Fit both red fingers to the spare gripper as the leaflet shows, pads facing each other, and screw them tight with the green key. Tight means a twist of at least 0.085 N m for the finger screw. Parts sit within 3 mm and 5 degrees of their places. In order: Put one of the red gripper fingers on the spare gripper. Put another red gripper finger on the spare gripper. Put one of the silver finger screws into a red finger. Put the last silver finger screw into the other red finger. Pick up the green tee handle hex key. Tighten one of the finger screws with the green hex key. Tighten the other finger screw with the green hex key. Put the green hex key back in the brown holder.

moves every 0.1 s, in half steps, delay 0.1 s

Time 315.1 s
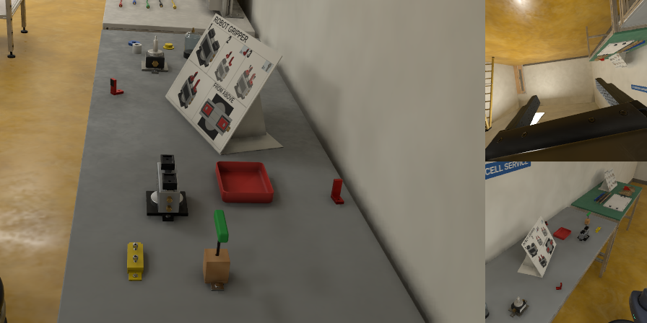C526 R332607563506531405598517512110e283552678

hold
R525502501504502487500
R562506506507504466500
R596508511512506447500
R617510521516510436500
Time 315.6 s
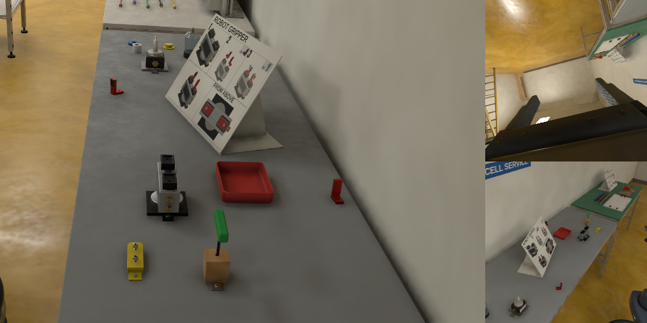C526 R341608564510533406600499510110e284551675

R622514530520510435500
R626518540522510436500
R620520549525512440500
R616522558525512444500
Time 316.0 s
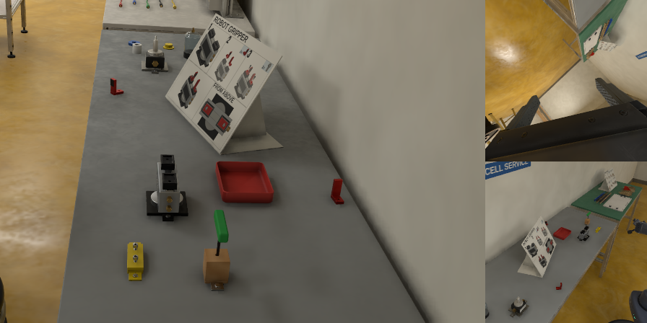C526 R368611571519540410587452497110e293551666

R609524566526514448500
R604526573527514450500
R602528579527514452500
R594528583527514454500
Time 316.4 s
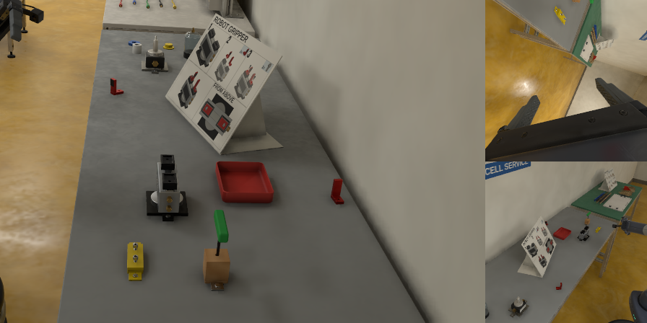C526 R392616586527548417561424476110e304552663

R587530589528516458500
R583532596529516460500
R577534601529516463500
R570534604530518465500
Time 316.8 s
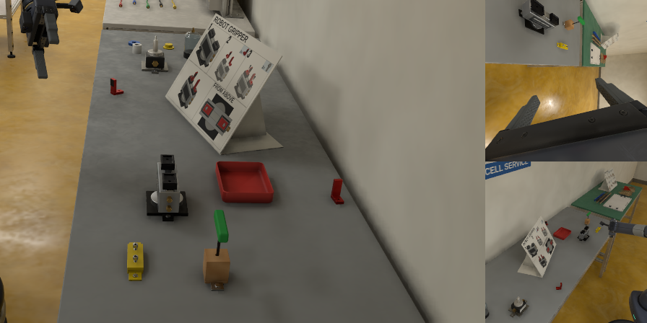C526 R413624609534556425527418450110e318555664

R562534606530518467500
R556536607529518470500
R549538611529518472500
R543538614529520474500
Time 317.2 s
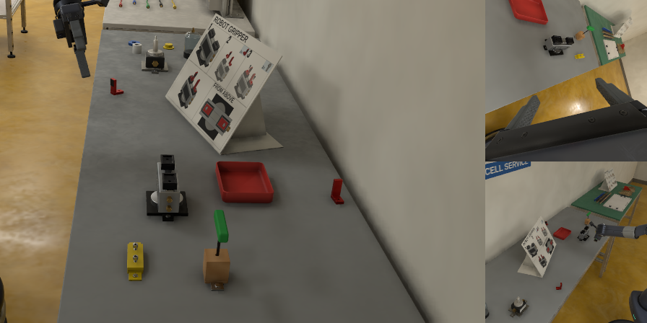C526 R424631630537563432503426433110e325558668

R536538617528520476500
R530540616526520478500
R523540616527520480500
R518542619527520482500
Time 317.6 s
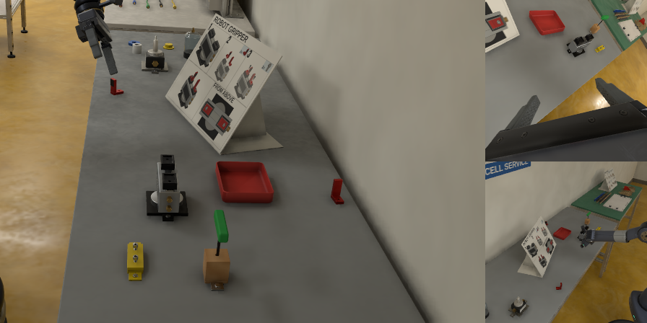C526 R433641659539570441477445420110e336564678

R510542620527522482500
R506542619525522485500
R499544618526522487500
R494546620526522487500
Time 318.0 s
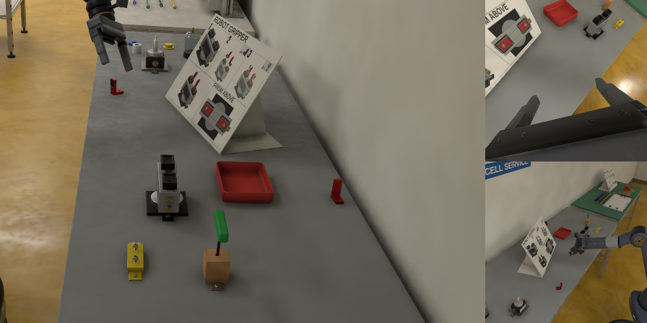C526 R435651686538577448457465417110e342570688

R485546617524524487500
R479546617522524489500
R474548613521522492500
R470552612521524492500
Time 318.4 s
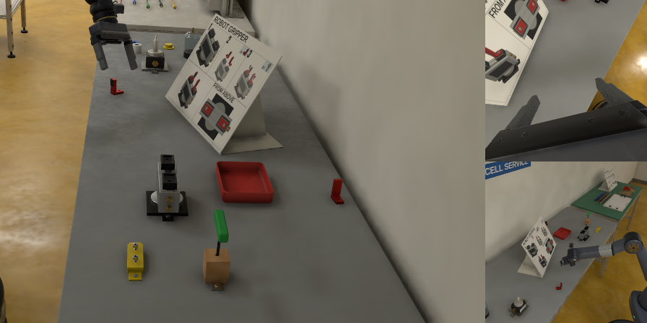C526 R431660709536581454442481421110e344574697

R464552607521524492500
R460554606519524494500
R458538594517520494500
R457516580514516497500
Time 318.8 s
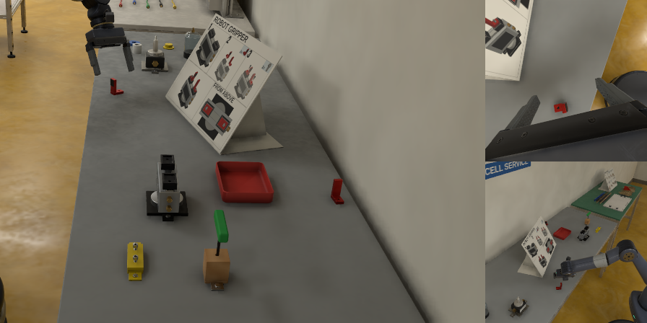C526 R423672732533585460427495431110e345582709

R471510547508510498500
R494526509
R508524490
R504510491502500500500
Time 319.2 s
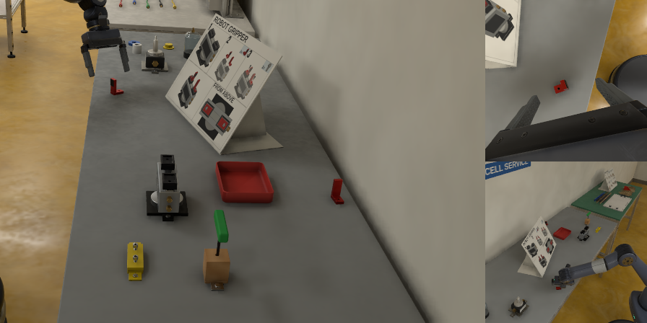C526 R419676740531587461423499436110e344585715

hold
hold
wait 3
R499496496
hold
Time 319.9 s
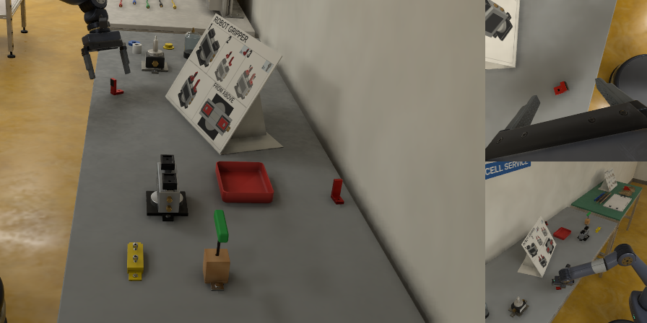C526 R420677740532587462423500436110e345586714

hold
hold
R508516490500496500460
R515534483500492500460
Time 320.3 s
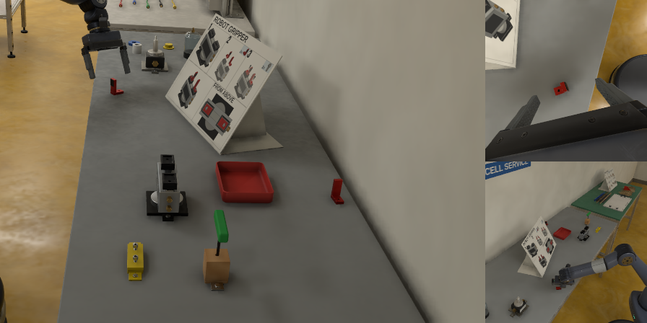C526 R420678739532587462424500435107e345586714

R517538482500492500460
R514528487500494500460
R507514493500496500460
R501504496500498500460
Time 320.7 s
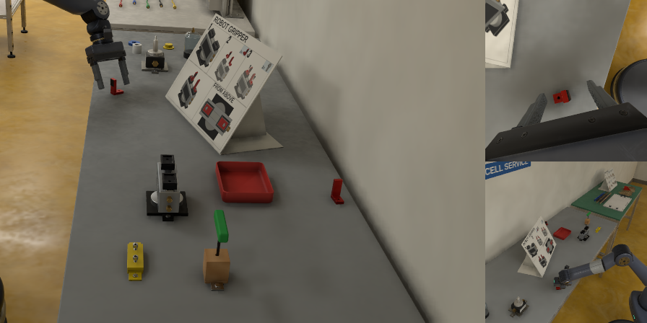C526 R423684737533587464427499432075e348588714

R500498498500500500460
R500498498500500500460
R498498498500500500460
R498498498500500500460
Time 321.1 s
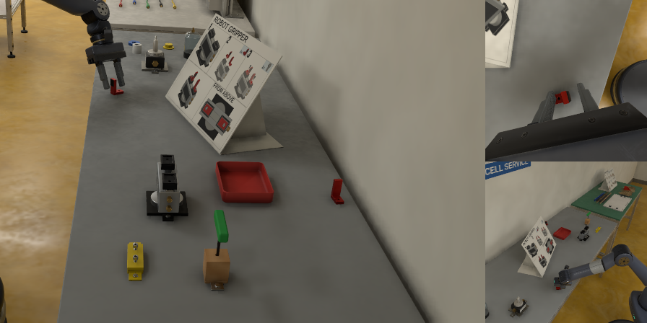C526 R424684736533587464427499431039e348588714

R500498498500500500465
hold
hold
hold
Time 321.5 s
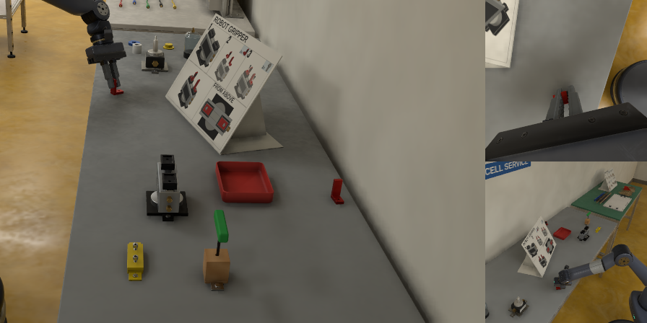C526 R424684736533587464427499431011e348588714

hold
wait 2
R483476497
R464452495
R441440491
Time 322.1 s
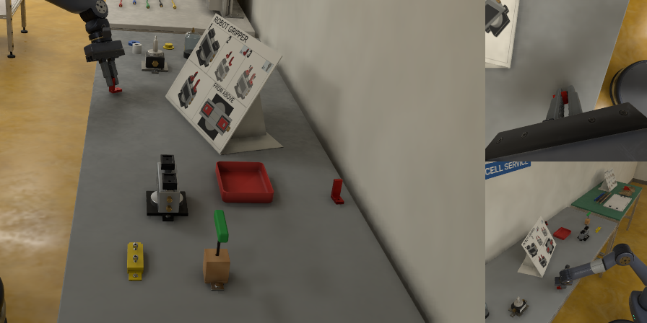C526 R421681736534587464427499431010e347587713

R424444489
R424450489
R439462490
R466478495
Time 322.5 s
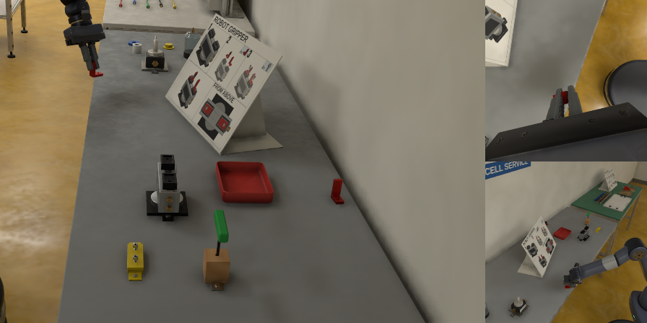C526 R405669734534587464427499431010e333572708

hold
hold
R500500498
hold
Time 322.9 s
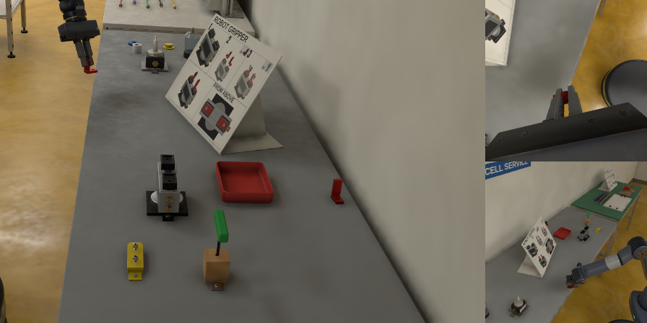C526 R404668734533587463427499431010e332572707

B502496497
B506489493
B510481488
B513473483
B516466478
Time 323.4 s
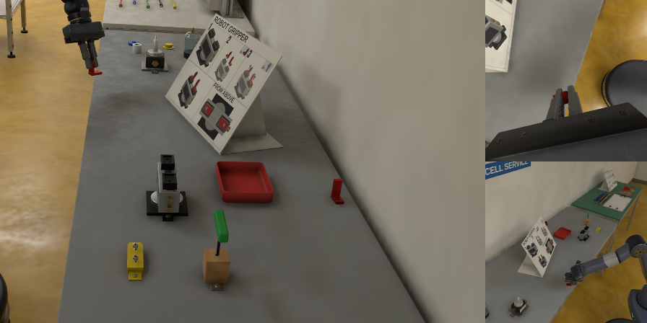C526 R410668729533587463426499433010e338571704

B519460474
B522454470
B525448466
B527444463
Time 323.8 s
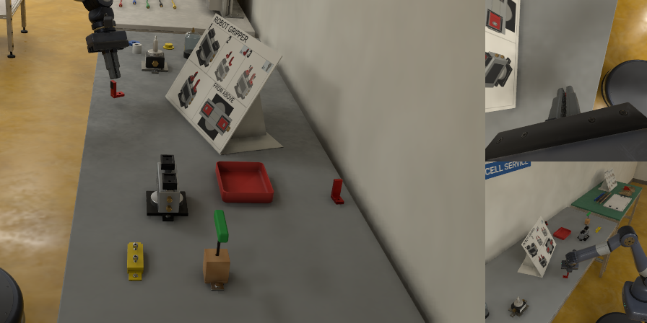C526 R431668709530587460421499439000e358571690

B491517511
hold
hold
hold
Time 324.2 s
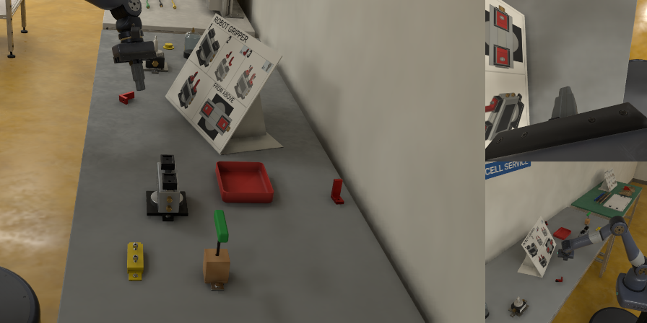C526 R446669697527587460417499444000e370571684

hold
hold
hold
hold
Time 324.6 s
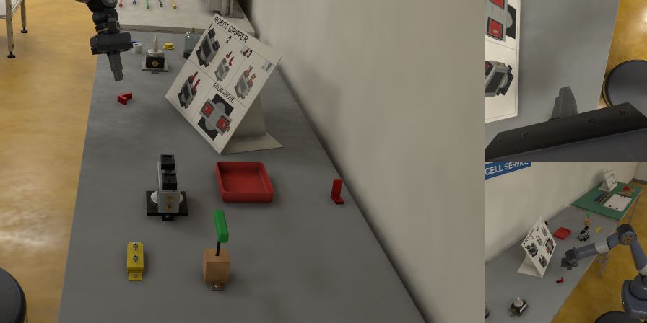C526 R432668708530587460421499439000e358572689

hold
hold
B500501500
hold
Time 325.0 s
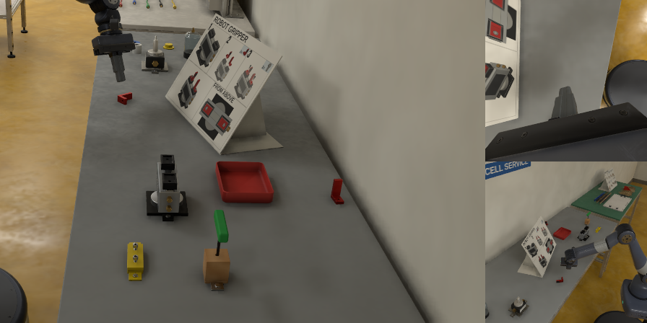C526 R433668707529587460420499439000e359572688

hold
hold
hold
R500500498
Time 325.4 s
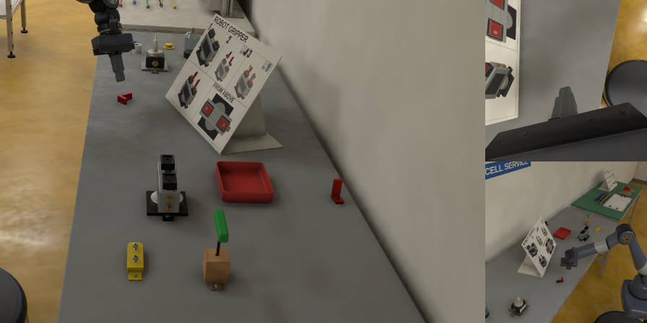C526 R432668707529587460420499439000e359572689

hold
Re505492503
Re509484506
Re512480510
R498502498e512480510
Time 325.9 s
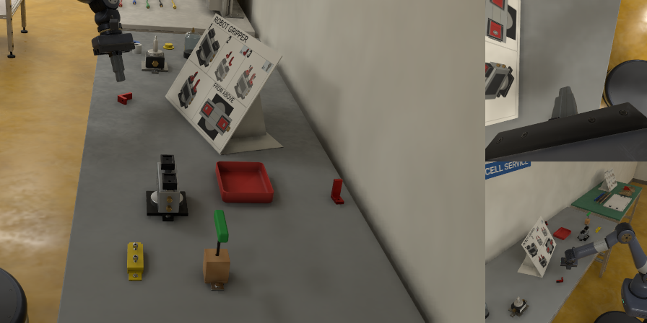C526 R433668707529587460420499439000e360570689

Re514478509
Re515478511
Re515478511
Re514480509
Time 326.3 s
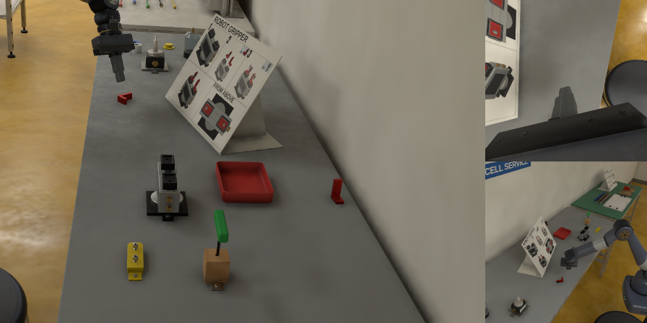C526 R432668708529587460420499439000e363565692

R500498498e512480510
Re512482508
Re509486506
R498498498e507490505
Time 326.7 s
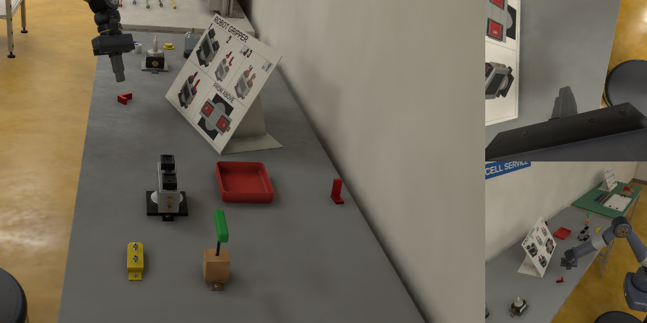C526 R433668708529587460420499439000e366561694

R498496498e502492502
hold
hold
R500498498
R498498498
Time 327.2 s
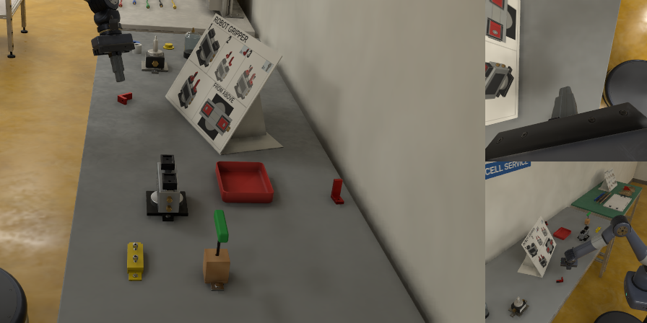C526 R432668708529587460420499439000e367559695

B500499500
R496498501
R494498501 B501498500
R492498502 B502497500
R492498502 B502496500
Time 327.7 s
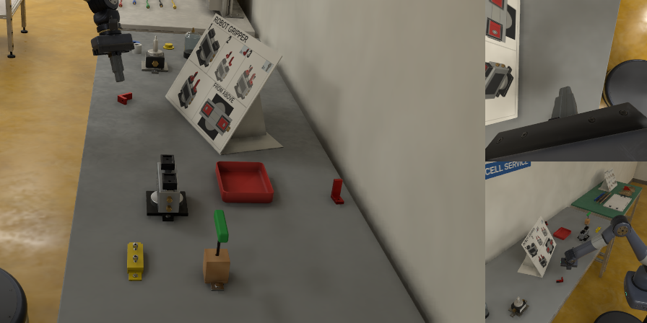C526 R432668708529587460420499439000e367559694

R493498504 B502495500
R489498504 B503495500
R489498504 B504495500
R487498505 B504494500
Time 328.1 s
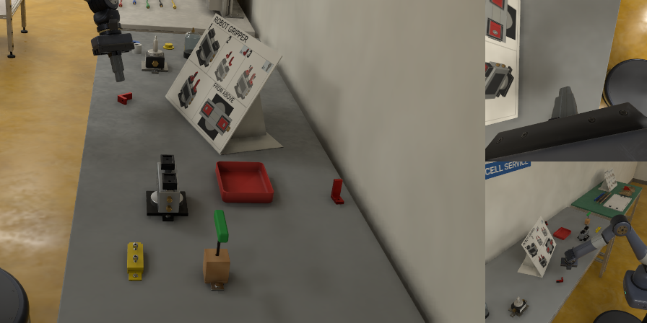C526 R432668708529587460420499439000e368559694

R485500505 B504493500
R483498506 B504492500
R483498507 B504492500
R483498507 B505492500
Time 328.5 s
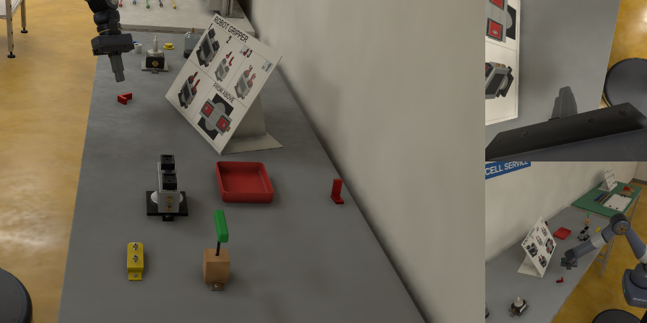C526 R432668707529587460420499439000e369558693

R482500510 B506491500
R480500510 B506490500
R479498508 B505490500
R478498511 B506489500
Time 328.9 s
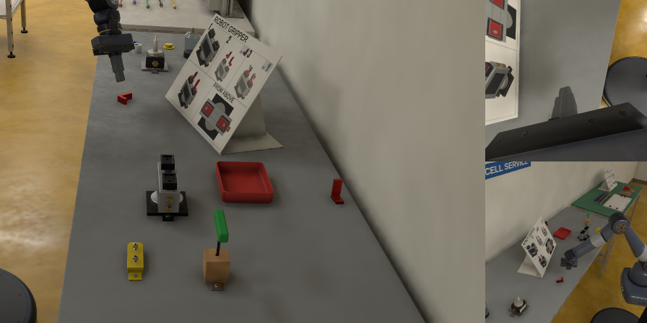C526 R432668708529587460420499439000e371557692

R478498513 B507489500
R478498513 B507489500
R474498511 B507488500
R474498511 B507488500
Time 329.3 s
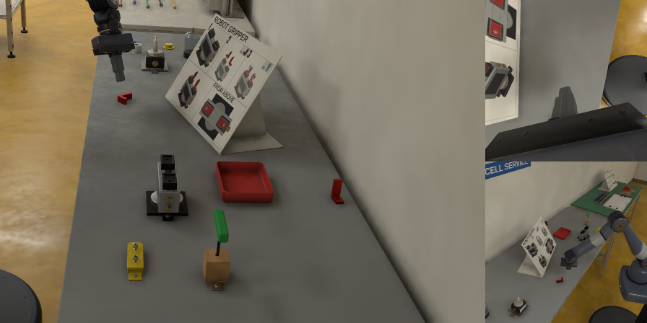C526 R432668708529587460420499439000e373557691

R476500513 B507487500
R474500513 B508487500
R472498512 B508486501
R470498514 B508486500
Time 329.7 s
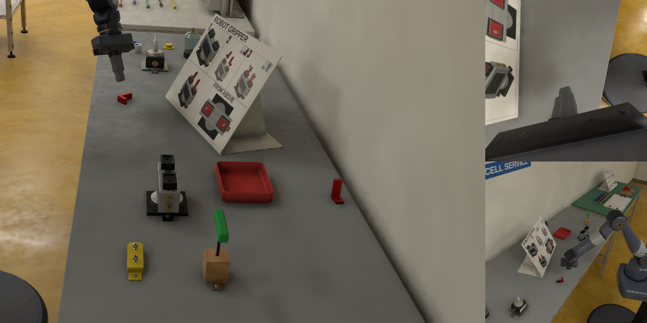C526 R432668708529587460420499439000e376556689

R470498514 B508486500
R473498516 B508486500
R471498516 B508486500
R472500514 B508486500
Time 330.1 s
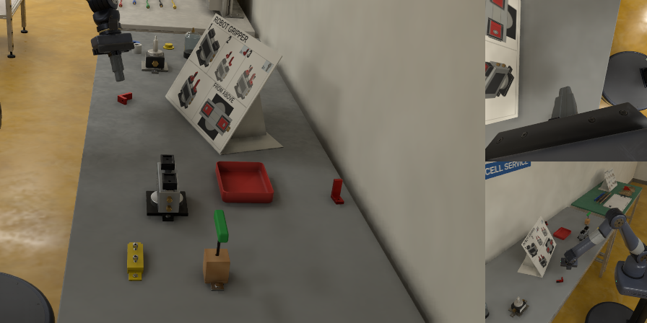C526 R432668708529587460421499439000e379555688

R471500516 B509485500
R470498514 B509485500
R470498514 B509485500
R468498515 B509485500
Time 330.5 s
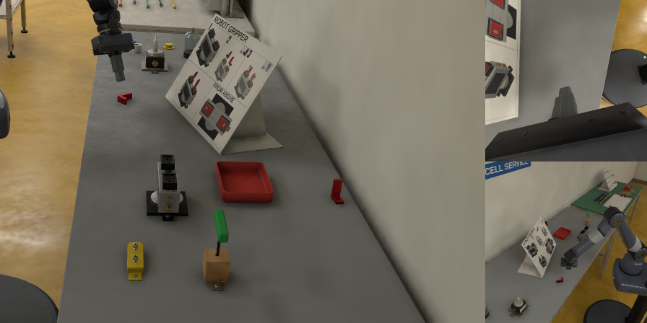C526 R432668708529587460421499439000e383555686

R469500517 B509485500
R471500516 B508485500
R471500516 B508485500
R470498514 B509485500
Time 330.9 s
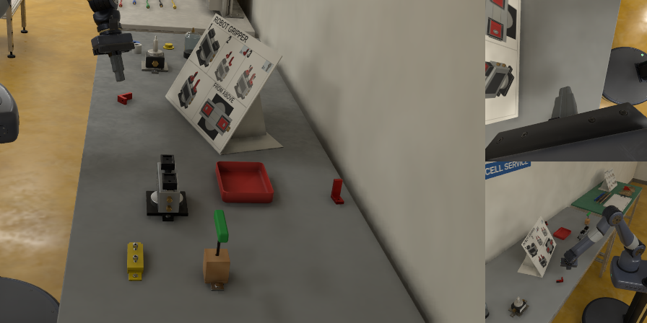C526 R432668708529587460421499439000e385554684

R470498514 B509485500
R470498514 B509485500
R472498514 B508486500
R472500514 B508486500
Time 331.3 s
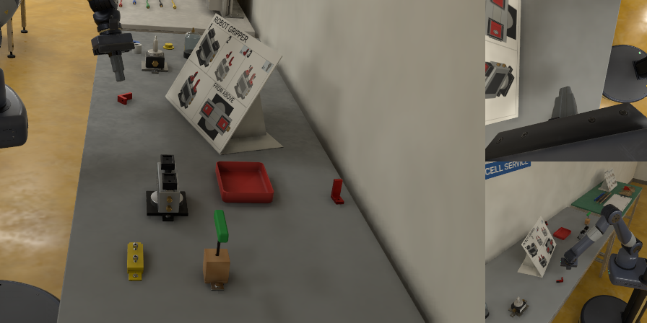C526 R432668708529587460420499439000e388554682

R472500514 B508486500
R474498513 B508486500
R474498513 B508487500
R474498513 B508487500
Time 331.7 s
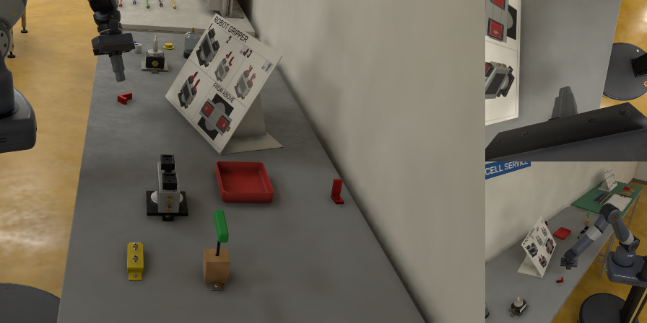C526 R433668708529587460421499439000e391555681

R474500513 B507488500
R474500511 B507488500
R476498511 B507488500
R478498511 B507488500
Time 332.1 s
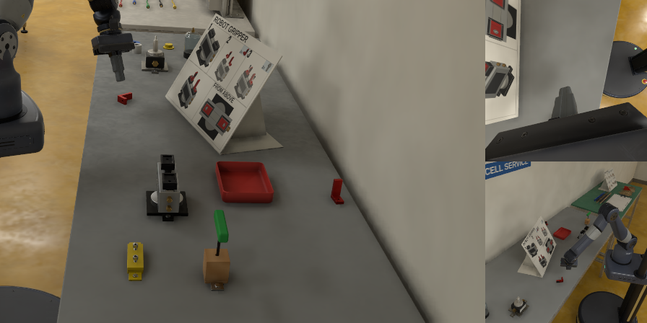C526 R432668708529587460421499439000e394555679

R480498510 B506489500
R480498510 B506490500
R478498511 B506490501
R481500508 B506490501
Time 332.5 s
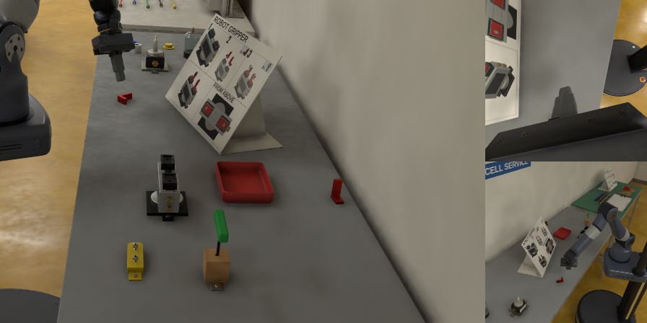C526 R432668708529587460421499439000e397555678

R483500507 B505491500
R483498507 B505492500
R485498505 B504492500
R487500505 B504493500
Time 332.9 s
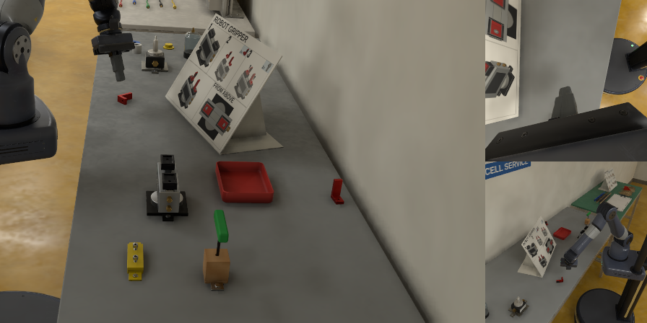C526 R432668708529587460421499439000e398556677

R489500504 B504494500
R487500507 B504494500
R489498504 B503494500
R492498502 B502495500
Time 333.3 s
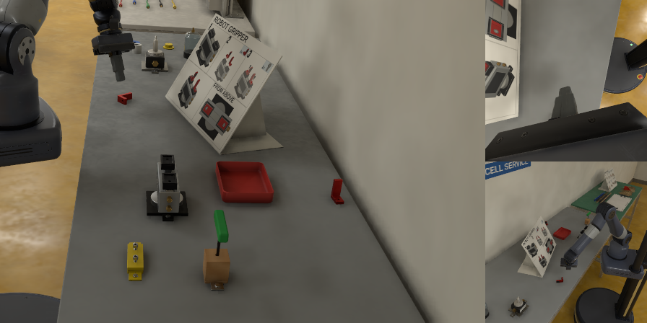C526 R432668708529587460421499439000e400556676

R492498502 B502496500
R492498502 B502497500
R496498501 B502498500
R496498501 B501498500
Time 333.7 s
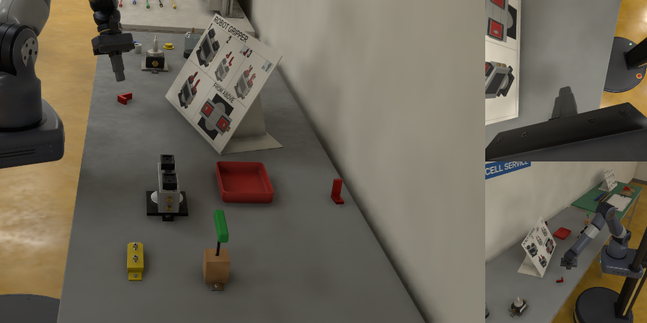C526 R433668708529587460421499439000e400556675

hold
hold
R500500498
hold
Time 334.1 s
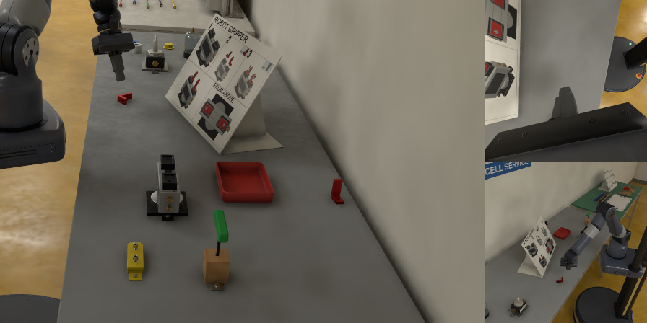C526 R432668708529587460421499439000e401556675

hold
R505506513501482514521
R508514531502462532540
R511516543503448544540
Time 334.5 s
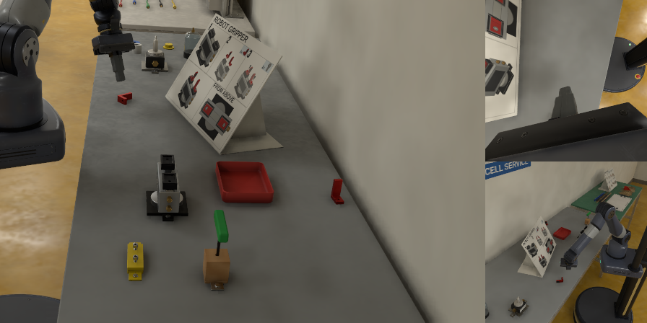C526 R433669709528588462424496435000e401557675

R514516548504438550540
R514516548504434552540
R511514545503434555540
R509514543503432555540
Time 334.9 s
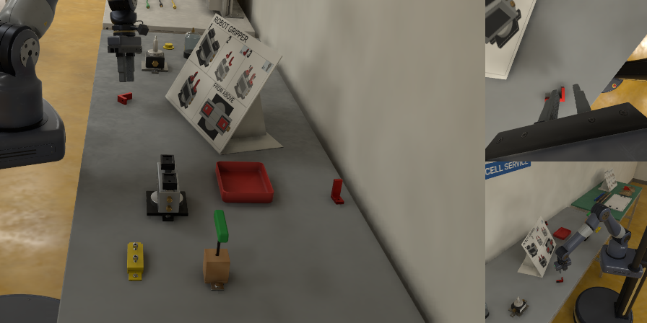C526 R435673720509596472464477409034e408561677

R508514539505432554540
R507514533505434554540
R506516529503434555540
R503518524502434553540
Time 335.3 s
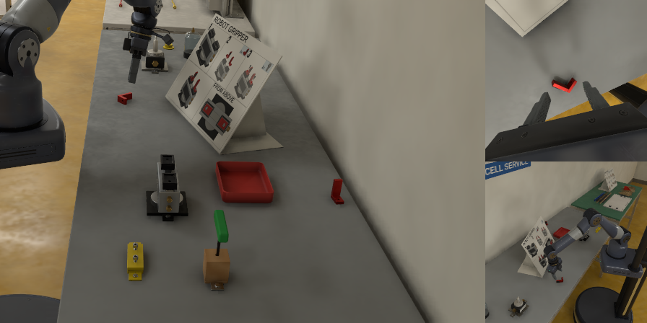C526 R437676729483595472523476406070e417573683

R499518516504438550500
R495516505504450542500
R493518495502462530500
R487524488501480516500
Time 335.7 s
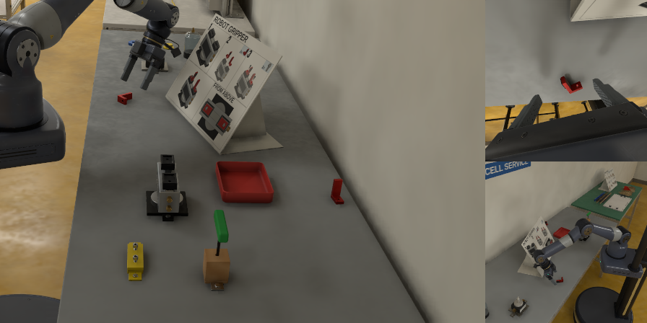C526 R438680733465585462568495427106e424591689

R484530483501494506500
R489518486
hold
hold
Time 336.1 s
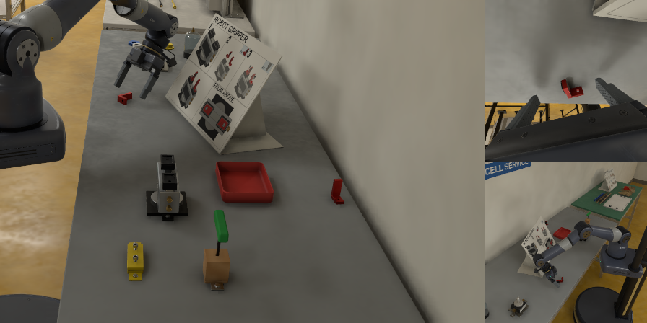C526 R435685731462583459574501433110e424594690

R497506495500500500460
R492514489500500500460
R492516489500500498460
R494512491500500498460
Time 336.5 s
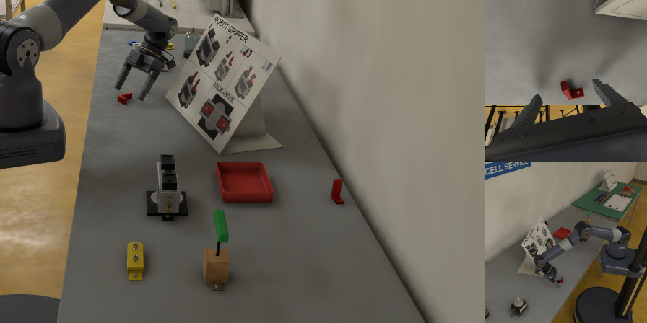C526 R434687730462583459574501433095e424594690

R497506495500500500460
R499500496502500500460
R500498498502500500460
R500498498500500500460
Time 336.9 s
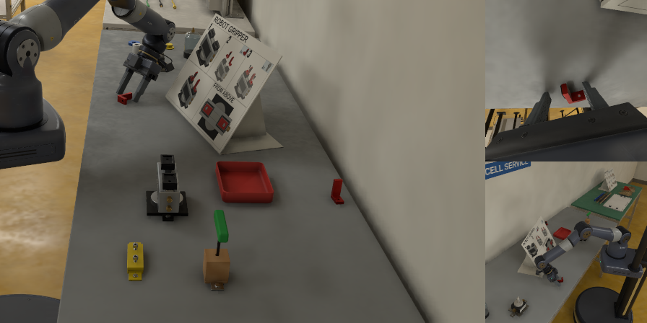C526 R434689729463583459574500433059e424594690

R500498498500500500460
R500498498500500500460
hold
hold
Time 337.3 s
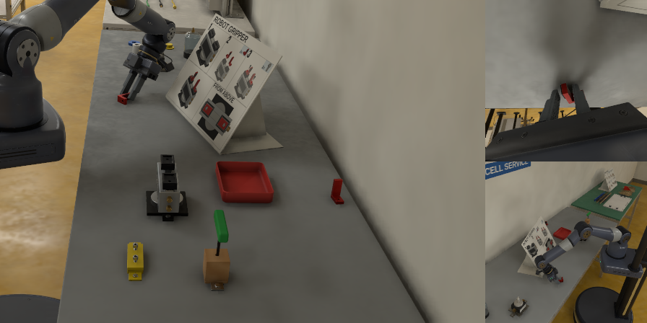C526 R434689729463583459574500433023e424594690

hold
hold
hold
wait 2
R500470482518504517500
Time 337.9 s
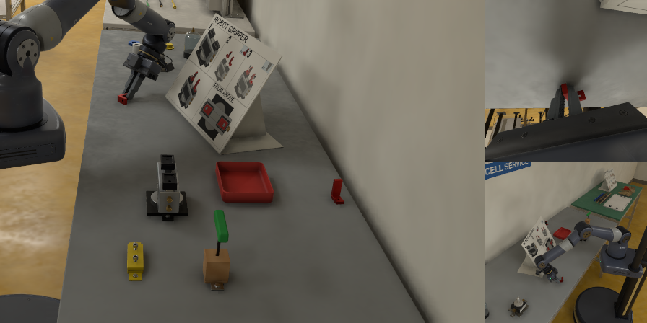C526 R434689729463583459574500433010e424594690

R502442461535508532500
R509432435548512535500
R516436415553516532500
R521442402556518523500
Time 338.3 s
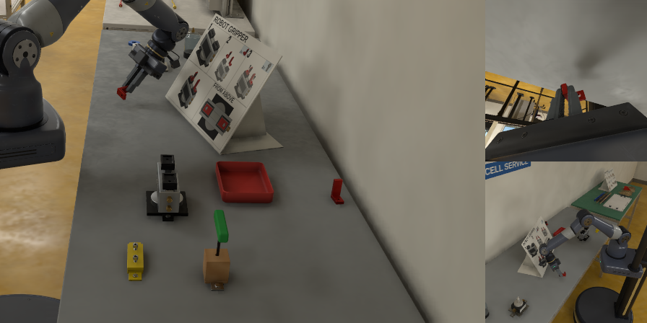C526 R435676717441580490564540434010e432573673

R524450397554518516500
R526456395552520506500
R530460394551522498500
R531462392547524492500
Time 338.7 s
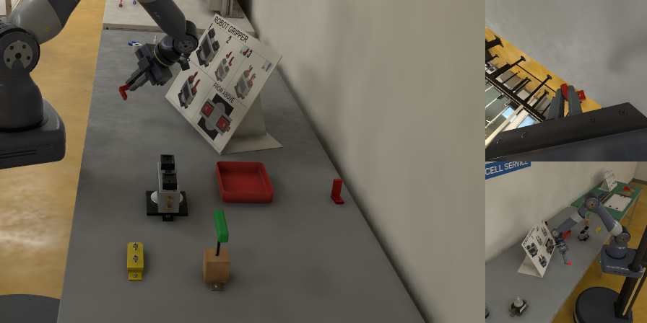C526 R441668697437573527553565446010e437560655

R531466392544524487500
R531468392541526481500
R533470391536528478500
R537472389533528473500
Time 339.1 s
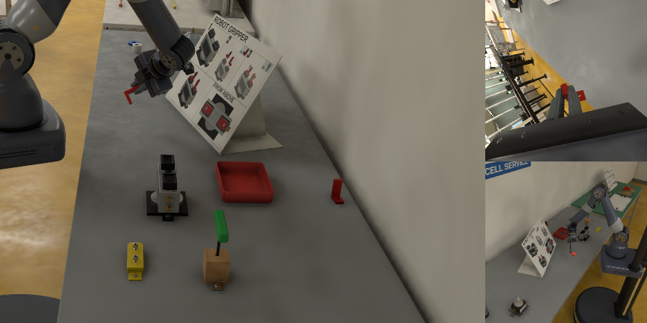C526 R448661673454564561551575459010e438549630

R538474386529530470500
R538476386522534467500
R540476384517536464500
R540480384511534463500
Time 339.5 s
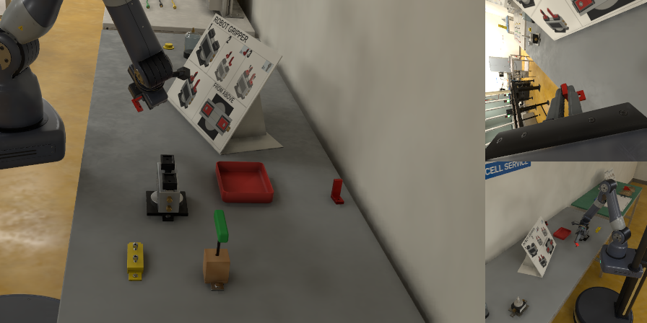C526 R456655648487557581559570460010e433545608

R542482383507536464500
R543482379501540463500
R543484377495540464500
R543486377489540466500
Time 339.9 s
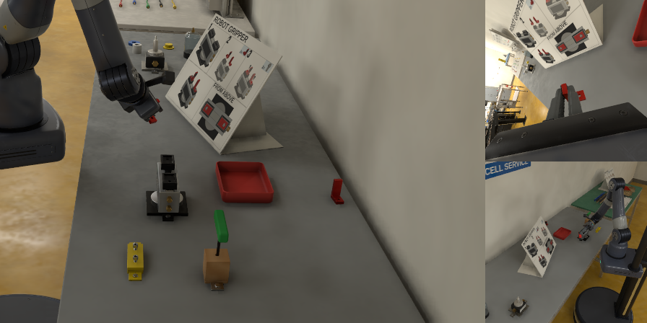C526 R466651622527552581563555444010e425542591

R543488371483544467500
R543492369478546470500
R541496367473550475500
R539502370465552480500
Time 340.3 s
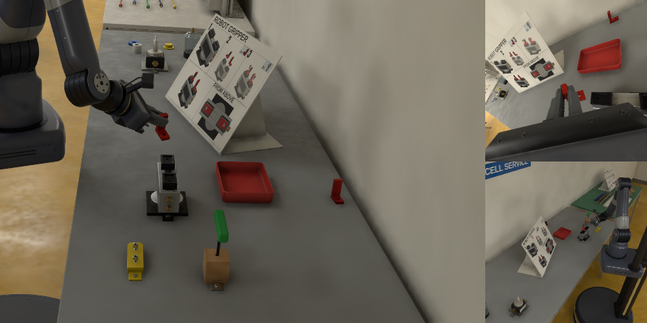C526 R475649593563551559550531419010e416541582

R536506376460552486500
R528514407464546493500
R517520442471536500500
R509520474484520501500
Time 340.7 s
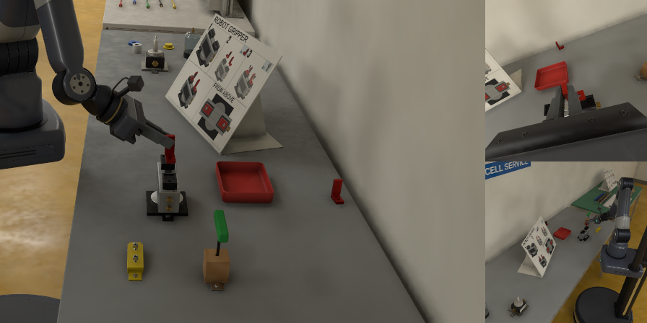C526 R481651570582555518519504402010e412540581

R505514495494506501500
R502508502
hold
hold
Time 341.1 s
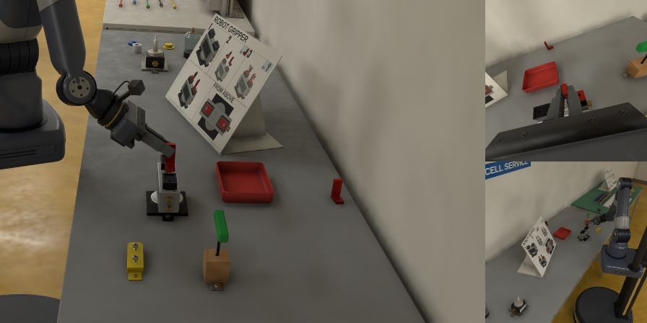C526 R481654568582556510513499401010e415541581

hold
hold
R500500502
R501500504
R501500504
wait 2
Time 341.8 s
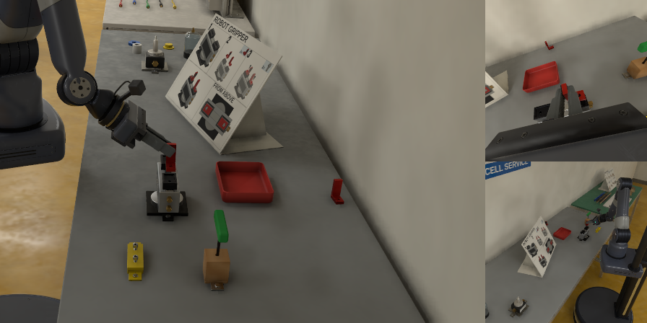C526 R482654568582556511513499401010e415541581

R500514502500498502500
R498526502
R498526502500498500500
R498520500
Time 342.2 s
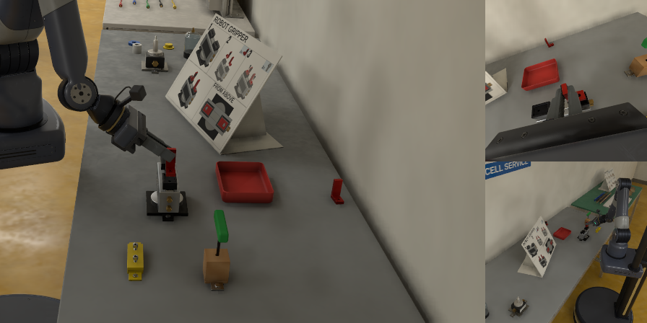C526 R481657569582557512514500401010e417543579

R500514500
R500510500
R500508502
R500508502
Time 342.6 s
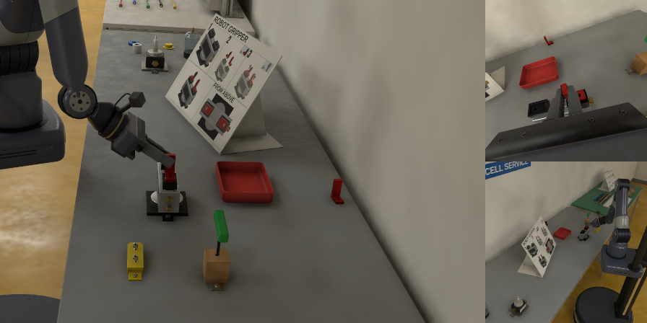C526 R481660569582557512515500401010e420546576

hold
R500504500
R500504500500500502500
hold
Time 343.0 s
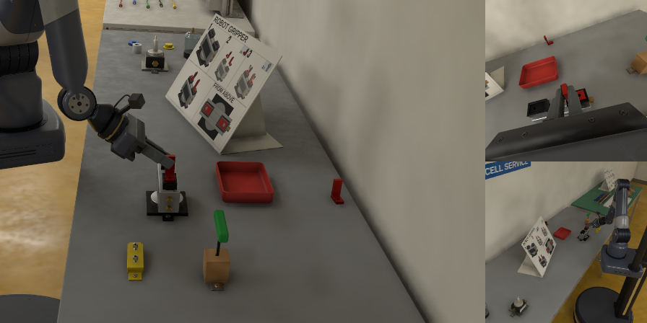C526 R481661569582556512515499401010e420546575

hold
R500504500500500502520
hold
hold
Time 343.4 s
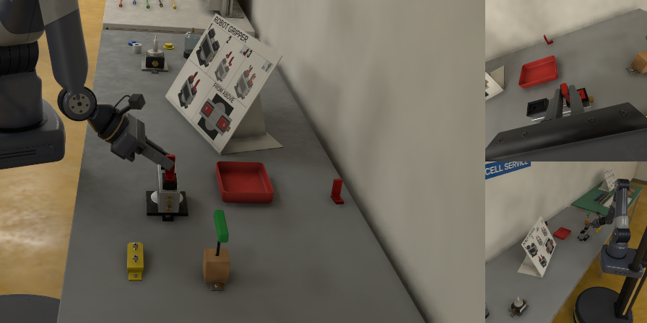C526 R481661569582557512515500401020e420546575

R500498502
hold
hold
hold
R485490499
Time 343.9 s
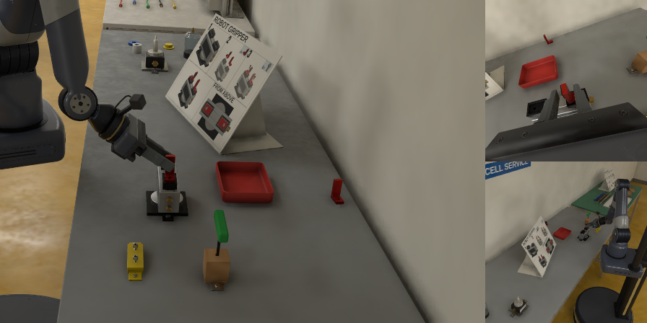C526 R482661569581557512515500401030e420546575

R471480496
R458470494
R460464496500500500516
R505458505499500504500
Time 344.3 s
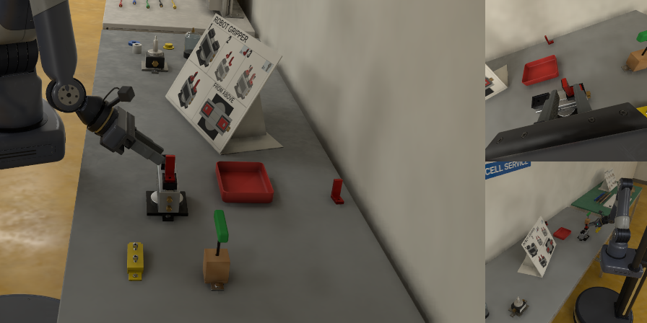C526 R475656568581557512515500401031e414543577

R557456519498498509524
R594472532498498509500
R611490537498498509519
R617508542498498511500
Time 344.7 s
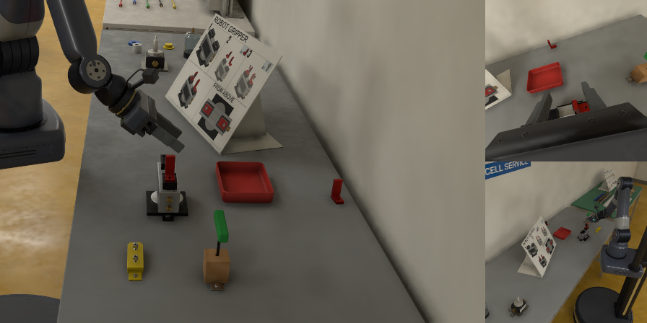C526 R488649572578561512516499401063e412538588

R615520546498498513517
R611532547498498513500
R610542547498498511515
R607546546498498511500
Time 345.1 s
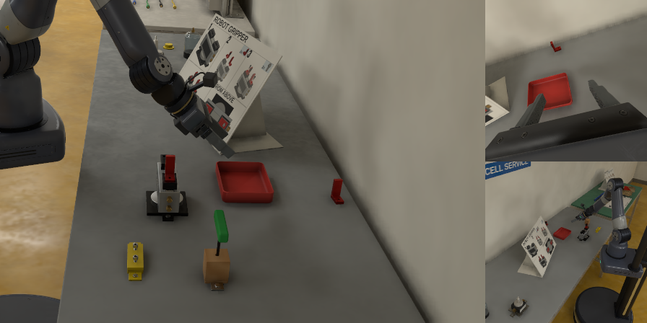C526 R513654582572568512517499402089e427543593

R611546543498498511511
R612542539498498509500
R614542538497498507506
R613540534499498506500
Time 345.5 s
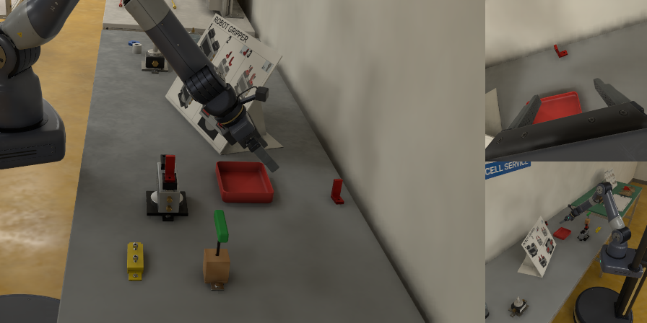C526 R538664591566574512519499402108e444555597

R617538532499500506500
R612536528499500506500
R609536525499500506500
R587532519499500504500
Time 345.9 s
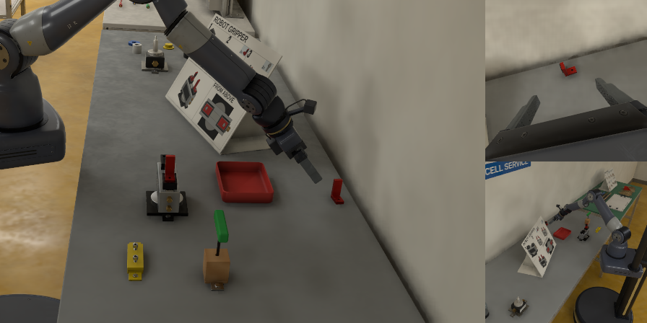C526 R563672598563577512520500402110e460572600

R564530514498500502500
R544532507
R529534504500500500500
R513520502
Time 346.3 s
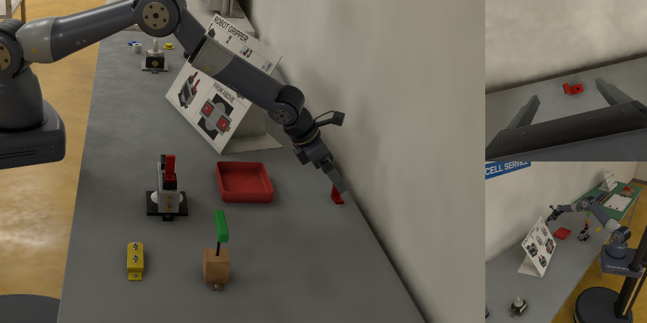C526 R577679601561578512520499402110e469589603

hold
R498498500
R498500500
R498502500500498500460
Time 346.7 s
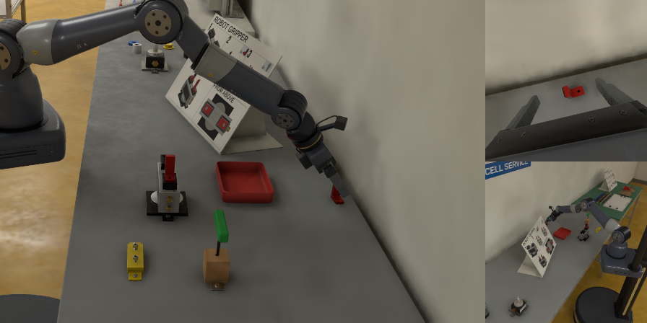C526 R579680602561578512520499402110e470593603

R502506500500496500460
R508510500500494500460
R509512502500494500460
R506510501500494500460
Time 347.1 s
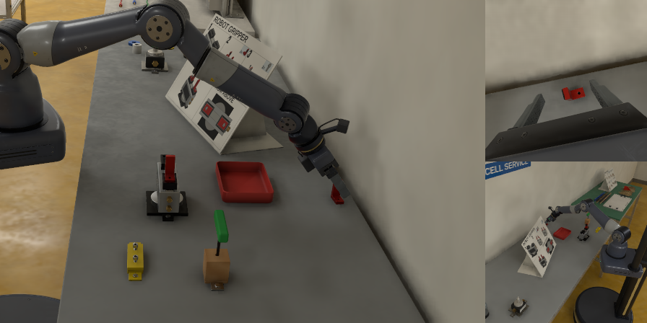C526 R580682602560579514523499403085e471595602

R502504502500496500460
R500500500500500500460
R498498500500500500466
R498496500500500498460
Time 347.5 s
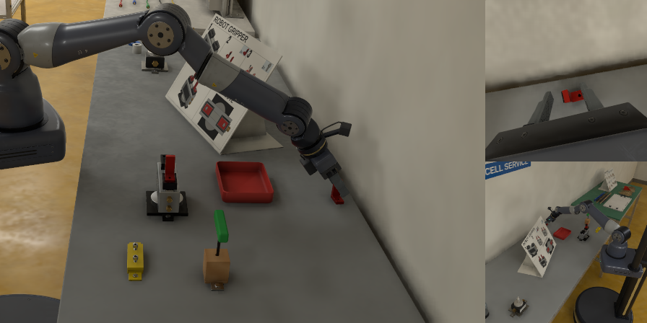C526 R581684602560579515525499403049e472599602

R498496498500500498460
R498498498500500500464
hold
R498498500
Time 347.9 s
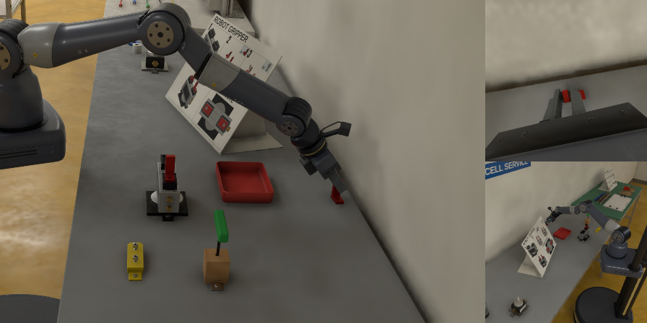C526 R581684602560579515525499403013e472598602

hold
hold
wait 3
R496496499
hold
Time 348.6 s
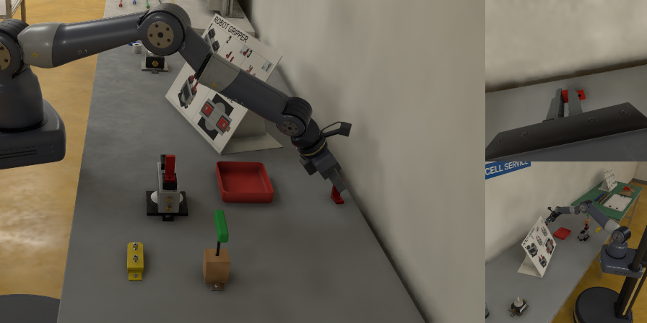C526 R581684602560579515525499403010e472599602

R496496499
hold
hold
R485472497513518514500
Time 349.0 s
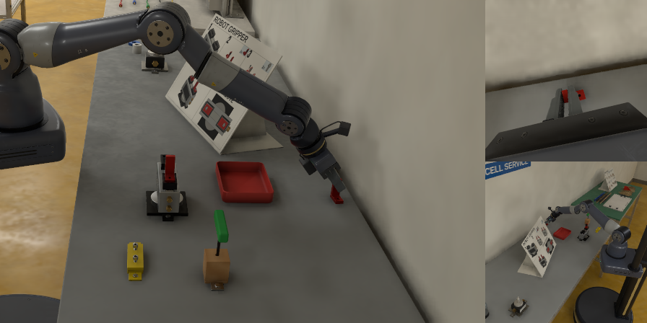C526 R581683602560579515525499403010e471598602

R466446495528538527500
R443432491534552536500
R422440487535562544500
R407446486532568547500
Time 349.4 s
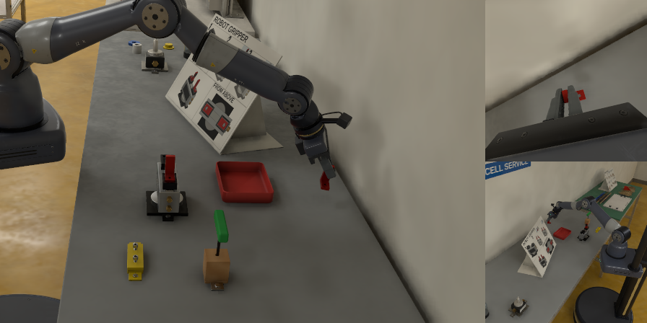C526 R572673600547587516493521403010e469589601

R399452486526572546500
R393456485522574547500
R391460483515576546500
R390464481509578545500
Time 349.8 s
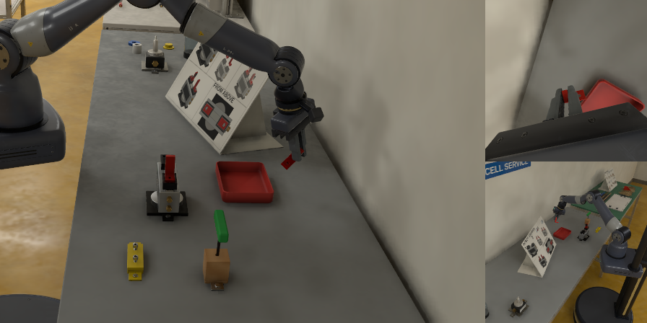C526 R550663597524596514436526428010e461574601

R390466481505578544500
R388470480499580543500
R390474481494578542500
R393476483488578539500
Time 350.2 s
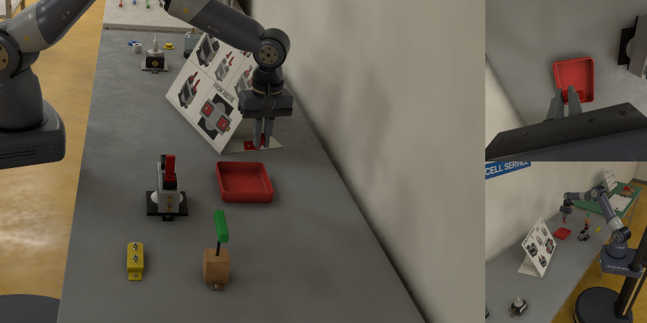C526 R526656593499600509402501479010e453563600

R394476483483578538500
R396480482478576535500
R401484483474574534500
R407486484470570533500
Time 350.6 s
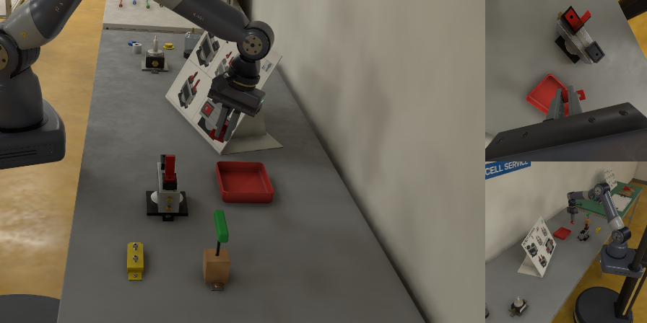C526 R504652589476597503410477537010e447556601

R413490485466568531500
R418494486463566528500
R424498487460562524500
R436502488460556522500
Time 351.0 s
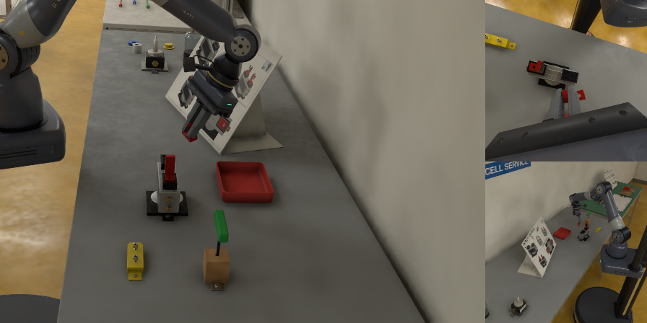C526 R486651585456590496447477582010e443553601

R449508490461550520500
R464512493467542517500
R479514496476530511500
R492514500487516507500
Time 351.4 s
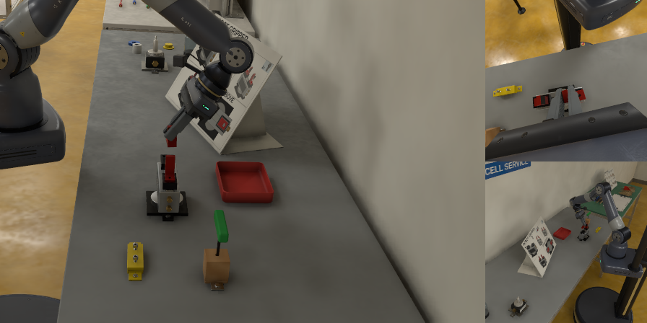C526 R476653583442581492481497598010e445554601

R498512500
R498508500
hold
hold
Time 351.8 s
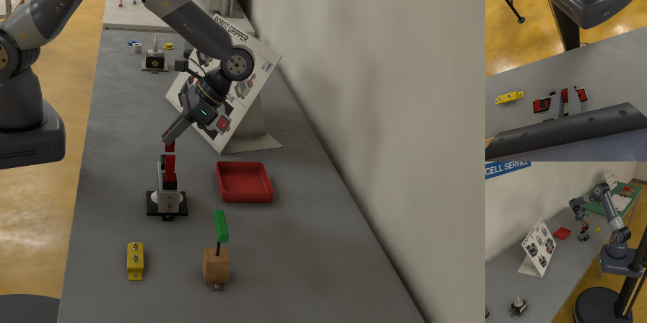C526 R476655583440579491485500599010e447556601

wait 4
R500500500
hold
hold
hold
R496512499
R496524499
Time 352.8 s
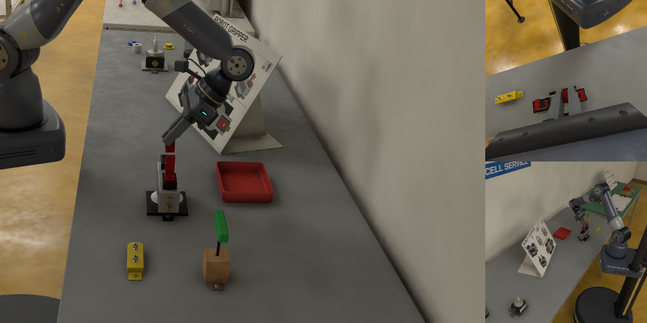C526 R476655583440579491485499599010e447557601

R496524499
R498518500
R498514500
R500510500
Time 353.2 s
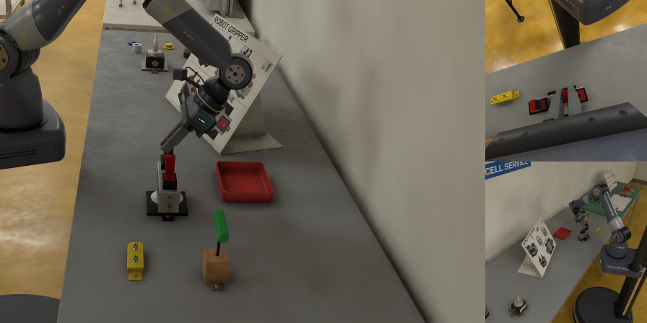C526 R476660583440579491485499599010e449558600

R500508500
R500506500
R500506500
hold
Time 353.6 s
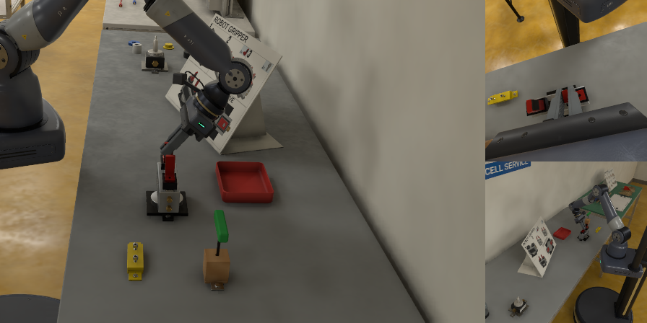C526 R476662583439579491485499599010e450560600

hold
R500502500500500498520
hold
hold
hold
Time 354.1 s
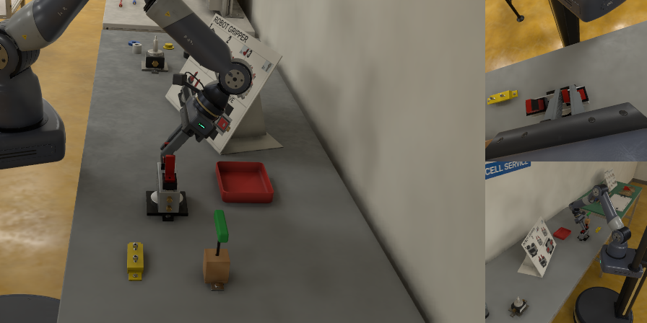C526 R476663583440579491485500599025e450560600

hold
hold
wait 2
R508484500
R519470502
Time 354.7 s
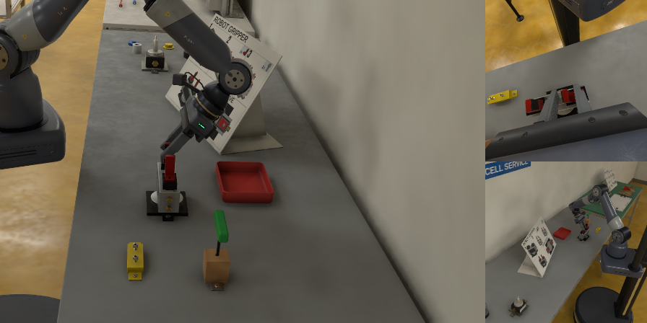C526 R476663583440580491485500599030e450560600

R527460505
R531454502500498498500
R515456473506486489500
R496466440512472479500
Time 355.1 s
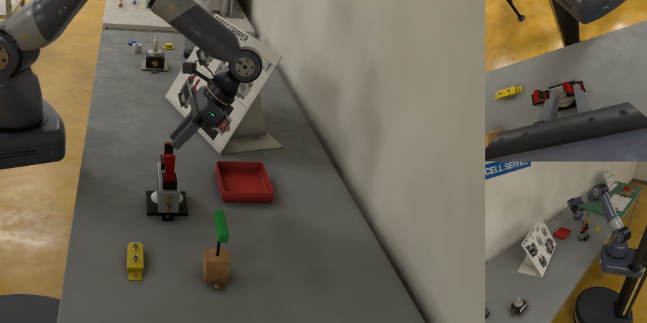C526 R482653583442581490483499599030e447557600

R481482414515466474500
R476498401515466474500
R479510394515466474500
R483518393515466474500
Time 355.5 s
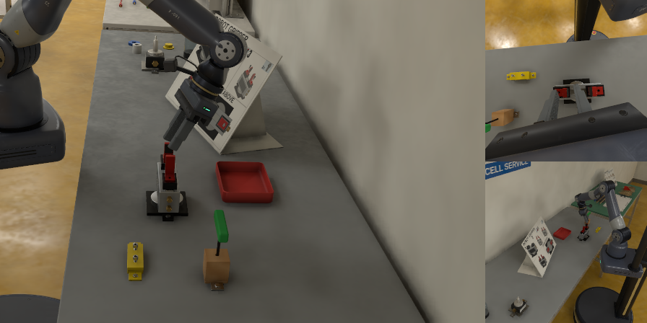C526 R479650567458590488462494592030e438550595

R483526397513468475500
R484534401513468475497
R481544404513468475500
R476552413512470477500
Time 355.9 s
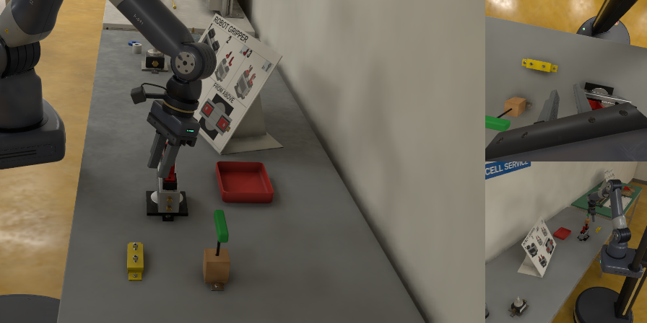C526 R475656543479597491439494579028e431548584

R472562424512472479500
R474566440511476482500
R480564463507482484500
R489554484504488491500
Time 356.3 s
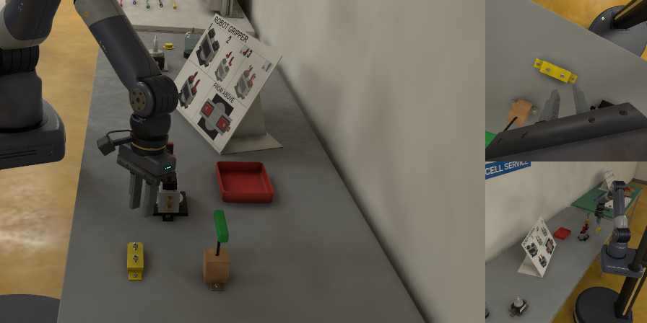C526 R470669526496600498423498564027e428554570

R495536497501494496500
R500518500500498498500
R500506502
hold
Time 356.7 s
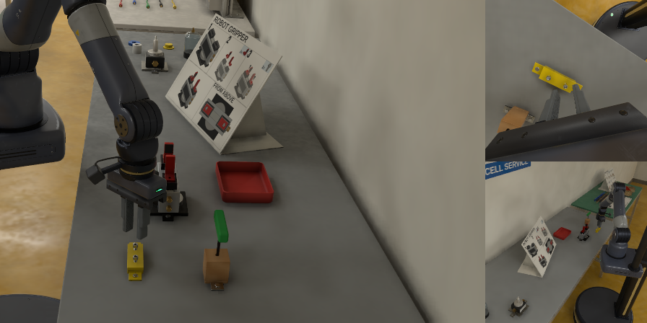C526 R469678524500600499419501559027e429558565

hold
R498498502
hold
R500506502
R502522502
R500530500
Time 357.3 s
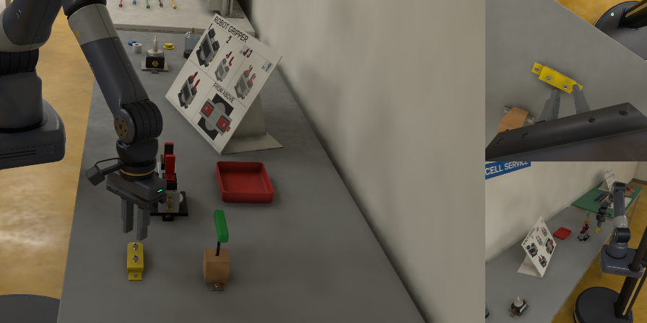C526 R469679524500600499419501559027e430558565

R500528500
R500518500500500500493
R498512502
R498506502
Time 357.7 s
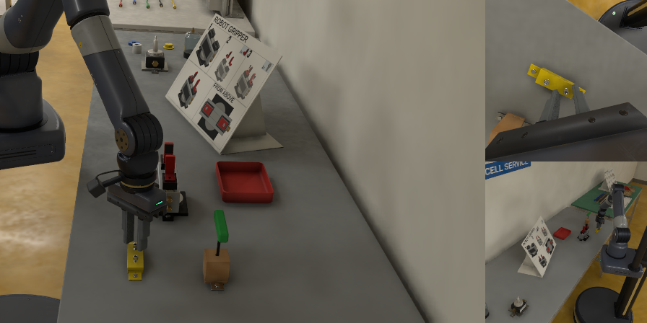C526 R469685524500600500419500559021e432562563

hold
hold
R500500502500500500480
hold
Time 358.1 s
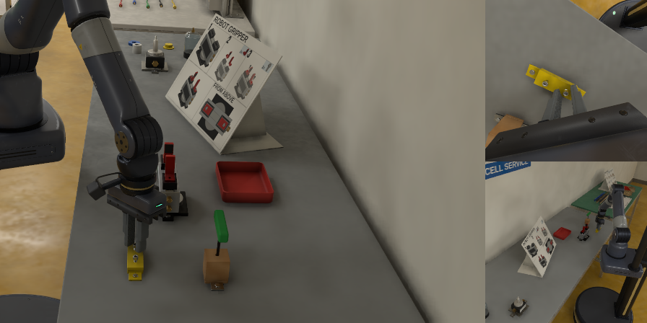C526 R469686524500600500419500559016e432562562

hold
R498498500
hold
hold
hold
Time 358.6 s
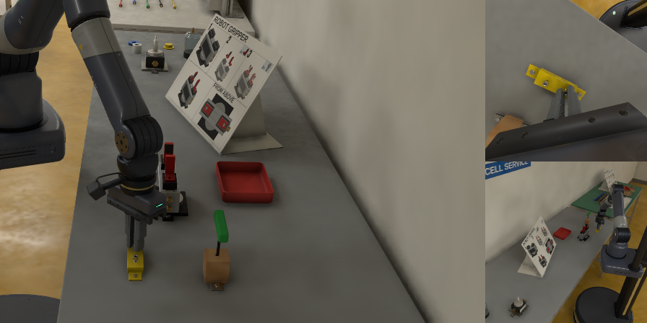C526 R469686524500600500419500559009e432562562

R498486502
R501470504500498500500
R506452517500490500500
R511440536500482500500
R513430563500474500500
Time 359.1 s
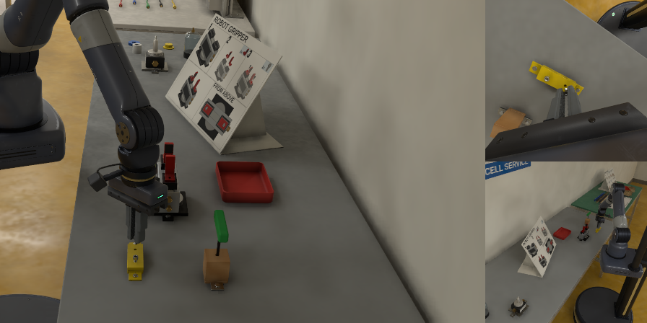C526 R470680526500600500418500557009e430558565

R509426584500470500500
R503430597500470500500
R498436602502470500500
R495440605502468500500
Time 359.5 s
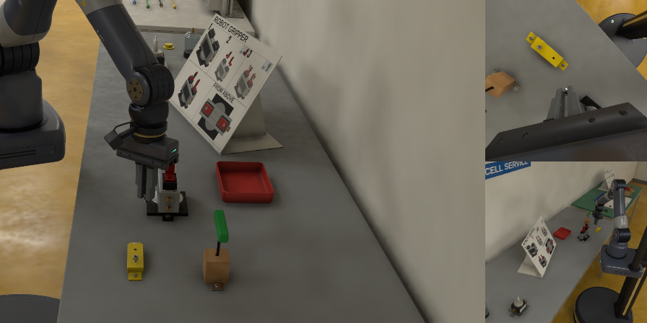C526 R472665542501600499408501538009e425547580

R493446607502468502500
R498454611502468502500
R506462613500466500500
R518480611500464500500
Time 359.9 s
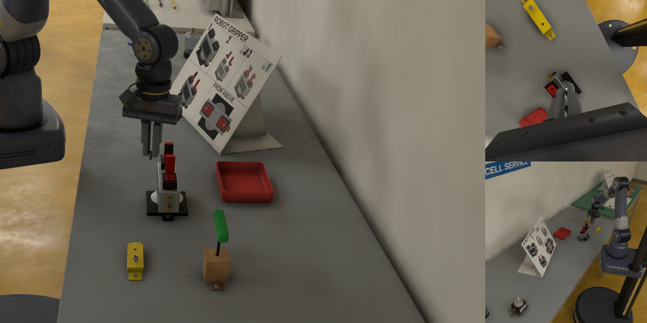C526 R471653566500600500401501515009e416538595

R529500602502466500500
R529522574502472500500
R523538542502480500500
R512536518502490500500
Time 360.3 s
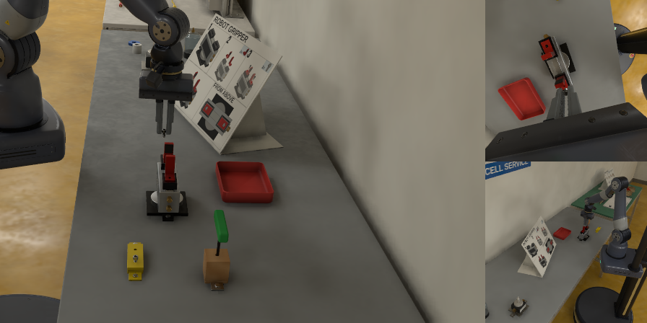C526 R476652587501600499401501490009e416536604

R503524505
R500512500
hold
hold
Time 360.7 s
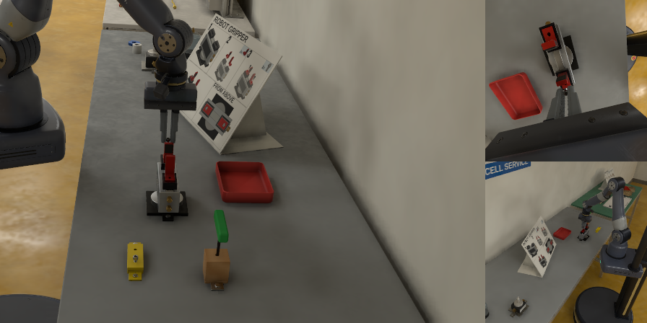C526 R477658589501600500401501486009e421538603

hold
R498512500
R500524500
R500526500
R498520500
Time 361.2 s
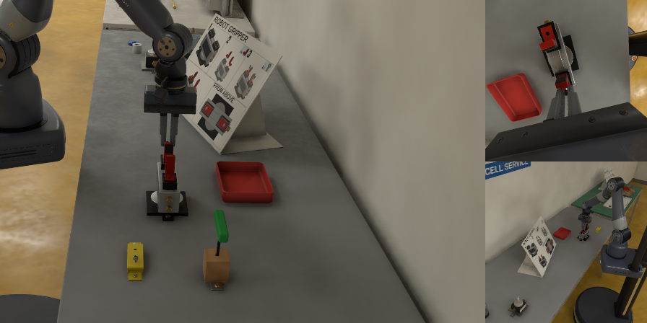C526 R477661589501600500401501486009e423539603

R498512500
R500508500
R500506500
R500506500
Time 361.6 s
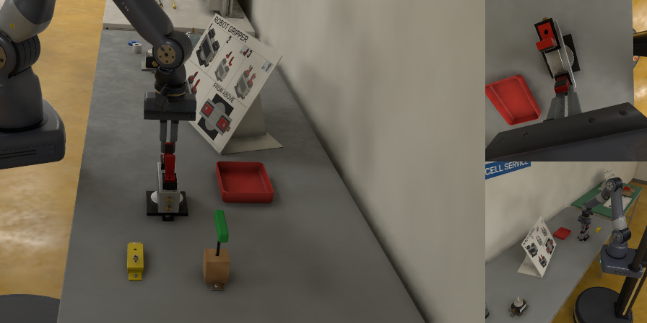C526 R477664589501600500401501486009e426541602

hold
hold
hold
R498502500
R498506500
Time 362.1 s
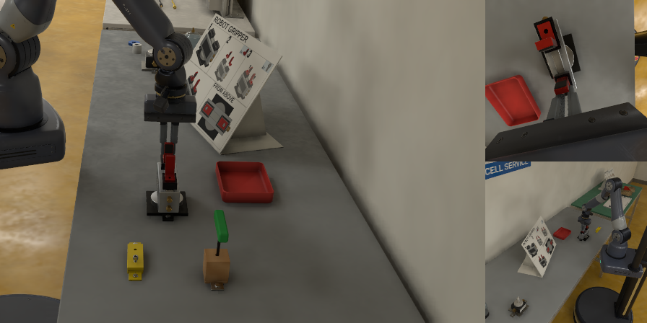C526 R477665589501600500401501486009e426541602

R498506500
R498504500
hold
R498502500500500500519
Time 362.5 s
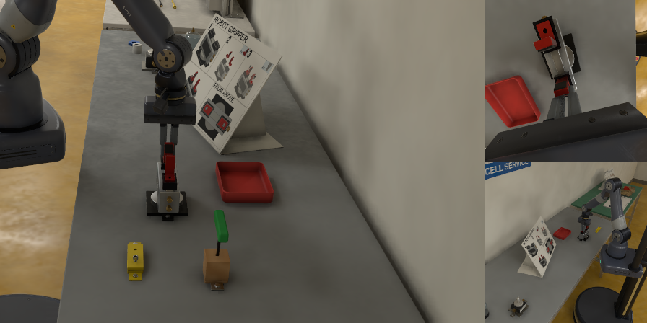C526 R477666589501600500401501486009e427541602

hold
hold
hold
hold
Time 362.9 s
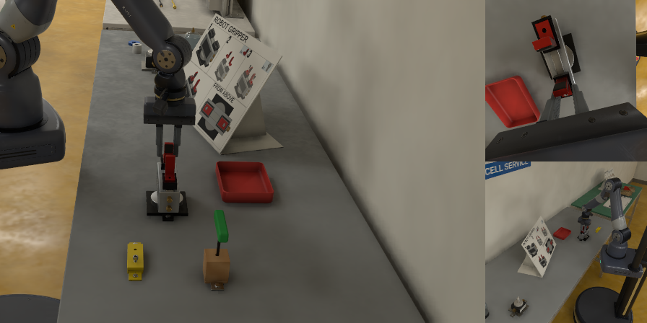C526 R477666589501600500401501486028e427541602

hold
R500482500
R500462500
R498448500
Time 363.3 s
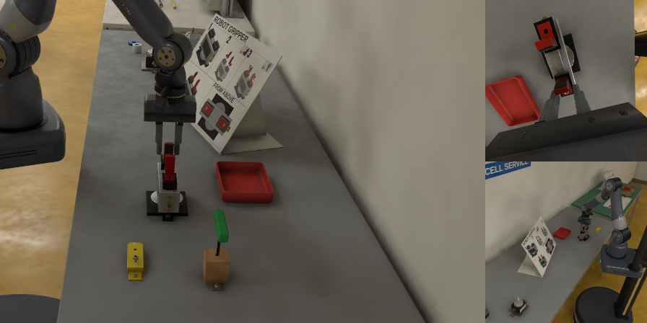C526 R477664589501600500401501486028e426541602

R495442495500494502500
R481448465500472502500
R467462429500448500500
R462486404500436500500
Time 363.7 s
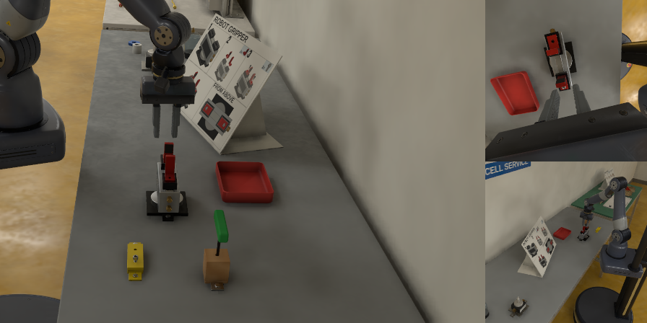C526 R475653584501600500404501471028e417537603

R466506391500436500500
R476518380500436500500
R486526382498438500500
R495532383498440500500
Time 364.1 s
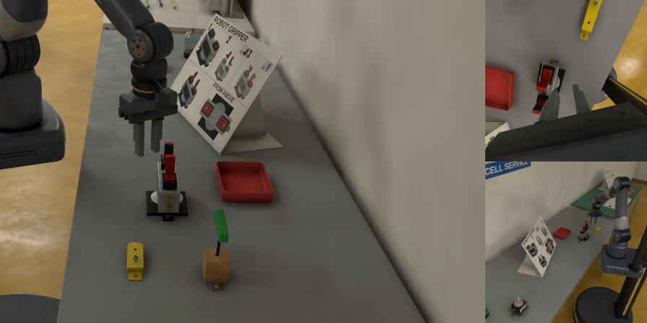C526 R469654560501600501429501430028e416538594

R501536384498440500500
R505542383498440500500
R508548390498440500500
R510554396498440500500
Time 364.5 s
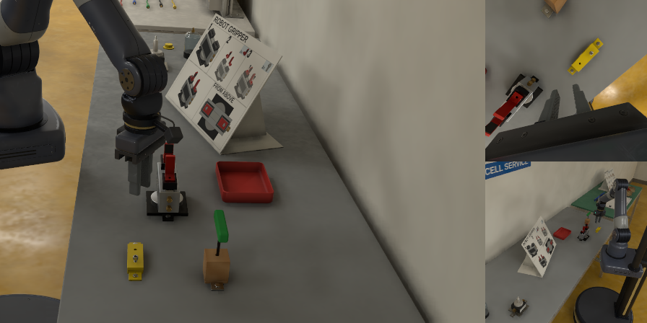C526 R469662534501600501467501406028e422546578

R507558403498440500500
R504556428498446500500
R501552455498458498500
R502536479498476498500
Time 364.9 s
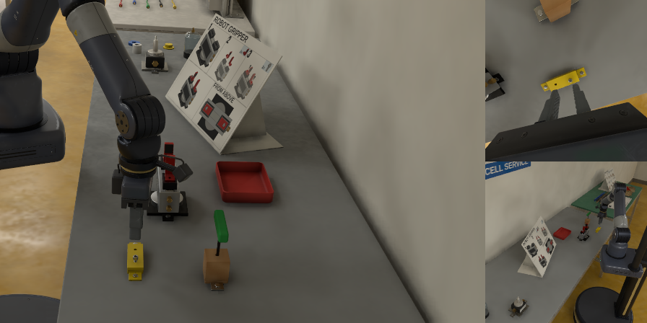C526 R470674516500600501509501400028e428559563

R499520496
R500506502
hold
hold
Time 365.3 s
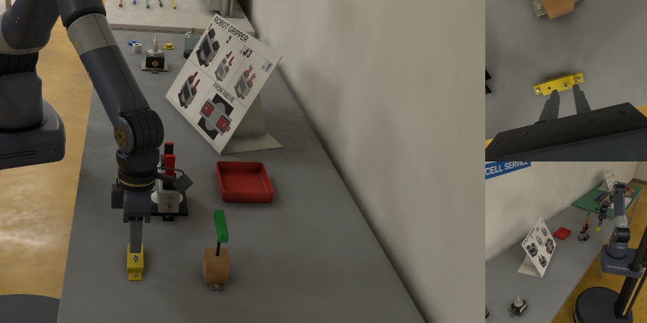C526 R471678514500600500515500401028e430562560

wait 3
R500500502
hold
hold
R498498502
hold
R498506502
R500522502
R500530502
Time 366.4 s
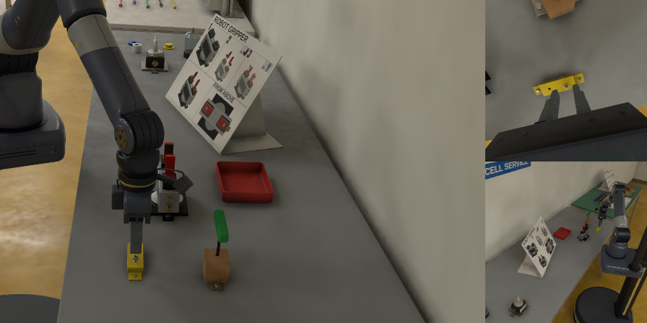C526 R471680514500600500515500401028e431563560

R500528500
R498518500500500500492
R498512502
R500506502
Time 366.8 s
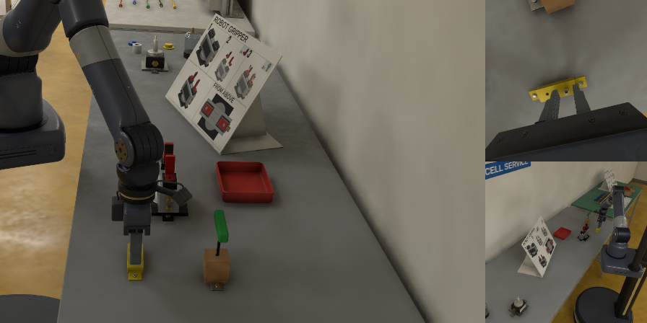C526 R471685514500600500515500401023e432566558

hold
hold
R498498500498500500480
hold
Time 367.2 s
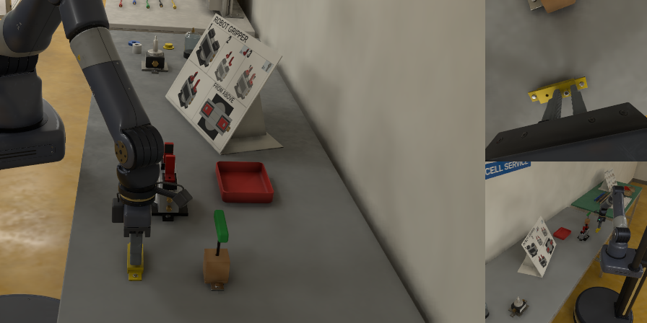C526 R471686514500600500515500401016e432566558

hold
hold
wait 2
R500486502
R501470504500496500500
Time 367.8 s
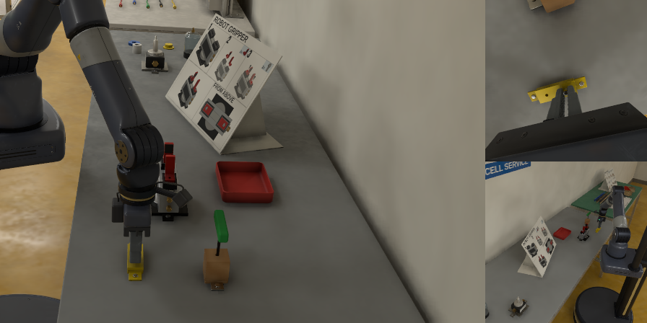C526 R471685514500600499515499401009e432566558

R503450516500478500500
R505438534502458500500
R512428559500440500500
R518426580500428500500
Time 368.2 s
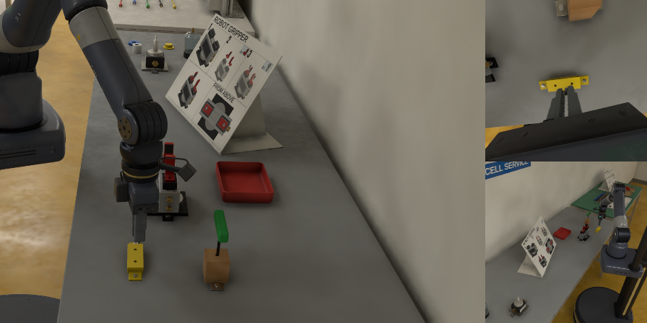C526 R472672521500600499543499410009e429557566

R519428594500424500500
R520436598500424500500
R521442604502422500500
R521452606502420502500
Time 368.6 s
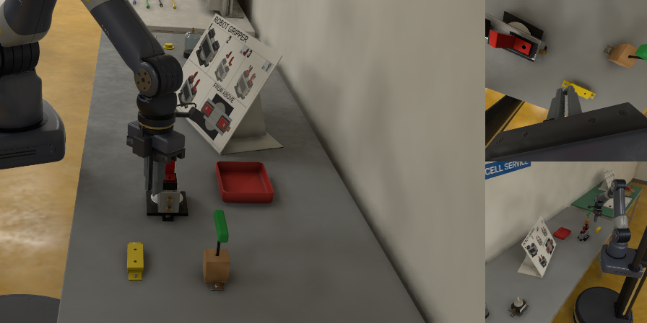C526 R476659540501600499582499442009e426548578

R522464600500418500500
R520480590500422500500
R513502563502438500500
R508520537502452500500
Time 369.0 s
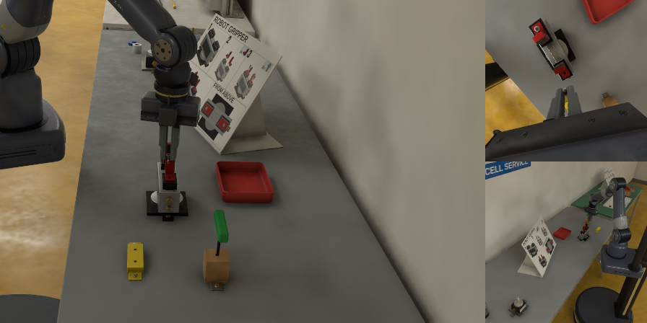C526 R481653560501600499600499499009e423541591

R503526516502474500500
R501522506500492500500
hold
hold
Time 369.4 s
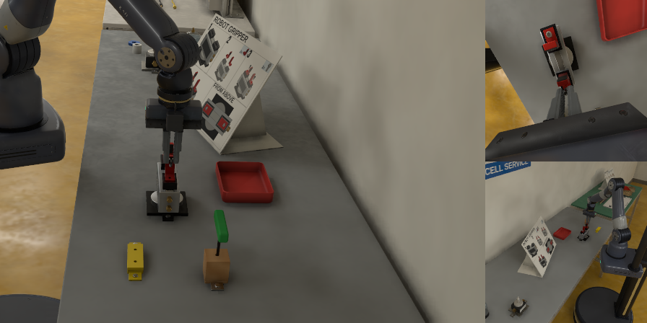C526 R481658564500600500599500515009e425543592

hold
hold
hold
R500500498
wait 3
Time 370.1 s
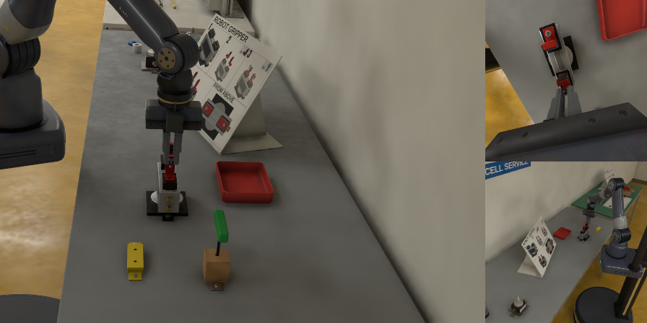C526 R481658563501600500599499515009e426543591

R498512500
R498524500
R498526500
R498520500
R498514500
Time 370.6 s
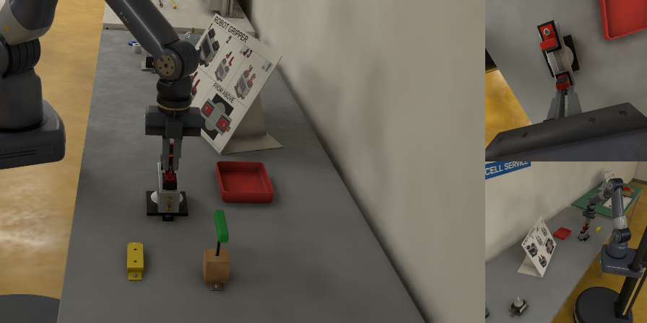C526 R481662563501600500599499515009e428544590

R500510500
R500506500
R498504500
hold
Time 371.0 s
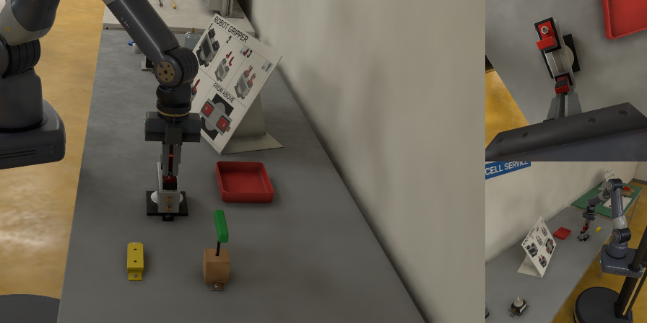C526 R481664563501600500599499515009e429545590

hold
hold
R500502500
R500506500
R498506500
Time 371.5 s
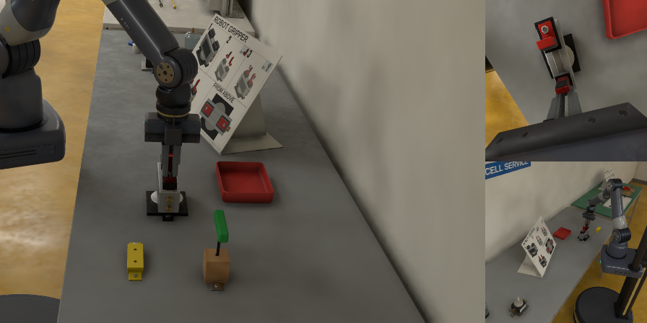C526 R481665563501600500599499515009e430545589

R498504500
hold
R498502500500500500519
hold
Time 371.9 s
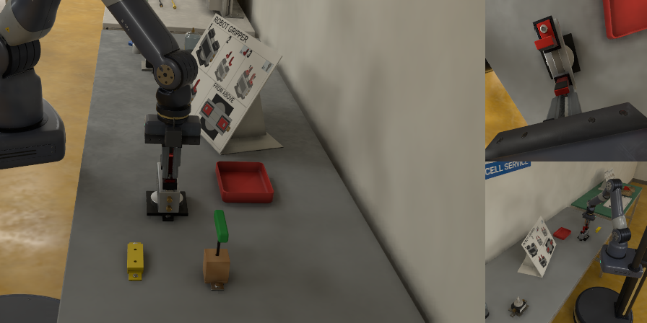C526 R481666563501600500599499515009e430546589

hold
hold
hold
hold
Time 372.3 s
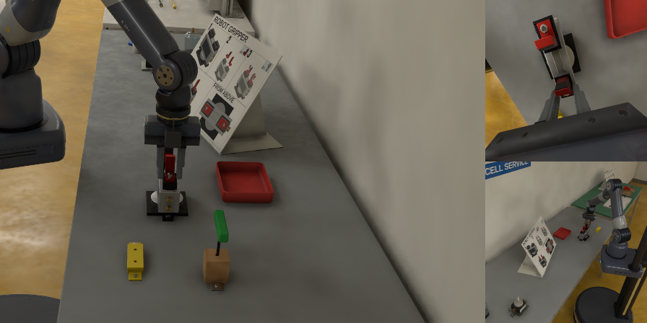C526 R481666563501600500599499515028e430546589

R500482500
R500462500
R498448502
R502440498500504500522
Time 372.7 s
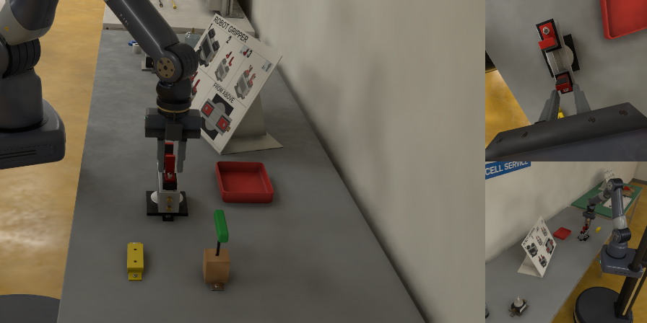C526 R481661563501600500599499515028e428544590

R511438475500530500500
R525442450500558500535
R538456427500572500500
R549470409500576500532
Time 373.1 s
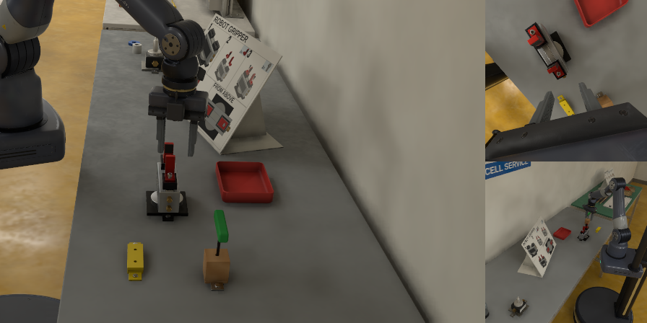C526 R485648556501600499599499485055e424542591

R554484401502576500500
R553492400500574500530
R552500402500572500500
R552506402500576500524
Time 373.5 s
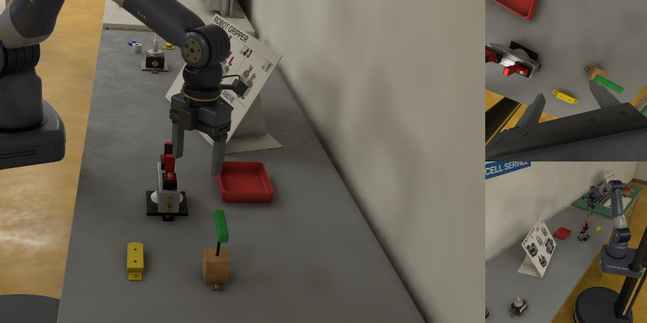C526 R497645534500600500575500434091e432551580

R550518406498576500500
R544526416498572500500
R532534438498560498500
R518536466498544498500
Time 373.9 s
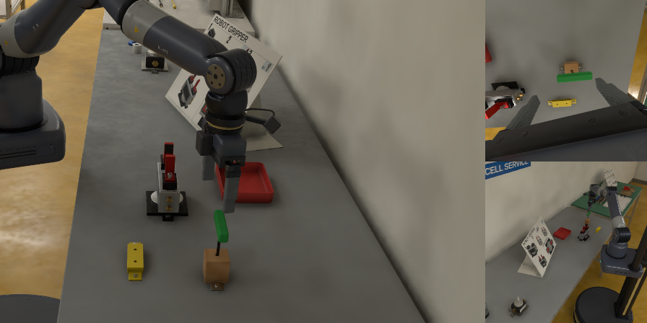C526 R507649515500600500530500404110e443569566

R509528486500526498500
R502516498500508498500
hold
hold
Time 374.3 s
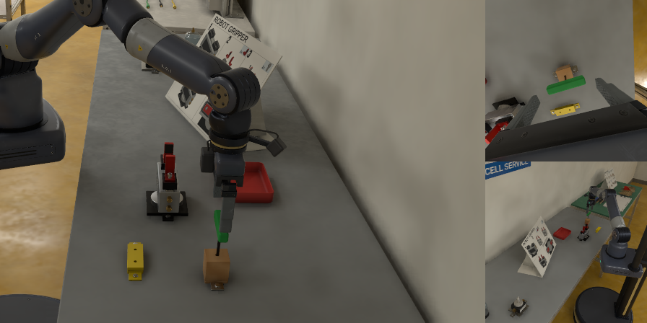C526 R509655511500600500514500401110e445576563

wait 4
R498498502
hold
hold
R498524502502500502500
R501548504503498504500
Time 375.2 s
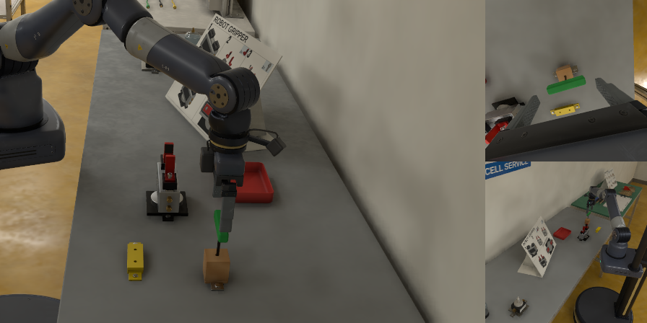C526 R509655511500600500514500401110e445576563

R500554502
R498544502500500500490
R496536503
R498524502
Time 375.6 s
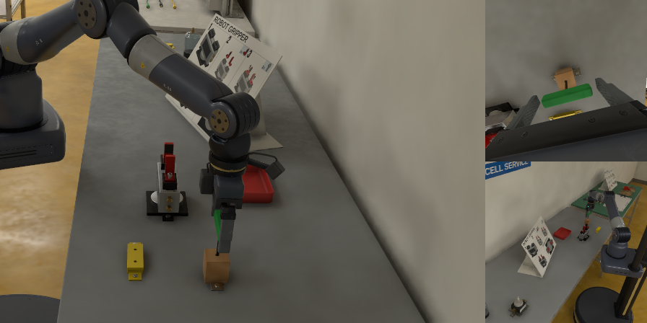C526 R509666512499600501515502401106e448581561

R498510502
R498502502
hold
R498498500500500500460
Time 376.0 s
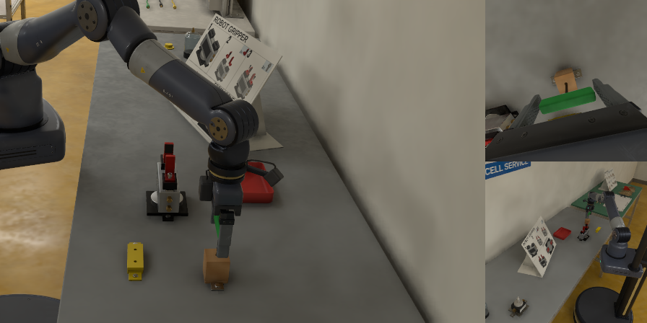C526 R509669512499600501515502401100e448582561

R498498500500500500460
R498498500500500500460
R498498502500500500460
R498498502500500500490
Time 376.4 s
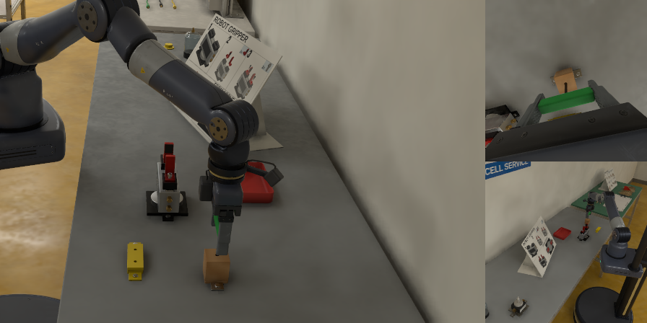C526 R509669512499600502515502401084e448582561

R498498502500500500490
R498498502500500500490
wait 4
R500478500
R500458500
R498440502
R495430507500492498500
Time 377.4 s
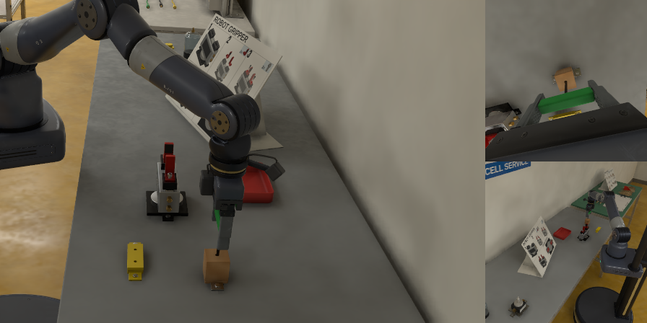C526 R509663512498600502515502401083e447579562

R487418525500458498500
R473418548500422500500
R460422573500402500500
R451434590500398500500
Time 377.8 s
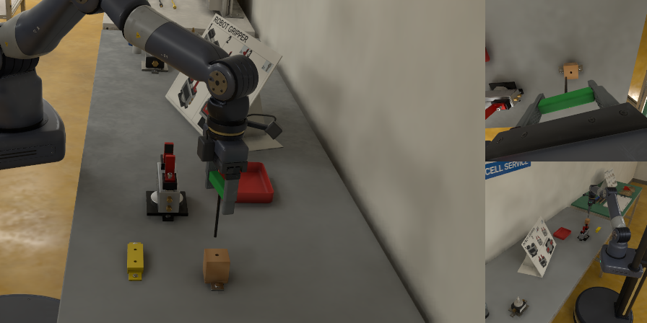C526 R506648517499600501545501411083e442568567

R446440599500396500500
R444448599502398500500
R443456603502394500500
R443464603500392500500
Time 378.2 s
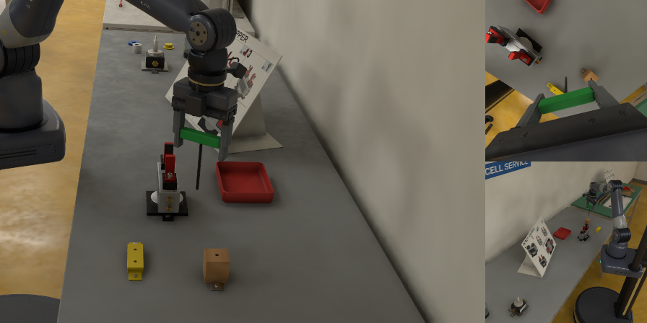C526 R495635538500600500595500468083e430548582

R446476599500392500500
R452490587500398500500
R467510560502418500500
R480522535502438500500
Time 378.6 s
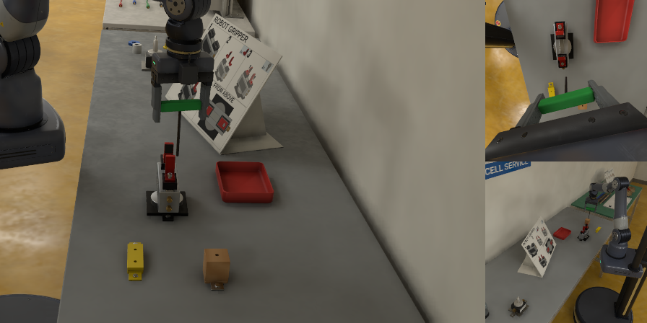C526 R484630559501600499589500546083e416537595

R491522516500466500500
R497514505500490500500
R500506500
R500502500
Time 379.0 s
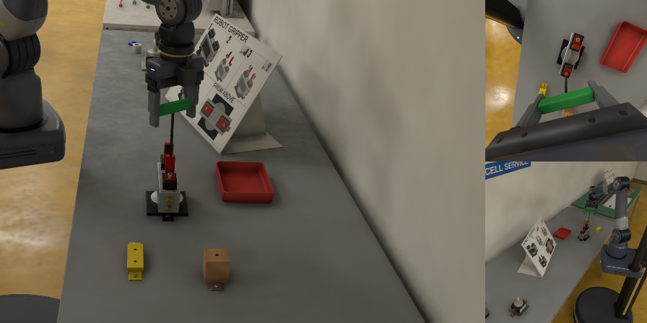C526 R481635563501600500572500570083e415537597

hold
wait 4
R500500498
hold
hold
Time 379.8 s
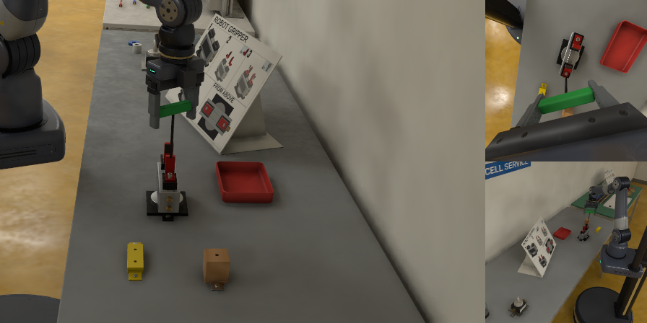C526 R481635563501600500572500570083e415537597

hold
R500516500
R500532500
R500534500
R498528502
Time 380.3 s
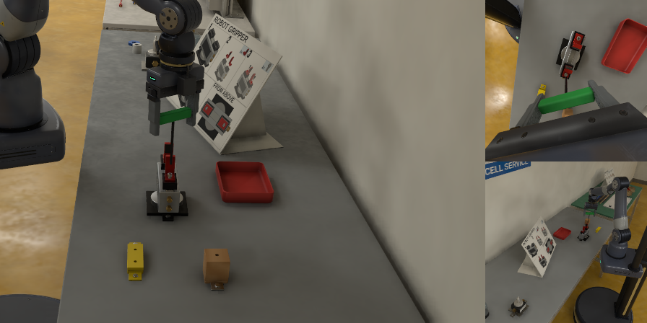C526 R481640563501600500572500570083e417537596

R498520500
R498514500
R500510500
R500508500
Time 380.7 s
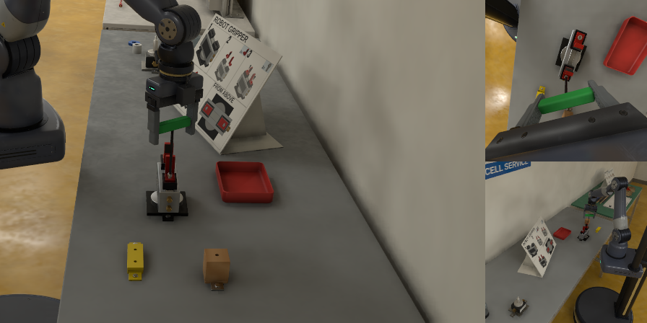C526 R481644563501600500572500570083e419539595

R498506500500506500500
R498508500500512500500
R500508500500522500500
R500502500500530500500
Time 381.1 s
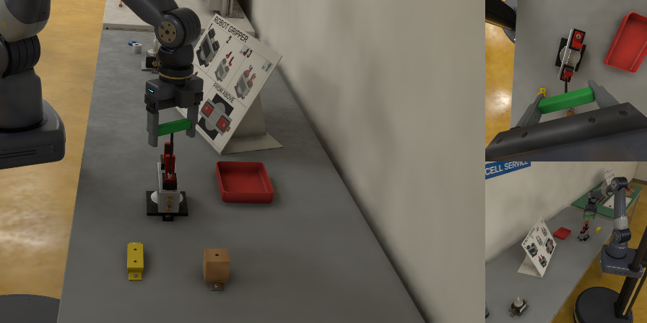C526 R481645563501600500576500565084e419539595

R500502500500522500500
hold
hold
R498502500500546500500
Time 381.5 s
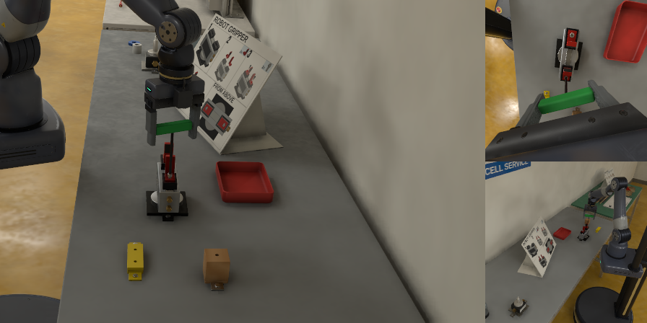C526 R481645563500600500584500555083e420539594

R498502502500594498500
R498502502500610498500
R498502500500612500500
R498502500502612500500
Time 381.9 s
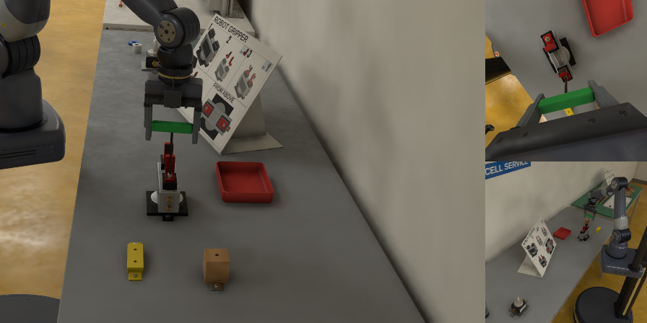C526 R481645563501600499600499491083e419539595

R498502500502610500500
R500502502500612500500
R500502502500614500500
R500502500500612500500
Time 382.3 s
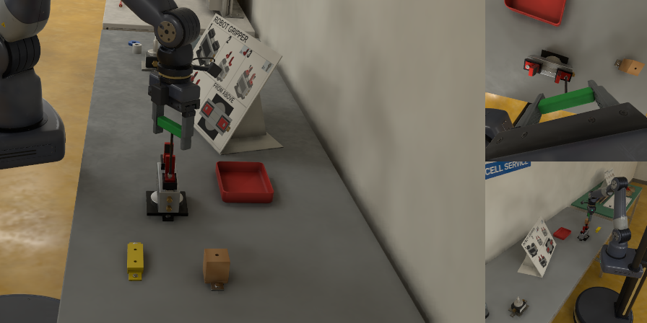C526 R481645563501600499560499420083e419539595

R500502500502614500500
R500502500502614500500
R498502502500610498500
R498502502500612498500
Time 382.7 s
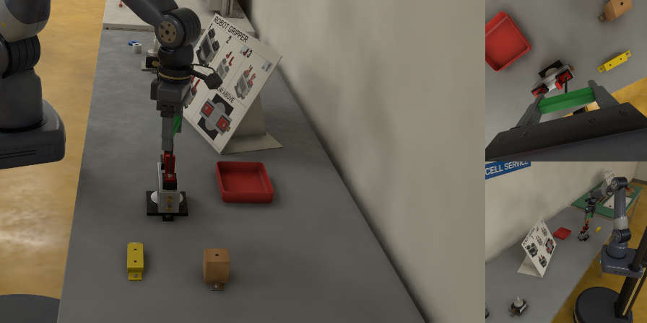C526 R481645564501600499469500405083e419539595

R500502500500612500500
R500502500502612500500
R500502500500614500500
R500502500500612500500
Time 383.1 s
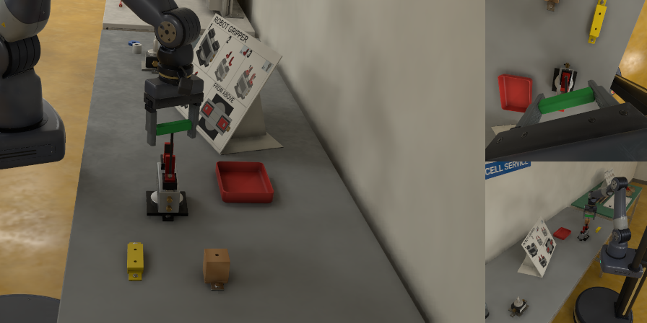C526 R481645564501600500413501451083e419539595

R500502500500612500500
R500502500500614500500
R500502500500612500500
R500502500500612500500
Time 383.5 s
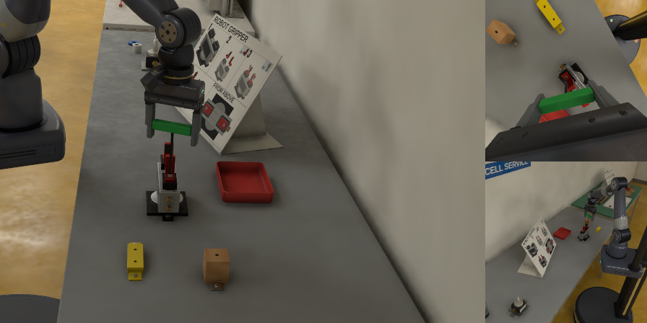C526 R481645564501600500406501533083e419539595

R500502500500614500500
R498502500500612500500
R498502500500612500500
R498502500500612500500
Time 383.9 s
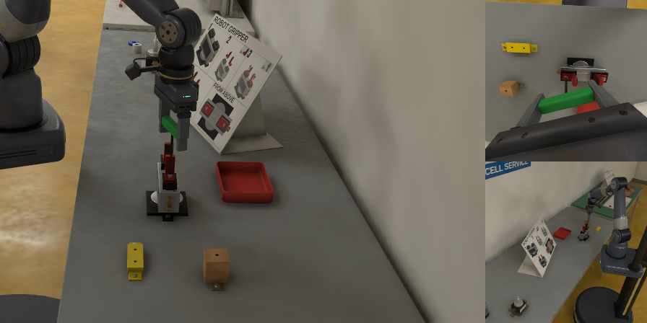C526 R481645563501600499462501593083e420539595

R498502500500606500500
R498502500500566500500
hold
hold
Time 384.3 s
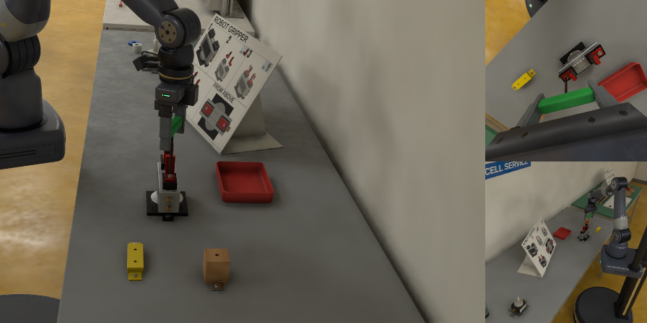C526 R481645563501600499522500597083e419539595

hold
R500494500500492500500
R500486500500478500500
R500486500500442500500
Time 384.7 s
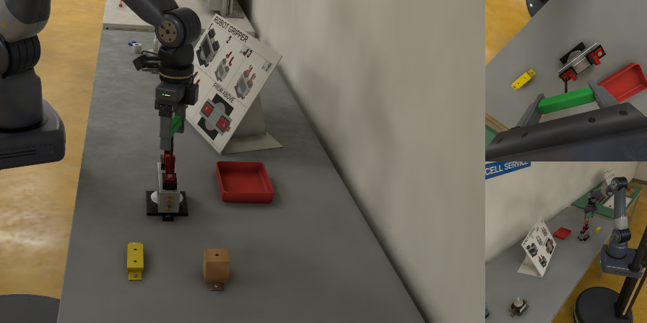C526 R481645563501600499518501598083e419539595

R498494502500404500500
R498498502500388502500
R498498502500384502500
R498500500500382500500
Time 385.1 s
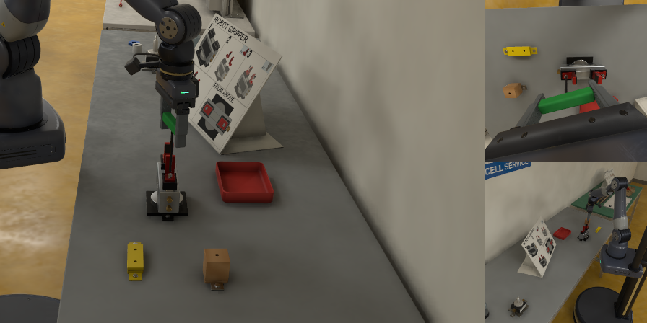C526 R481643564500600500449501586083e419538595

R498500500500382500500
R498498500500384500500
R498498502500386500500
R498500500500384500500
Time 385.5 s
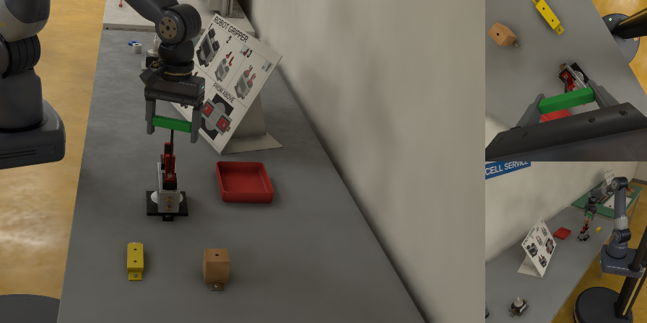C526 R481643564501600500401501515083e418538595

R498500500500384500500
R498498500500382500500
R500498500498384500500
R500500500498384500500
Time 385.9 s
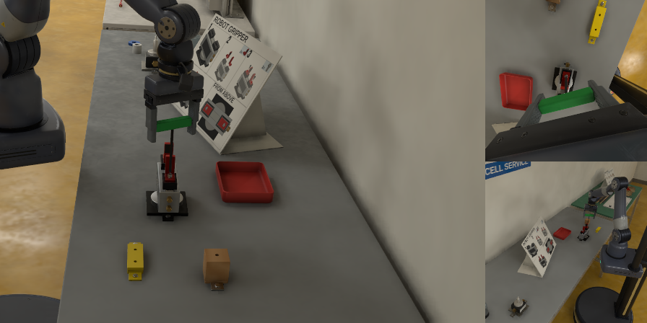C526 R481643564501600500426501433083e418538595

R498500500500384502500
R498500498500386502500
R500498498500384500500
R500498500500384500500
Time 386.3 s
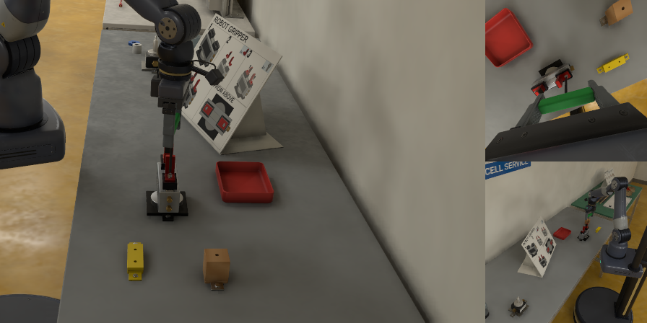C526 R481643563500600500505500400083e418538595

R498498500498384500500
R500500500498384500500
R500500500500382500500
R500500500500382500500
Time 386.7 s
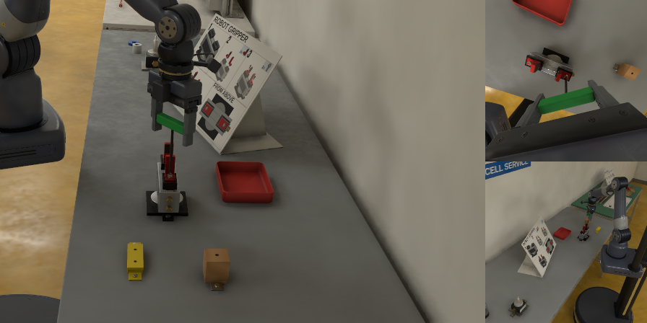C526 R481643563501600499587499450083e419538595

R500498500500384500500
R500498500500384500500
R500500500500392500500
R498504500500432500500
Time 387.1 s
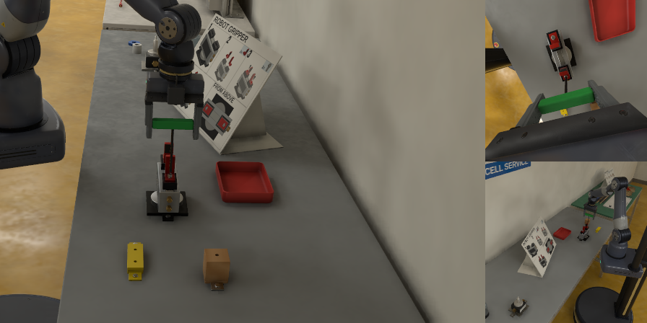C526 R481643563501600500597499525083e419538595

R498508500
R498510500
R500508500500508500500
R498508500500550500500
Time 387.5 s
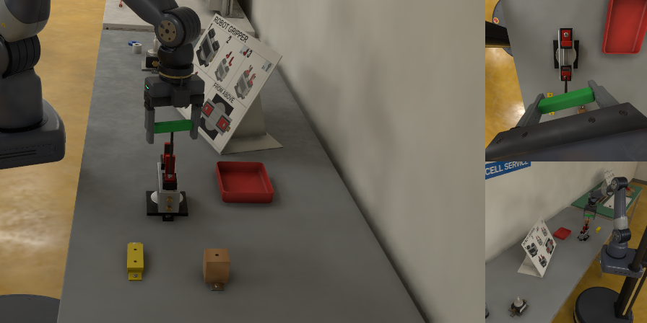C526 R481645563501600500590499543083e419539595

R498508500500594500500
R498502500500616500500
R498502502500620500500
R498502502500620500500
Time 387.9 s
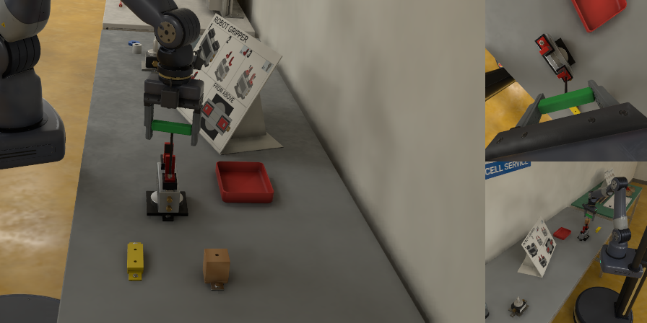C526 R481645563501600499597499475083e419539595

R500502500500618500500
R500502500502620500500
R498502500502620500500
R498502502500618500500
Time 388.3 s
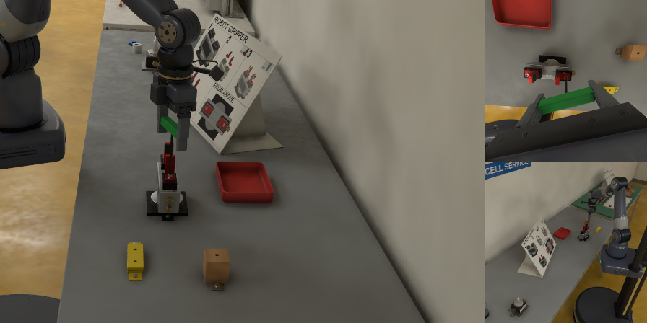C526 R481645563501600500531499405083e419539595

R500502502500620500500
R500502502500620500500
R500502500500618500500
R500502500500618498500
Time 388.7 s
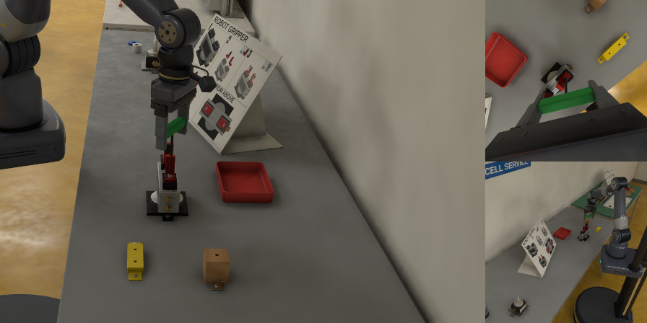C526 R481645564500600499454500411083e419539595

R500502500500618498500
R500502500500618500500
R500502500500620500500
R500502500500618500500
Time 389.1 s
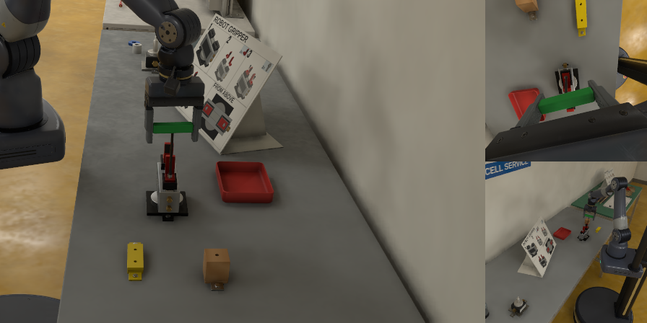C526 R481646564500600500402500481083e420539595

R500502500500620500500
R500502500500620500500
R498502500500618500500
R498502500500618500500
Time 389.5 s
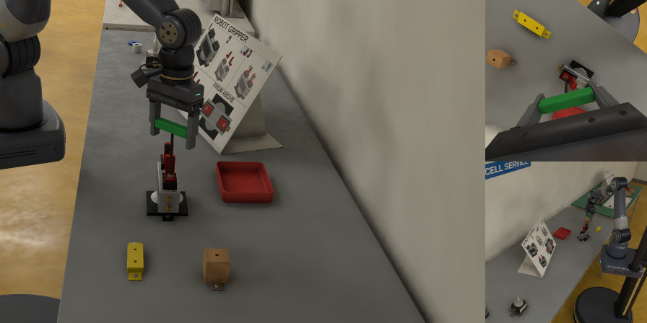C526 R481646564500600500424501565083e420539595

R498502500500618500500
R498502500500618500500
R498502500500612500500
R498502500500570500500
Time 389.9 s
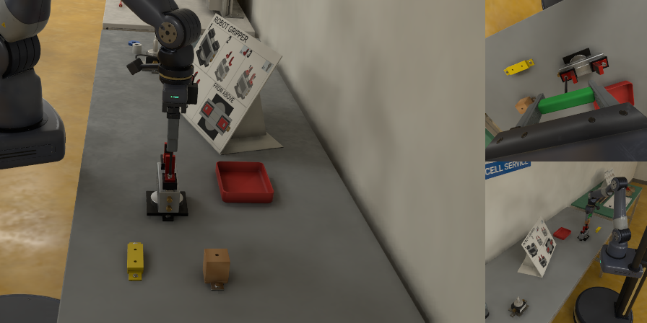C526 R481646563501600499502501600083e420539595

R500502500500526500500
hold
hold
R498492500500492500500
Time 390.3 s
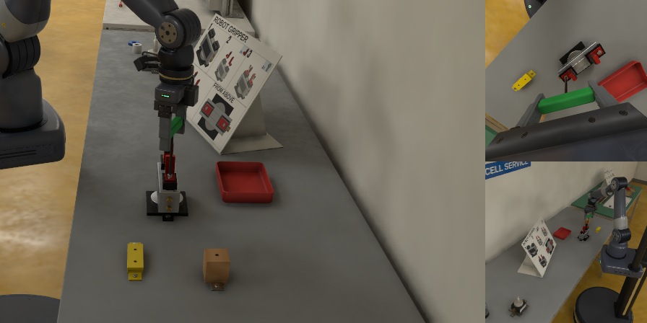C526 R481646563501600499523500597083e420539595

R498486500500478500500
R500486500500440500500
R500494502500402502500
R498498502500386502500
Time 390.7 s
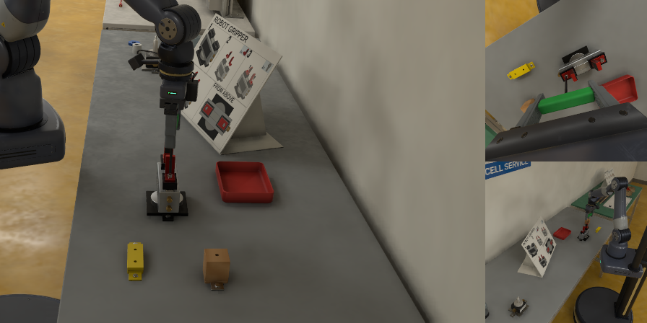C526 R481644563501600499490501600083e419538595

R498498502500384500500
R498498500500386500500
R498500500500382500500
R500500500500382500500
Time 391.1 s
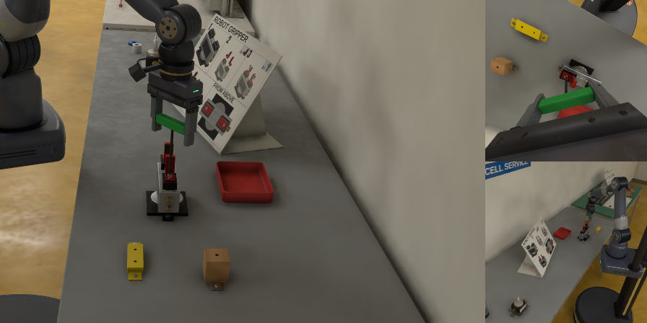C526 R481644564501600499411501546083e419538595

R498500500500384500500
R498498500500384500500
R498498500500384500500
R498500500500384500500
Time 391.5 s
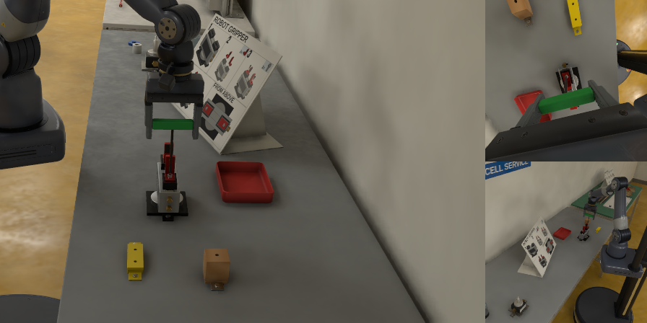C526 R481643564501600500404501471083e418538595

R498500500498382502500
R498498500498384502500
R500498500500382500500
R500500500500384500500
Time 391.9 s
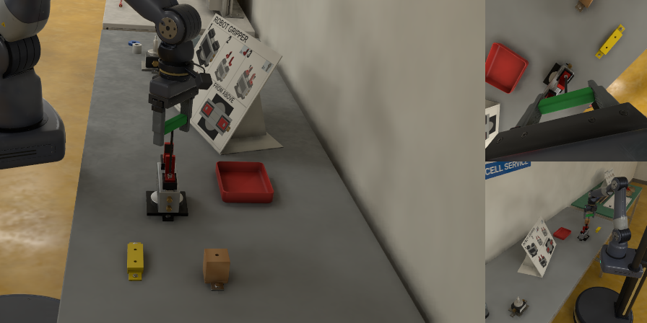C526 R481643564500600499463499407083e419538595

R498500500500386500500
R498500500500386500500
R500498498500384500500
R500498500498384500500
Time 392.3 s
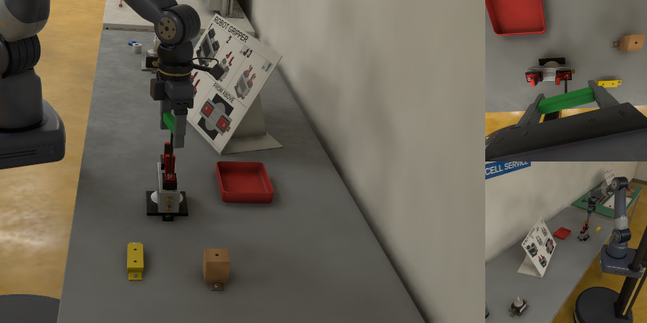C526 R481644563501600500547499412083e418538595

R500500500498382500500
R500500500500382500500
R500498500500384500500
R500498500500384500500
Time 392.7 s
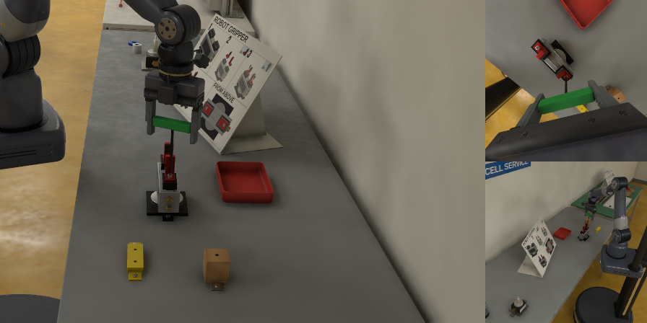C526 R481644563501600500600499492083e418538595

R500500500500390500500
R500504500500432500500
R498506500
R498510500
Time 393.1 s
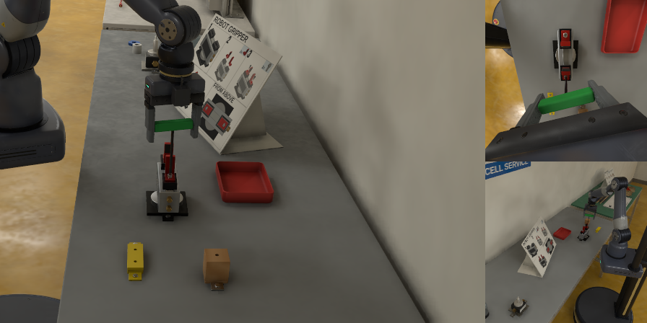C526 R481644563501600500590499543083e419539595

R498510500500508500500
R498506502500548500500
R498502500500594500500
R498502500500616500500
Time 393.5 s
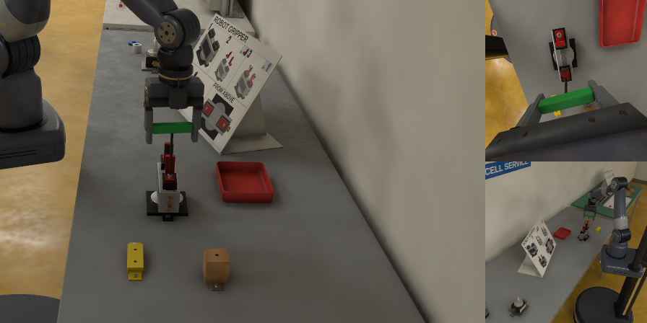C526 R481646563501600499598499520083e419539595

R498502500500620500500
R498502502500620500500
R498502500500618500500
R500502500502618500500
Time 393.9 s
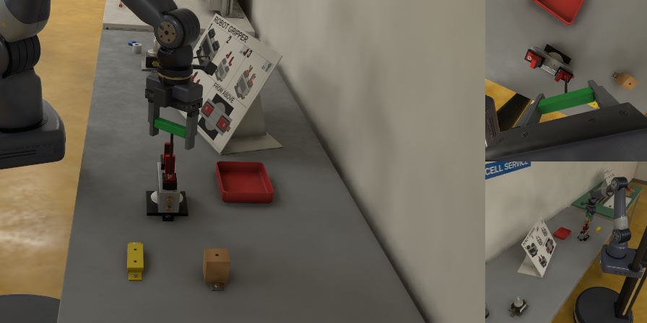C526 R481646563501600499576499435083e419539595

R500502500502618500500
R500502502500620500500
R500502502500620500500
R500502502500620498500
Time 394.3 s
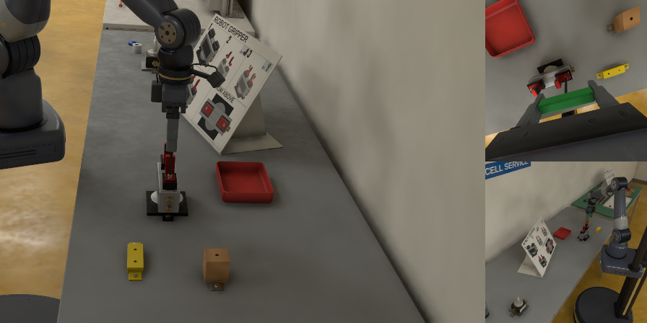C526 R481646563500600499498499400083e419539595

R500502500500620498500
R500502500500620500500
R500502500502618500500
R500502500500618498500
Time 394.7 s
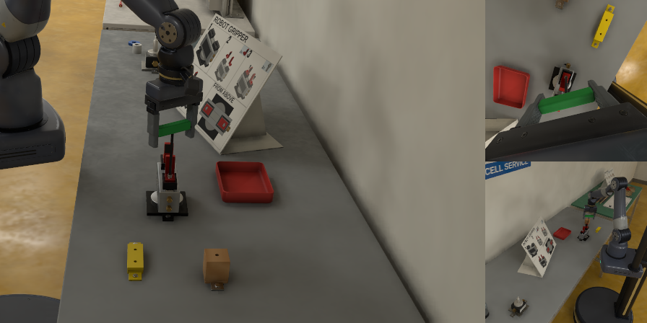C526 R481646564500600500420500440083e420539595

R500502500500620498500
R500502500500620500500
R500502500500618500500
R500502500500622500500
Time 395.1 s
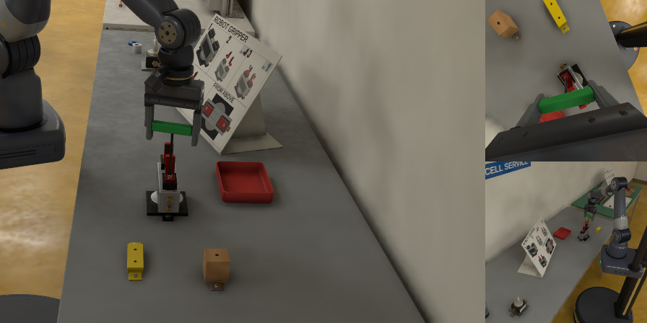C526 R481646564501600500403501525083e420539595

R500502500500618500500
R500502500500618500500
R498502500500618500500
R498502500500620500500
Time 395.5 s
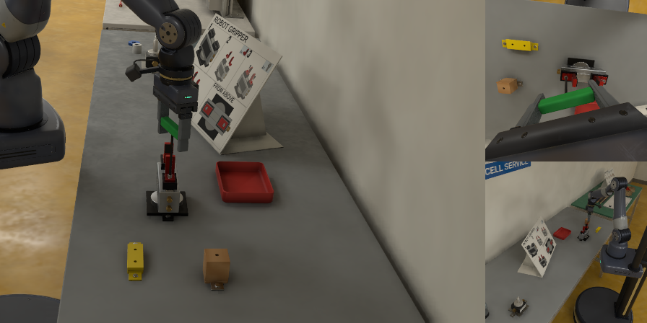C526 R481646563501600500458501591083e420539595

R498502500500614500500
R498502500500570500500
R498502500500524500500
hold
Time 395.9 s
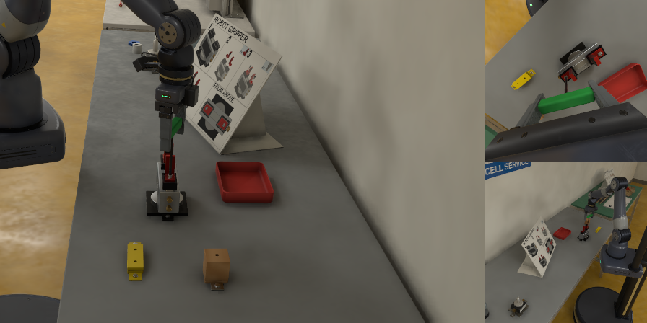C526 R481646563501600499521500598083e420539595

hold
R500492500500494500500
R500484500500478500500
R500486500500440500500
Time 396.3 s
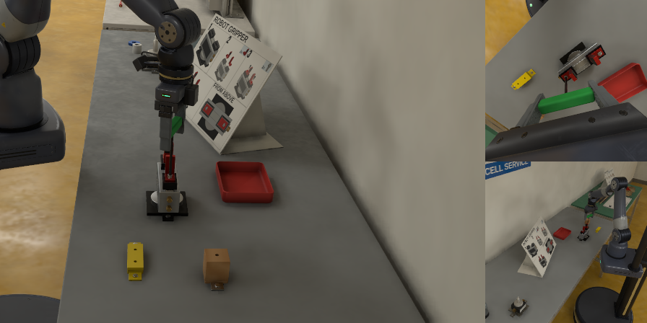C526 R481645563501600499518500598083e419539595

R498494502500402502500
R498500502500388502500
R498500502500386500500
R498500500500384500500
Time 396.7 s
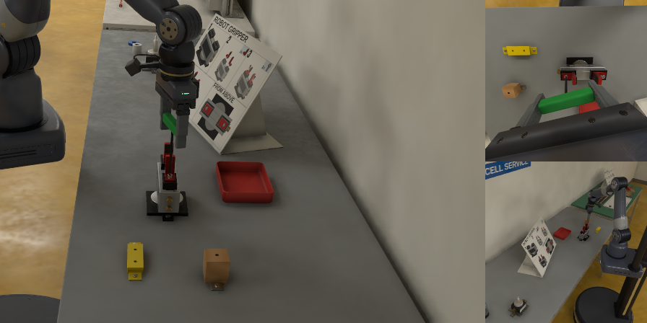C526 R481644564500600500448500585083e419539595

R498498500500384500500
R498498500500382500500
R498498500500384500500
R498500500500384500500
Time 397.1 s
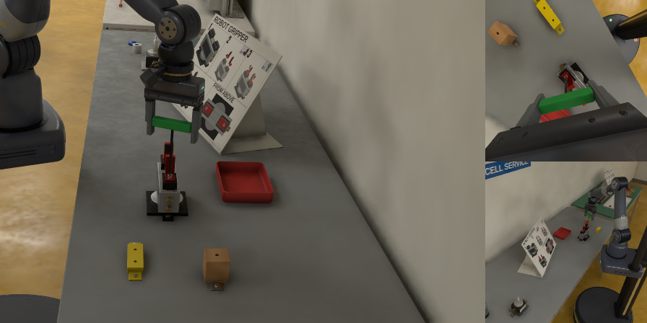C526 R481644564501600500401501514083e419538595

R498500500500384500500
R498500500500384500500
R500498500498384500500
R500498500498382500500
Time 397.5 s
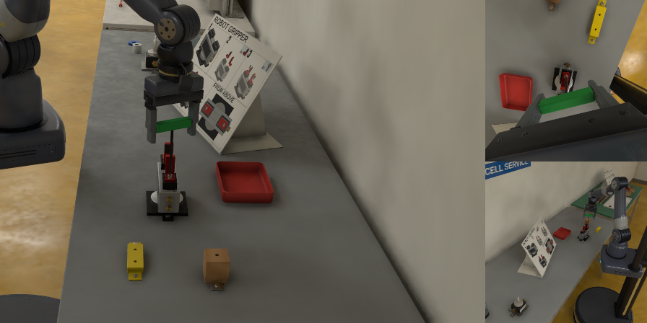C526 R481644564501600500426501433083e418538595

R498500500500382502500
R498500500500384502500
R500498500500384500500
R500498500500386500500
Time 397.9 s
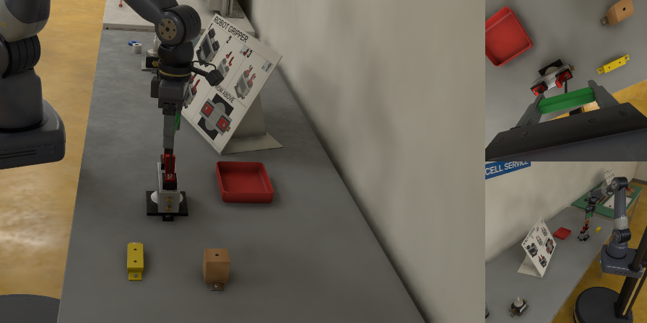C526 R481644563500600500506500400083e419538595

R500500498500382500500
R500500498498382500500
R500498500498384500500
R498498502500386500500
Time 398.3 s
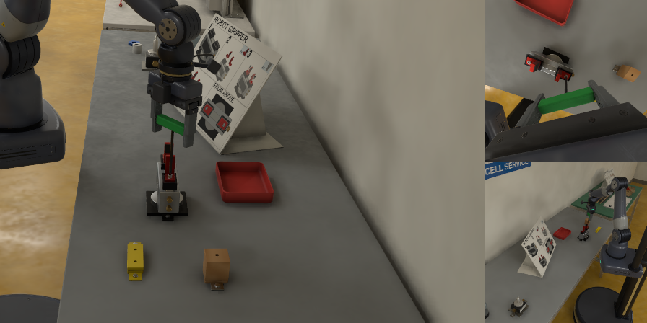C526 R481644563500600499581499442083e419539595

R498500500500384500500
R500500500500382500500
R500500500500392500500
R500502500500434500500
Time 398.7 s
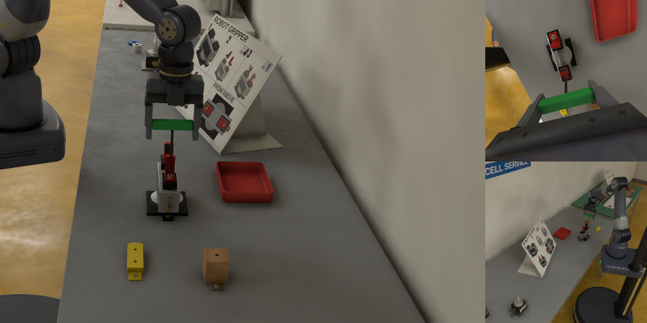C526 R481644563501600499597500525083e419538595

R498506500500476500500
R498510500
R500510500500508500500
R498506500500550500500
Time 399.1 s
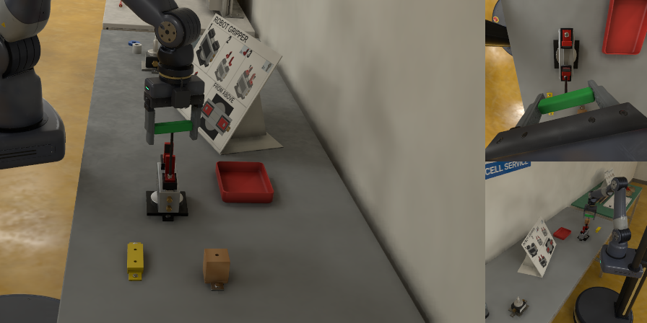C526 R481645563501600499590499544083e419539595

R498506500500596500500
R498502500500614500500
R498502500500620500500
R498502502500620500500
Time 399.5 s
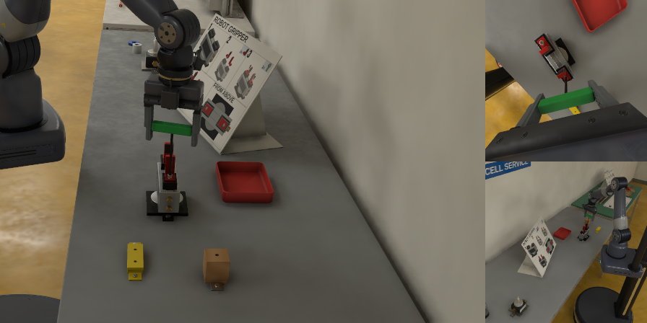C526 R481646563501600499597499475083e419539595

R498502502500618500500
R498502500502618500500
R498502500502620500500
R500502502500618500500
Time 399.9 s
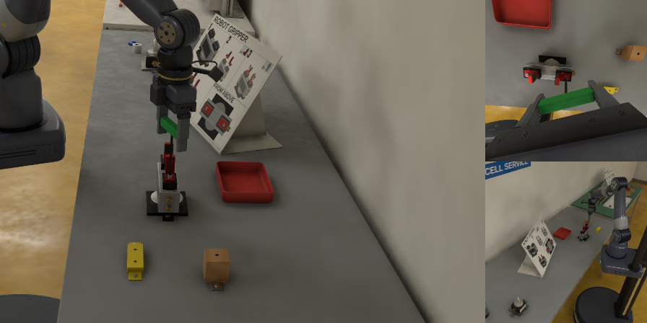C526 R481646563501600500541499409083e419539595

R500502502500618500500
R500502500500618500500
R500502500502620500500
R500502500500620498500
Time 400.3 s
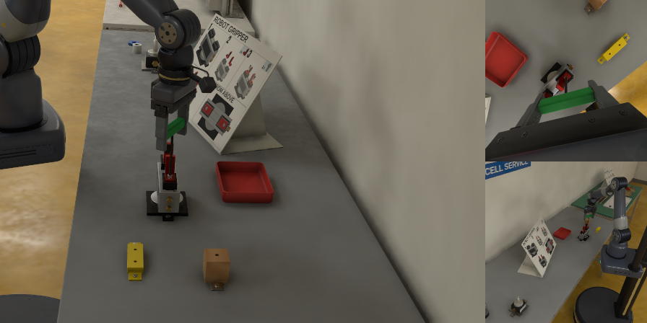C526 R481646564500600499454500411083e420539595

R500502502500618498500
R500502500500618500500
R500502500500618500500
R500502500500618500500
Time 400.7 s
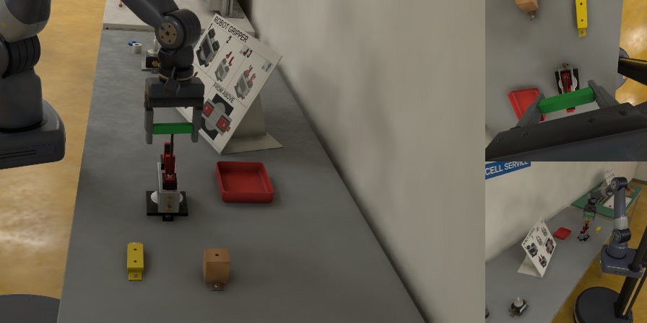C526 R481646564500600500402500481083e420539595

R500502500500618500500
R500502500500618500500
R500502500500620500500
R498502500500620498500
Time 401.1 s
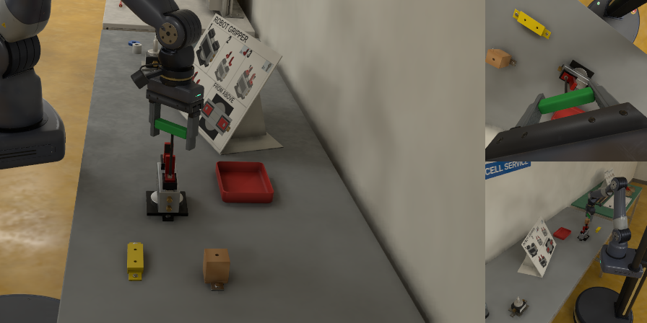C526 R481646563500600500423501564083e420539594

R498502500500618498500
R500502500500618500500
R500502500500612500500
R498502500500570500500
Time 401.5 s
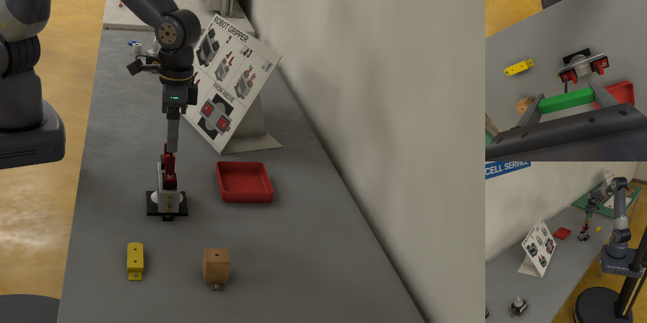C526 R481646563501600499512501599083e420539595

hold
hold
hold
R500492500500492500500
R500484500500478500500
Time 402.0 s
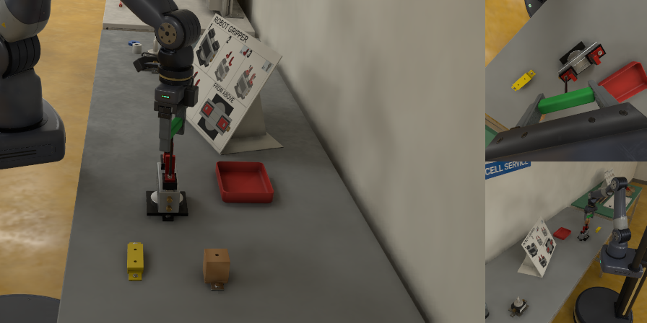C526 R481646563501600499522501598083e420539595

R500484500500440502500
R498494502500404502500
R498500502500386500500
R498500500500386500500
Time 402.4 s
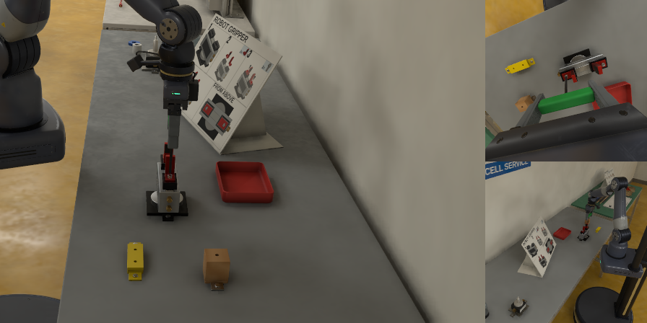C526 R481644563500600499479501598083e419539595

R498498500500384500500
R498498502500384500500
R498500500500384500500
R498500500500382502500
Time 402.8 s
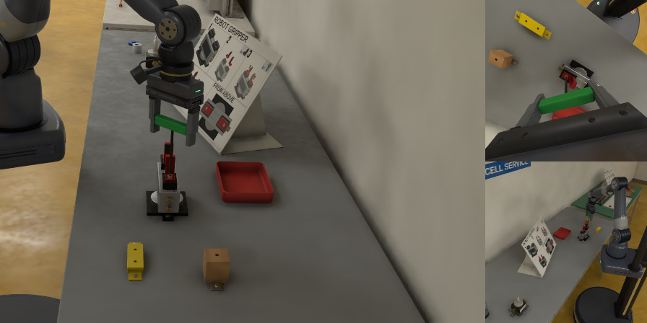C526 R481644564501600499412501547083e419538595

R498500500500386502500
R500498500500382500500
R498498500500384500500
R498498500500382500500
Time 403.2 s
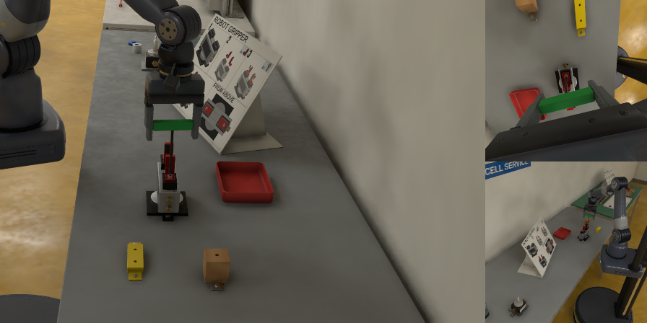C526 R481644564500600500408500460083e419539595

R498500500500386500500
R500500500500384500500
R500500500498384500500
R500498500498382500500
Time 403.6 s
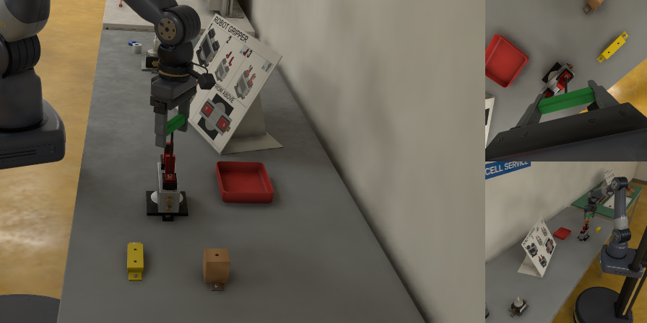C526 R481644564501600500473500404083e419538595

R498498500500384500500
R498500498500386500500
R500500498500384500500
R500498500498382500500
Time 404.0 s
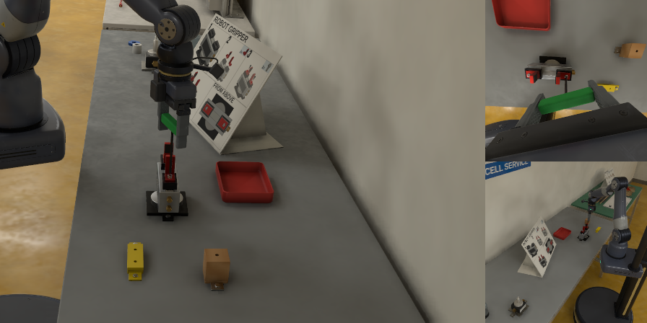C526 R481644563501600500557499418083e419538595

R500498500498384500500
R500500500500382500500
R500500500500382502500
R500500500500392500500
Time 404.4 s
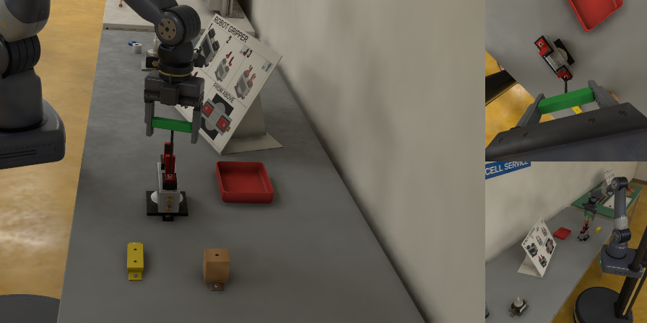C526 R481644563501600500600499494083e419539595

R500502502500432500500
R498506500500478500500
R498510500
R498510500500508500500
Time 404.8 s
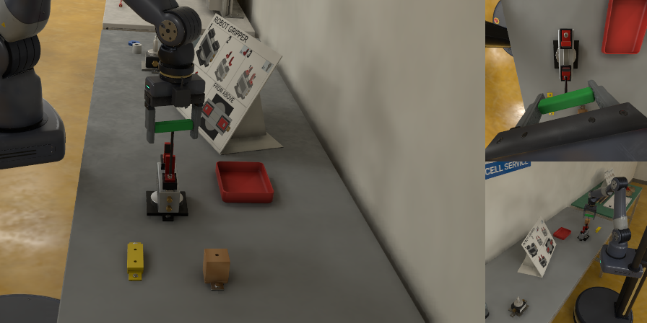C526 R481645563501600500590500544083e419539595

R498506500500550500500
R498502500500594500500
R498502500500614500500
R498502500500616500500
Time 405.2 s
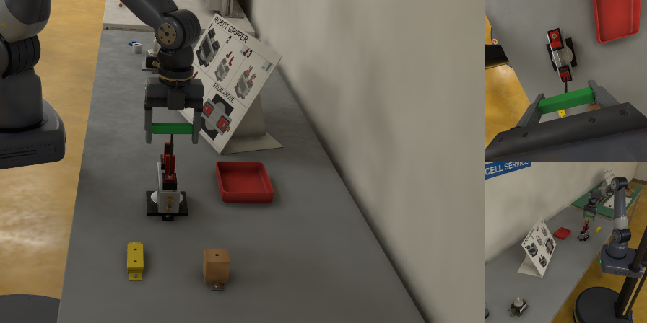C526 R481646563501600499600499508083e420539594

R498502502500620500500
R498502502500622500500
R498502502500620500500
R498502500502618500500
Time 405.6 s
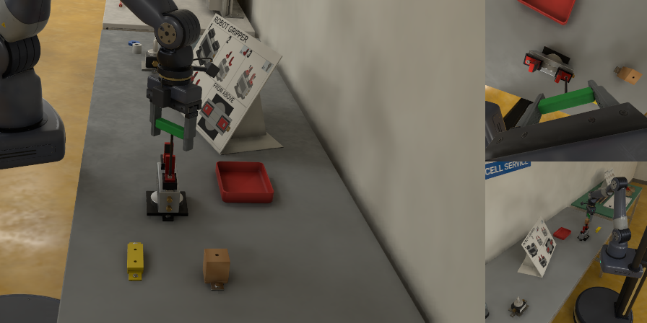C526 R481646563501600499569499427083e420539595

R500502500502618500500
R500502502500618500500
R500502502500620500500
R498502500500620498500
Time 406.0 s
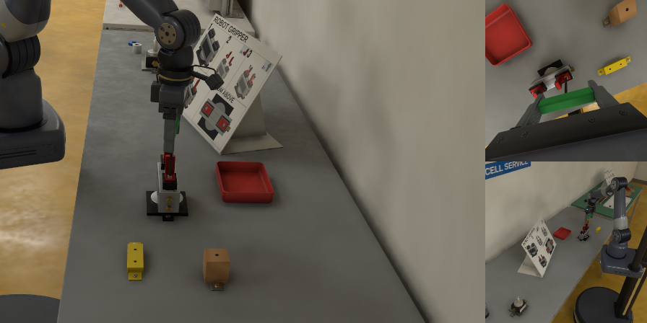C526 R481646564500600499475499403083e420539595

R500502500500618498500
R500502500500618500500
R500502500500620500500
R500502500500620498500
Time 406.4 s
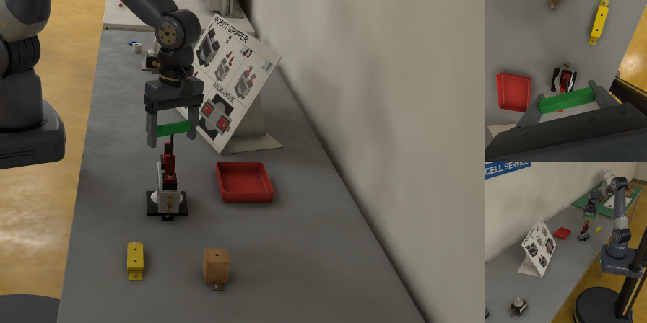C526 R481646564500600499414500448083e420539595

R500502500500620498500
R500502500500620500500
R500502500500620500500
R500502500500618500500
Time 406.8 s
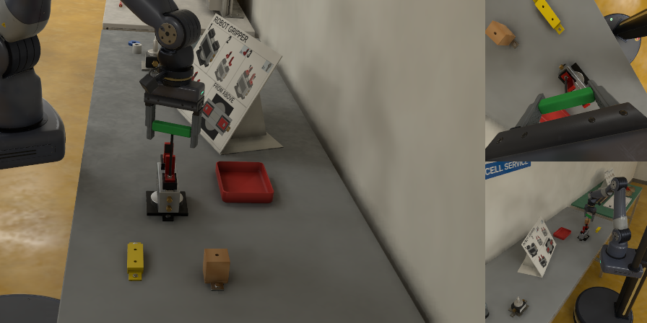C526 R481646564501600499407501536083e420539595

R500502500500618500500
R500502500500620500500
R498502500500618498500
R498502500500612498500
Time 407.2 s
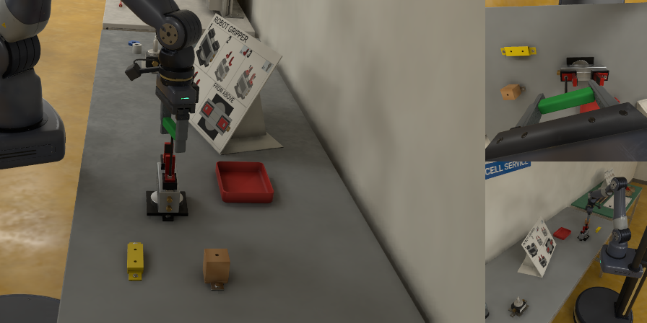C526 R481646563500600499480501598083e420539595

R498502500500570500500
hold
R500502500500504500500
hold
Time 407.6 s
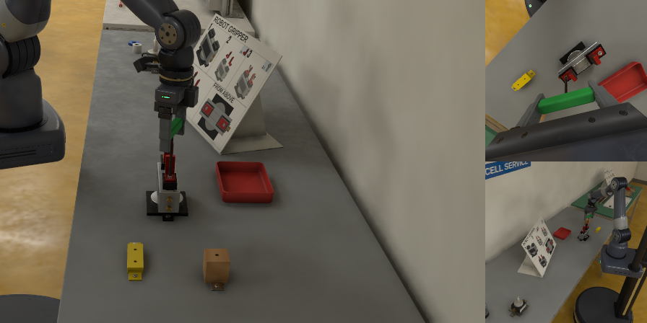C526 R481646563501600499522501598083e420539595

R500500500
R498492500500492500500
R498484500500478500500
R500486500500440500500
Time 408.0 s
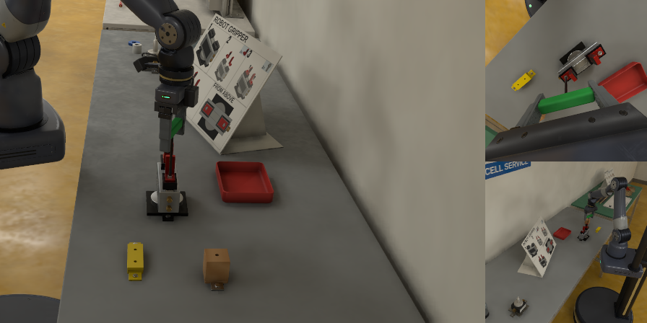C526 R481646563501600499520501598083e420539595

R500494500500404500500
R498500502500388502500
R498500502500382502500
R500500502500382500500
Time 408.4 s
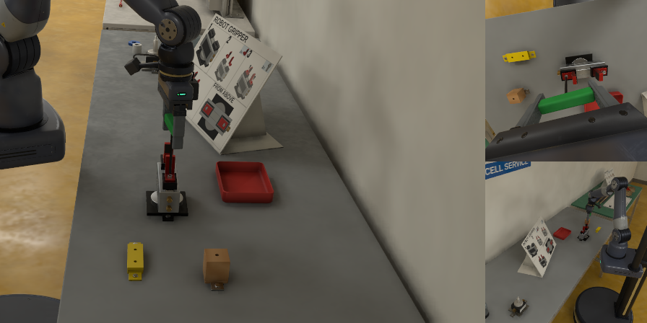C526 R481644563501600499459501591083e419539595

R498498500500384500500
R498498500500384500500
R498500500500382500500
R498500500500384500500
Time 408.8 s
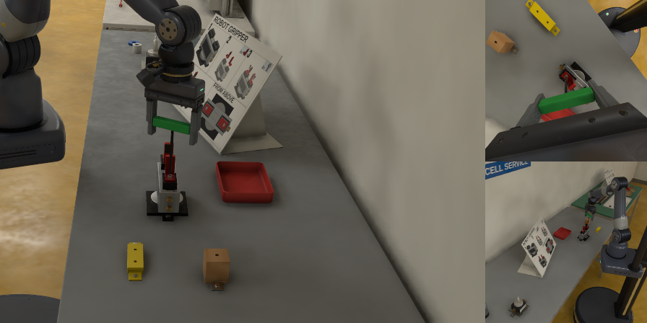C526 R481644564501600499403501525083e419539595

R498498500500384500500
R498498500500386500500
R498500500498384500500
R498500500498382500500
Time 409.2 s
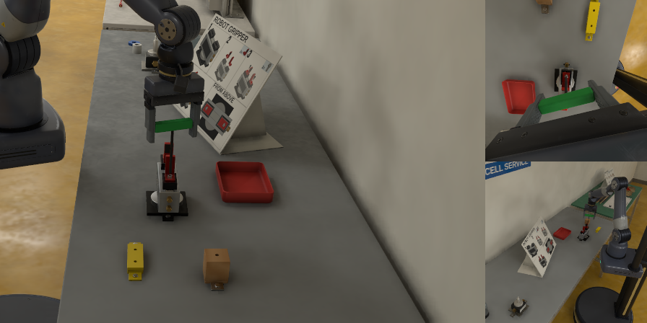C526 R481644564501600500419501441083e419538595

R500498500500384502500
R500498498500384502500
R500500498500382500500
R498500500500384500500
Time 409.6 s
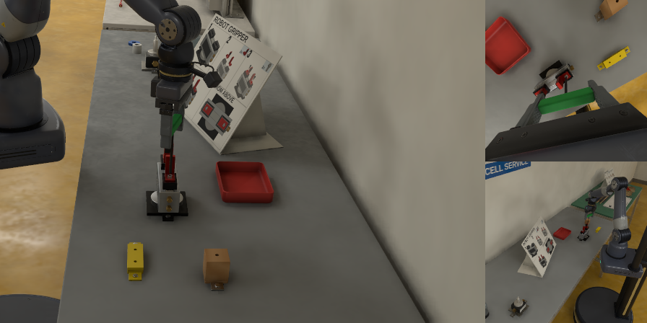C526 R481644563500600500495500400083e419539595

R498498500498382500500
R500498500498382500500
R500500500500384500500
R500500500500384500500
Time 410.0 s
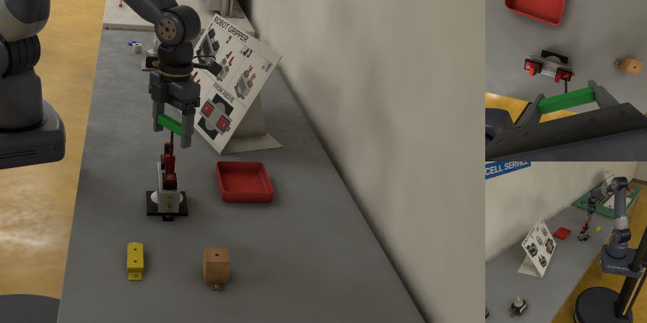C526 R481644563501600499574499433083e419538595

R500498500500384500500
R500498500500386500500
R500500500500390500500
R498504500500432500500
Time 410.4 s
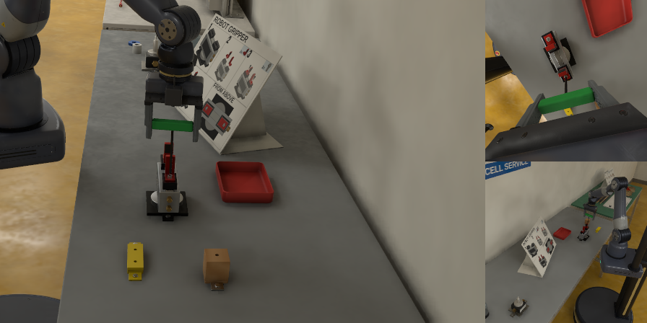C526 R481644563501600500599499514083e419539595

R498508500500476500500
R500510500
R500508500500506500500
R498506500500542500500
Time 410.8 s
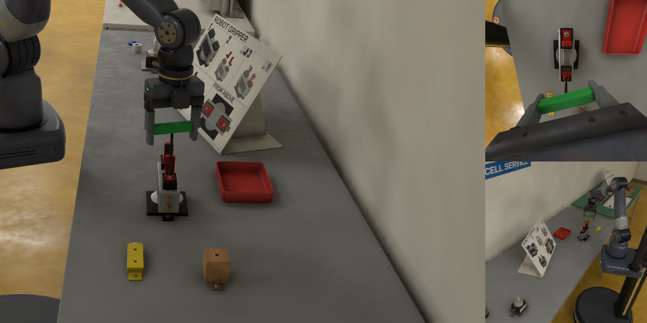C526 R481646563501600500590499544083e420539594

R498506500500580500500
R498502500500596500500
R498502502500600500500
R498502502500602500500
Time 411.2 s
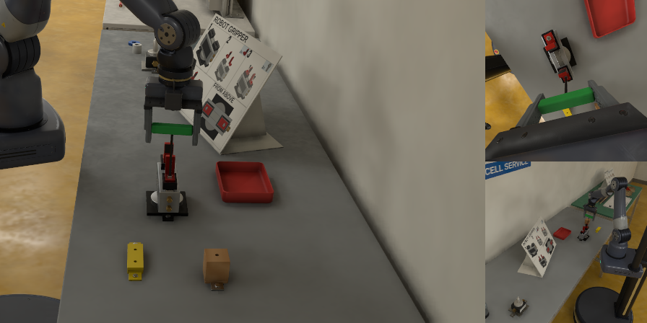C526 R481646563501600500600499496083e420539594

R498502502500602500500
R498502500500602500500
R498502500502602500500
R498502500502602500500
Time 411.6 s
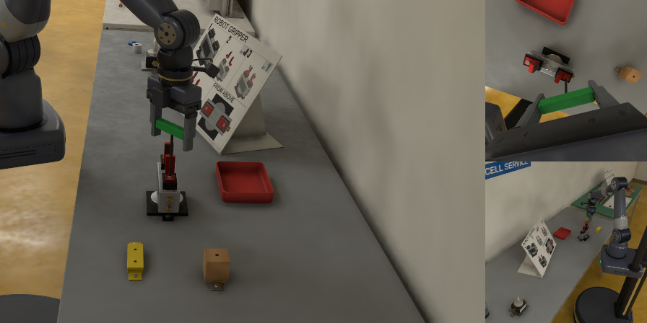C526 R481646563501600499569499428083e420539595

R500502502500600500500
R500502502500600500500
R500502502500596500500
R500502500500558500500
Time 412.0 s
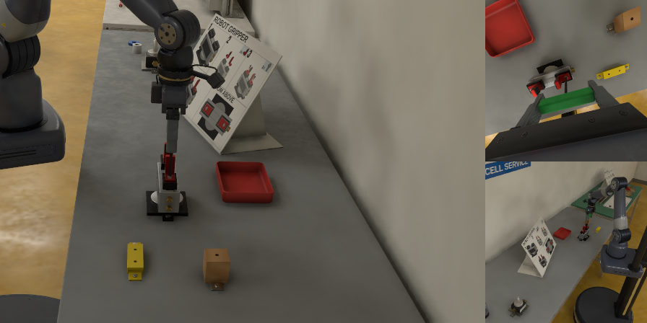C526 R481646563501600499500499400083e420539595

R498502500500522500500
hold
hold
R498500500500486500500
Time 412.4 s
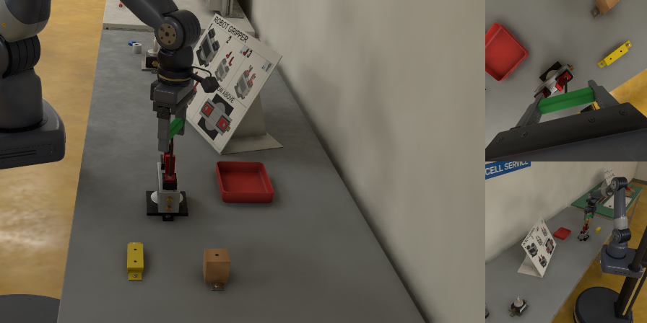C526 R481646563501600499475500403083e420539595

R498496500500474500500
R500482500500480500500
R500466500
R500450500
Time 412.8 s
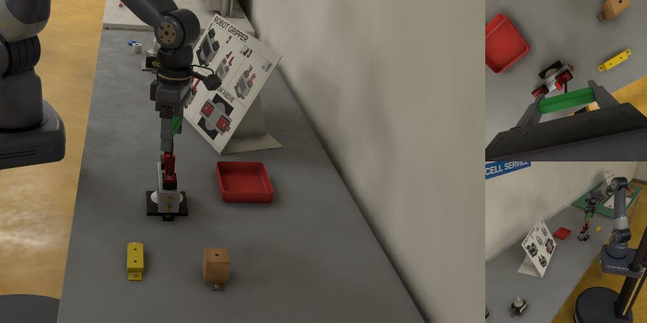C526 R481645563501600500487500401083e419539595

R498444502500494500500
R498452509500464500500
R497468515500432502500
R497480523500414502500
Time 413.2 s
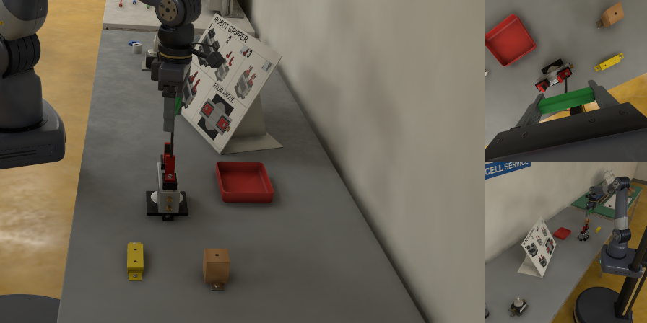C526 R481634564501600499500499400083e414536598

R496484531500406500500
R495488536500404500500
R495490536500402500500
R495492536500402500500
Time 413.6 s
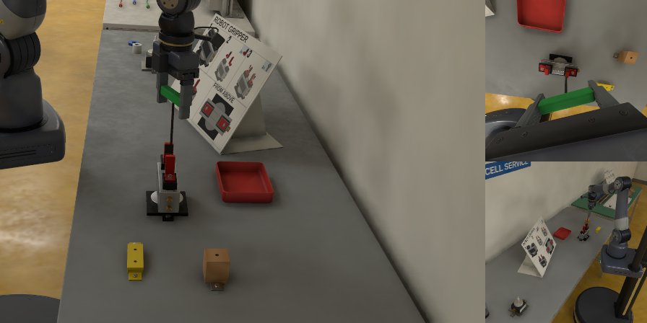C526 R480631570500600500564499423083e411535601

R493494538500402500500
R493498538500404500500
R495500538500402500500
R495502538500402500500
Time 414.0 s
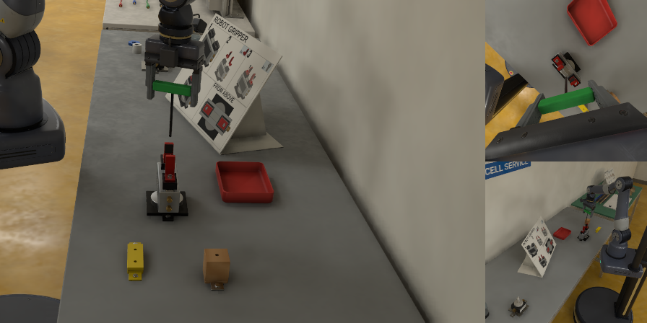C526 R479630578501600499599499486083e408533604

R495504536500404500500
R494508532500406500500
R495512527500412500500
R498514519500426500500
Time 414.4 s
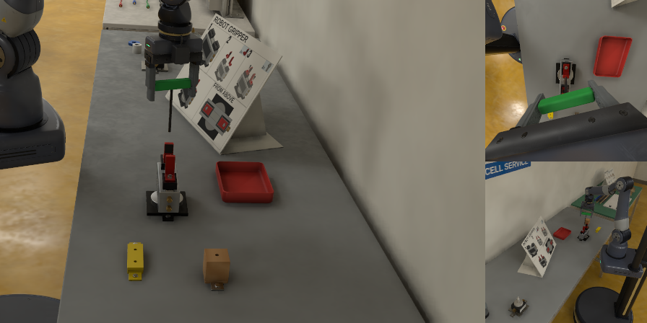C526 R478631586501600499583500556083e406533606

R498516511500444500500
R499514504502470500500
R498512500
R498508498500498500500
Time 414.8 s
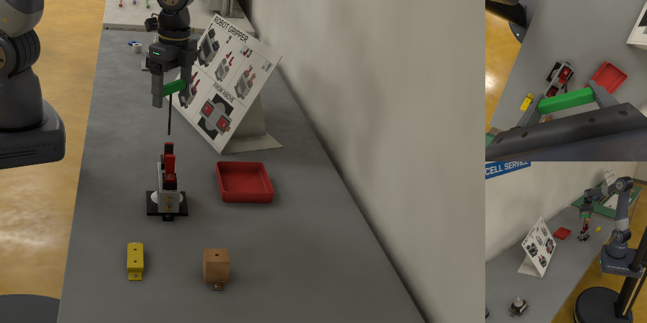C526 R477634589501600500552500585083e407533607

R500502500
hold
hold
R500516498
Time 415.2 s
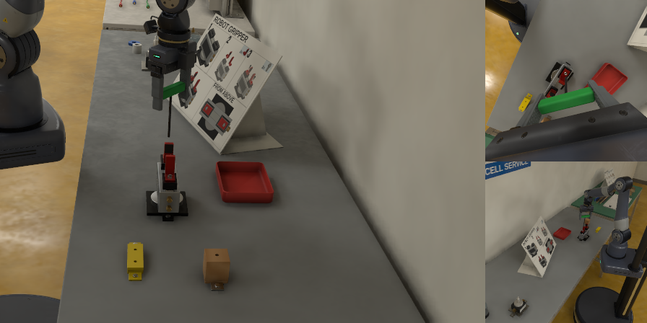C526 R477635589501600500551500586083e408533607

R500532498
R498534500
R498528500
R498522500
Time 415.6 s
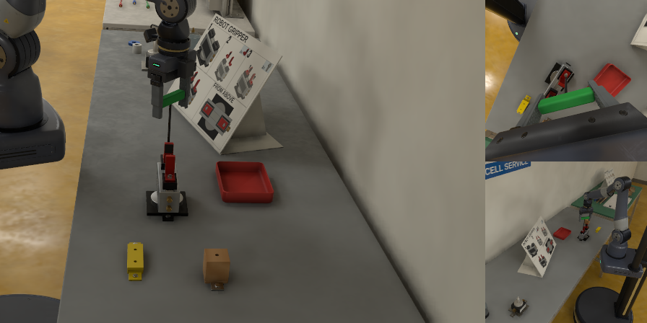C526 R477641589501600500551500586083e411534606

R500514500
R500510500
R500508500500502500500
R500506498500506500500
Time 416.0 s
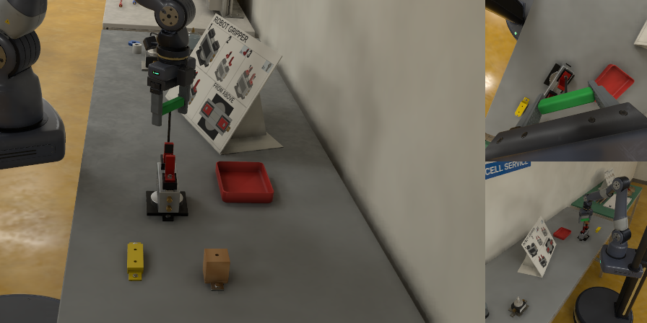C526 R477645589501600500551500586083e413535605

R500506500500512500500
R500502500500522500500
R498502500500530500500
R498502500500522500500
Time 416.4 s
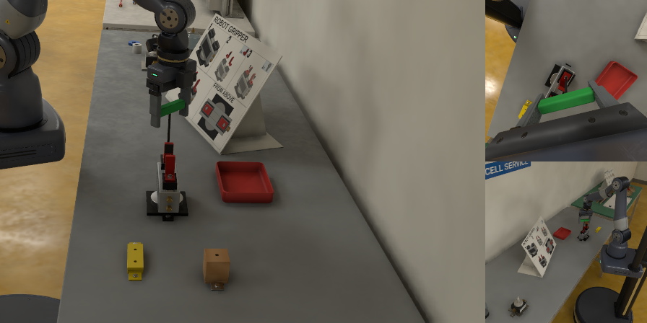C526 R477645589501600500562500579083e413535605

hold
hold
R500502500500548500500
R498502500500594500500
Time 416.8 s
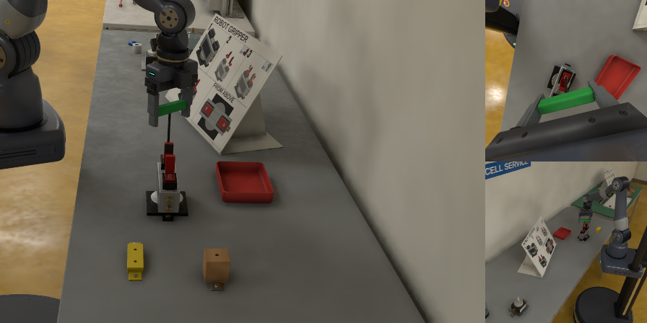C526 R477645589501600500567500574083e413535605

R498502500500610500500
R498502500500614500500
R498502500502614500500
R498502500502612500500
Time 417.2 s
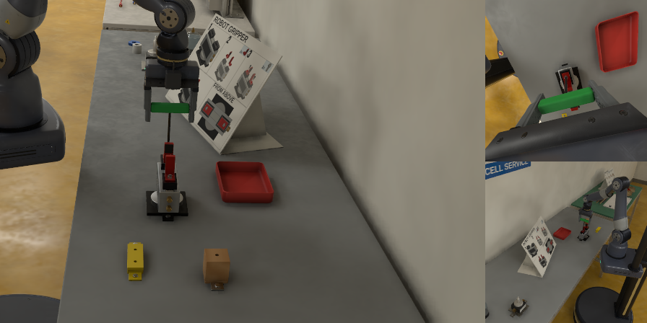C526 R477645589501600499600499496083e413535605

R498502500500614500500
R498502500500616500500
R498502500500614500500
R498502500500614500500
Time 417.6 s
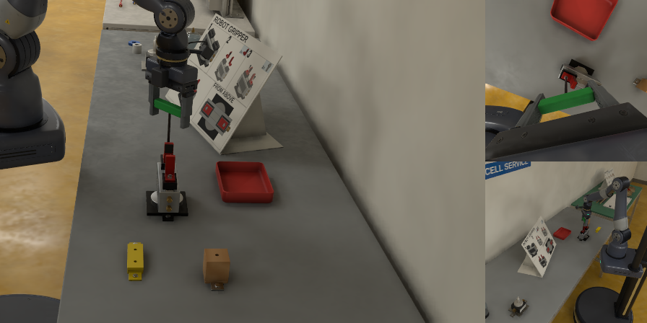C526 R477645589501600499570499429083e413535605

R500502500500612500500
R500502500500614500500
R500502500500612500500
R498502500500614498500
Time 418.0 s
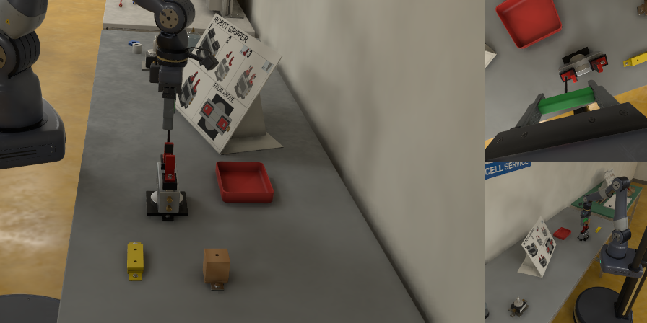C526 R477645589500600500493500400083e413535605

R498502500500616498500
R500502500500614500500
R500502500500614500500
R500502500500612500500
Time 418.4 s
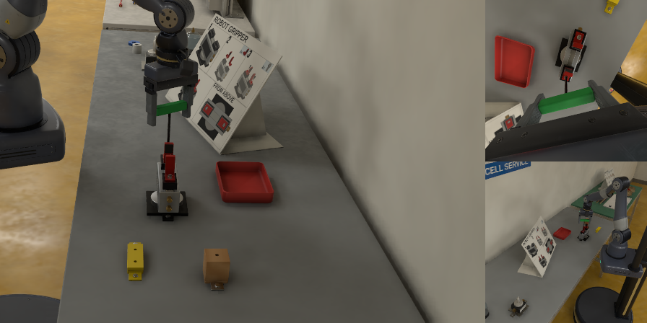C526 R477645589501600500420500440083e413535605

R500502500500612500500
R500502500500612500500
R500502500500612500500
R500502500500612498500
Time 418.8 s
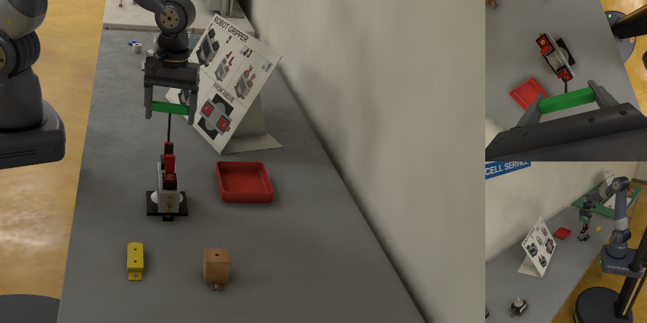C526 R477645589500600500402500522083e413535605

R500502500500612498500
R500502498500614500500
R500502498500614500500
R500502498500606500500
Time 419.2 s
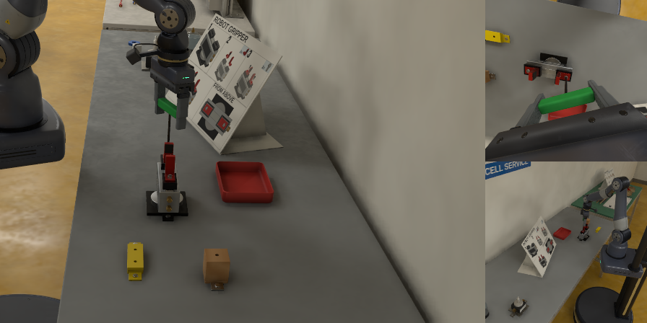C526 R478645589501600500452501588083e414535605

R498502500500566500500
R498502500500522500500
hold
hold
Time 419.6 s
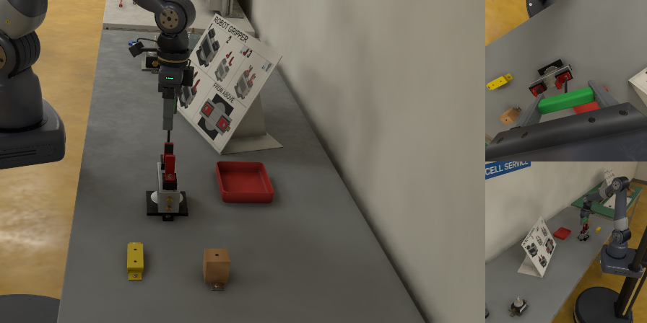C526 R478645589501600500501500600083e413535605

R500492500500492500500
R498486500500478500500
R498486500500440500500
R500494500500402500500
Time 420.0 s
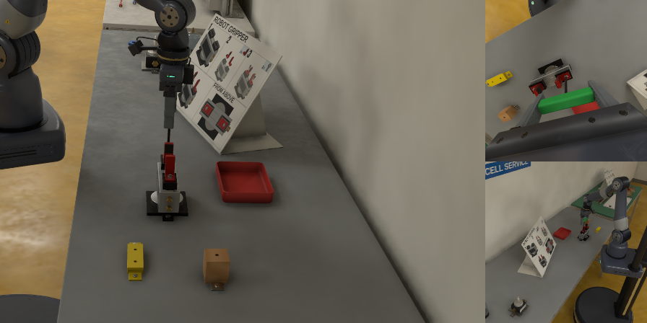C526 R477644589501600500493500600083e413535605

R500498500500386500500
R500500500500386500500
R498498500500386500500
R498498500500386500500
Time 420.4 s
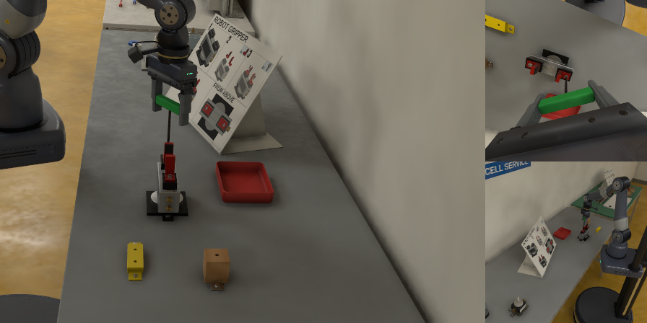C526 R477644589501600500423501564083e412534606

R498500500500386500500
R500500500500384500500
R500500500500384500500
R498498500500382500500
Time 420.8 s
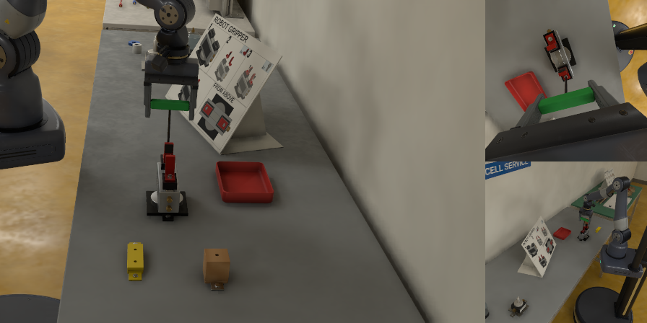C526 R477644589501600500402501483083e412534606

R498498500498382500500
R498500498498382500500
R498500498500384500500
R500500498500384502500
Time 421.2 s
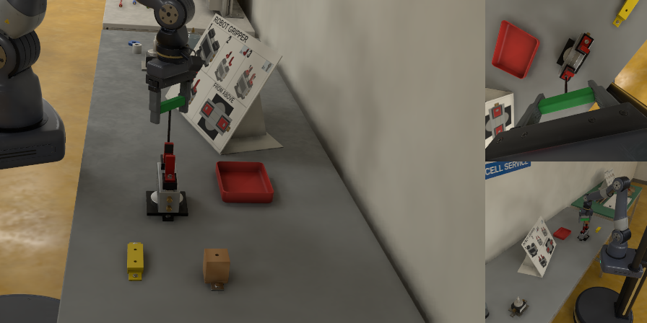C526 R477643589501600499452500412083e412534606

R500498500500382500500
R500500500500382500500
R500498498500382500500
R500498498498384500500
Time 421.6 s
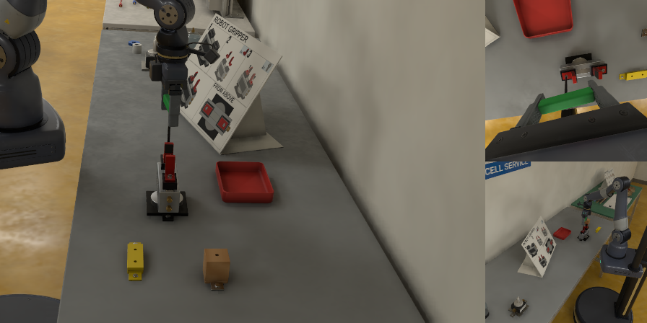C526 R477644589501600500538500407083e412534605

R500500500498384500500
R500500500500382500500
R500500500500384500500
R500498500500384500500
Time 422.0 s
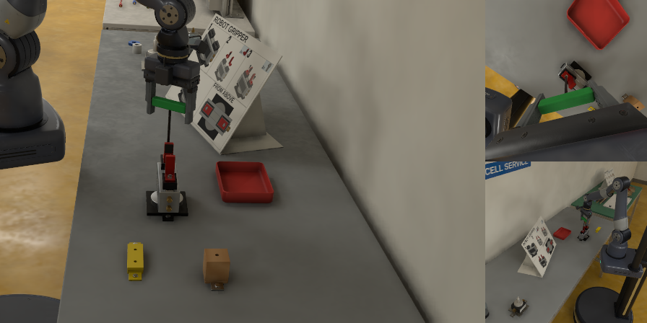C526 R477644589500600500596499471083e412534605

R500498500500384500500
R500500500500392500500
R500504500500434500500
R500508500500476500500
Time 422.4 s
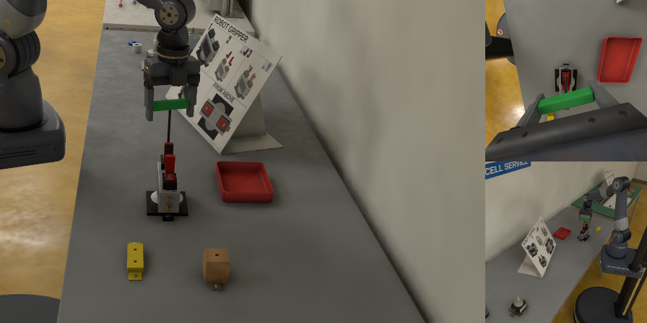C526 R477644589501600500581500559083e413535605

R498510500
R498510500500508500500
R498508500500550500500
R498506500500594500500
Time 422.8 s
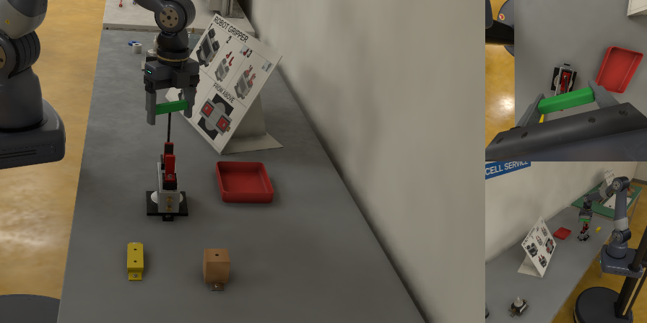C526 R477645589501600500580500560083e413535605

R498502500500614500500
R498502500500618500500
R498502500500618500500
R498502500502618500500
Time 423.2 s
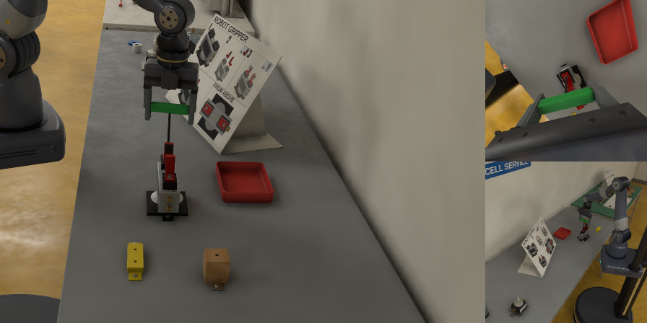C526 R477646589501600499599499485083e413535605

R498502500502618500500
R498502500500620500500
R500502500500618500500
R500502500500620500500
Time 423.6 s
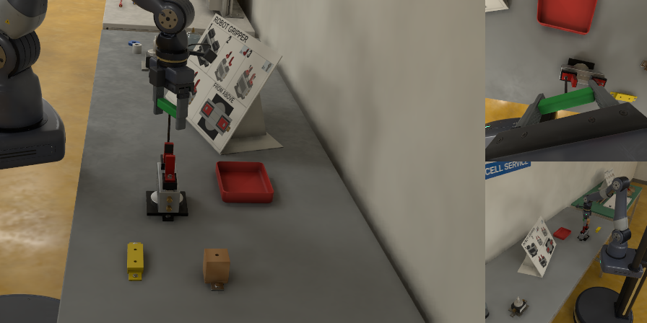C526 R477646589501600500551499414083e413535605

R500502500500618500500
R500502500500618500500
R500502500500620498500
R498502500500618498500
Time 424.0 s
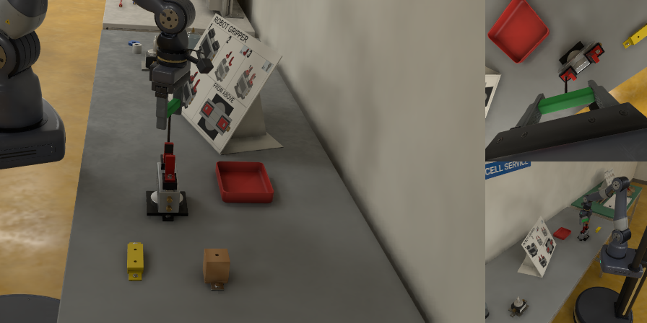C526 R477646589500600500463500407083e413535605

R500502500500620500500
R500502500500618500500
R500502500500618500500
R500502500500618498500
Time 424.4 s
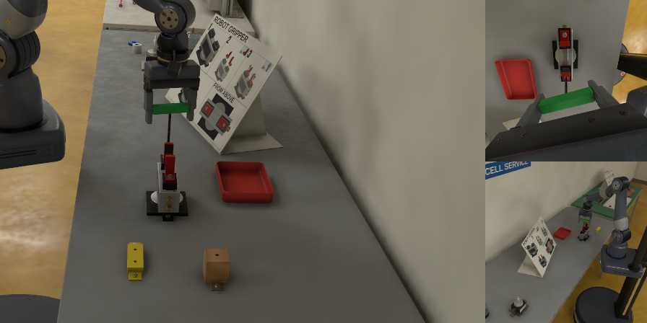C526 R477646589500600500405500470083e413535605

R500502500500620500500
R500502500500618500500
R500502500500618500500
R500502500500618500500
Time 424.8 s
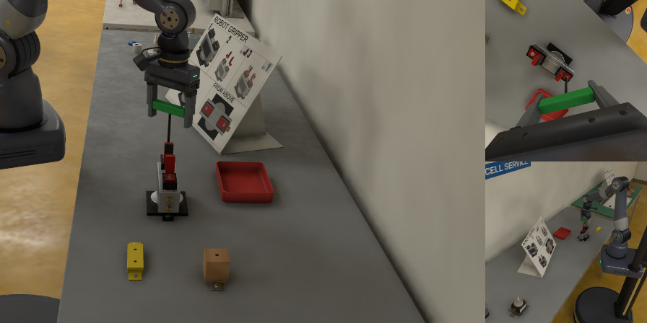C526 R478646589500600500418501557083e414535605

R500502498500618500500
R498502498500608498500
R498502500500568500500
R500502500500524500500
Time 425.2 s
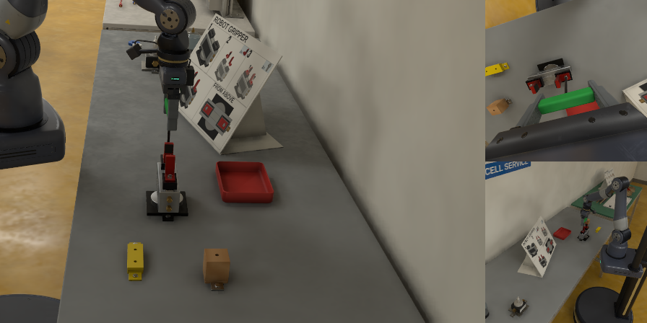C526 R478646589501600500491500600083e413535605

hold
hold
R498492500500492500500
R498486500500476500500
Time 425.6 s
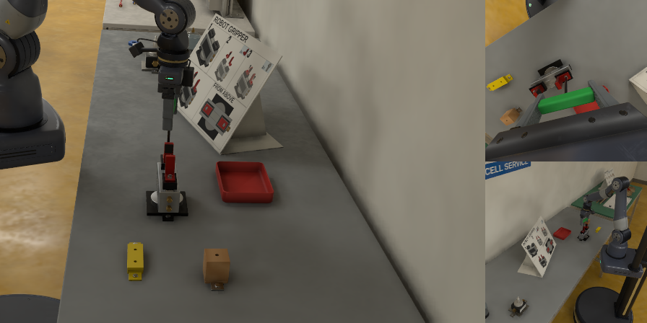C526 R478646589501600500501500600083e414535605

R498486500500440500500
R500494500500404500500
R500498500500386500500
R500500500500382500500
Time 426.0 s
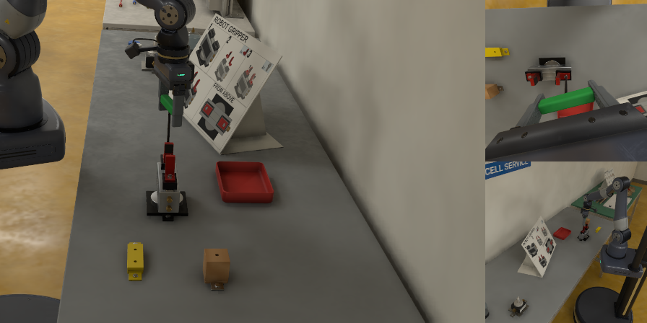C526 R477644589501600500449501586083e412535606

R498498500500386500500
R498498500500384500500
R498500500500382500500
R500500500500384500500
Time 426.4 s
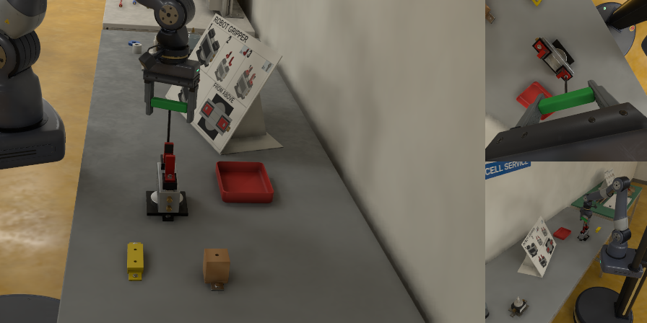C526 R477644589501600500400501504083e412534606

R500500500500384500500
R498498500498382500500
R498498500498384500500
R498498500500384500500
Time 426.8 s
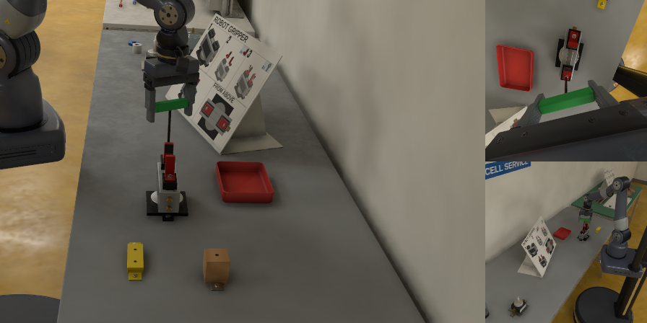C526 R477644589501600499426500433083e412534606

R500500498500384502500
R500500498500382502500
R500500498500382500500
R500498498500384500500
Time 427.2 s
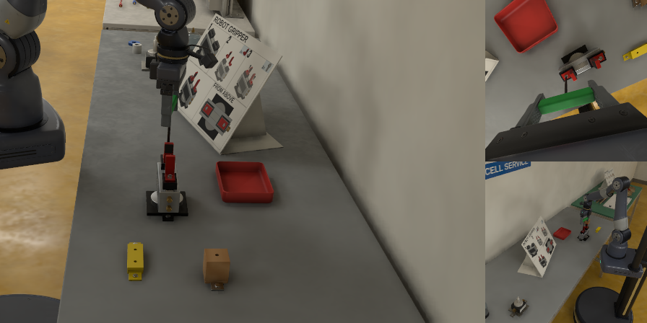C526 R477644589500600500506500400083e412535605

R500498500500384500500
R500500500500384500500
R500500500500384500500
R500500500500382500500
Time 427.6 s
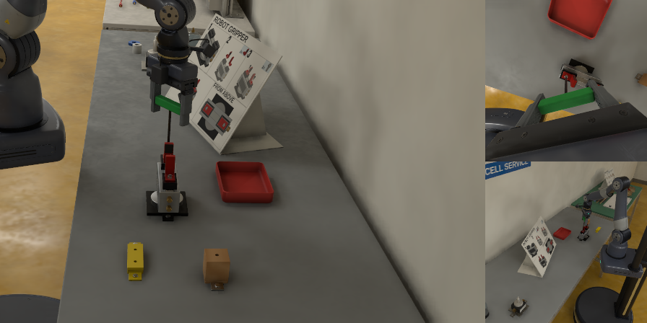C526 R477644589500600500581500441083e412535605

R500498500500384498500
R500498500500382498500
R500500500500384500500
R500500500498394500500
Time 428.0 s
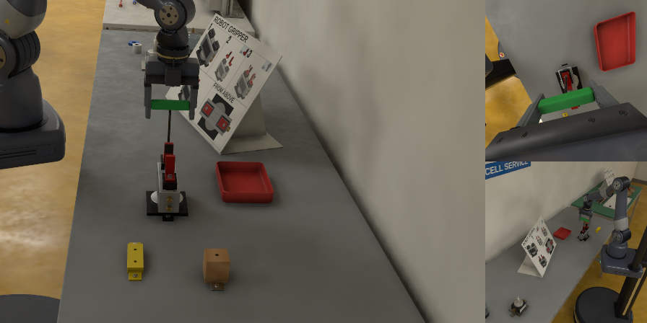C526 R477644589501600500597499526083e412534605

R500504500500432500500
R498508500
R498510498
R498508500500508500500
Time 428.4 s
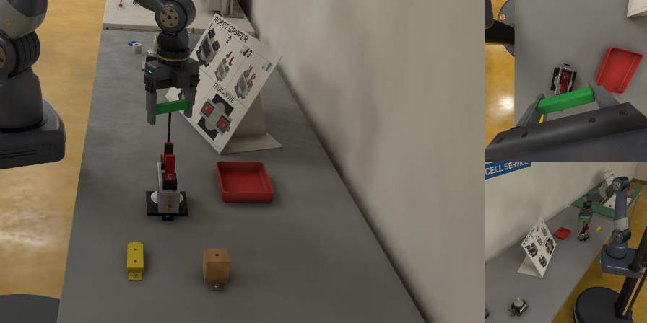C526 R477645589501600500578500562083e413535605

R498506500500550500500
R498504500500594500500
R498502500500614500500
R498502500500618500500
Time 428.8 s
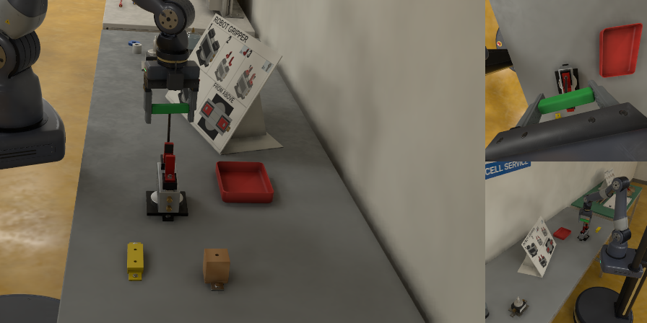C526 R477646589501600500598499519083e413535605

R498502500500618500500
R498502500502618500500
R498502500502618500500
R500502500500618500500
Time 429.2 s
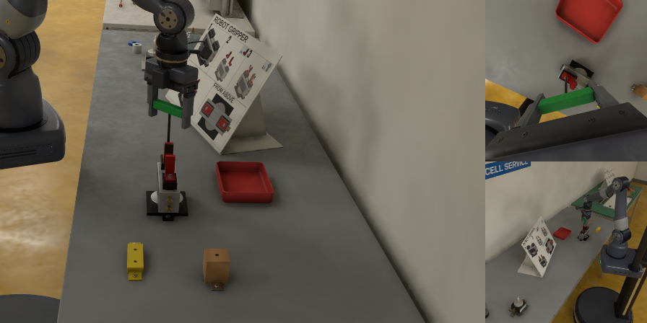C526 R477646589501600500576499435083e413535605

R500502500500618500500
R500502500500616500500
R498502500500620500500
R500502500500618500500
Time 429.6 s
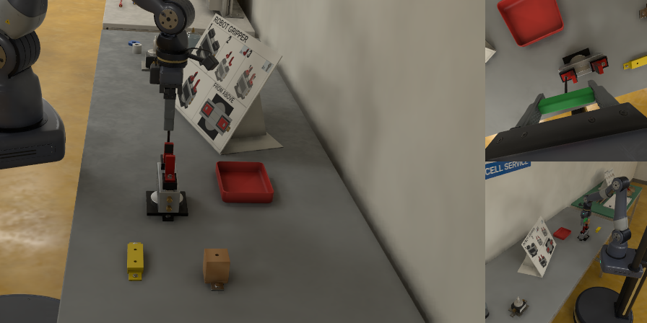C526 R477646589500600500496500400083e413535605

R500502500500616500500
R500502500500618500500
R500502500500618498500
R500502500500618498500
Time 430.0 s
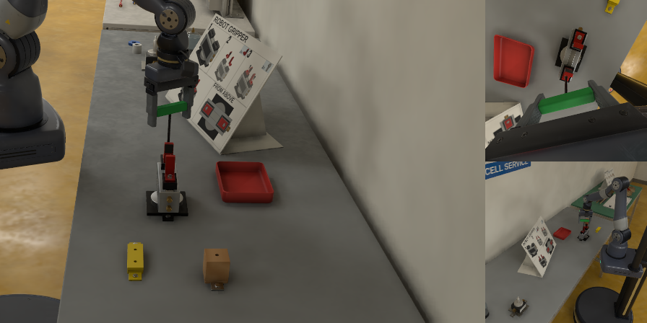C526 R477646589500600500420500440083e414535605

R500502500500620500500
R500502500500618500500
R500502500500616500500
R500502500500618500500
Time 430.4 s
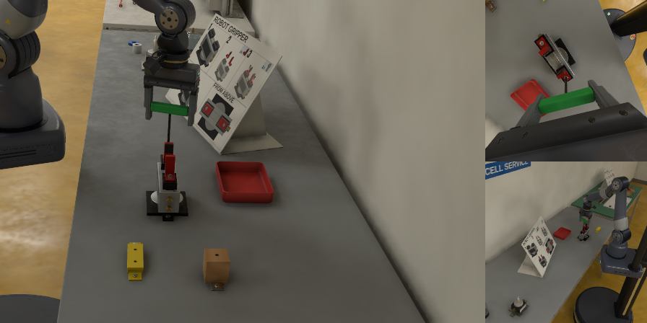C526 R477646589501600500403501526083e414535605

R500502500500618500500
R500502500500618500500
R500502500500618500500
R498502500500608500500
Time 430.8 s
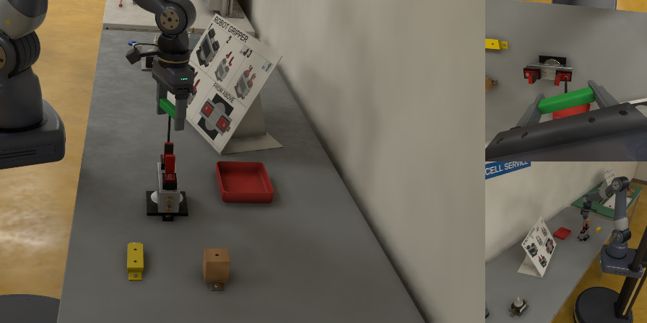C526 R478646589500600500460500592083e414535605

R498502500500568498500
hold
R500502500500504500500
hold
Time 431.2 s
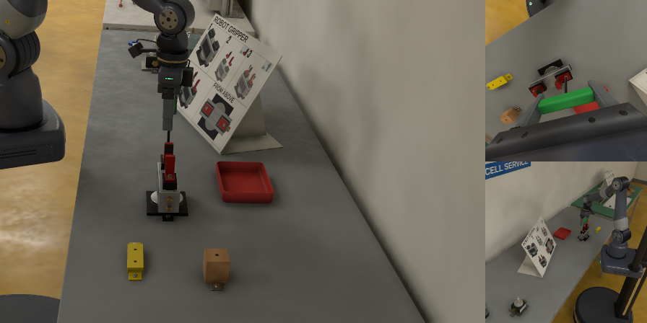C526 R477646589501600499500501600083e413535605

hold
R500492500500490500500
R500484500500476500500
R498486500500440500500
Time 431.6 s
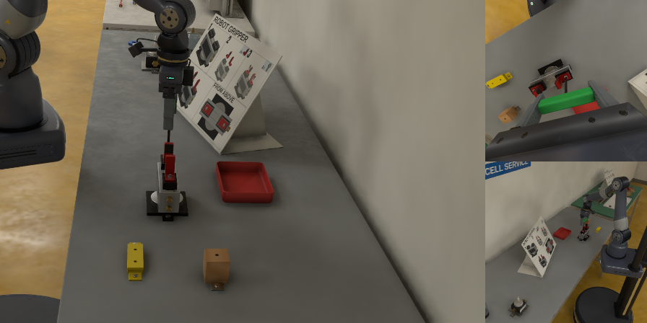C526 R478645589501600499496501600083e413535605

R498494500500402500500
R500500500500386500500
R500500500500386500500
R498500500500382502500
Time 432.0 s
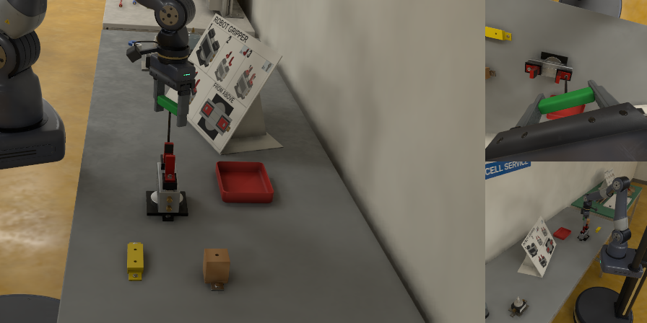C526 R478644589501600500431501572083e412535606

R498498500500384500500
R500498500500386500500
R498498500500384500500
R498500500500382500500
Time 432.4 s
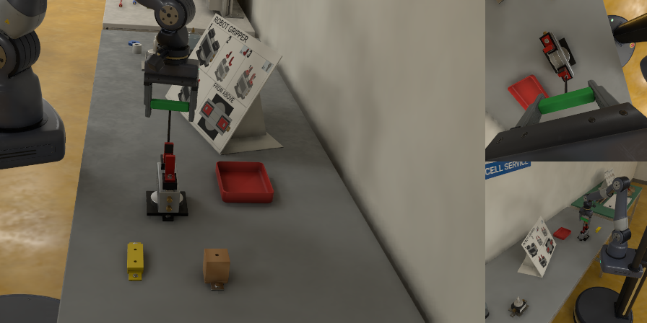C526 R477644589501600500400501492083e412535606

R498500500500384500500
R498500498498386500500
R498500498498384500500
R500498500500384500500
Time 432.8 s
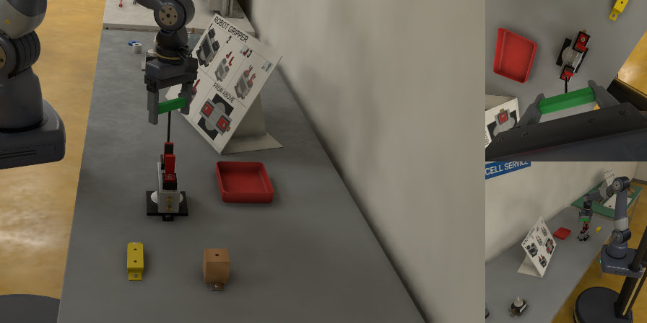C526 R477644589501600499443500418083e412534606

R500498500500382502500
R500500498500382502500
R500500498500386500500
R500498500500384500500
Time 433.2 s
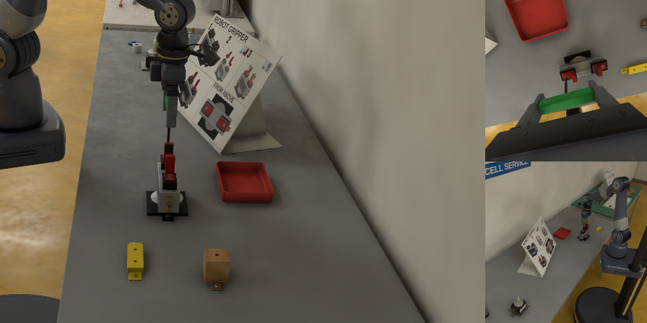C526 R477644589500600500527500404083e412535605

R500498500500382500500
R500500500500384500500
R500500498500384500500
R500500500500382500500
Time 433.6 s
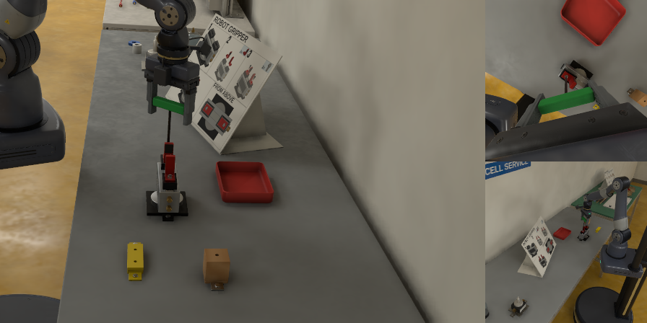C526 R477644589500600500592500461083e412535605

R500498500500384498500
R500498500500384498500
R500500500500390500500
R500504500500432500500
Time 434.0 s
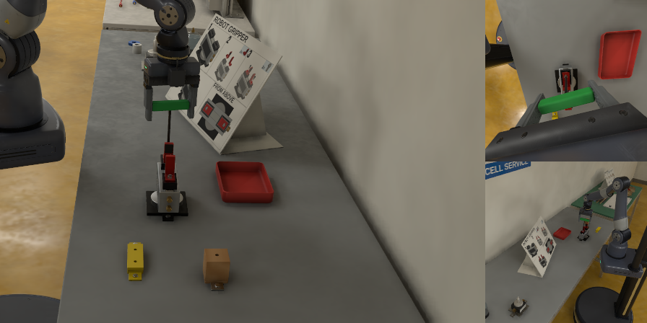C526 R477644589501600500589499546083e412535605

R500508500
R498510500
R498510500500508500500
R498506500500550500500
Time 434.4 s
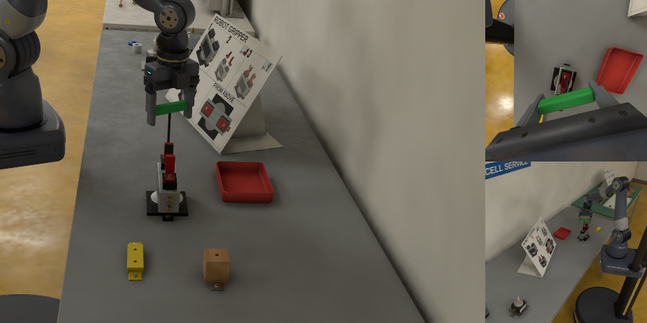C526 R477645589501600500578499562083e413535605

R498506500500594500500
R498502500500614500500
R498502500500620500500
R498502500502618500500
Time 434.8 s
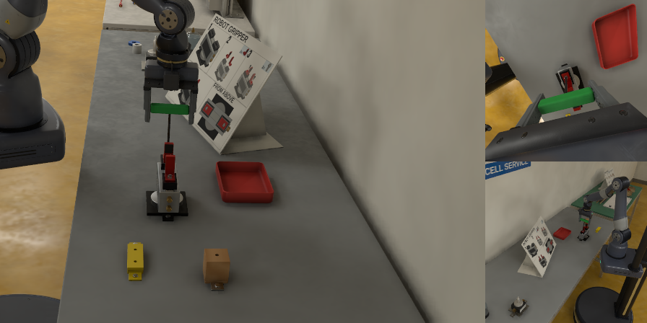C526 R477646589501600499600499497083e413535605

R498502500502616500500
R500502500500620500500
R500502500500618500500
R498502500500618500500
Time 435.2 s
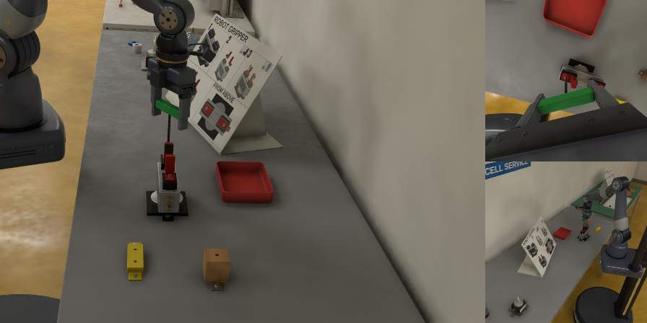C526 R477646589501600499560499420083e413535605

R498502500500620500500
R500502500500618500500
R500502500500616500500
R500502500500618500500
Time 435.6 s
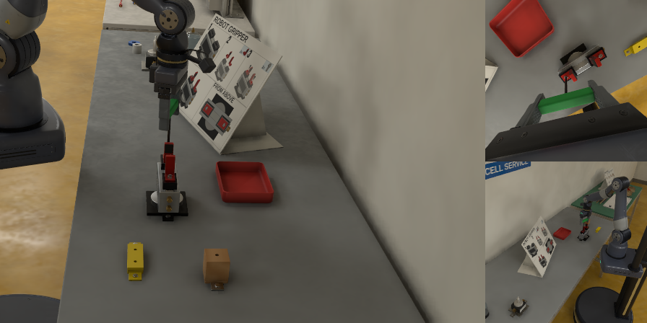C526 R477646589500600500476500403083e414535605

R500502500500620498500
R500502500500618498500
R500502500500620500500
R500502500500618500500
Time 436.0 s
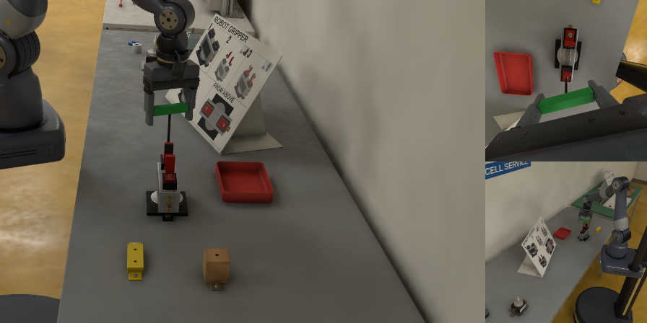C526 R477646589501600500409500459083e414535605

R500502500500616498500
R500502500500618498500
R500502500500620500500
R500502500500620500500
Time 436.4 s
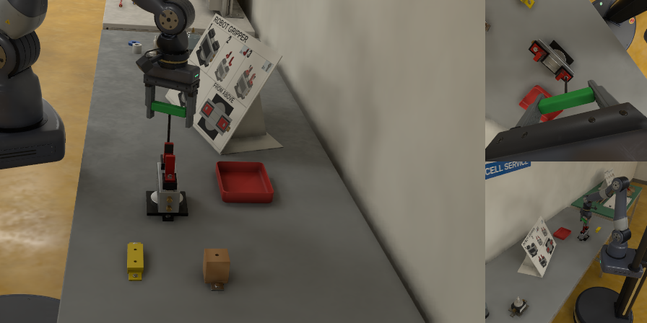C526 R477646589501600500411501546083e414535605

R500502500500620500500
R500502498500618500500
R500502498500610500500
R498502500500570500500
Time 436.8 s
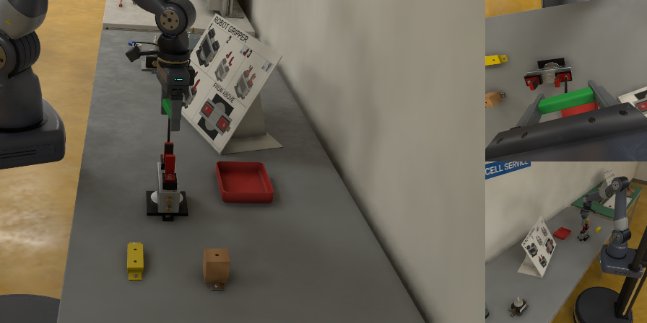C526 R478646589500600500480500598083e414535605

R498502500500524500500
hold
hold
R498492500500492500500
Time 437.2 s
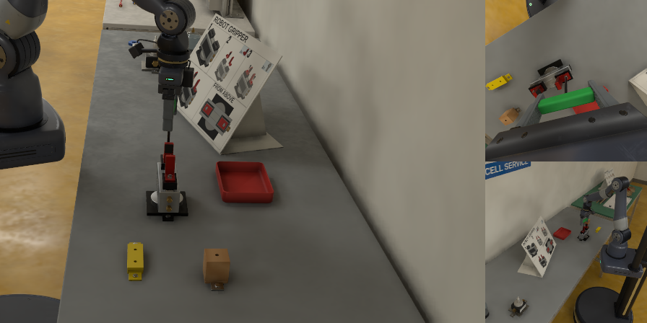C526 R478646589501600500500500600083e414535605

R498484500500476500500
R500486500500438500500
R500494500500402500500
R500500500500388500500
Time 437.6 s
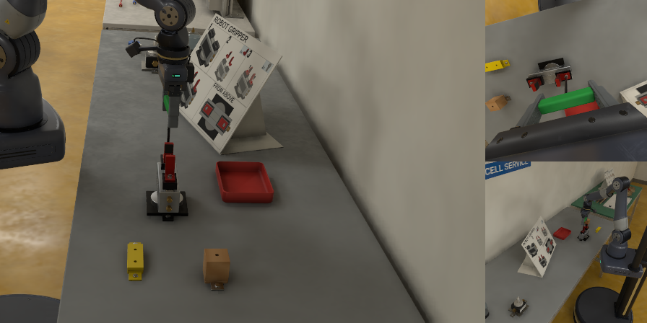C526 R478644589501600500467501594083e413535605

R498500500500384500500
R498498500500384500500
R498498500500384500500
R498500500500384500500
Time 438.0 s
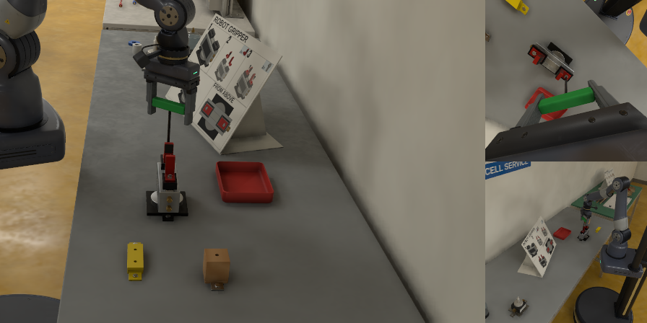C526 R477644589501600500406501535083e412535605

R498500500500384500500
R500498500500384500500
R500498500498384500500
R498500500498384500500
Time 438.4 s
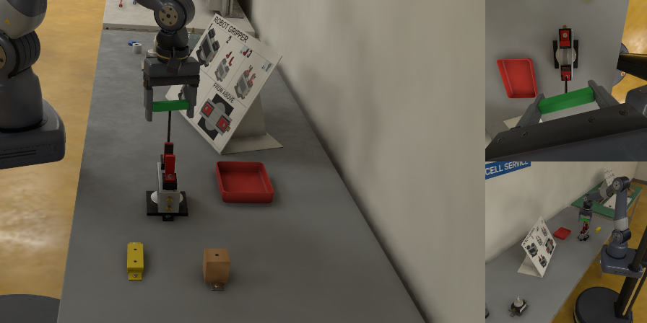C526 R477644589501600500414501450083e412535605

R498500500500384500500
R498500498500382502500
R500498498500382502500
R500498498500384500500
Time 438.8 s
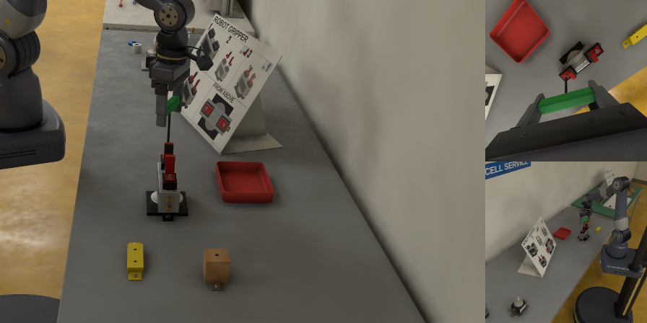C526 R477644589500600500485500401083e412535605

R500500498500384500500
R500500500500382500500
R500500500500384500500
R500498500500384500500
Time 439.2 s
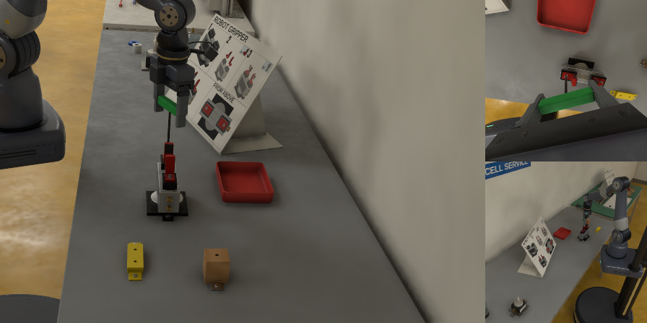C526 R477644589500600500567500426083e413535605

R500498500500384500500
R500500500500386498500
R500500500500382498500
R500498500500384500500
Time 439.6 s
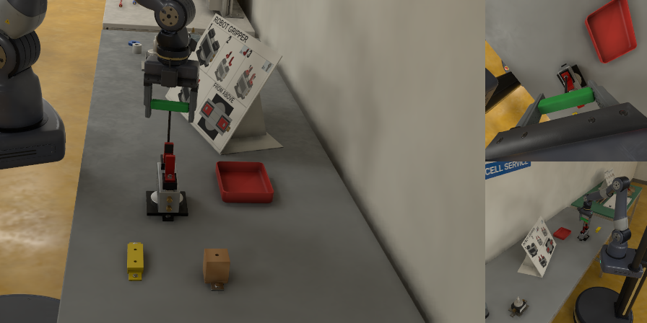C526 R477644589501600500600499505083e412535605

R500500500498392500500
R500504500500432500500
R498508500500478500500
R500510498
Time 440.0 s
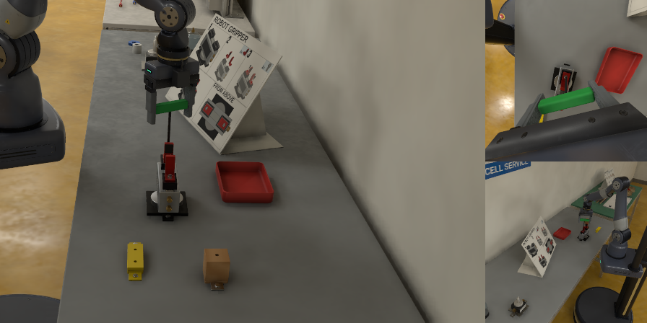C526 R477645589501600500578500563083e413535605

R500510500500508500500
R498506500500550500500
R498504500500594500500
R498502500500616500500
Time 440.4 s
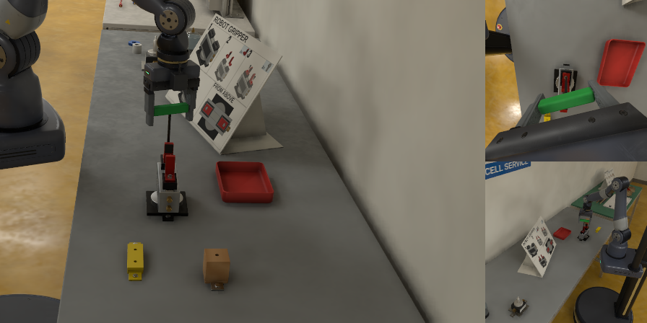C526 R477646589501600499595499532083e414535605

R498502500502620500500
R498502500502616500500
R498502500500618500500
R498502500500618500500
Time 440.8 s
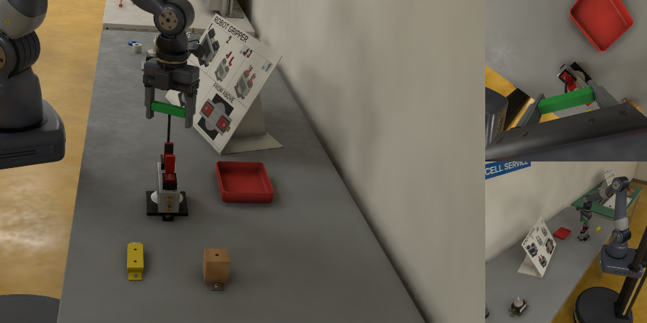C526 R477646589501600499584499445083e414535605

R498502500500620500500
R498502500502620500500
R500502500502618500500
R500502500500618500500
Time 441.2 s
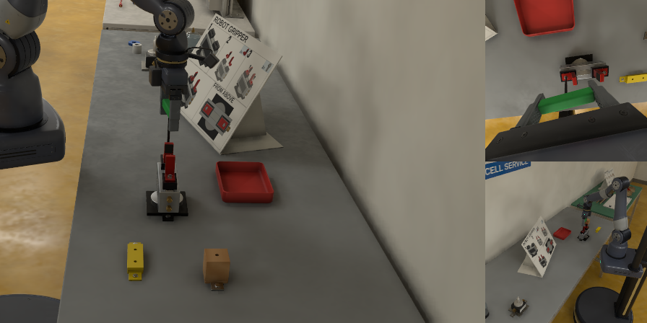C526 R477646589501600500520500402083e413535605

R500502502500620500500
R500502500500618500500
R500502500500618500500
R500502500500618498500
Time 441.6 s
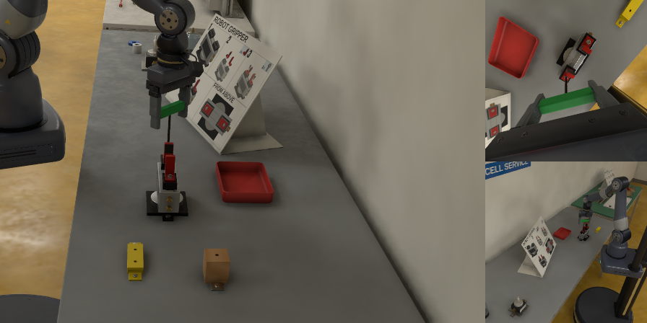C526 R477646589500600500436500423083e414535605

R500502500500620498500
R500502500500618500500
R500502500500620500500
R500502500500620500500
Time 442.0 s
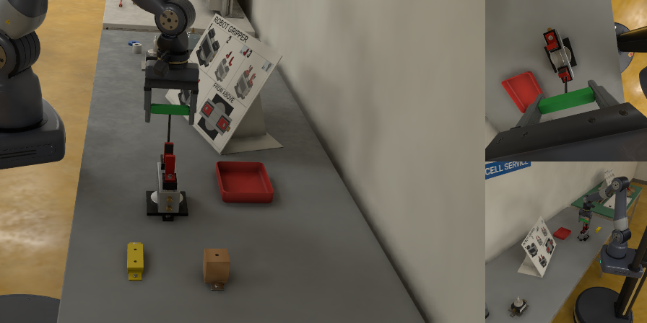C526 R477646589500600500400500502083e414535605

R500502500500618498500
R500502500500618498500
R500502498500620500500
R500502498502618500500
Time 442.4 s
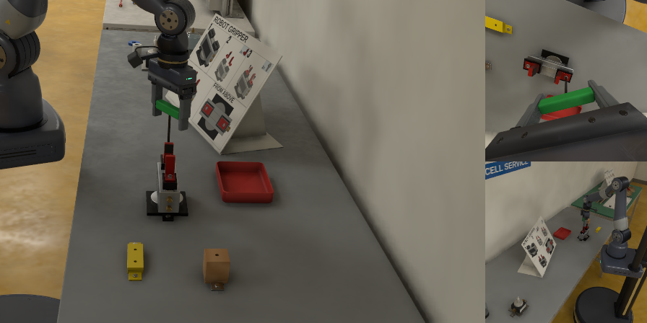C526 R478646589501600500449501586083e414535605

R500502498500610500500
R498502500500570500500
hold
R498502500500504500500
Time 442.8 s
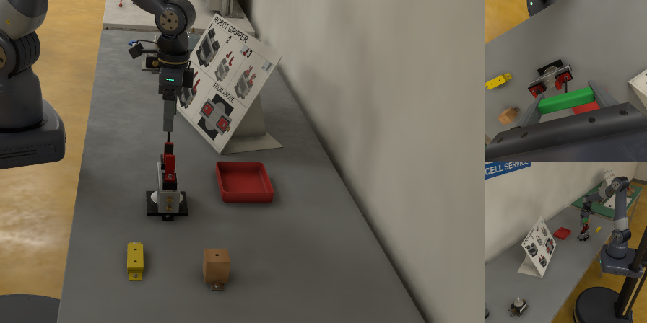C526 R478646589501600500500500600083e414535605

hold
hold
R500492500500490500500
R500484500500476500500
R498486500500440500500
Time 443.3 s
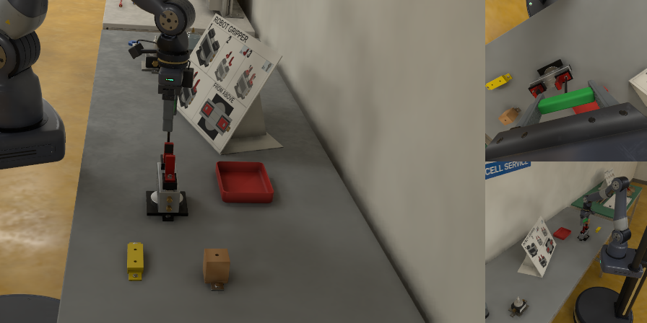C526 R478646589501600500498500600083e414535605

R498496500500404500500
R500498500500386500500
R500498500500384500500
R498498500500382500500
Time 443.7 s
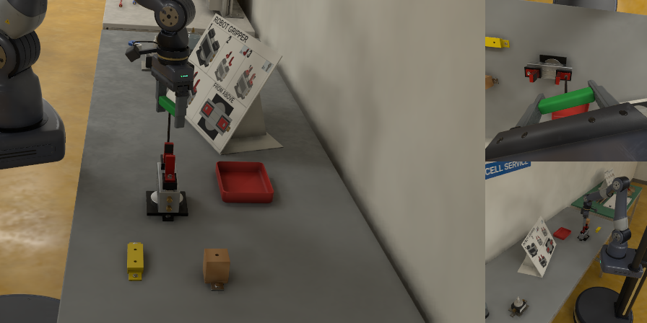C526 R478644589501600500431501572083e413535605

R498500500500384500500
R498500500500386500500
R498500500498384500500
R498498500498382500500
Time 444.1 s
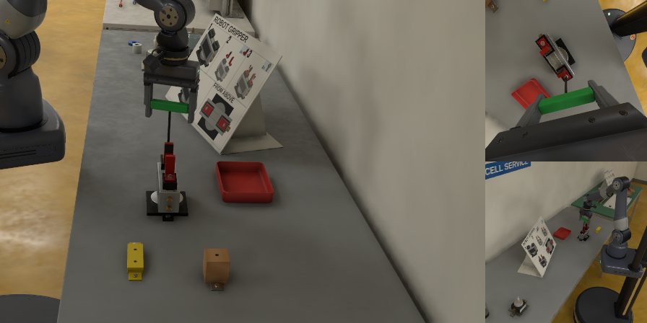C526 R477644589501600500400501504083e413535605

R498498500500384502500
R500500500500382502500
R500500498500384500500
R500498498500386500500
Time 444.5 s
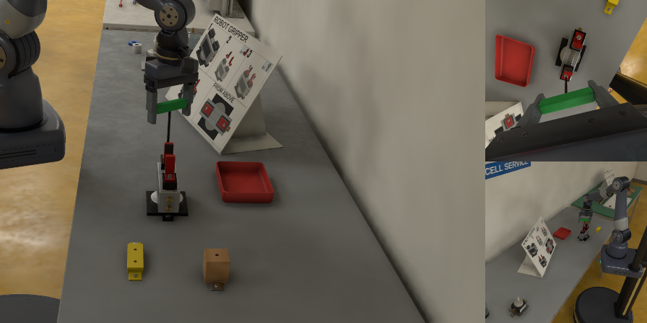C526 R477644589500600500435500424083e413535605

R498498498500384500500
R498500500500382500500
R500500500500384500500
R500500500500384500500
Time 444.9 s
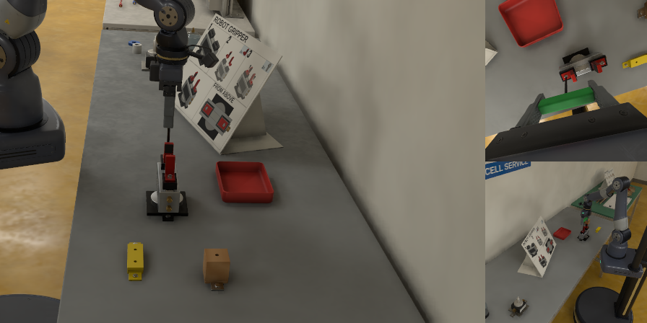C526 R477644589501600500517500402083e412535605

R500500498500382500500
R500498498498384500500
R500498500498384500500
R500498500500382500500
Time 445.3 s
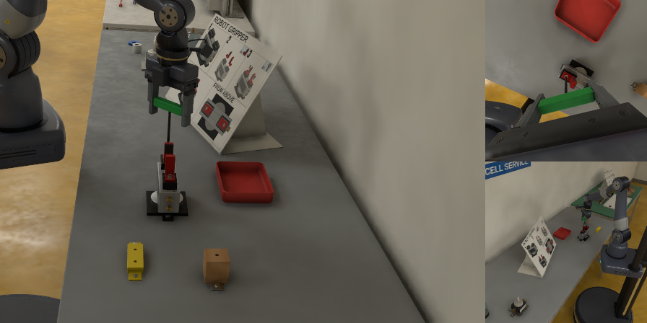C526 R477644589500600500587499451083e413535605

R500500500500384500500
R500500500500384500500
R500500500500392500500
R500504500500432500500
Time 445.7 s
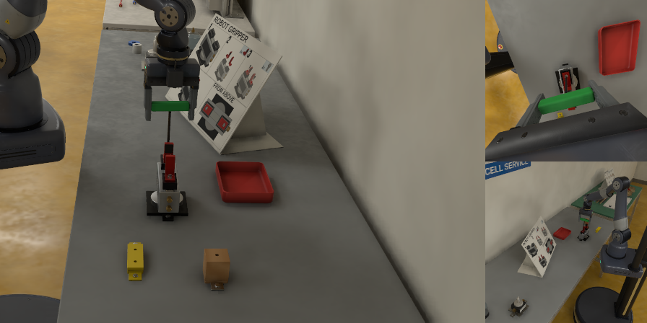C526 R477644589501600500593500537083e413535605

R500508500500476500500
R500510500
R498510500500508500500
R498506500500542500500
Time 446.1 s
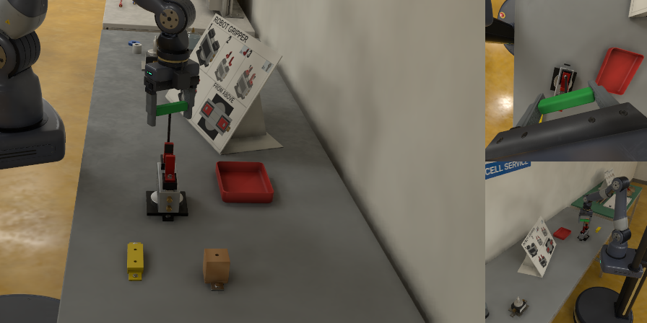C526 R478646589500600500577500563083e414535605

R498502500500578500500
R498502500500596500500
R498502500500600500500
R498502500500598500500
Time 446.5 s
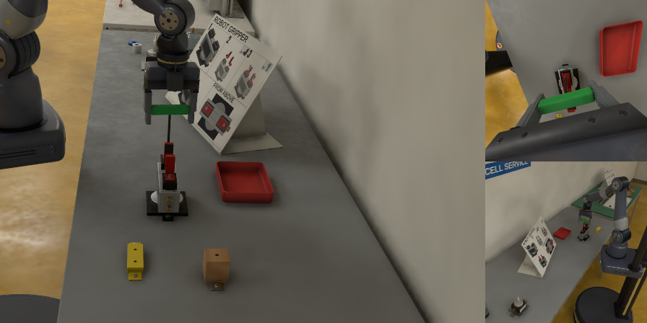C526 R477646589501600499598499518083e414535605

R498502500502600500500
R498502500502600500500
R498502500500598500500
R498502500500600500500
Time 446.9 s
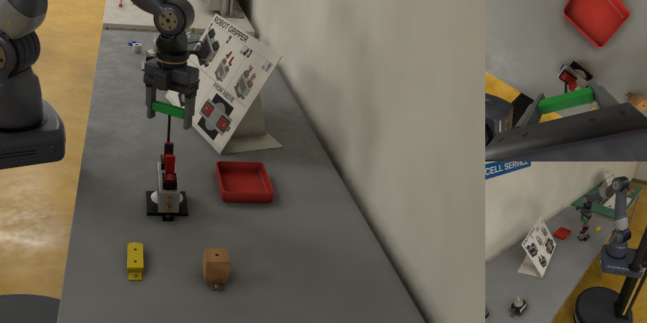C526 R477646589501600500580499439083e414535605

R498502500500600500500
R500502500500600500500
R500502500500592500500
R500502500500560500500
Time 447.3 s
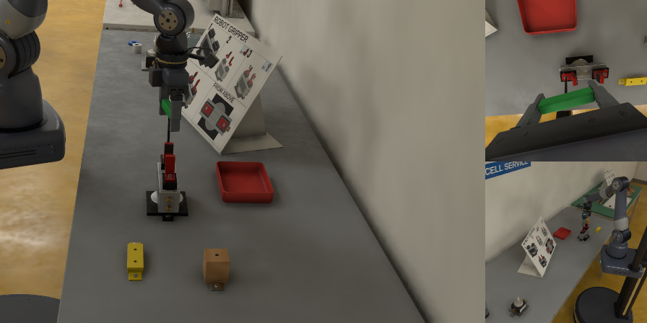C526 R477646589501600499526499403083e414535605

hold
hold
hold
R498500500500486500500
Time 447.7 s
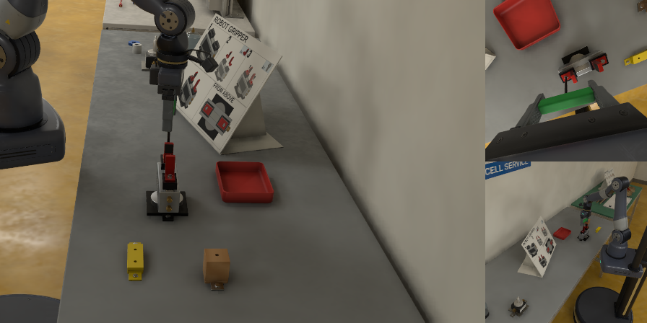C526 R477646589500600500501500400083e414535605

R498496500500474500500
R498482500500480500500
R500466500500492500500
R500452500
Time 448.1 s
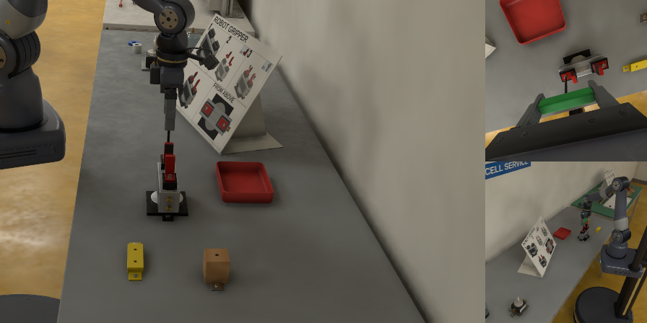C526 R477644589500600500514500401083e412534606

R501442496
R511440473
R521444445
R532466418
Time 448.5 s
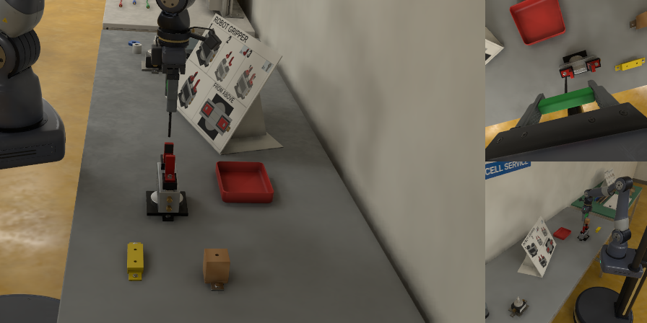C526 R478633587501600500514499401083e408533606

R541486400
R542504396
R542512394
R542518394
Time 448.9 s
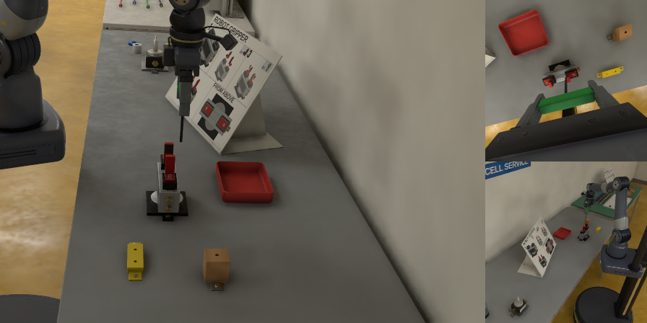C526 R486629567500600500514500401083e416537598

R542522396
R542528396
R541530400
R541534400
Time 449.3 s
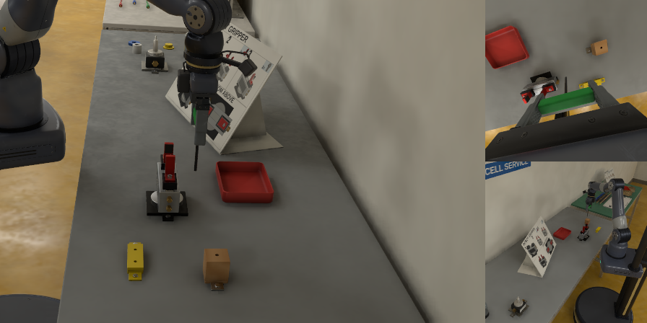C526 R496633543500600500514500401083e429546585

R539540402
R537546409
R534548416
R526548438
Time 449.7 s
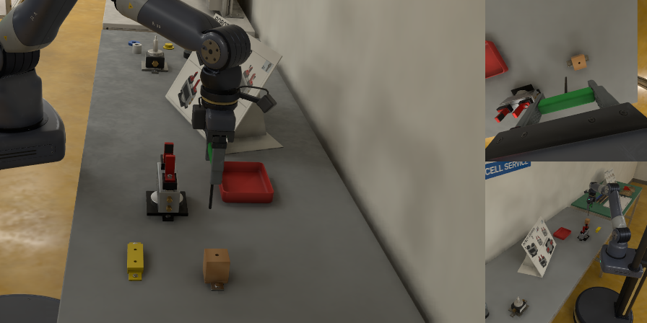C526 R505642522500600500514500401083e439562571

R515544464
R507530484
R501518496500500500500
hold
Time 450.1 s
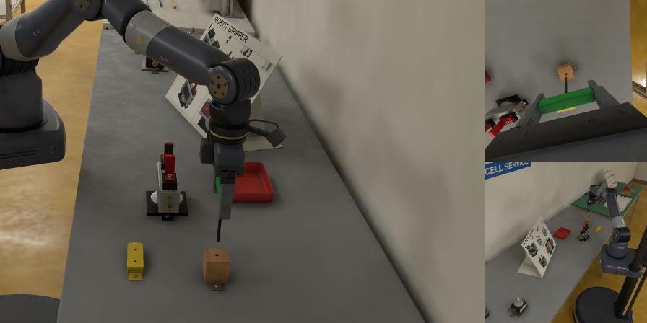C526 R509651512500600500514500401083e445574564

hold
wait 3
R499498504
hold
hold
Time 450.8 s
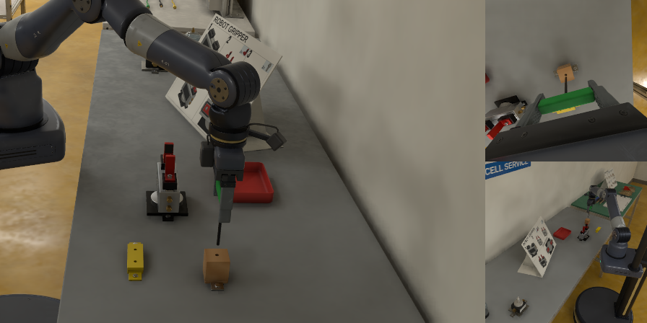C526 R509652512500600500514500401083e445574563

hold
R498510500
R496520501
R496522503
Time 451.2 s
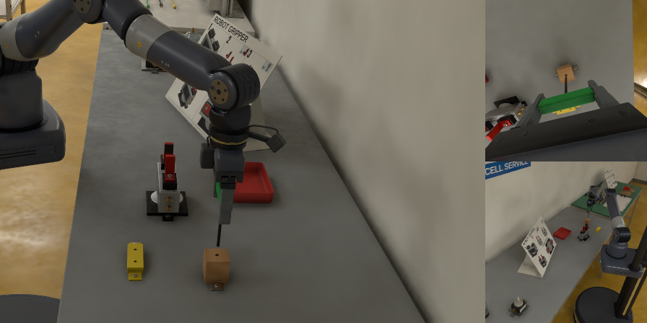C526 R509654512500600500514500401083e445575563

R498516502
R500512502
R498508500
R498506502
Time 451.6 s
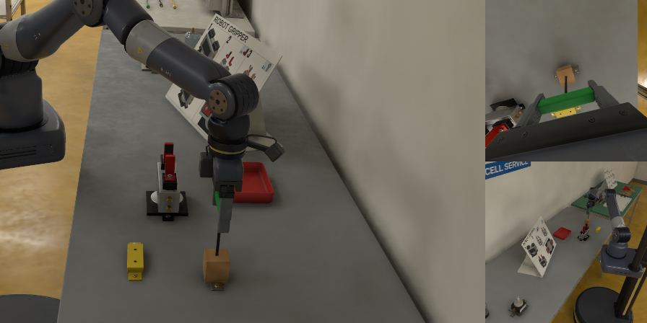C526 R509658512500600500514500401083e446576563

hold
R498500502
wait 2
R498512500
R498526500
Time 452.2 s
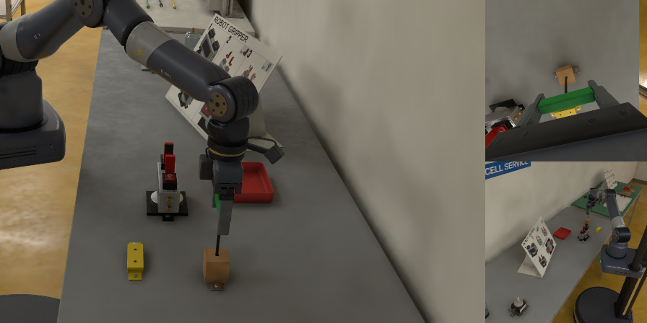C526 R509659512500600500514500401083e446576563

R498532502
R498528502
R498524502
R498518500
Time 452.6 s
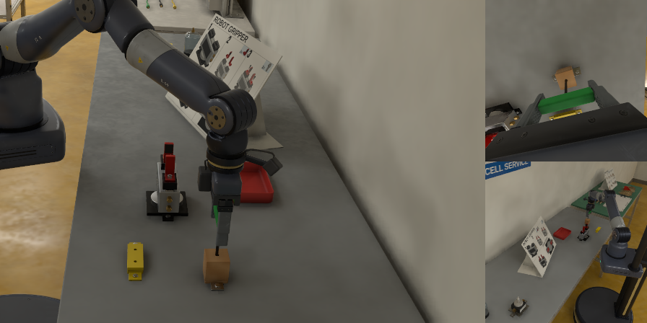C526 R509665512500600500514500401083e447579562

R498512500
R498506502500500500527
R498502502
hold
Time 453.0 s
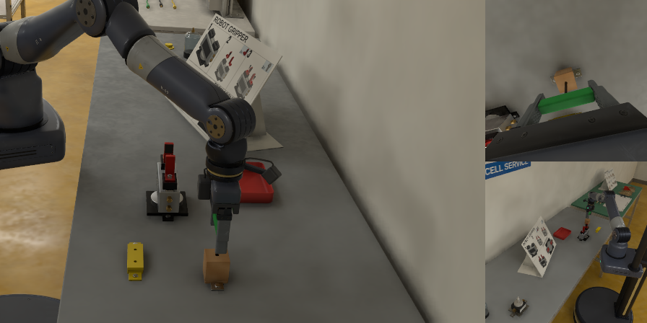C526 R509669512500600500514500401086e447580561

hold
hold
hold
hold
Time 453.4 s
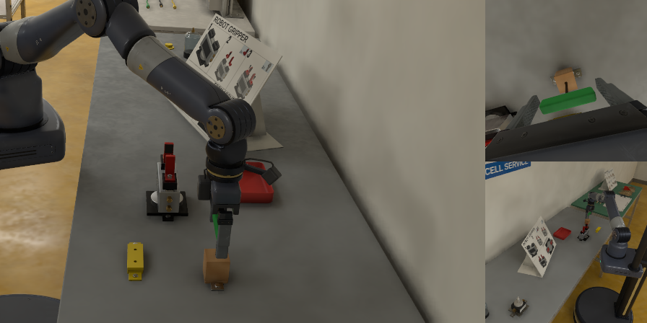C526 R509669512500600500514500401110e447580561

hold
hold
R498482502
R498464502
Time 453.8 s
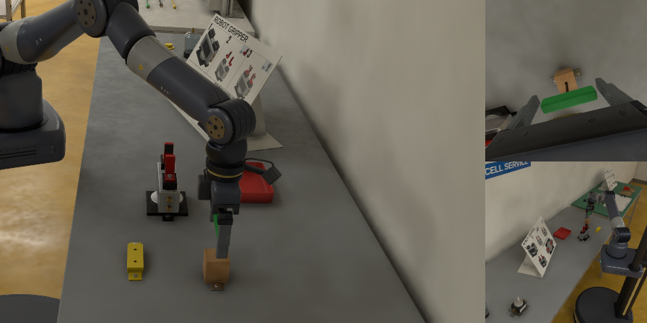C526 R509669512500600500514500401110e447580561

R498446500
R496438503499502496500
R484434513495522485500
R469436529493544473500
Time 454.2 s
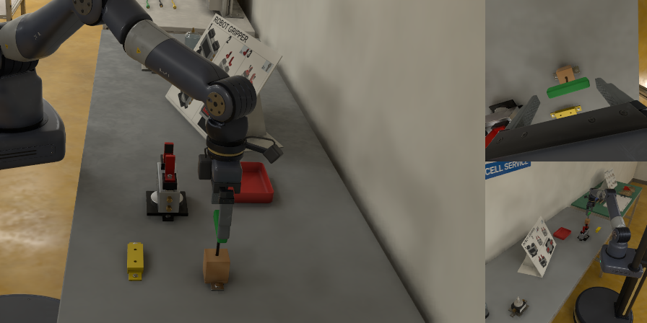C526 R508657513503600499511499401110e445575563

R451444542491556467500
R438456549491560463500
R431468555491560463500
R426472558491558465500
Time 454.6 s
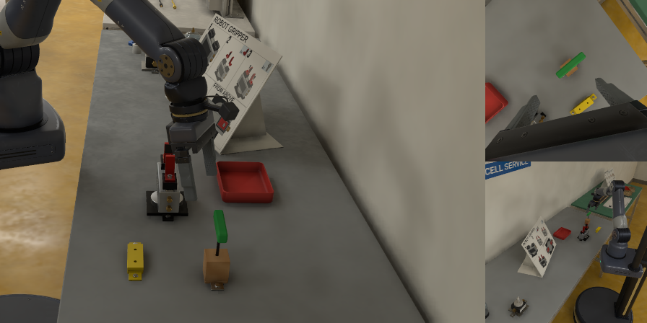C526 R497646522526596486468495405110e429551575

R435478552493546473500
R446484544494536479500
R467492527498522488500
hold
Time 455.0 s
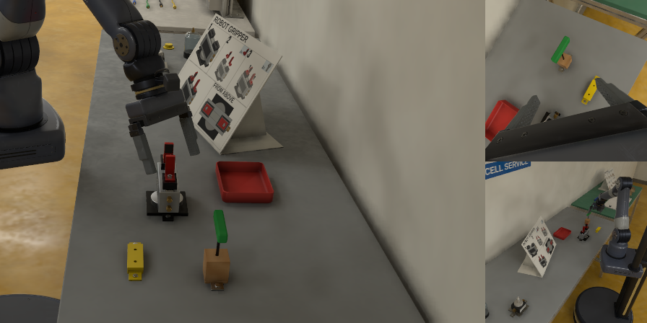C526 R484642532537588471439499421110e413538589

hold
hold
hold
R500500500
R500500498
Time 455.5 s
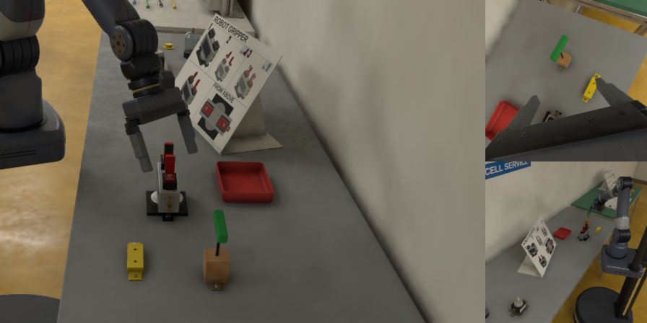C526 R484642532537588470438500422110e412537590

hold
R500500500
hold
hold
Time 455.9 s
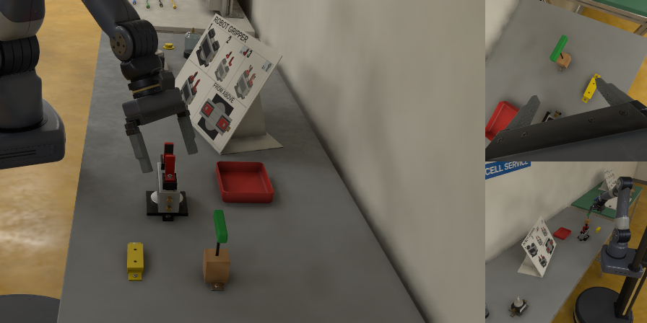C526 R484642532537588470438500422110e412537590

hold
hold
hold
hold
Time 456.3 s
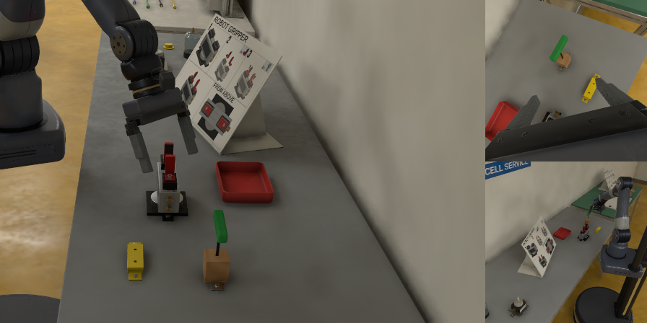C526 R484642532537588470438500422110e412537590

hold
hold
hold
hold
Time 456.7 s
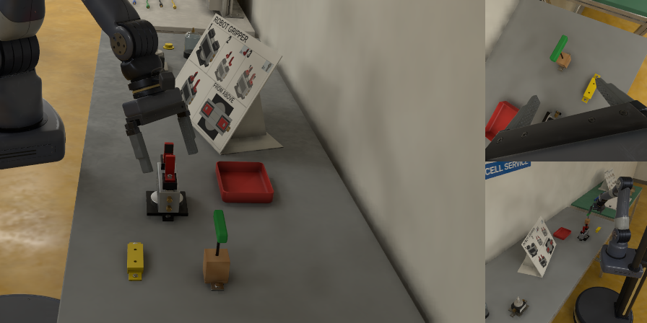C526 R484642532537588470438500422110e412537590

done
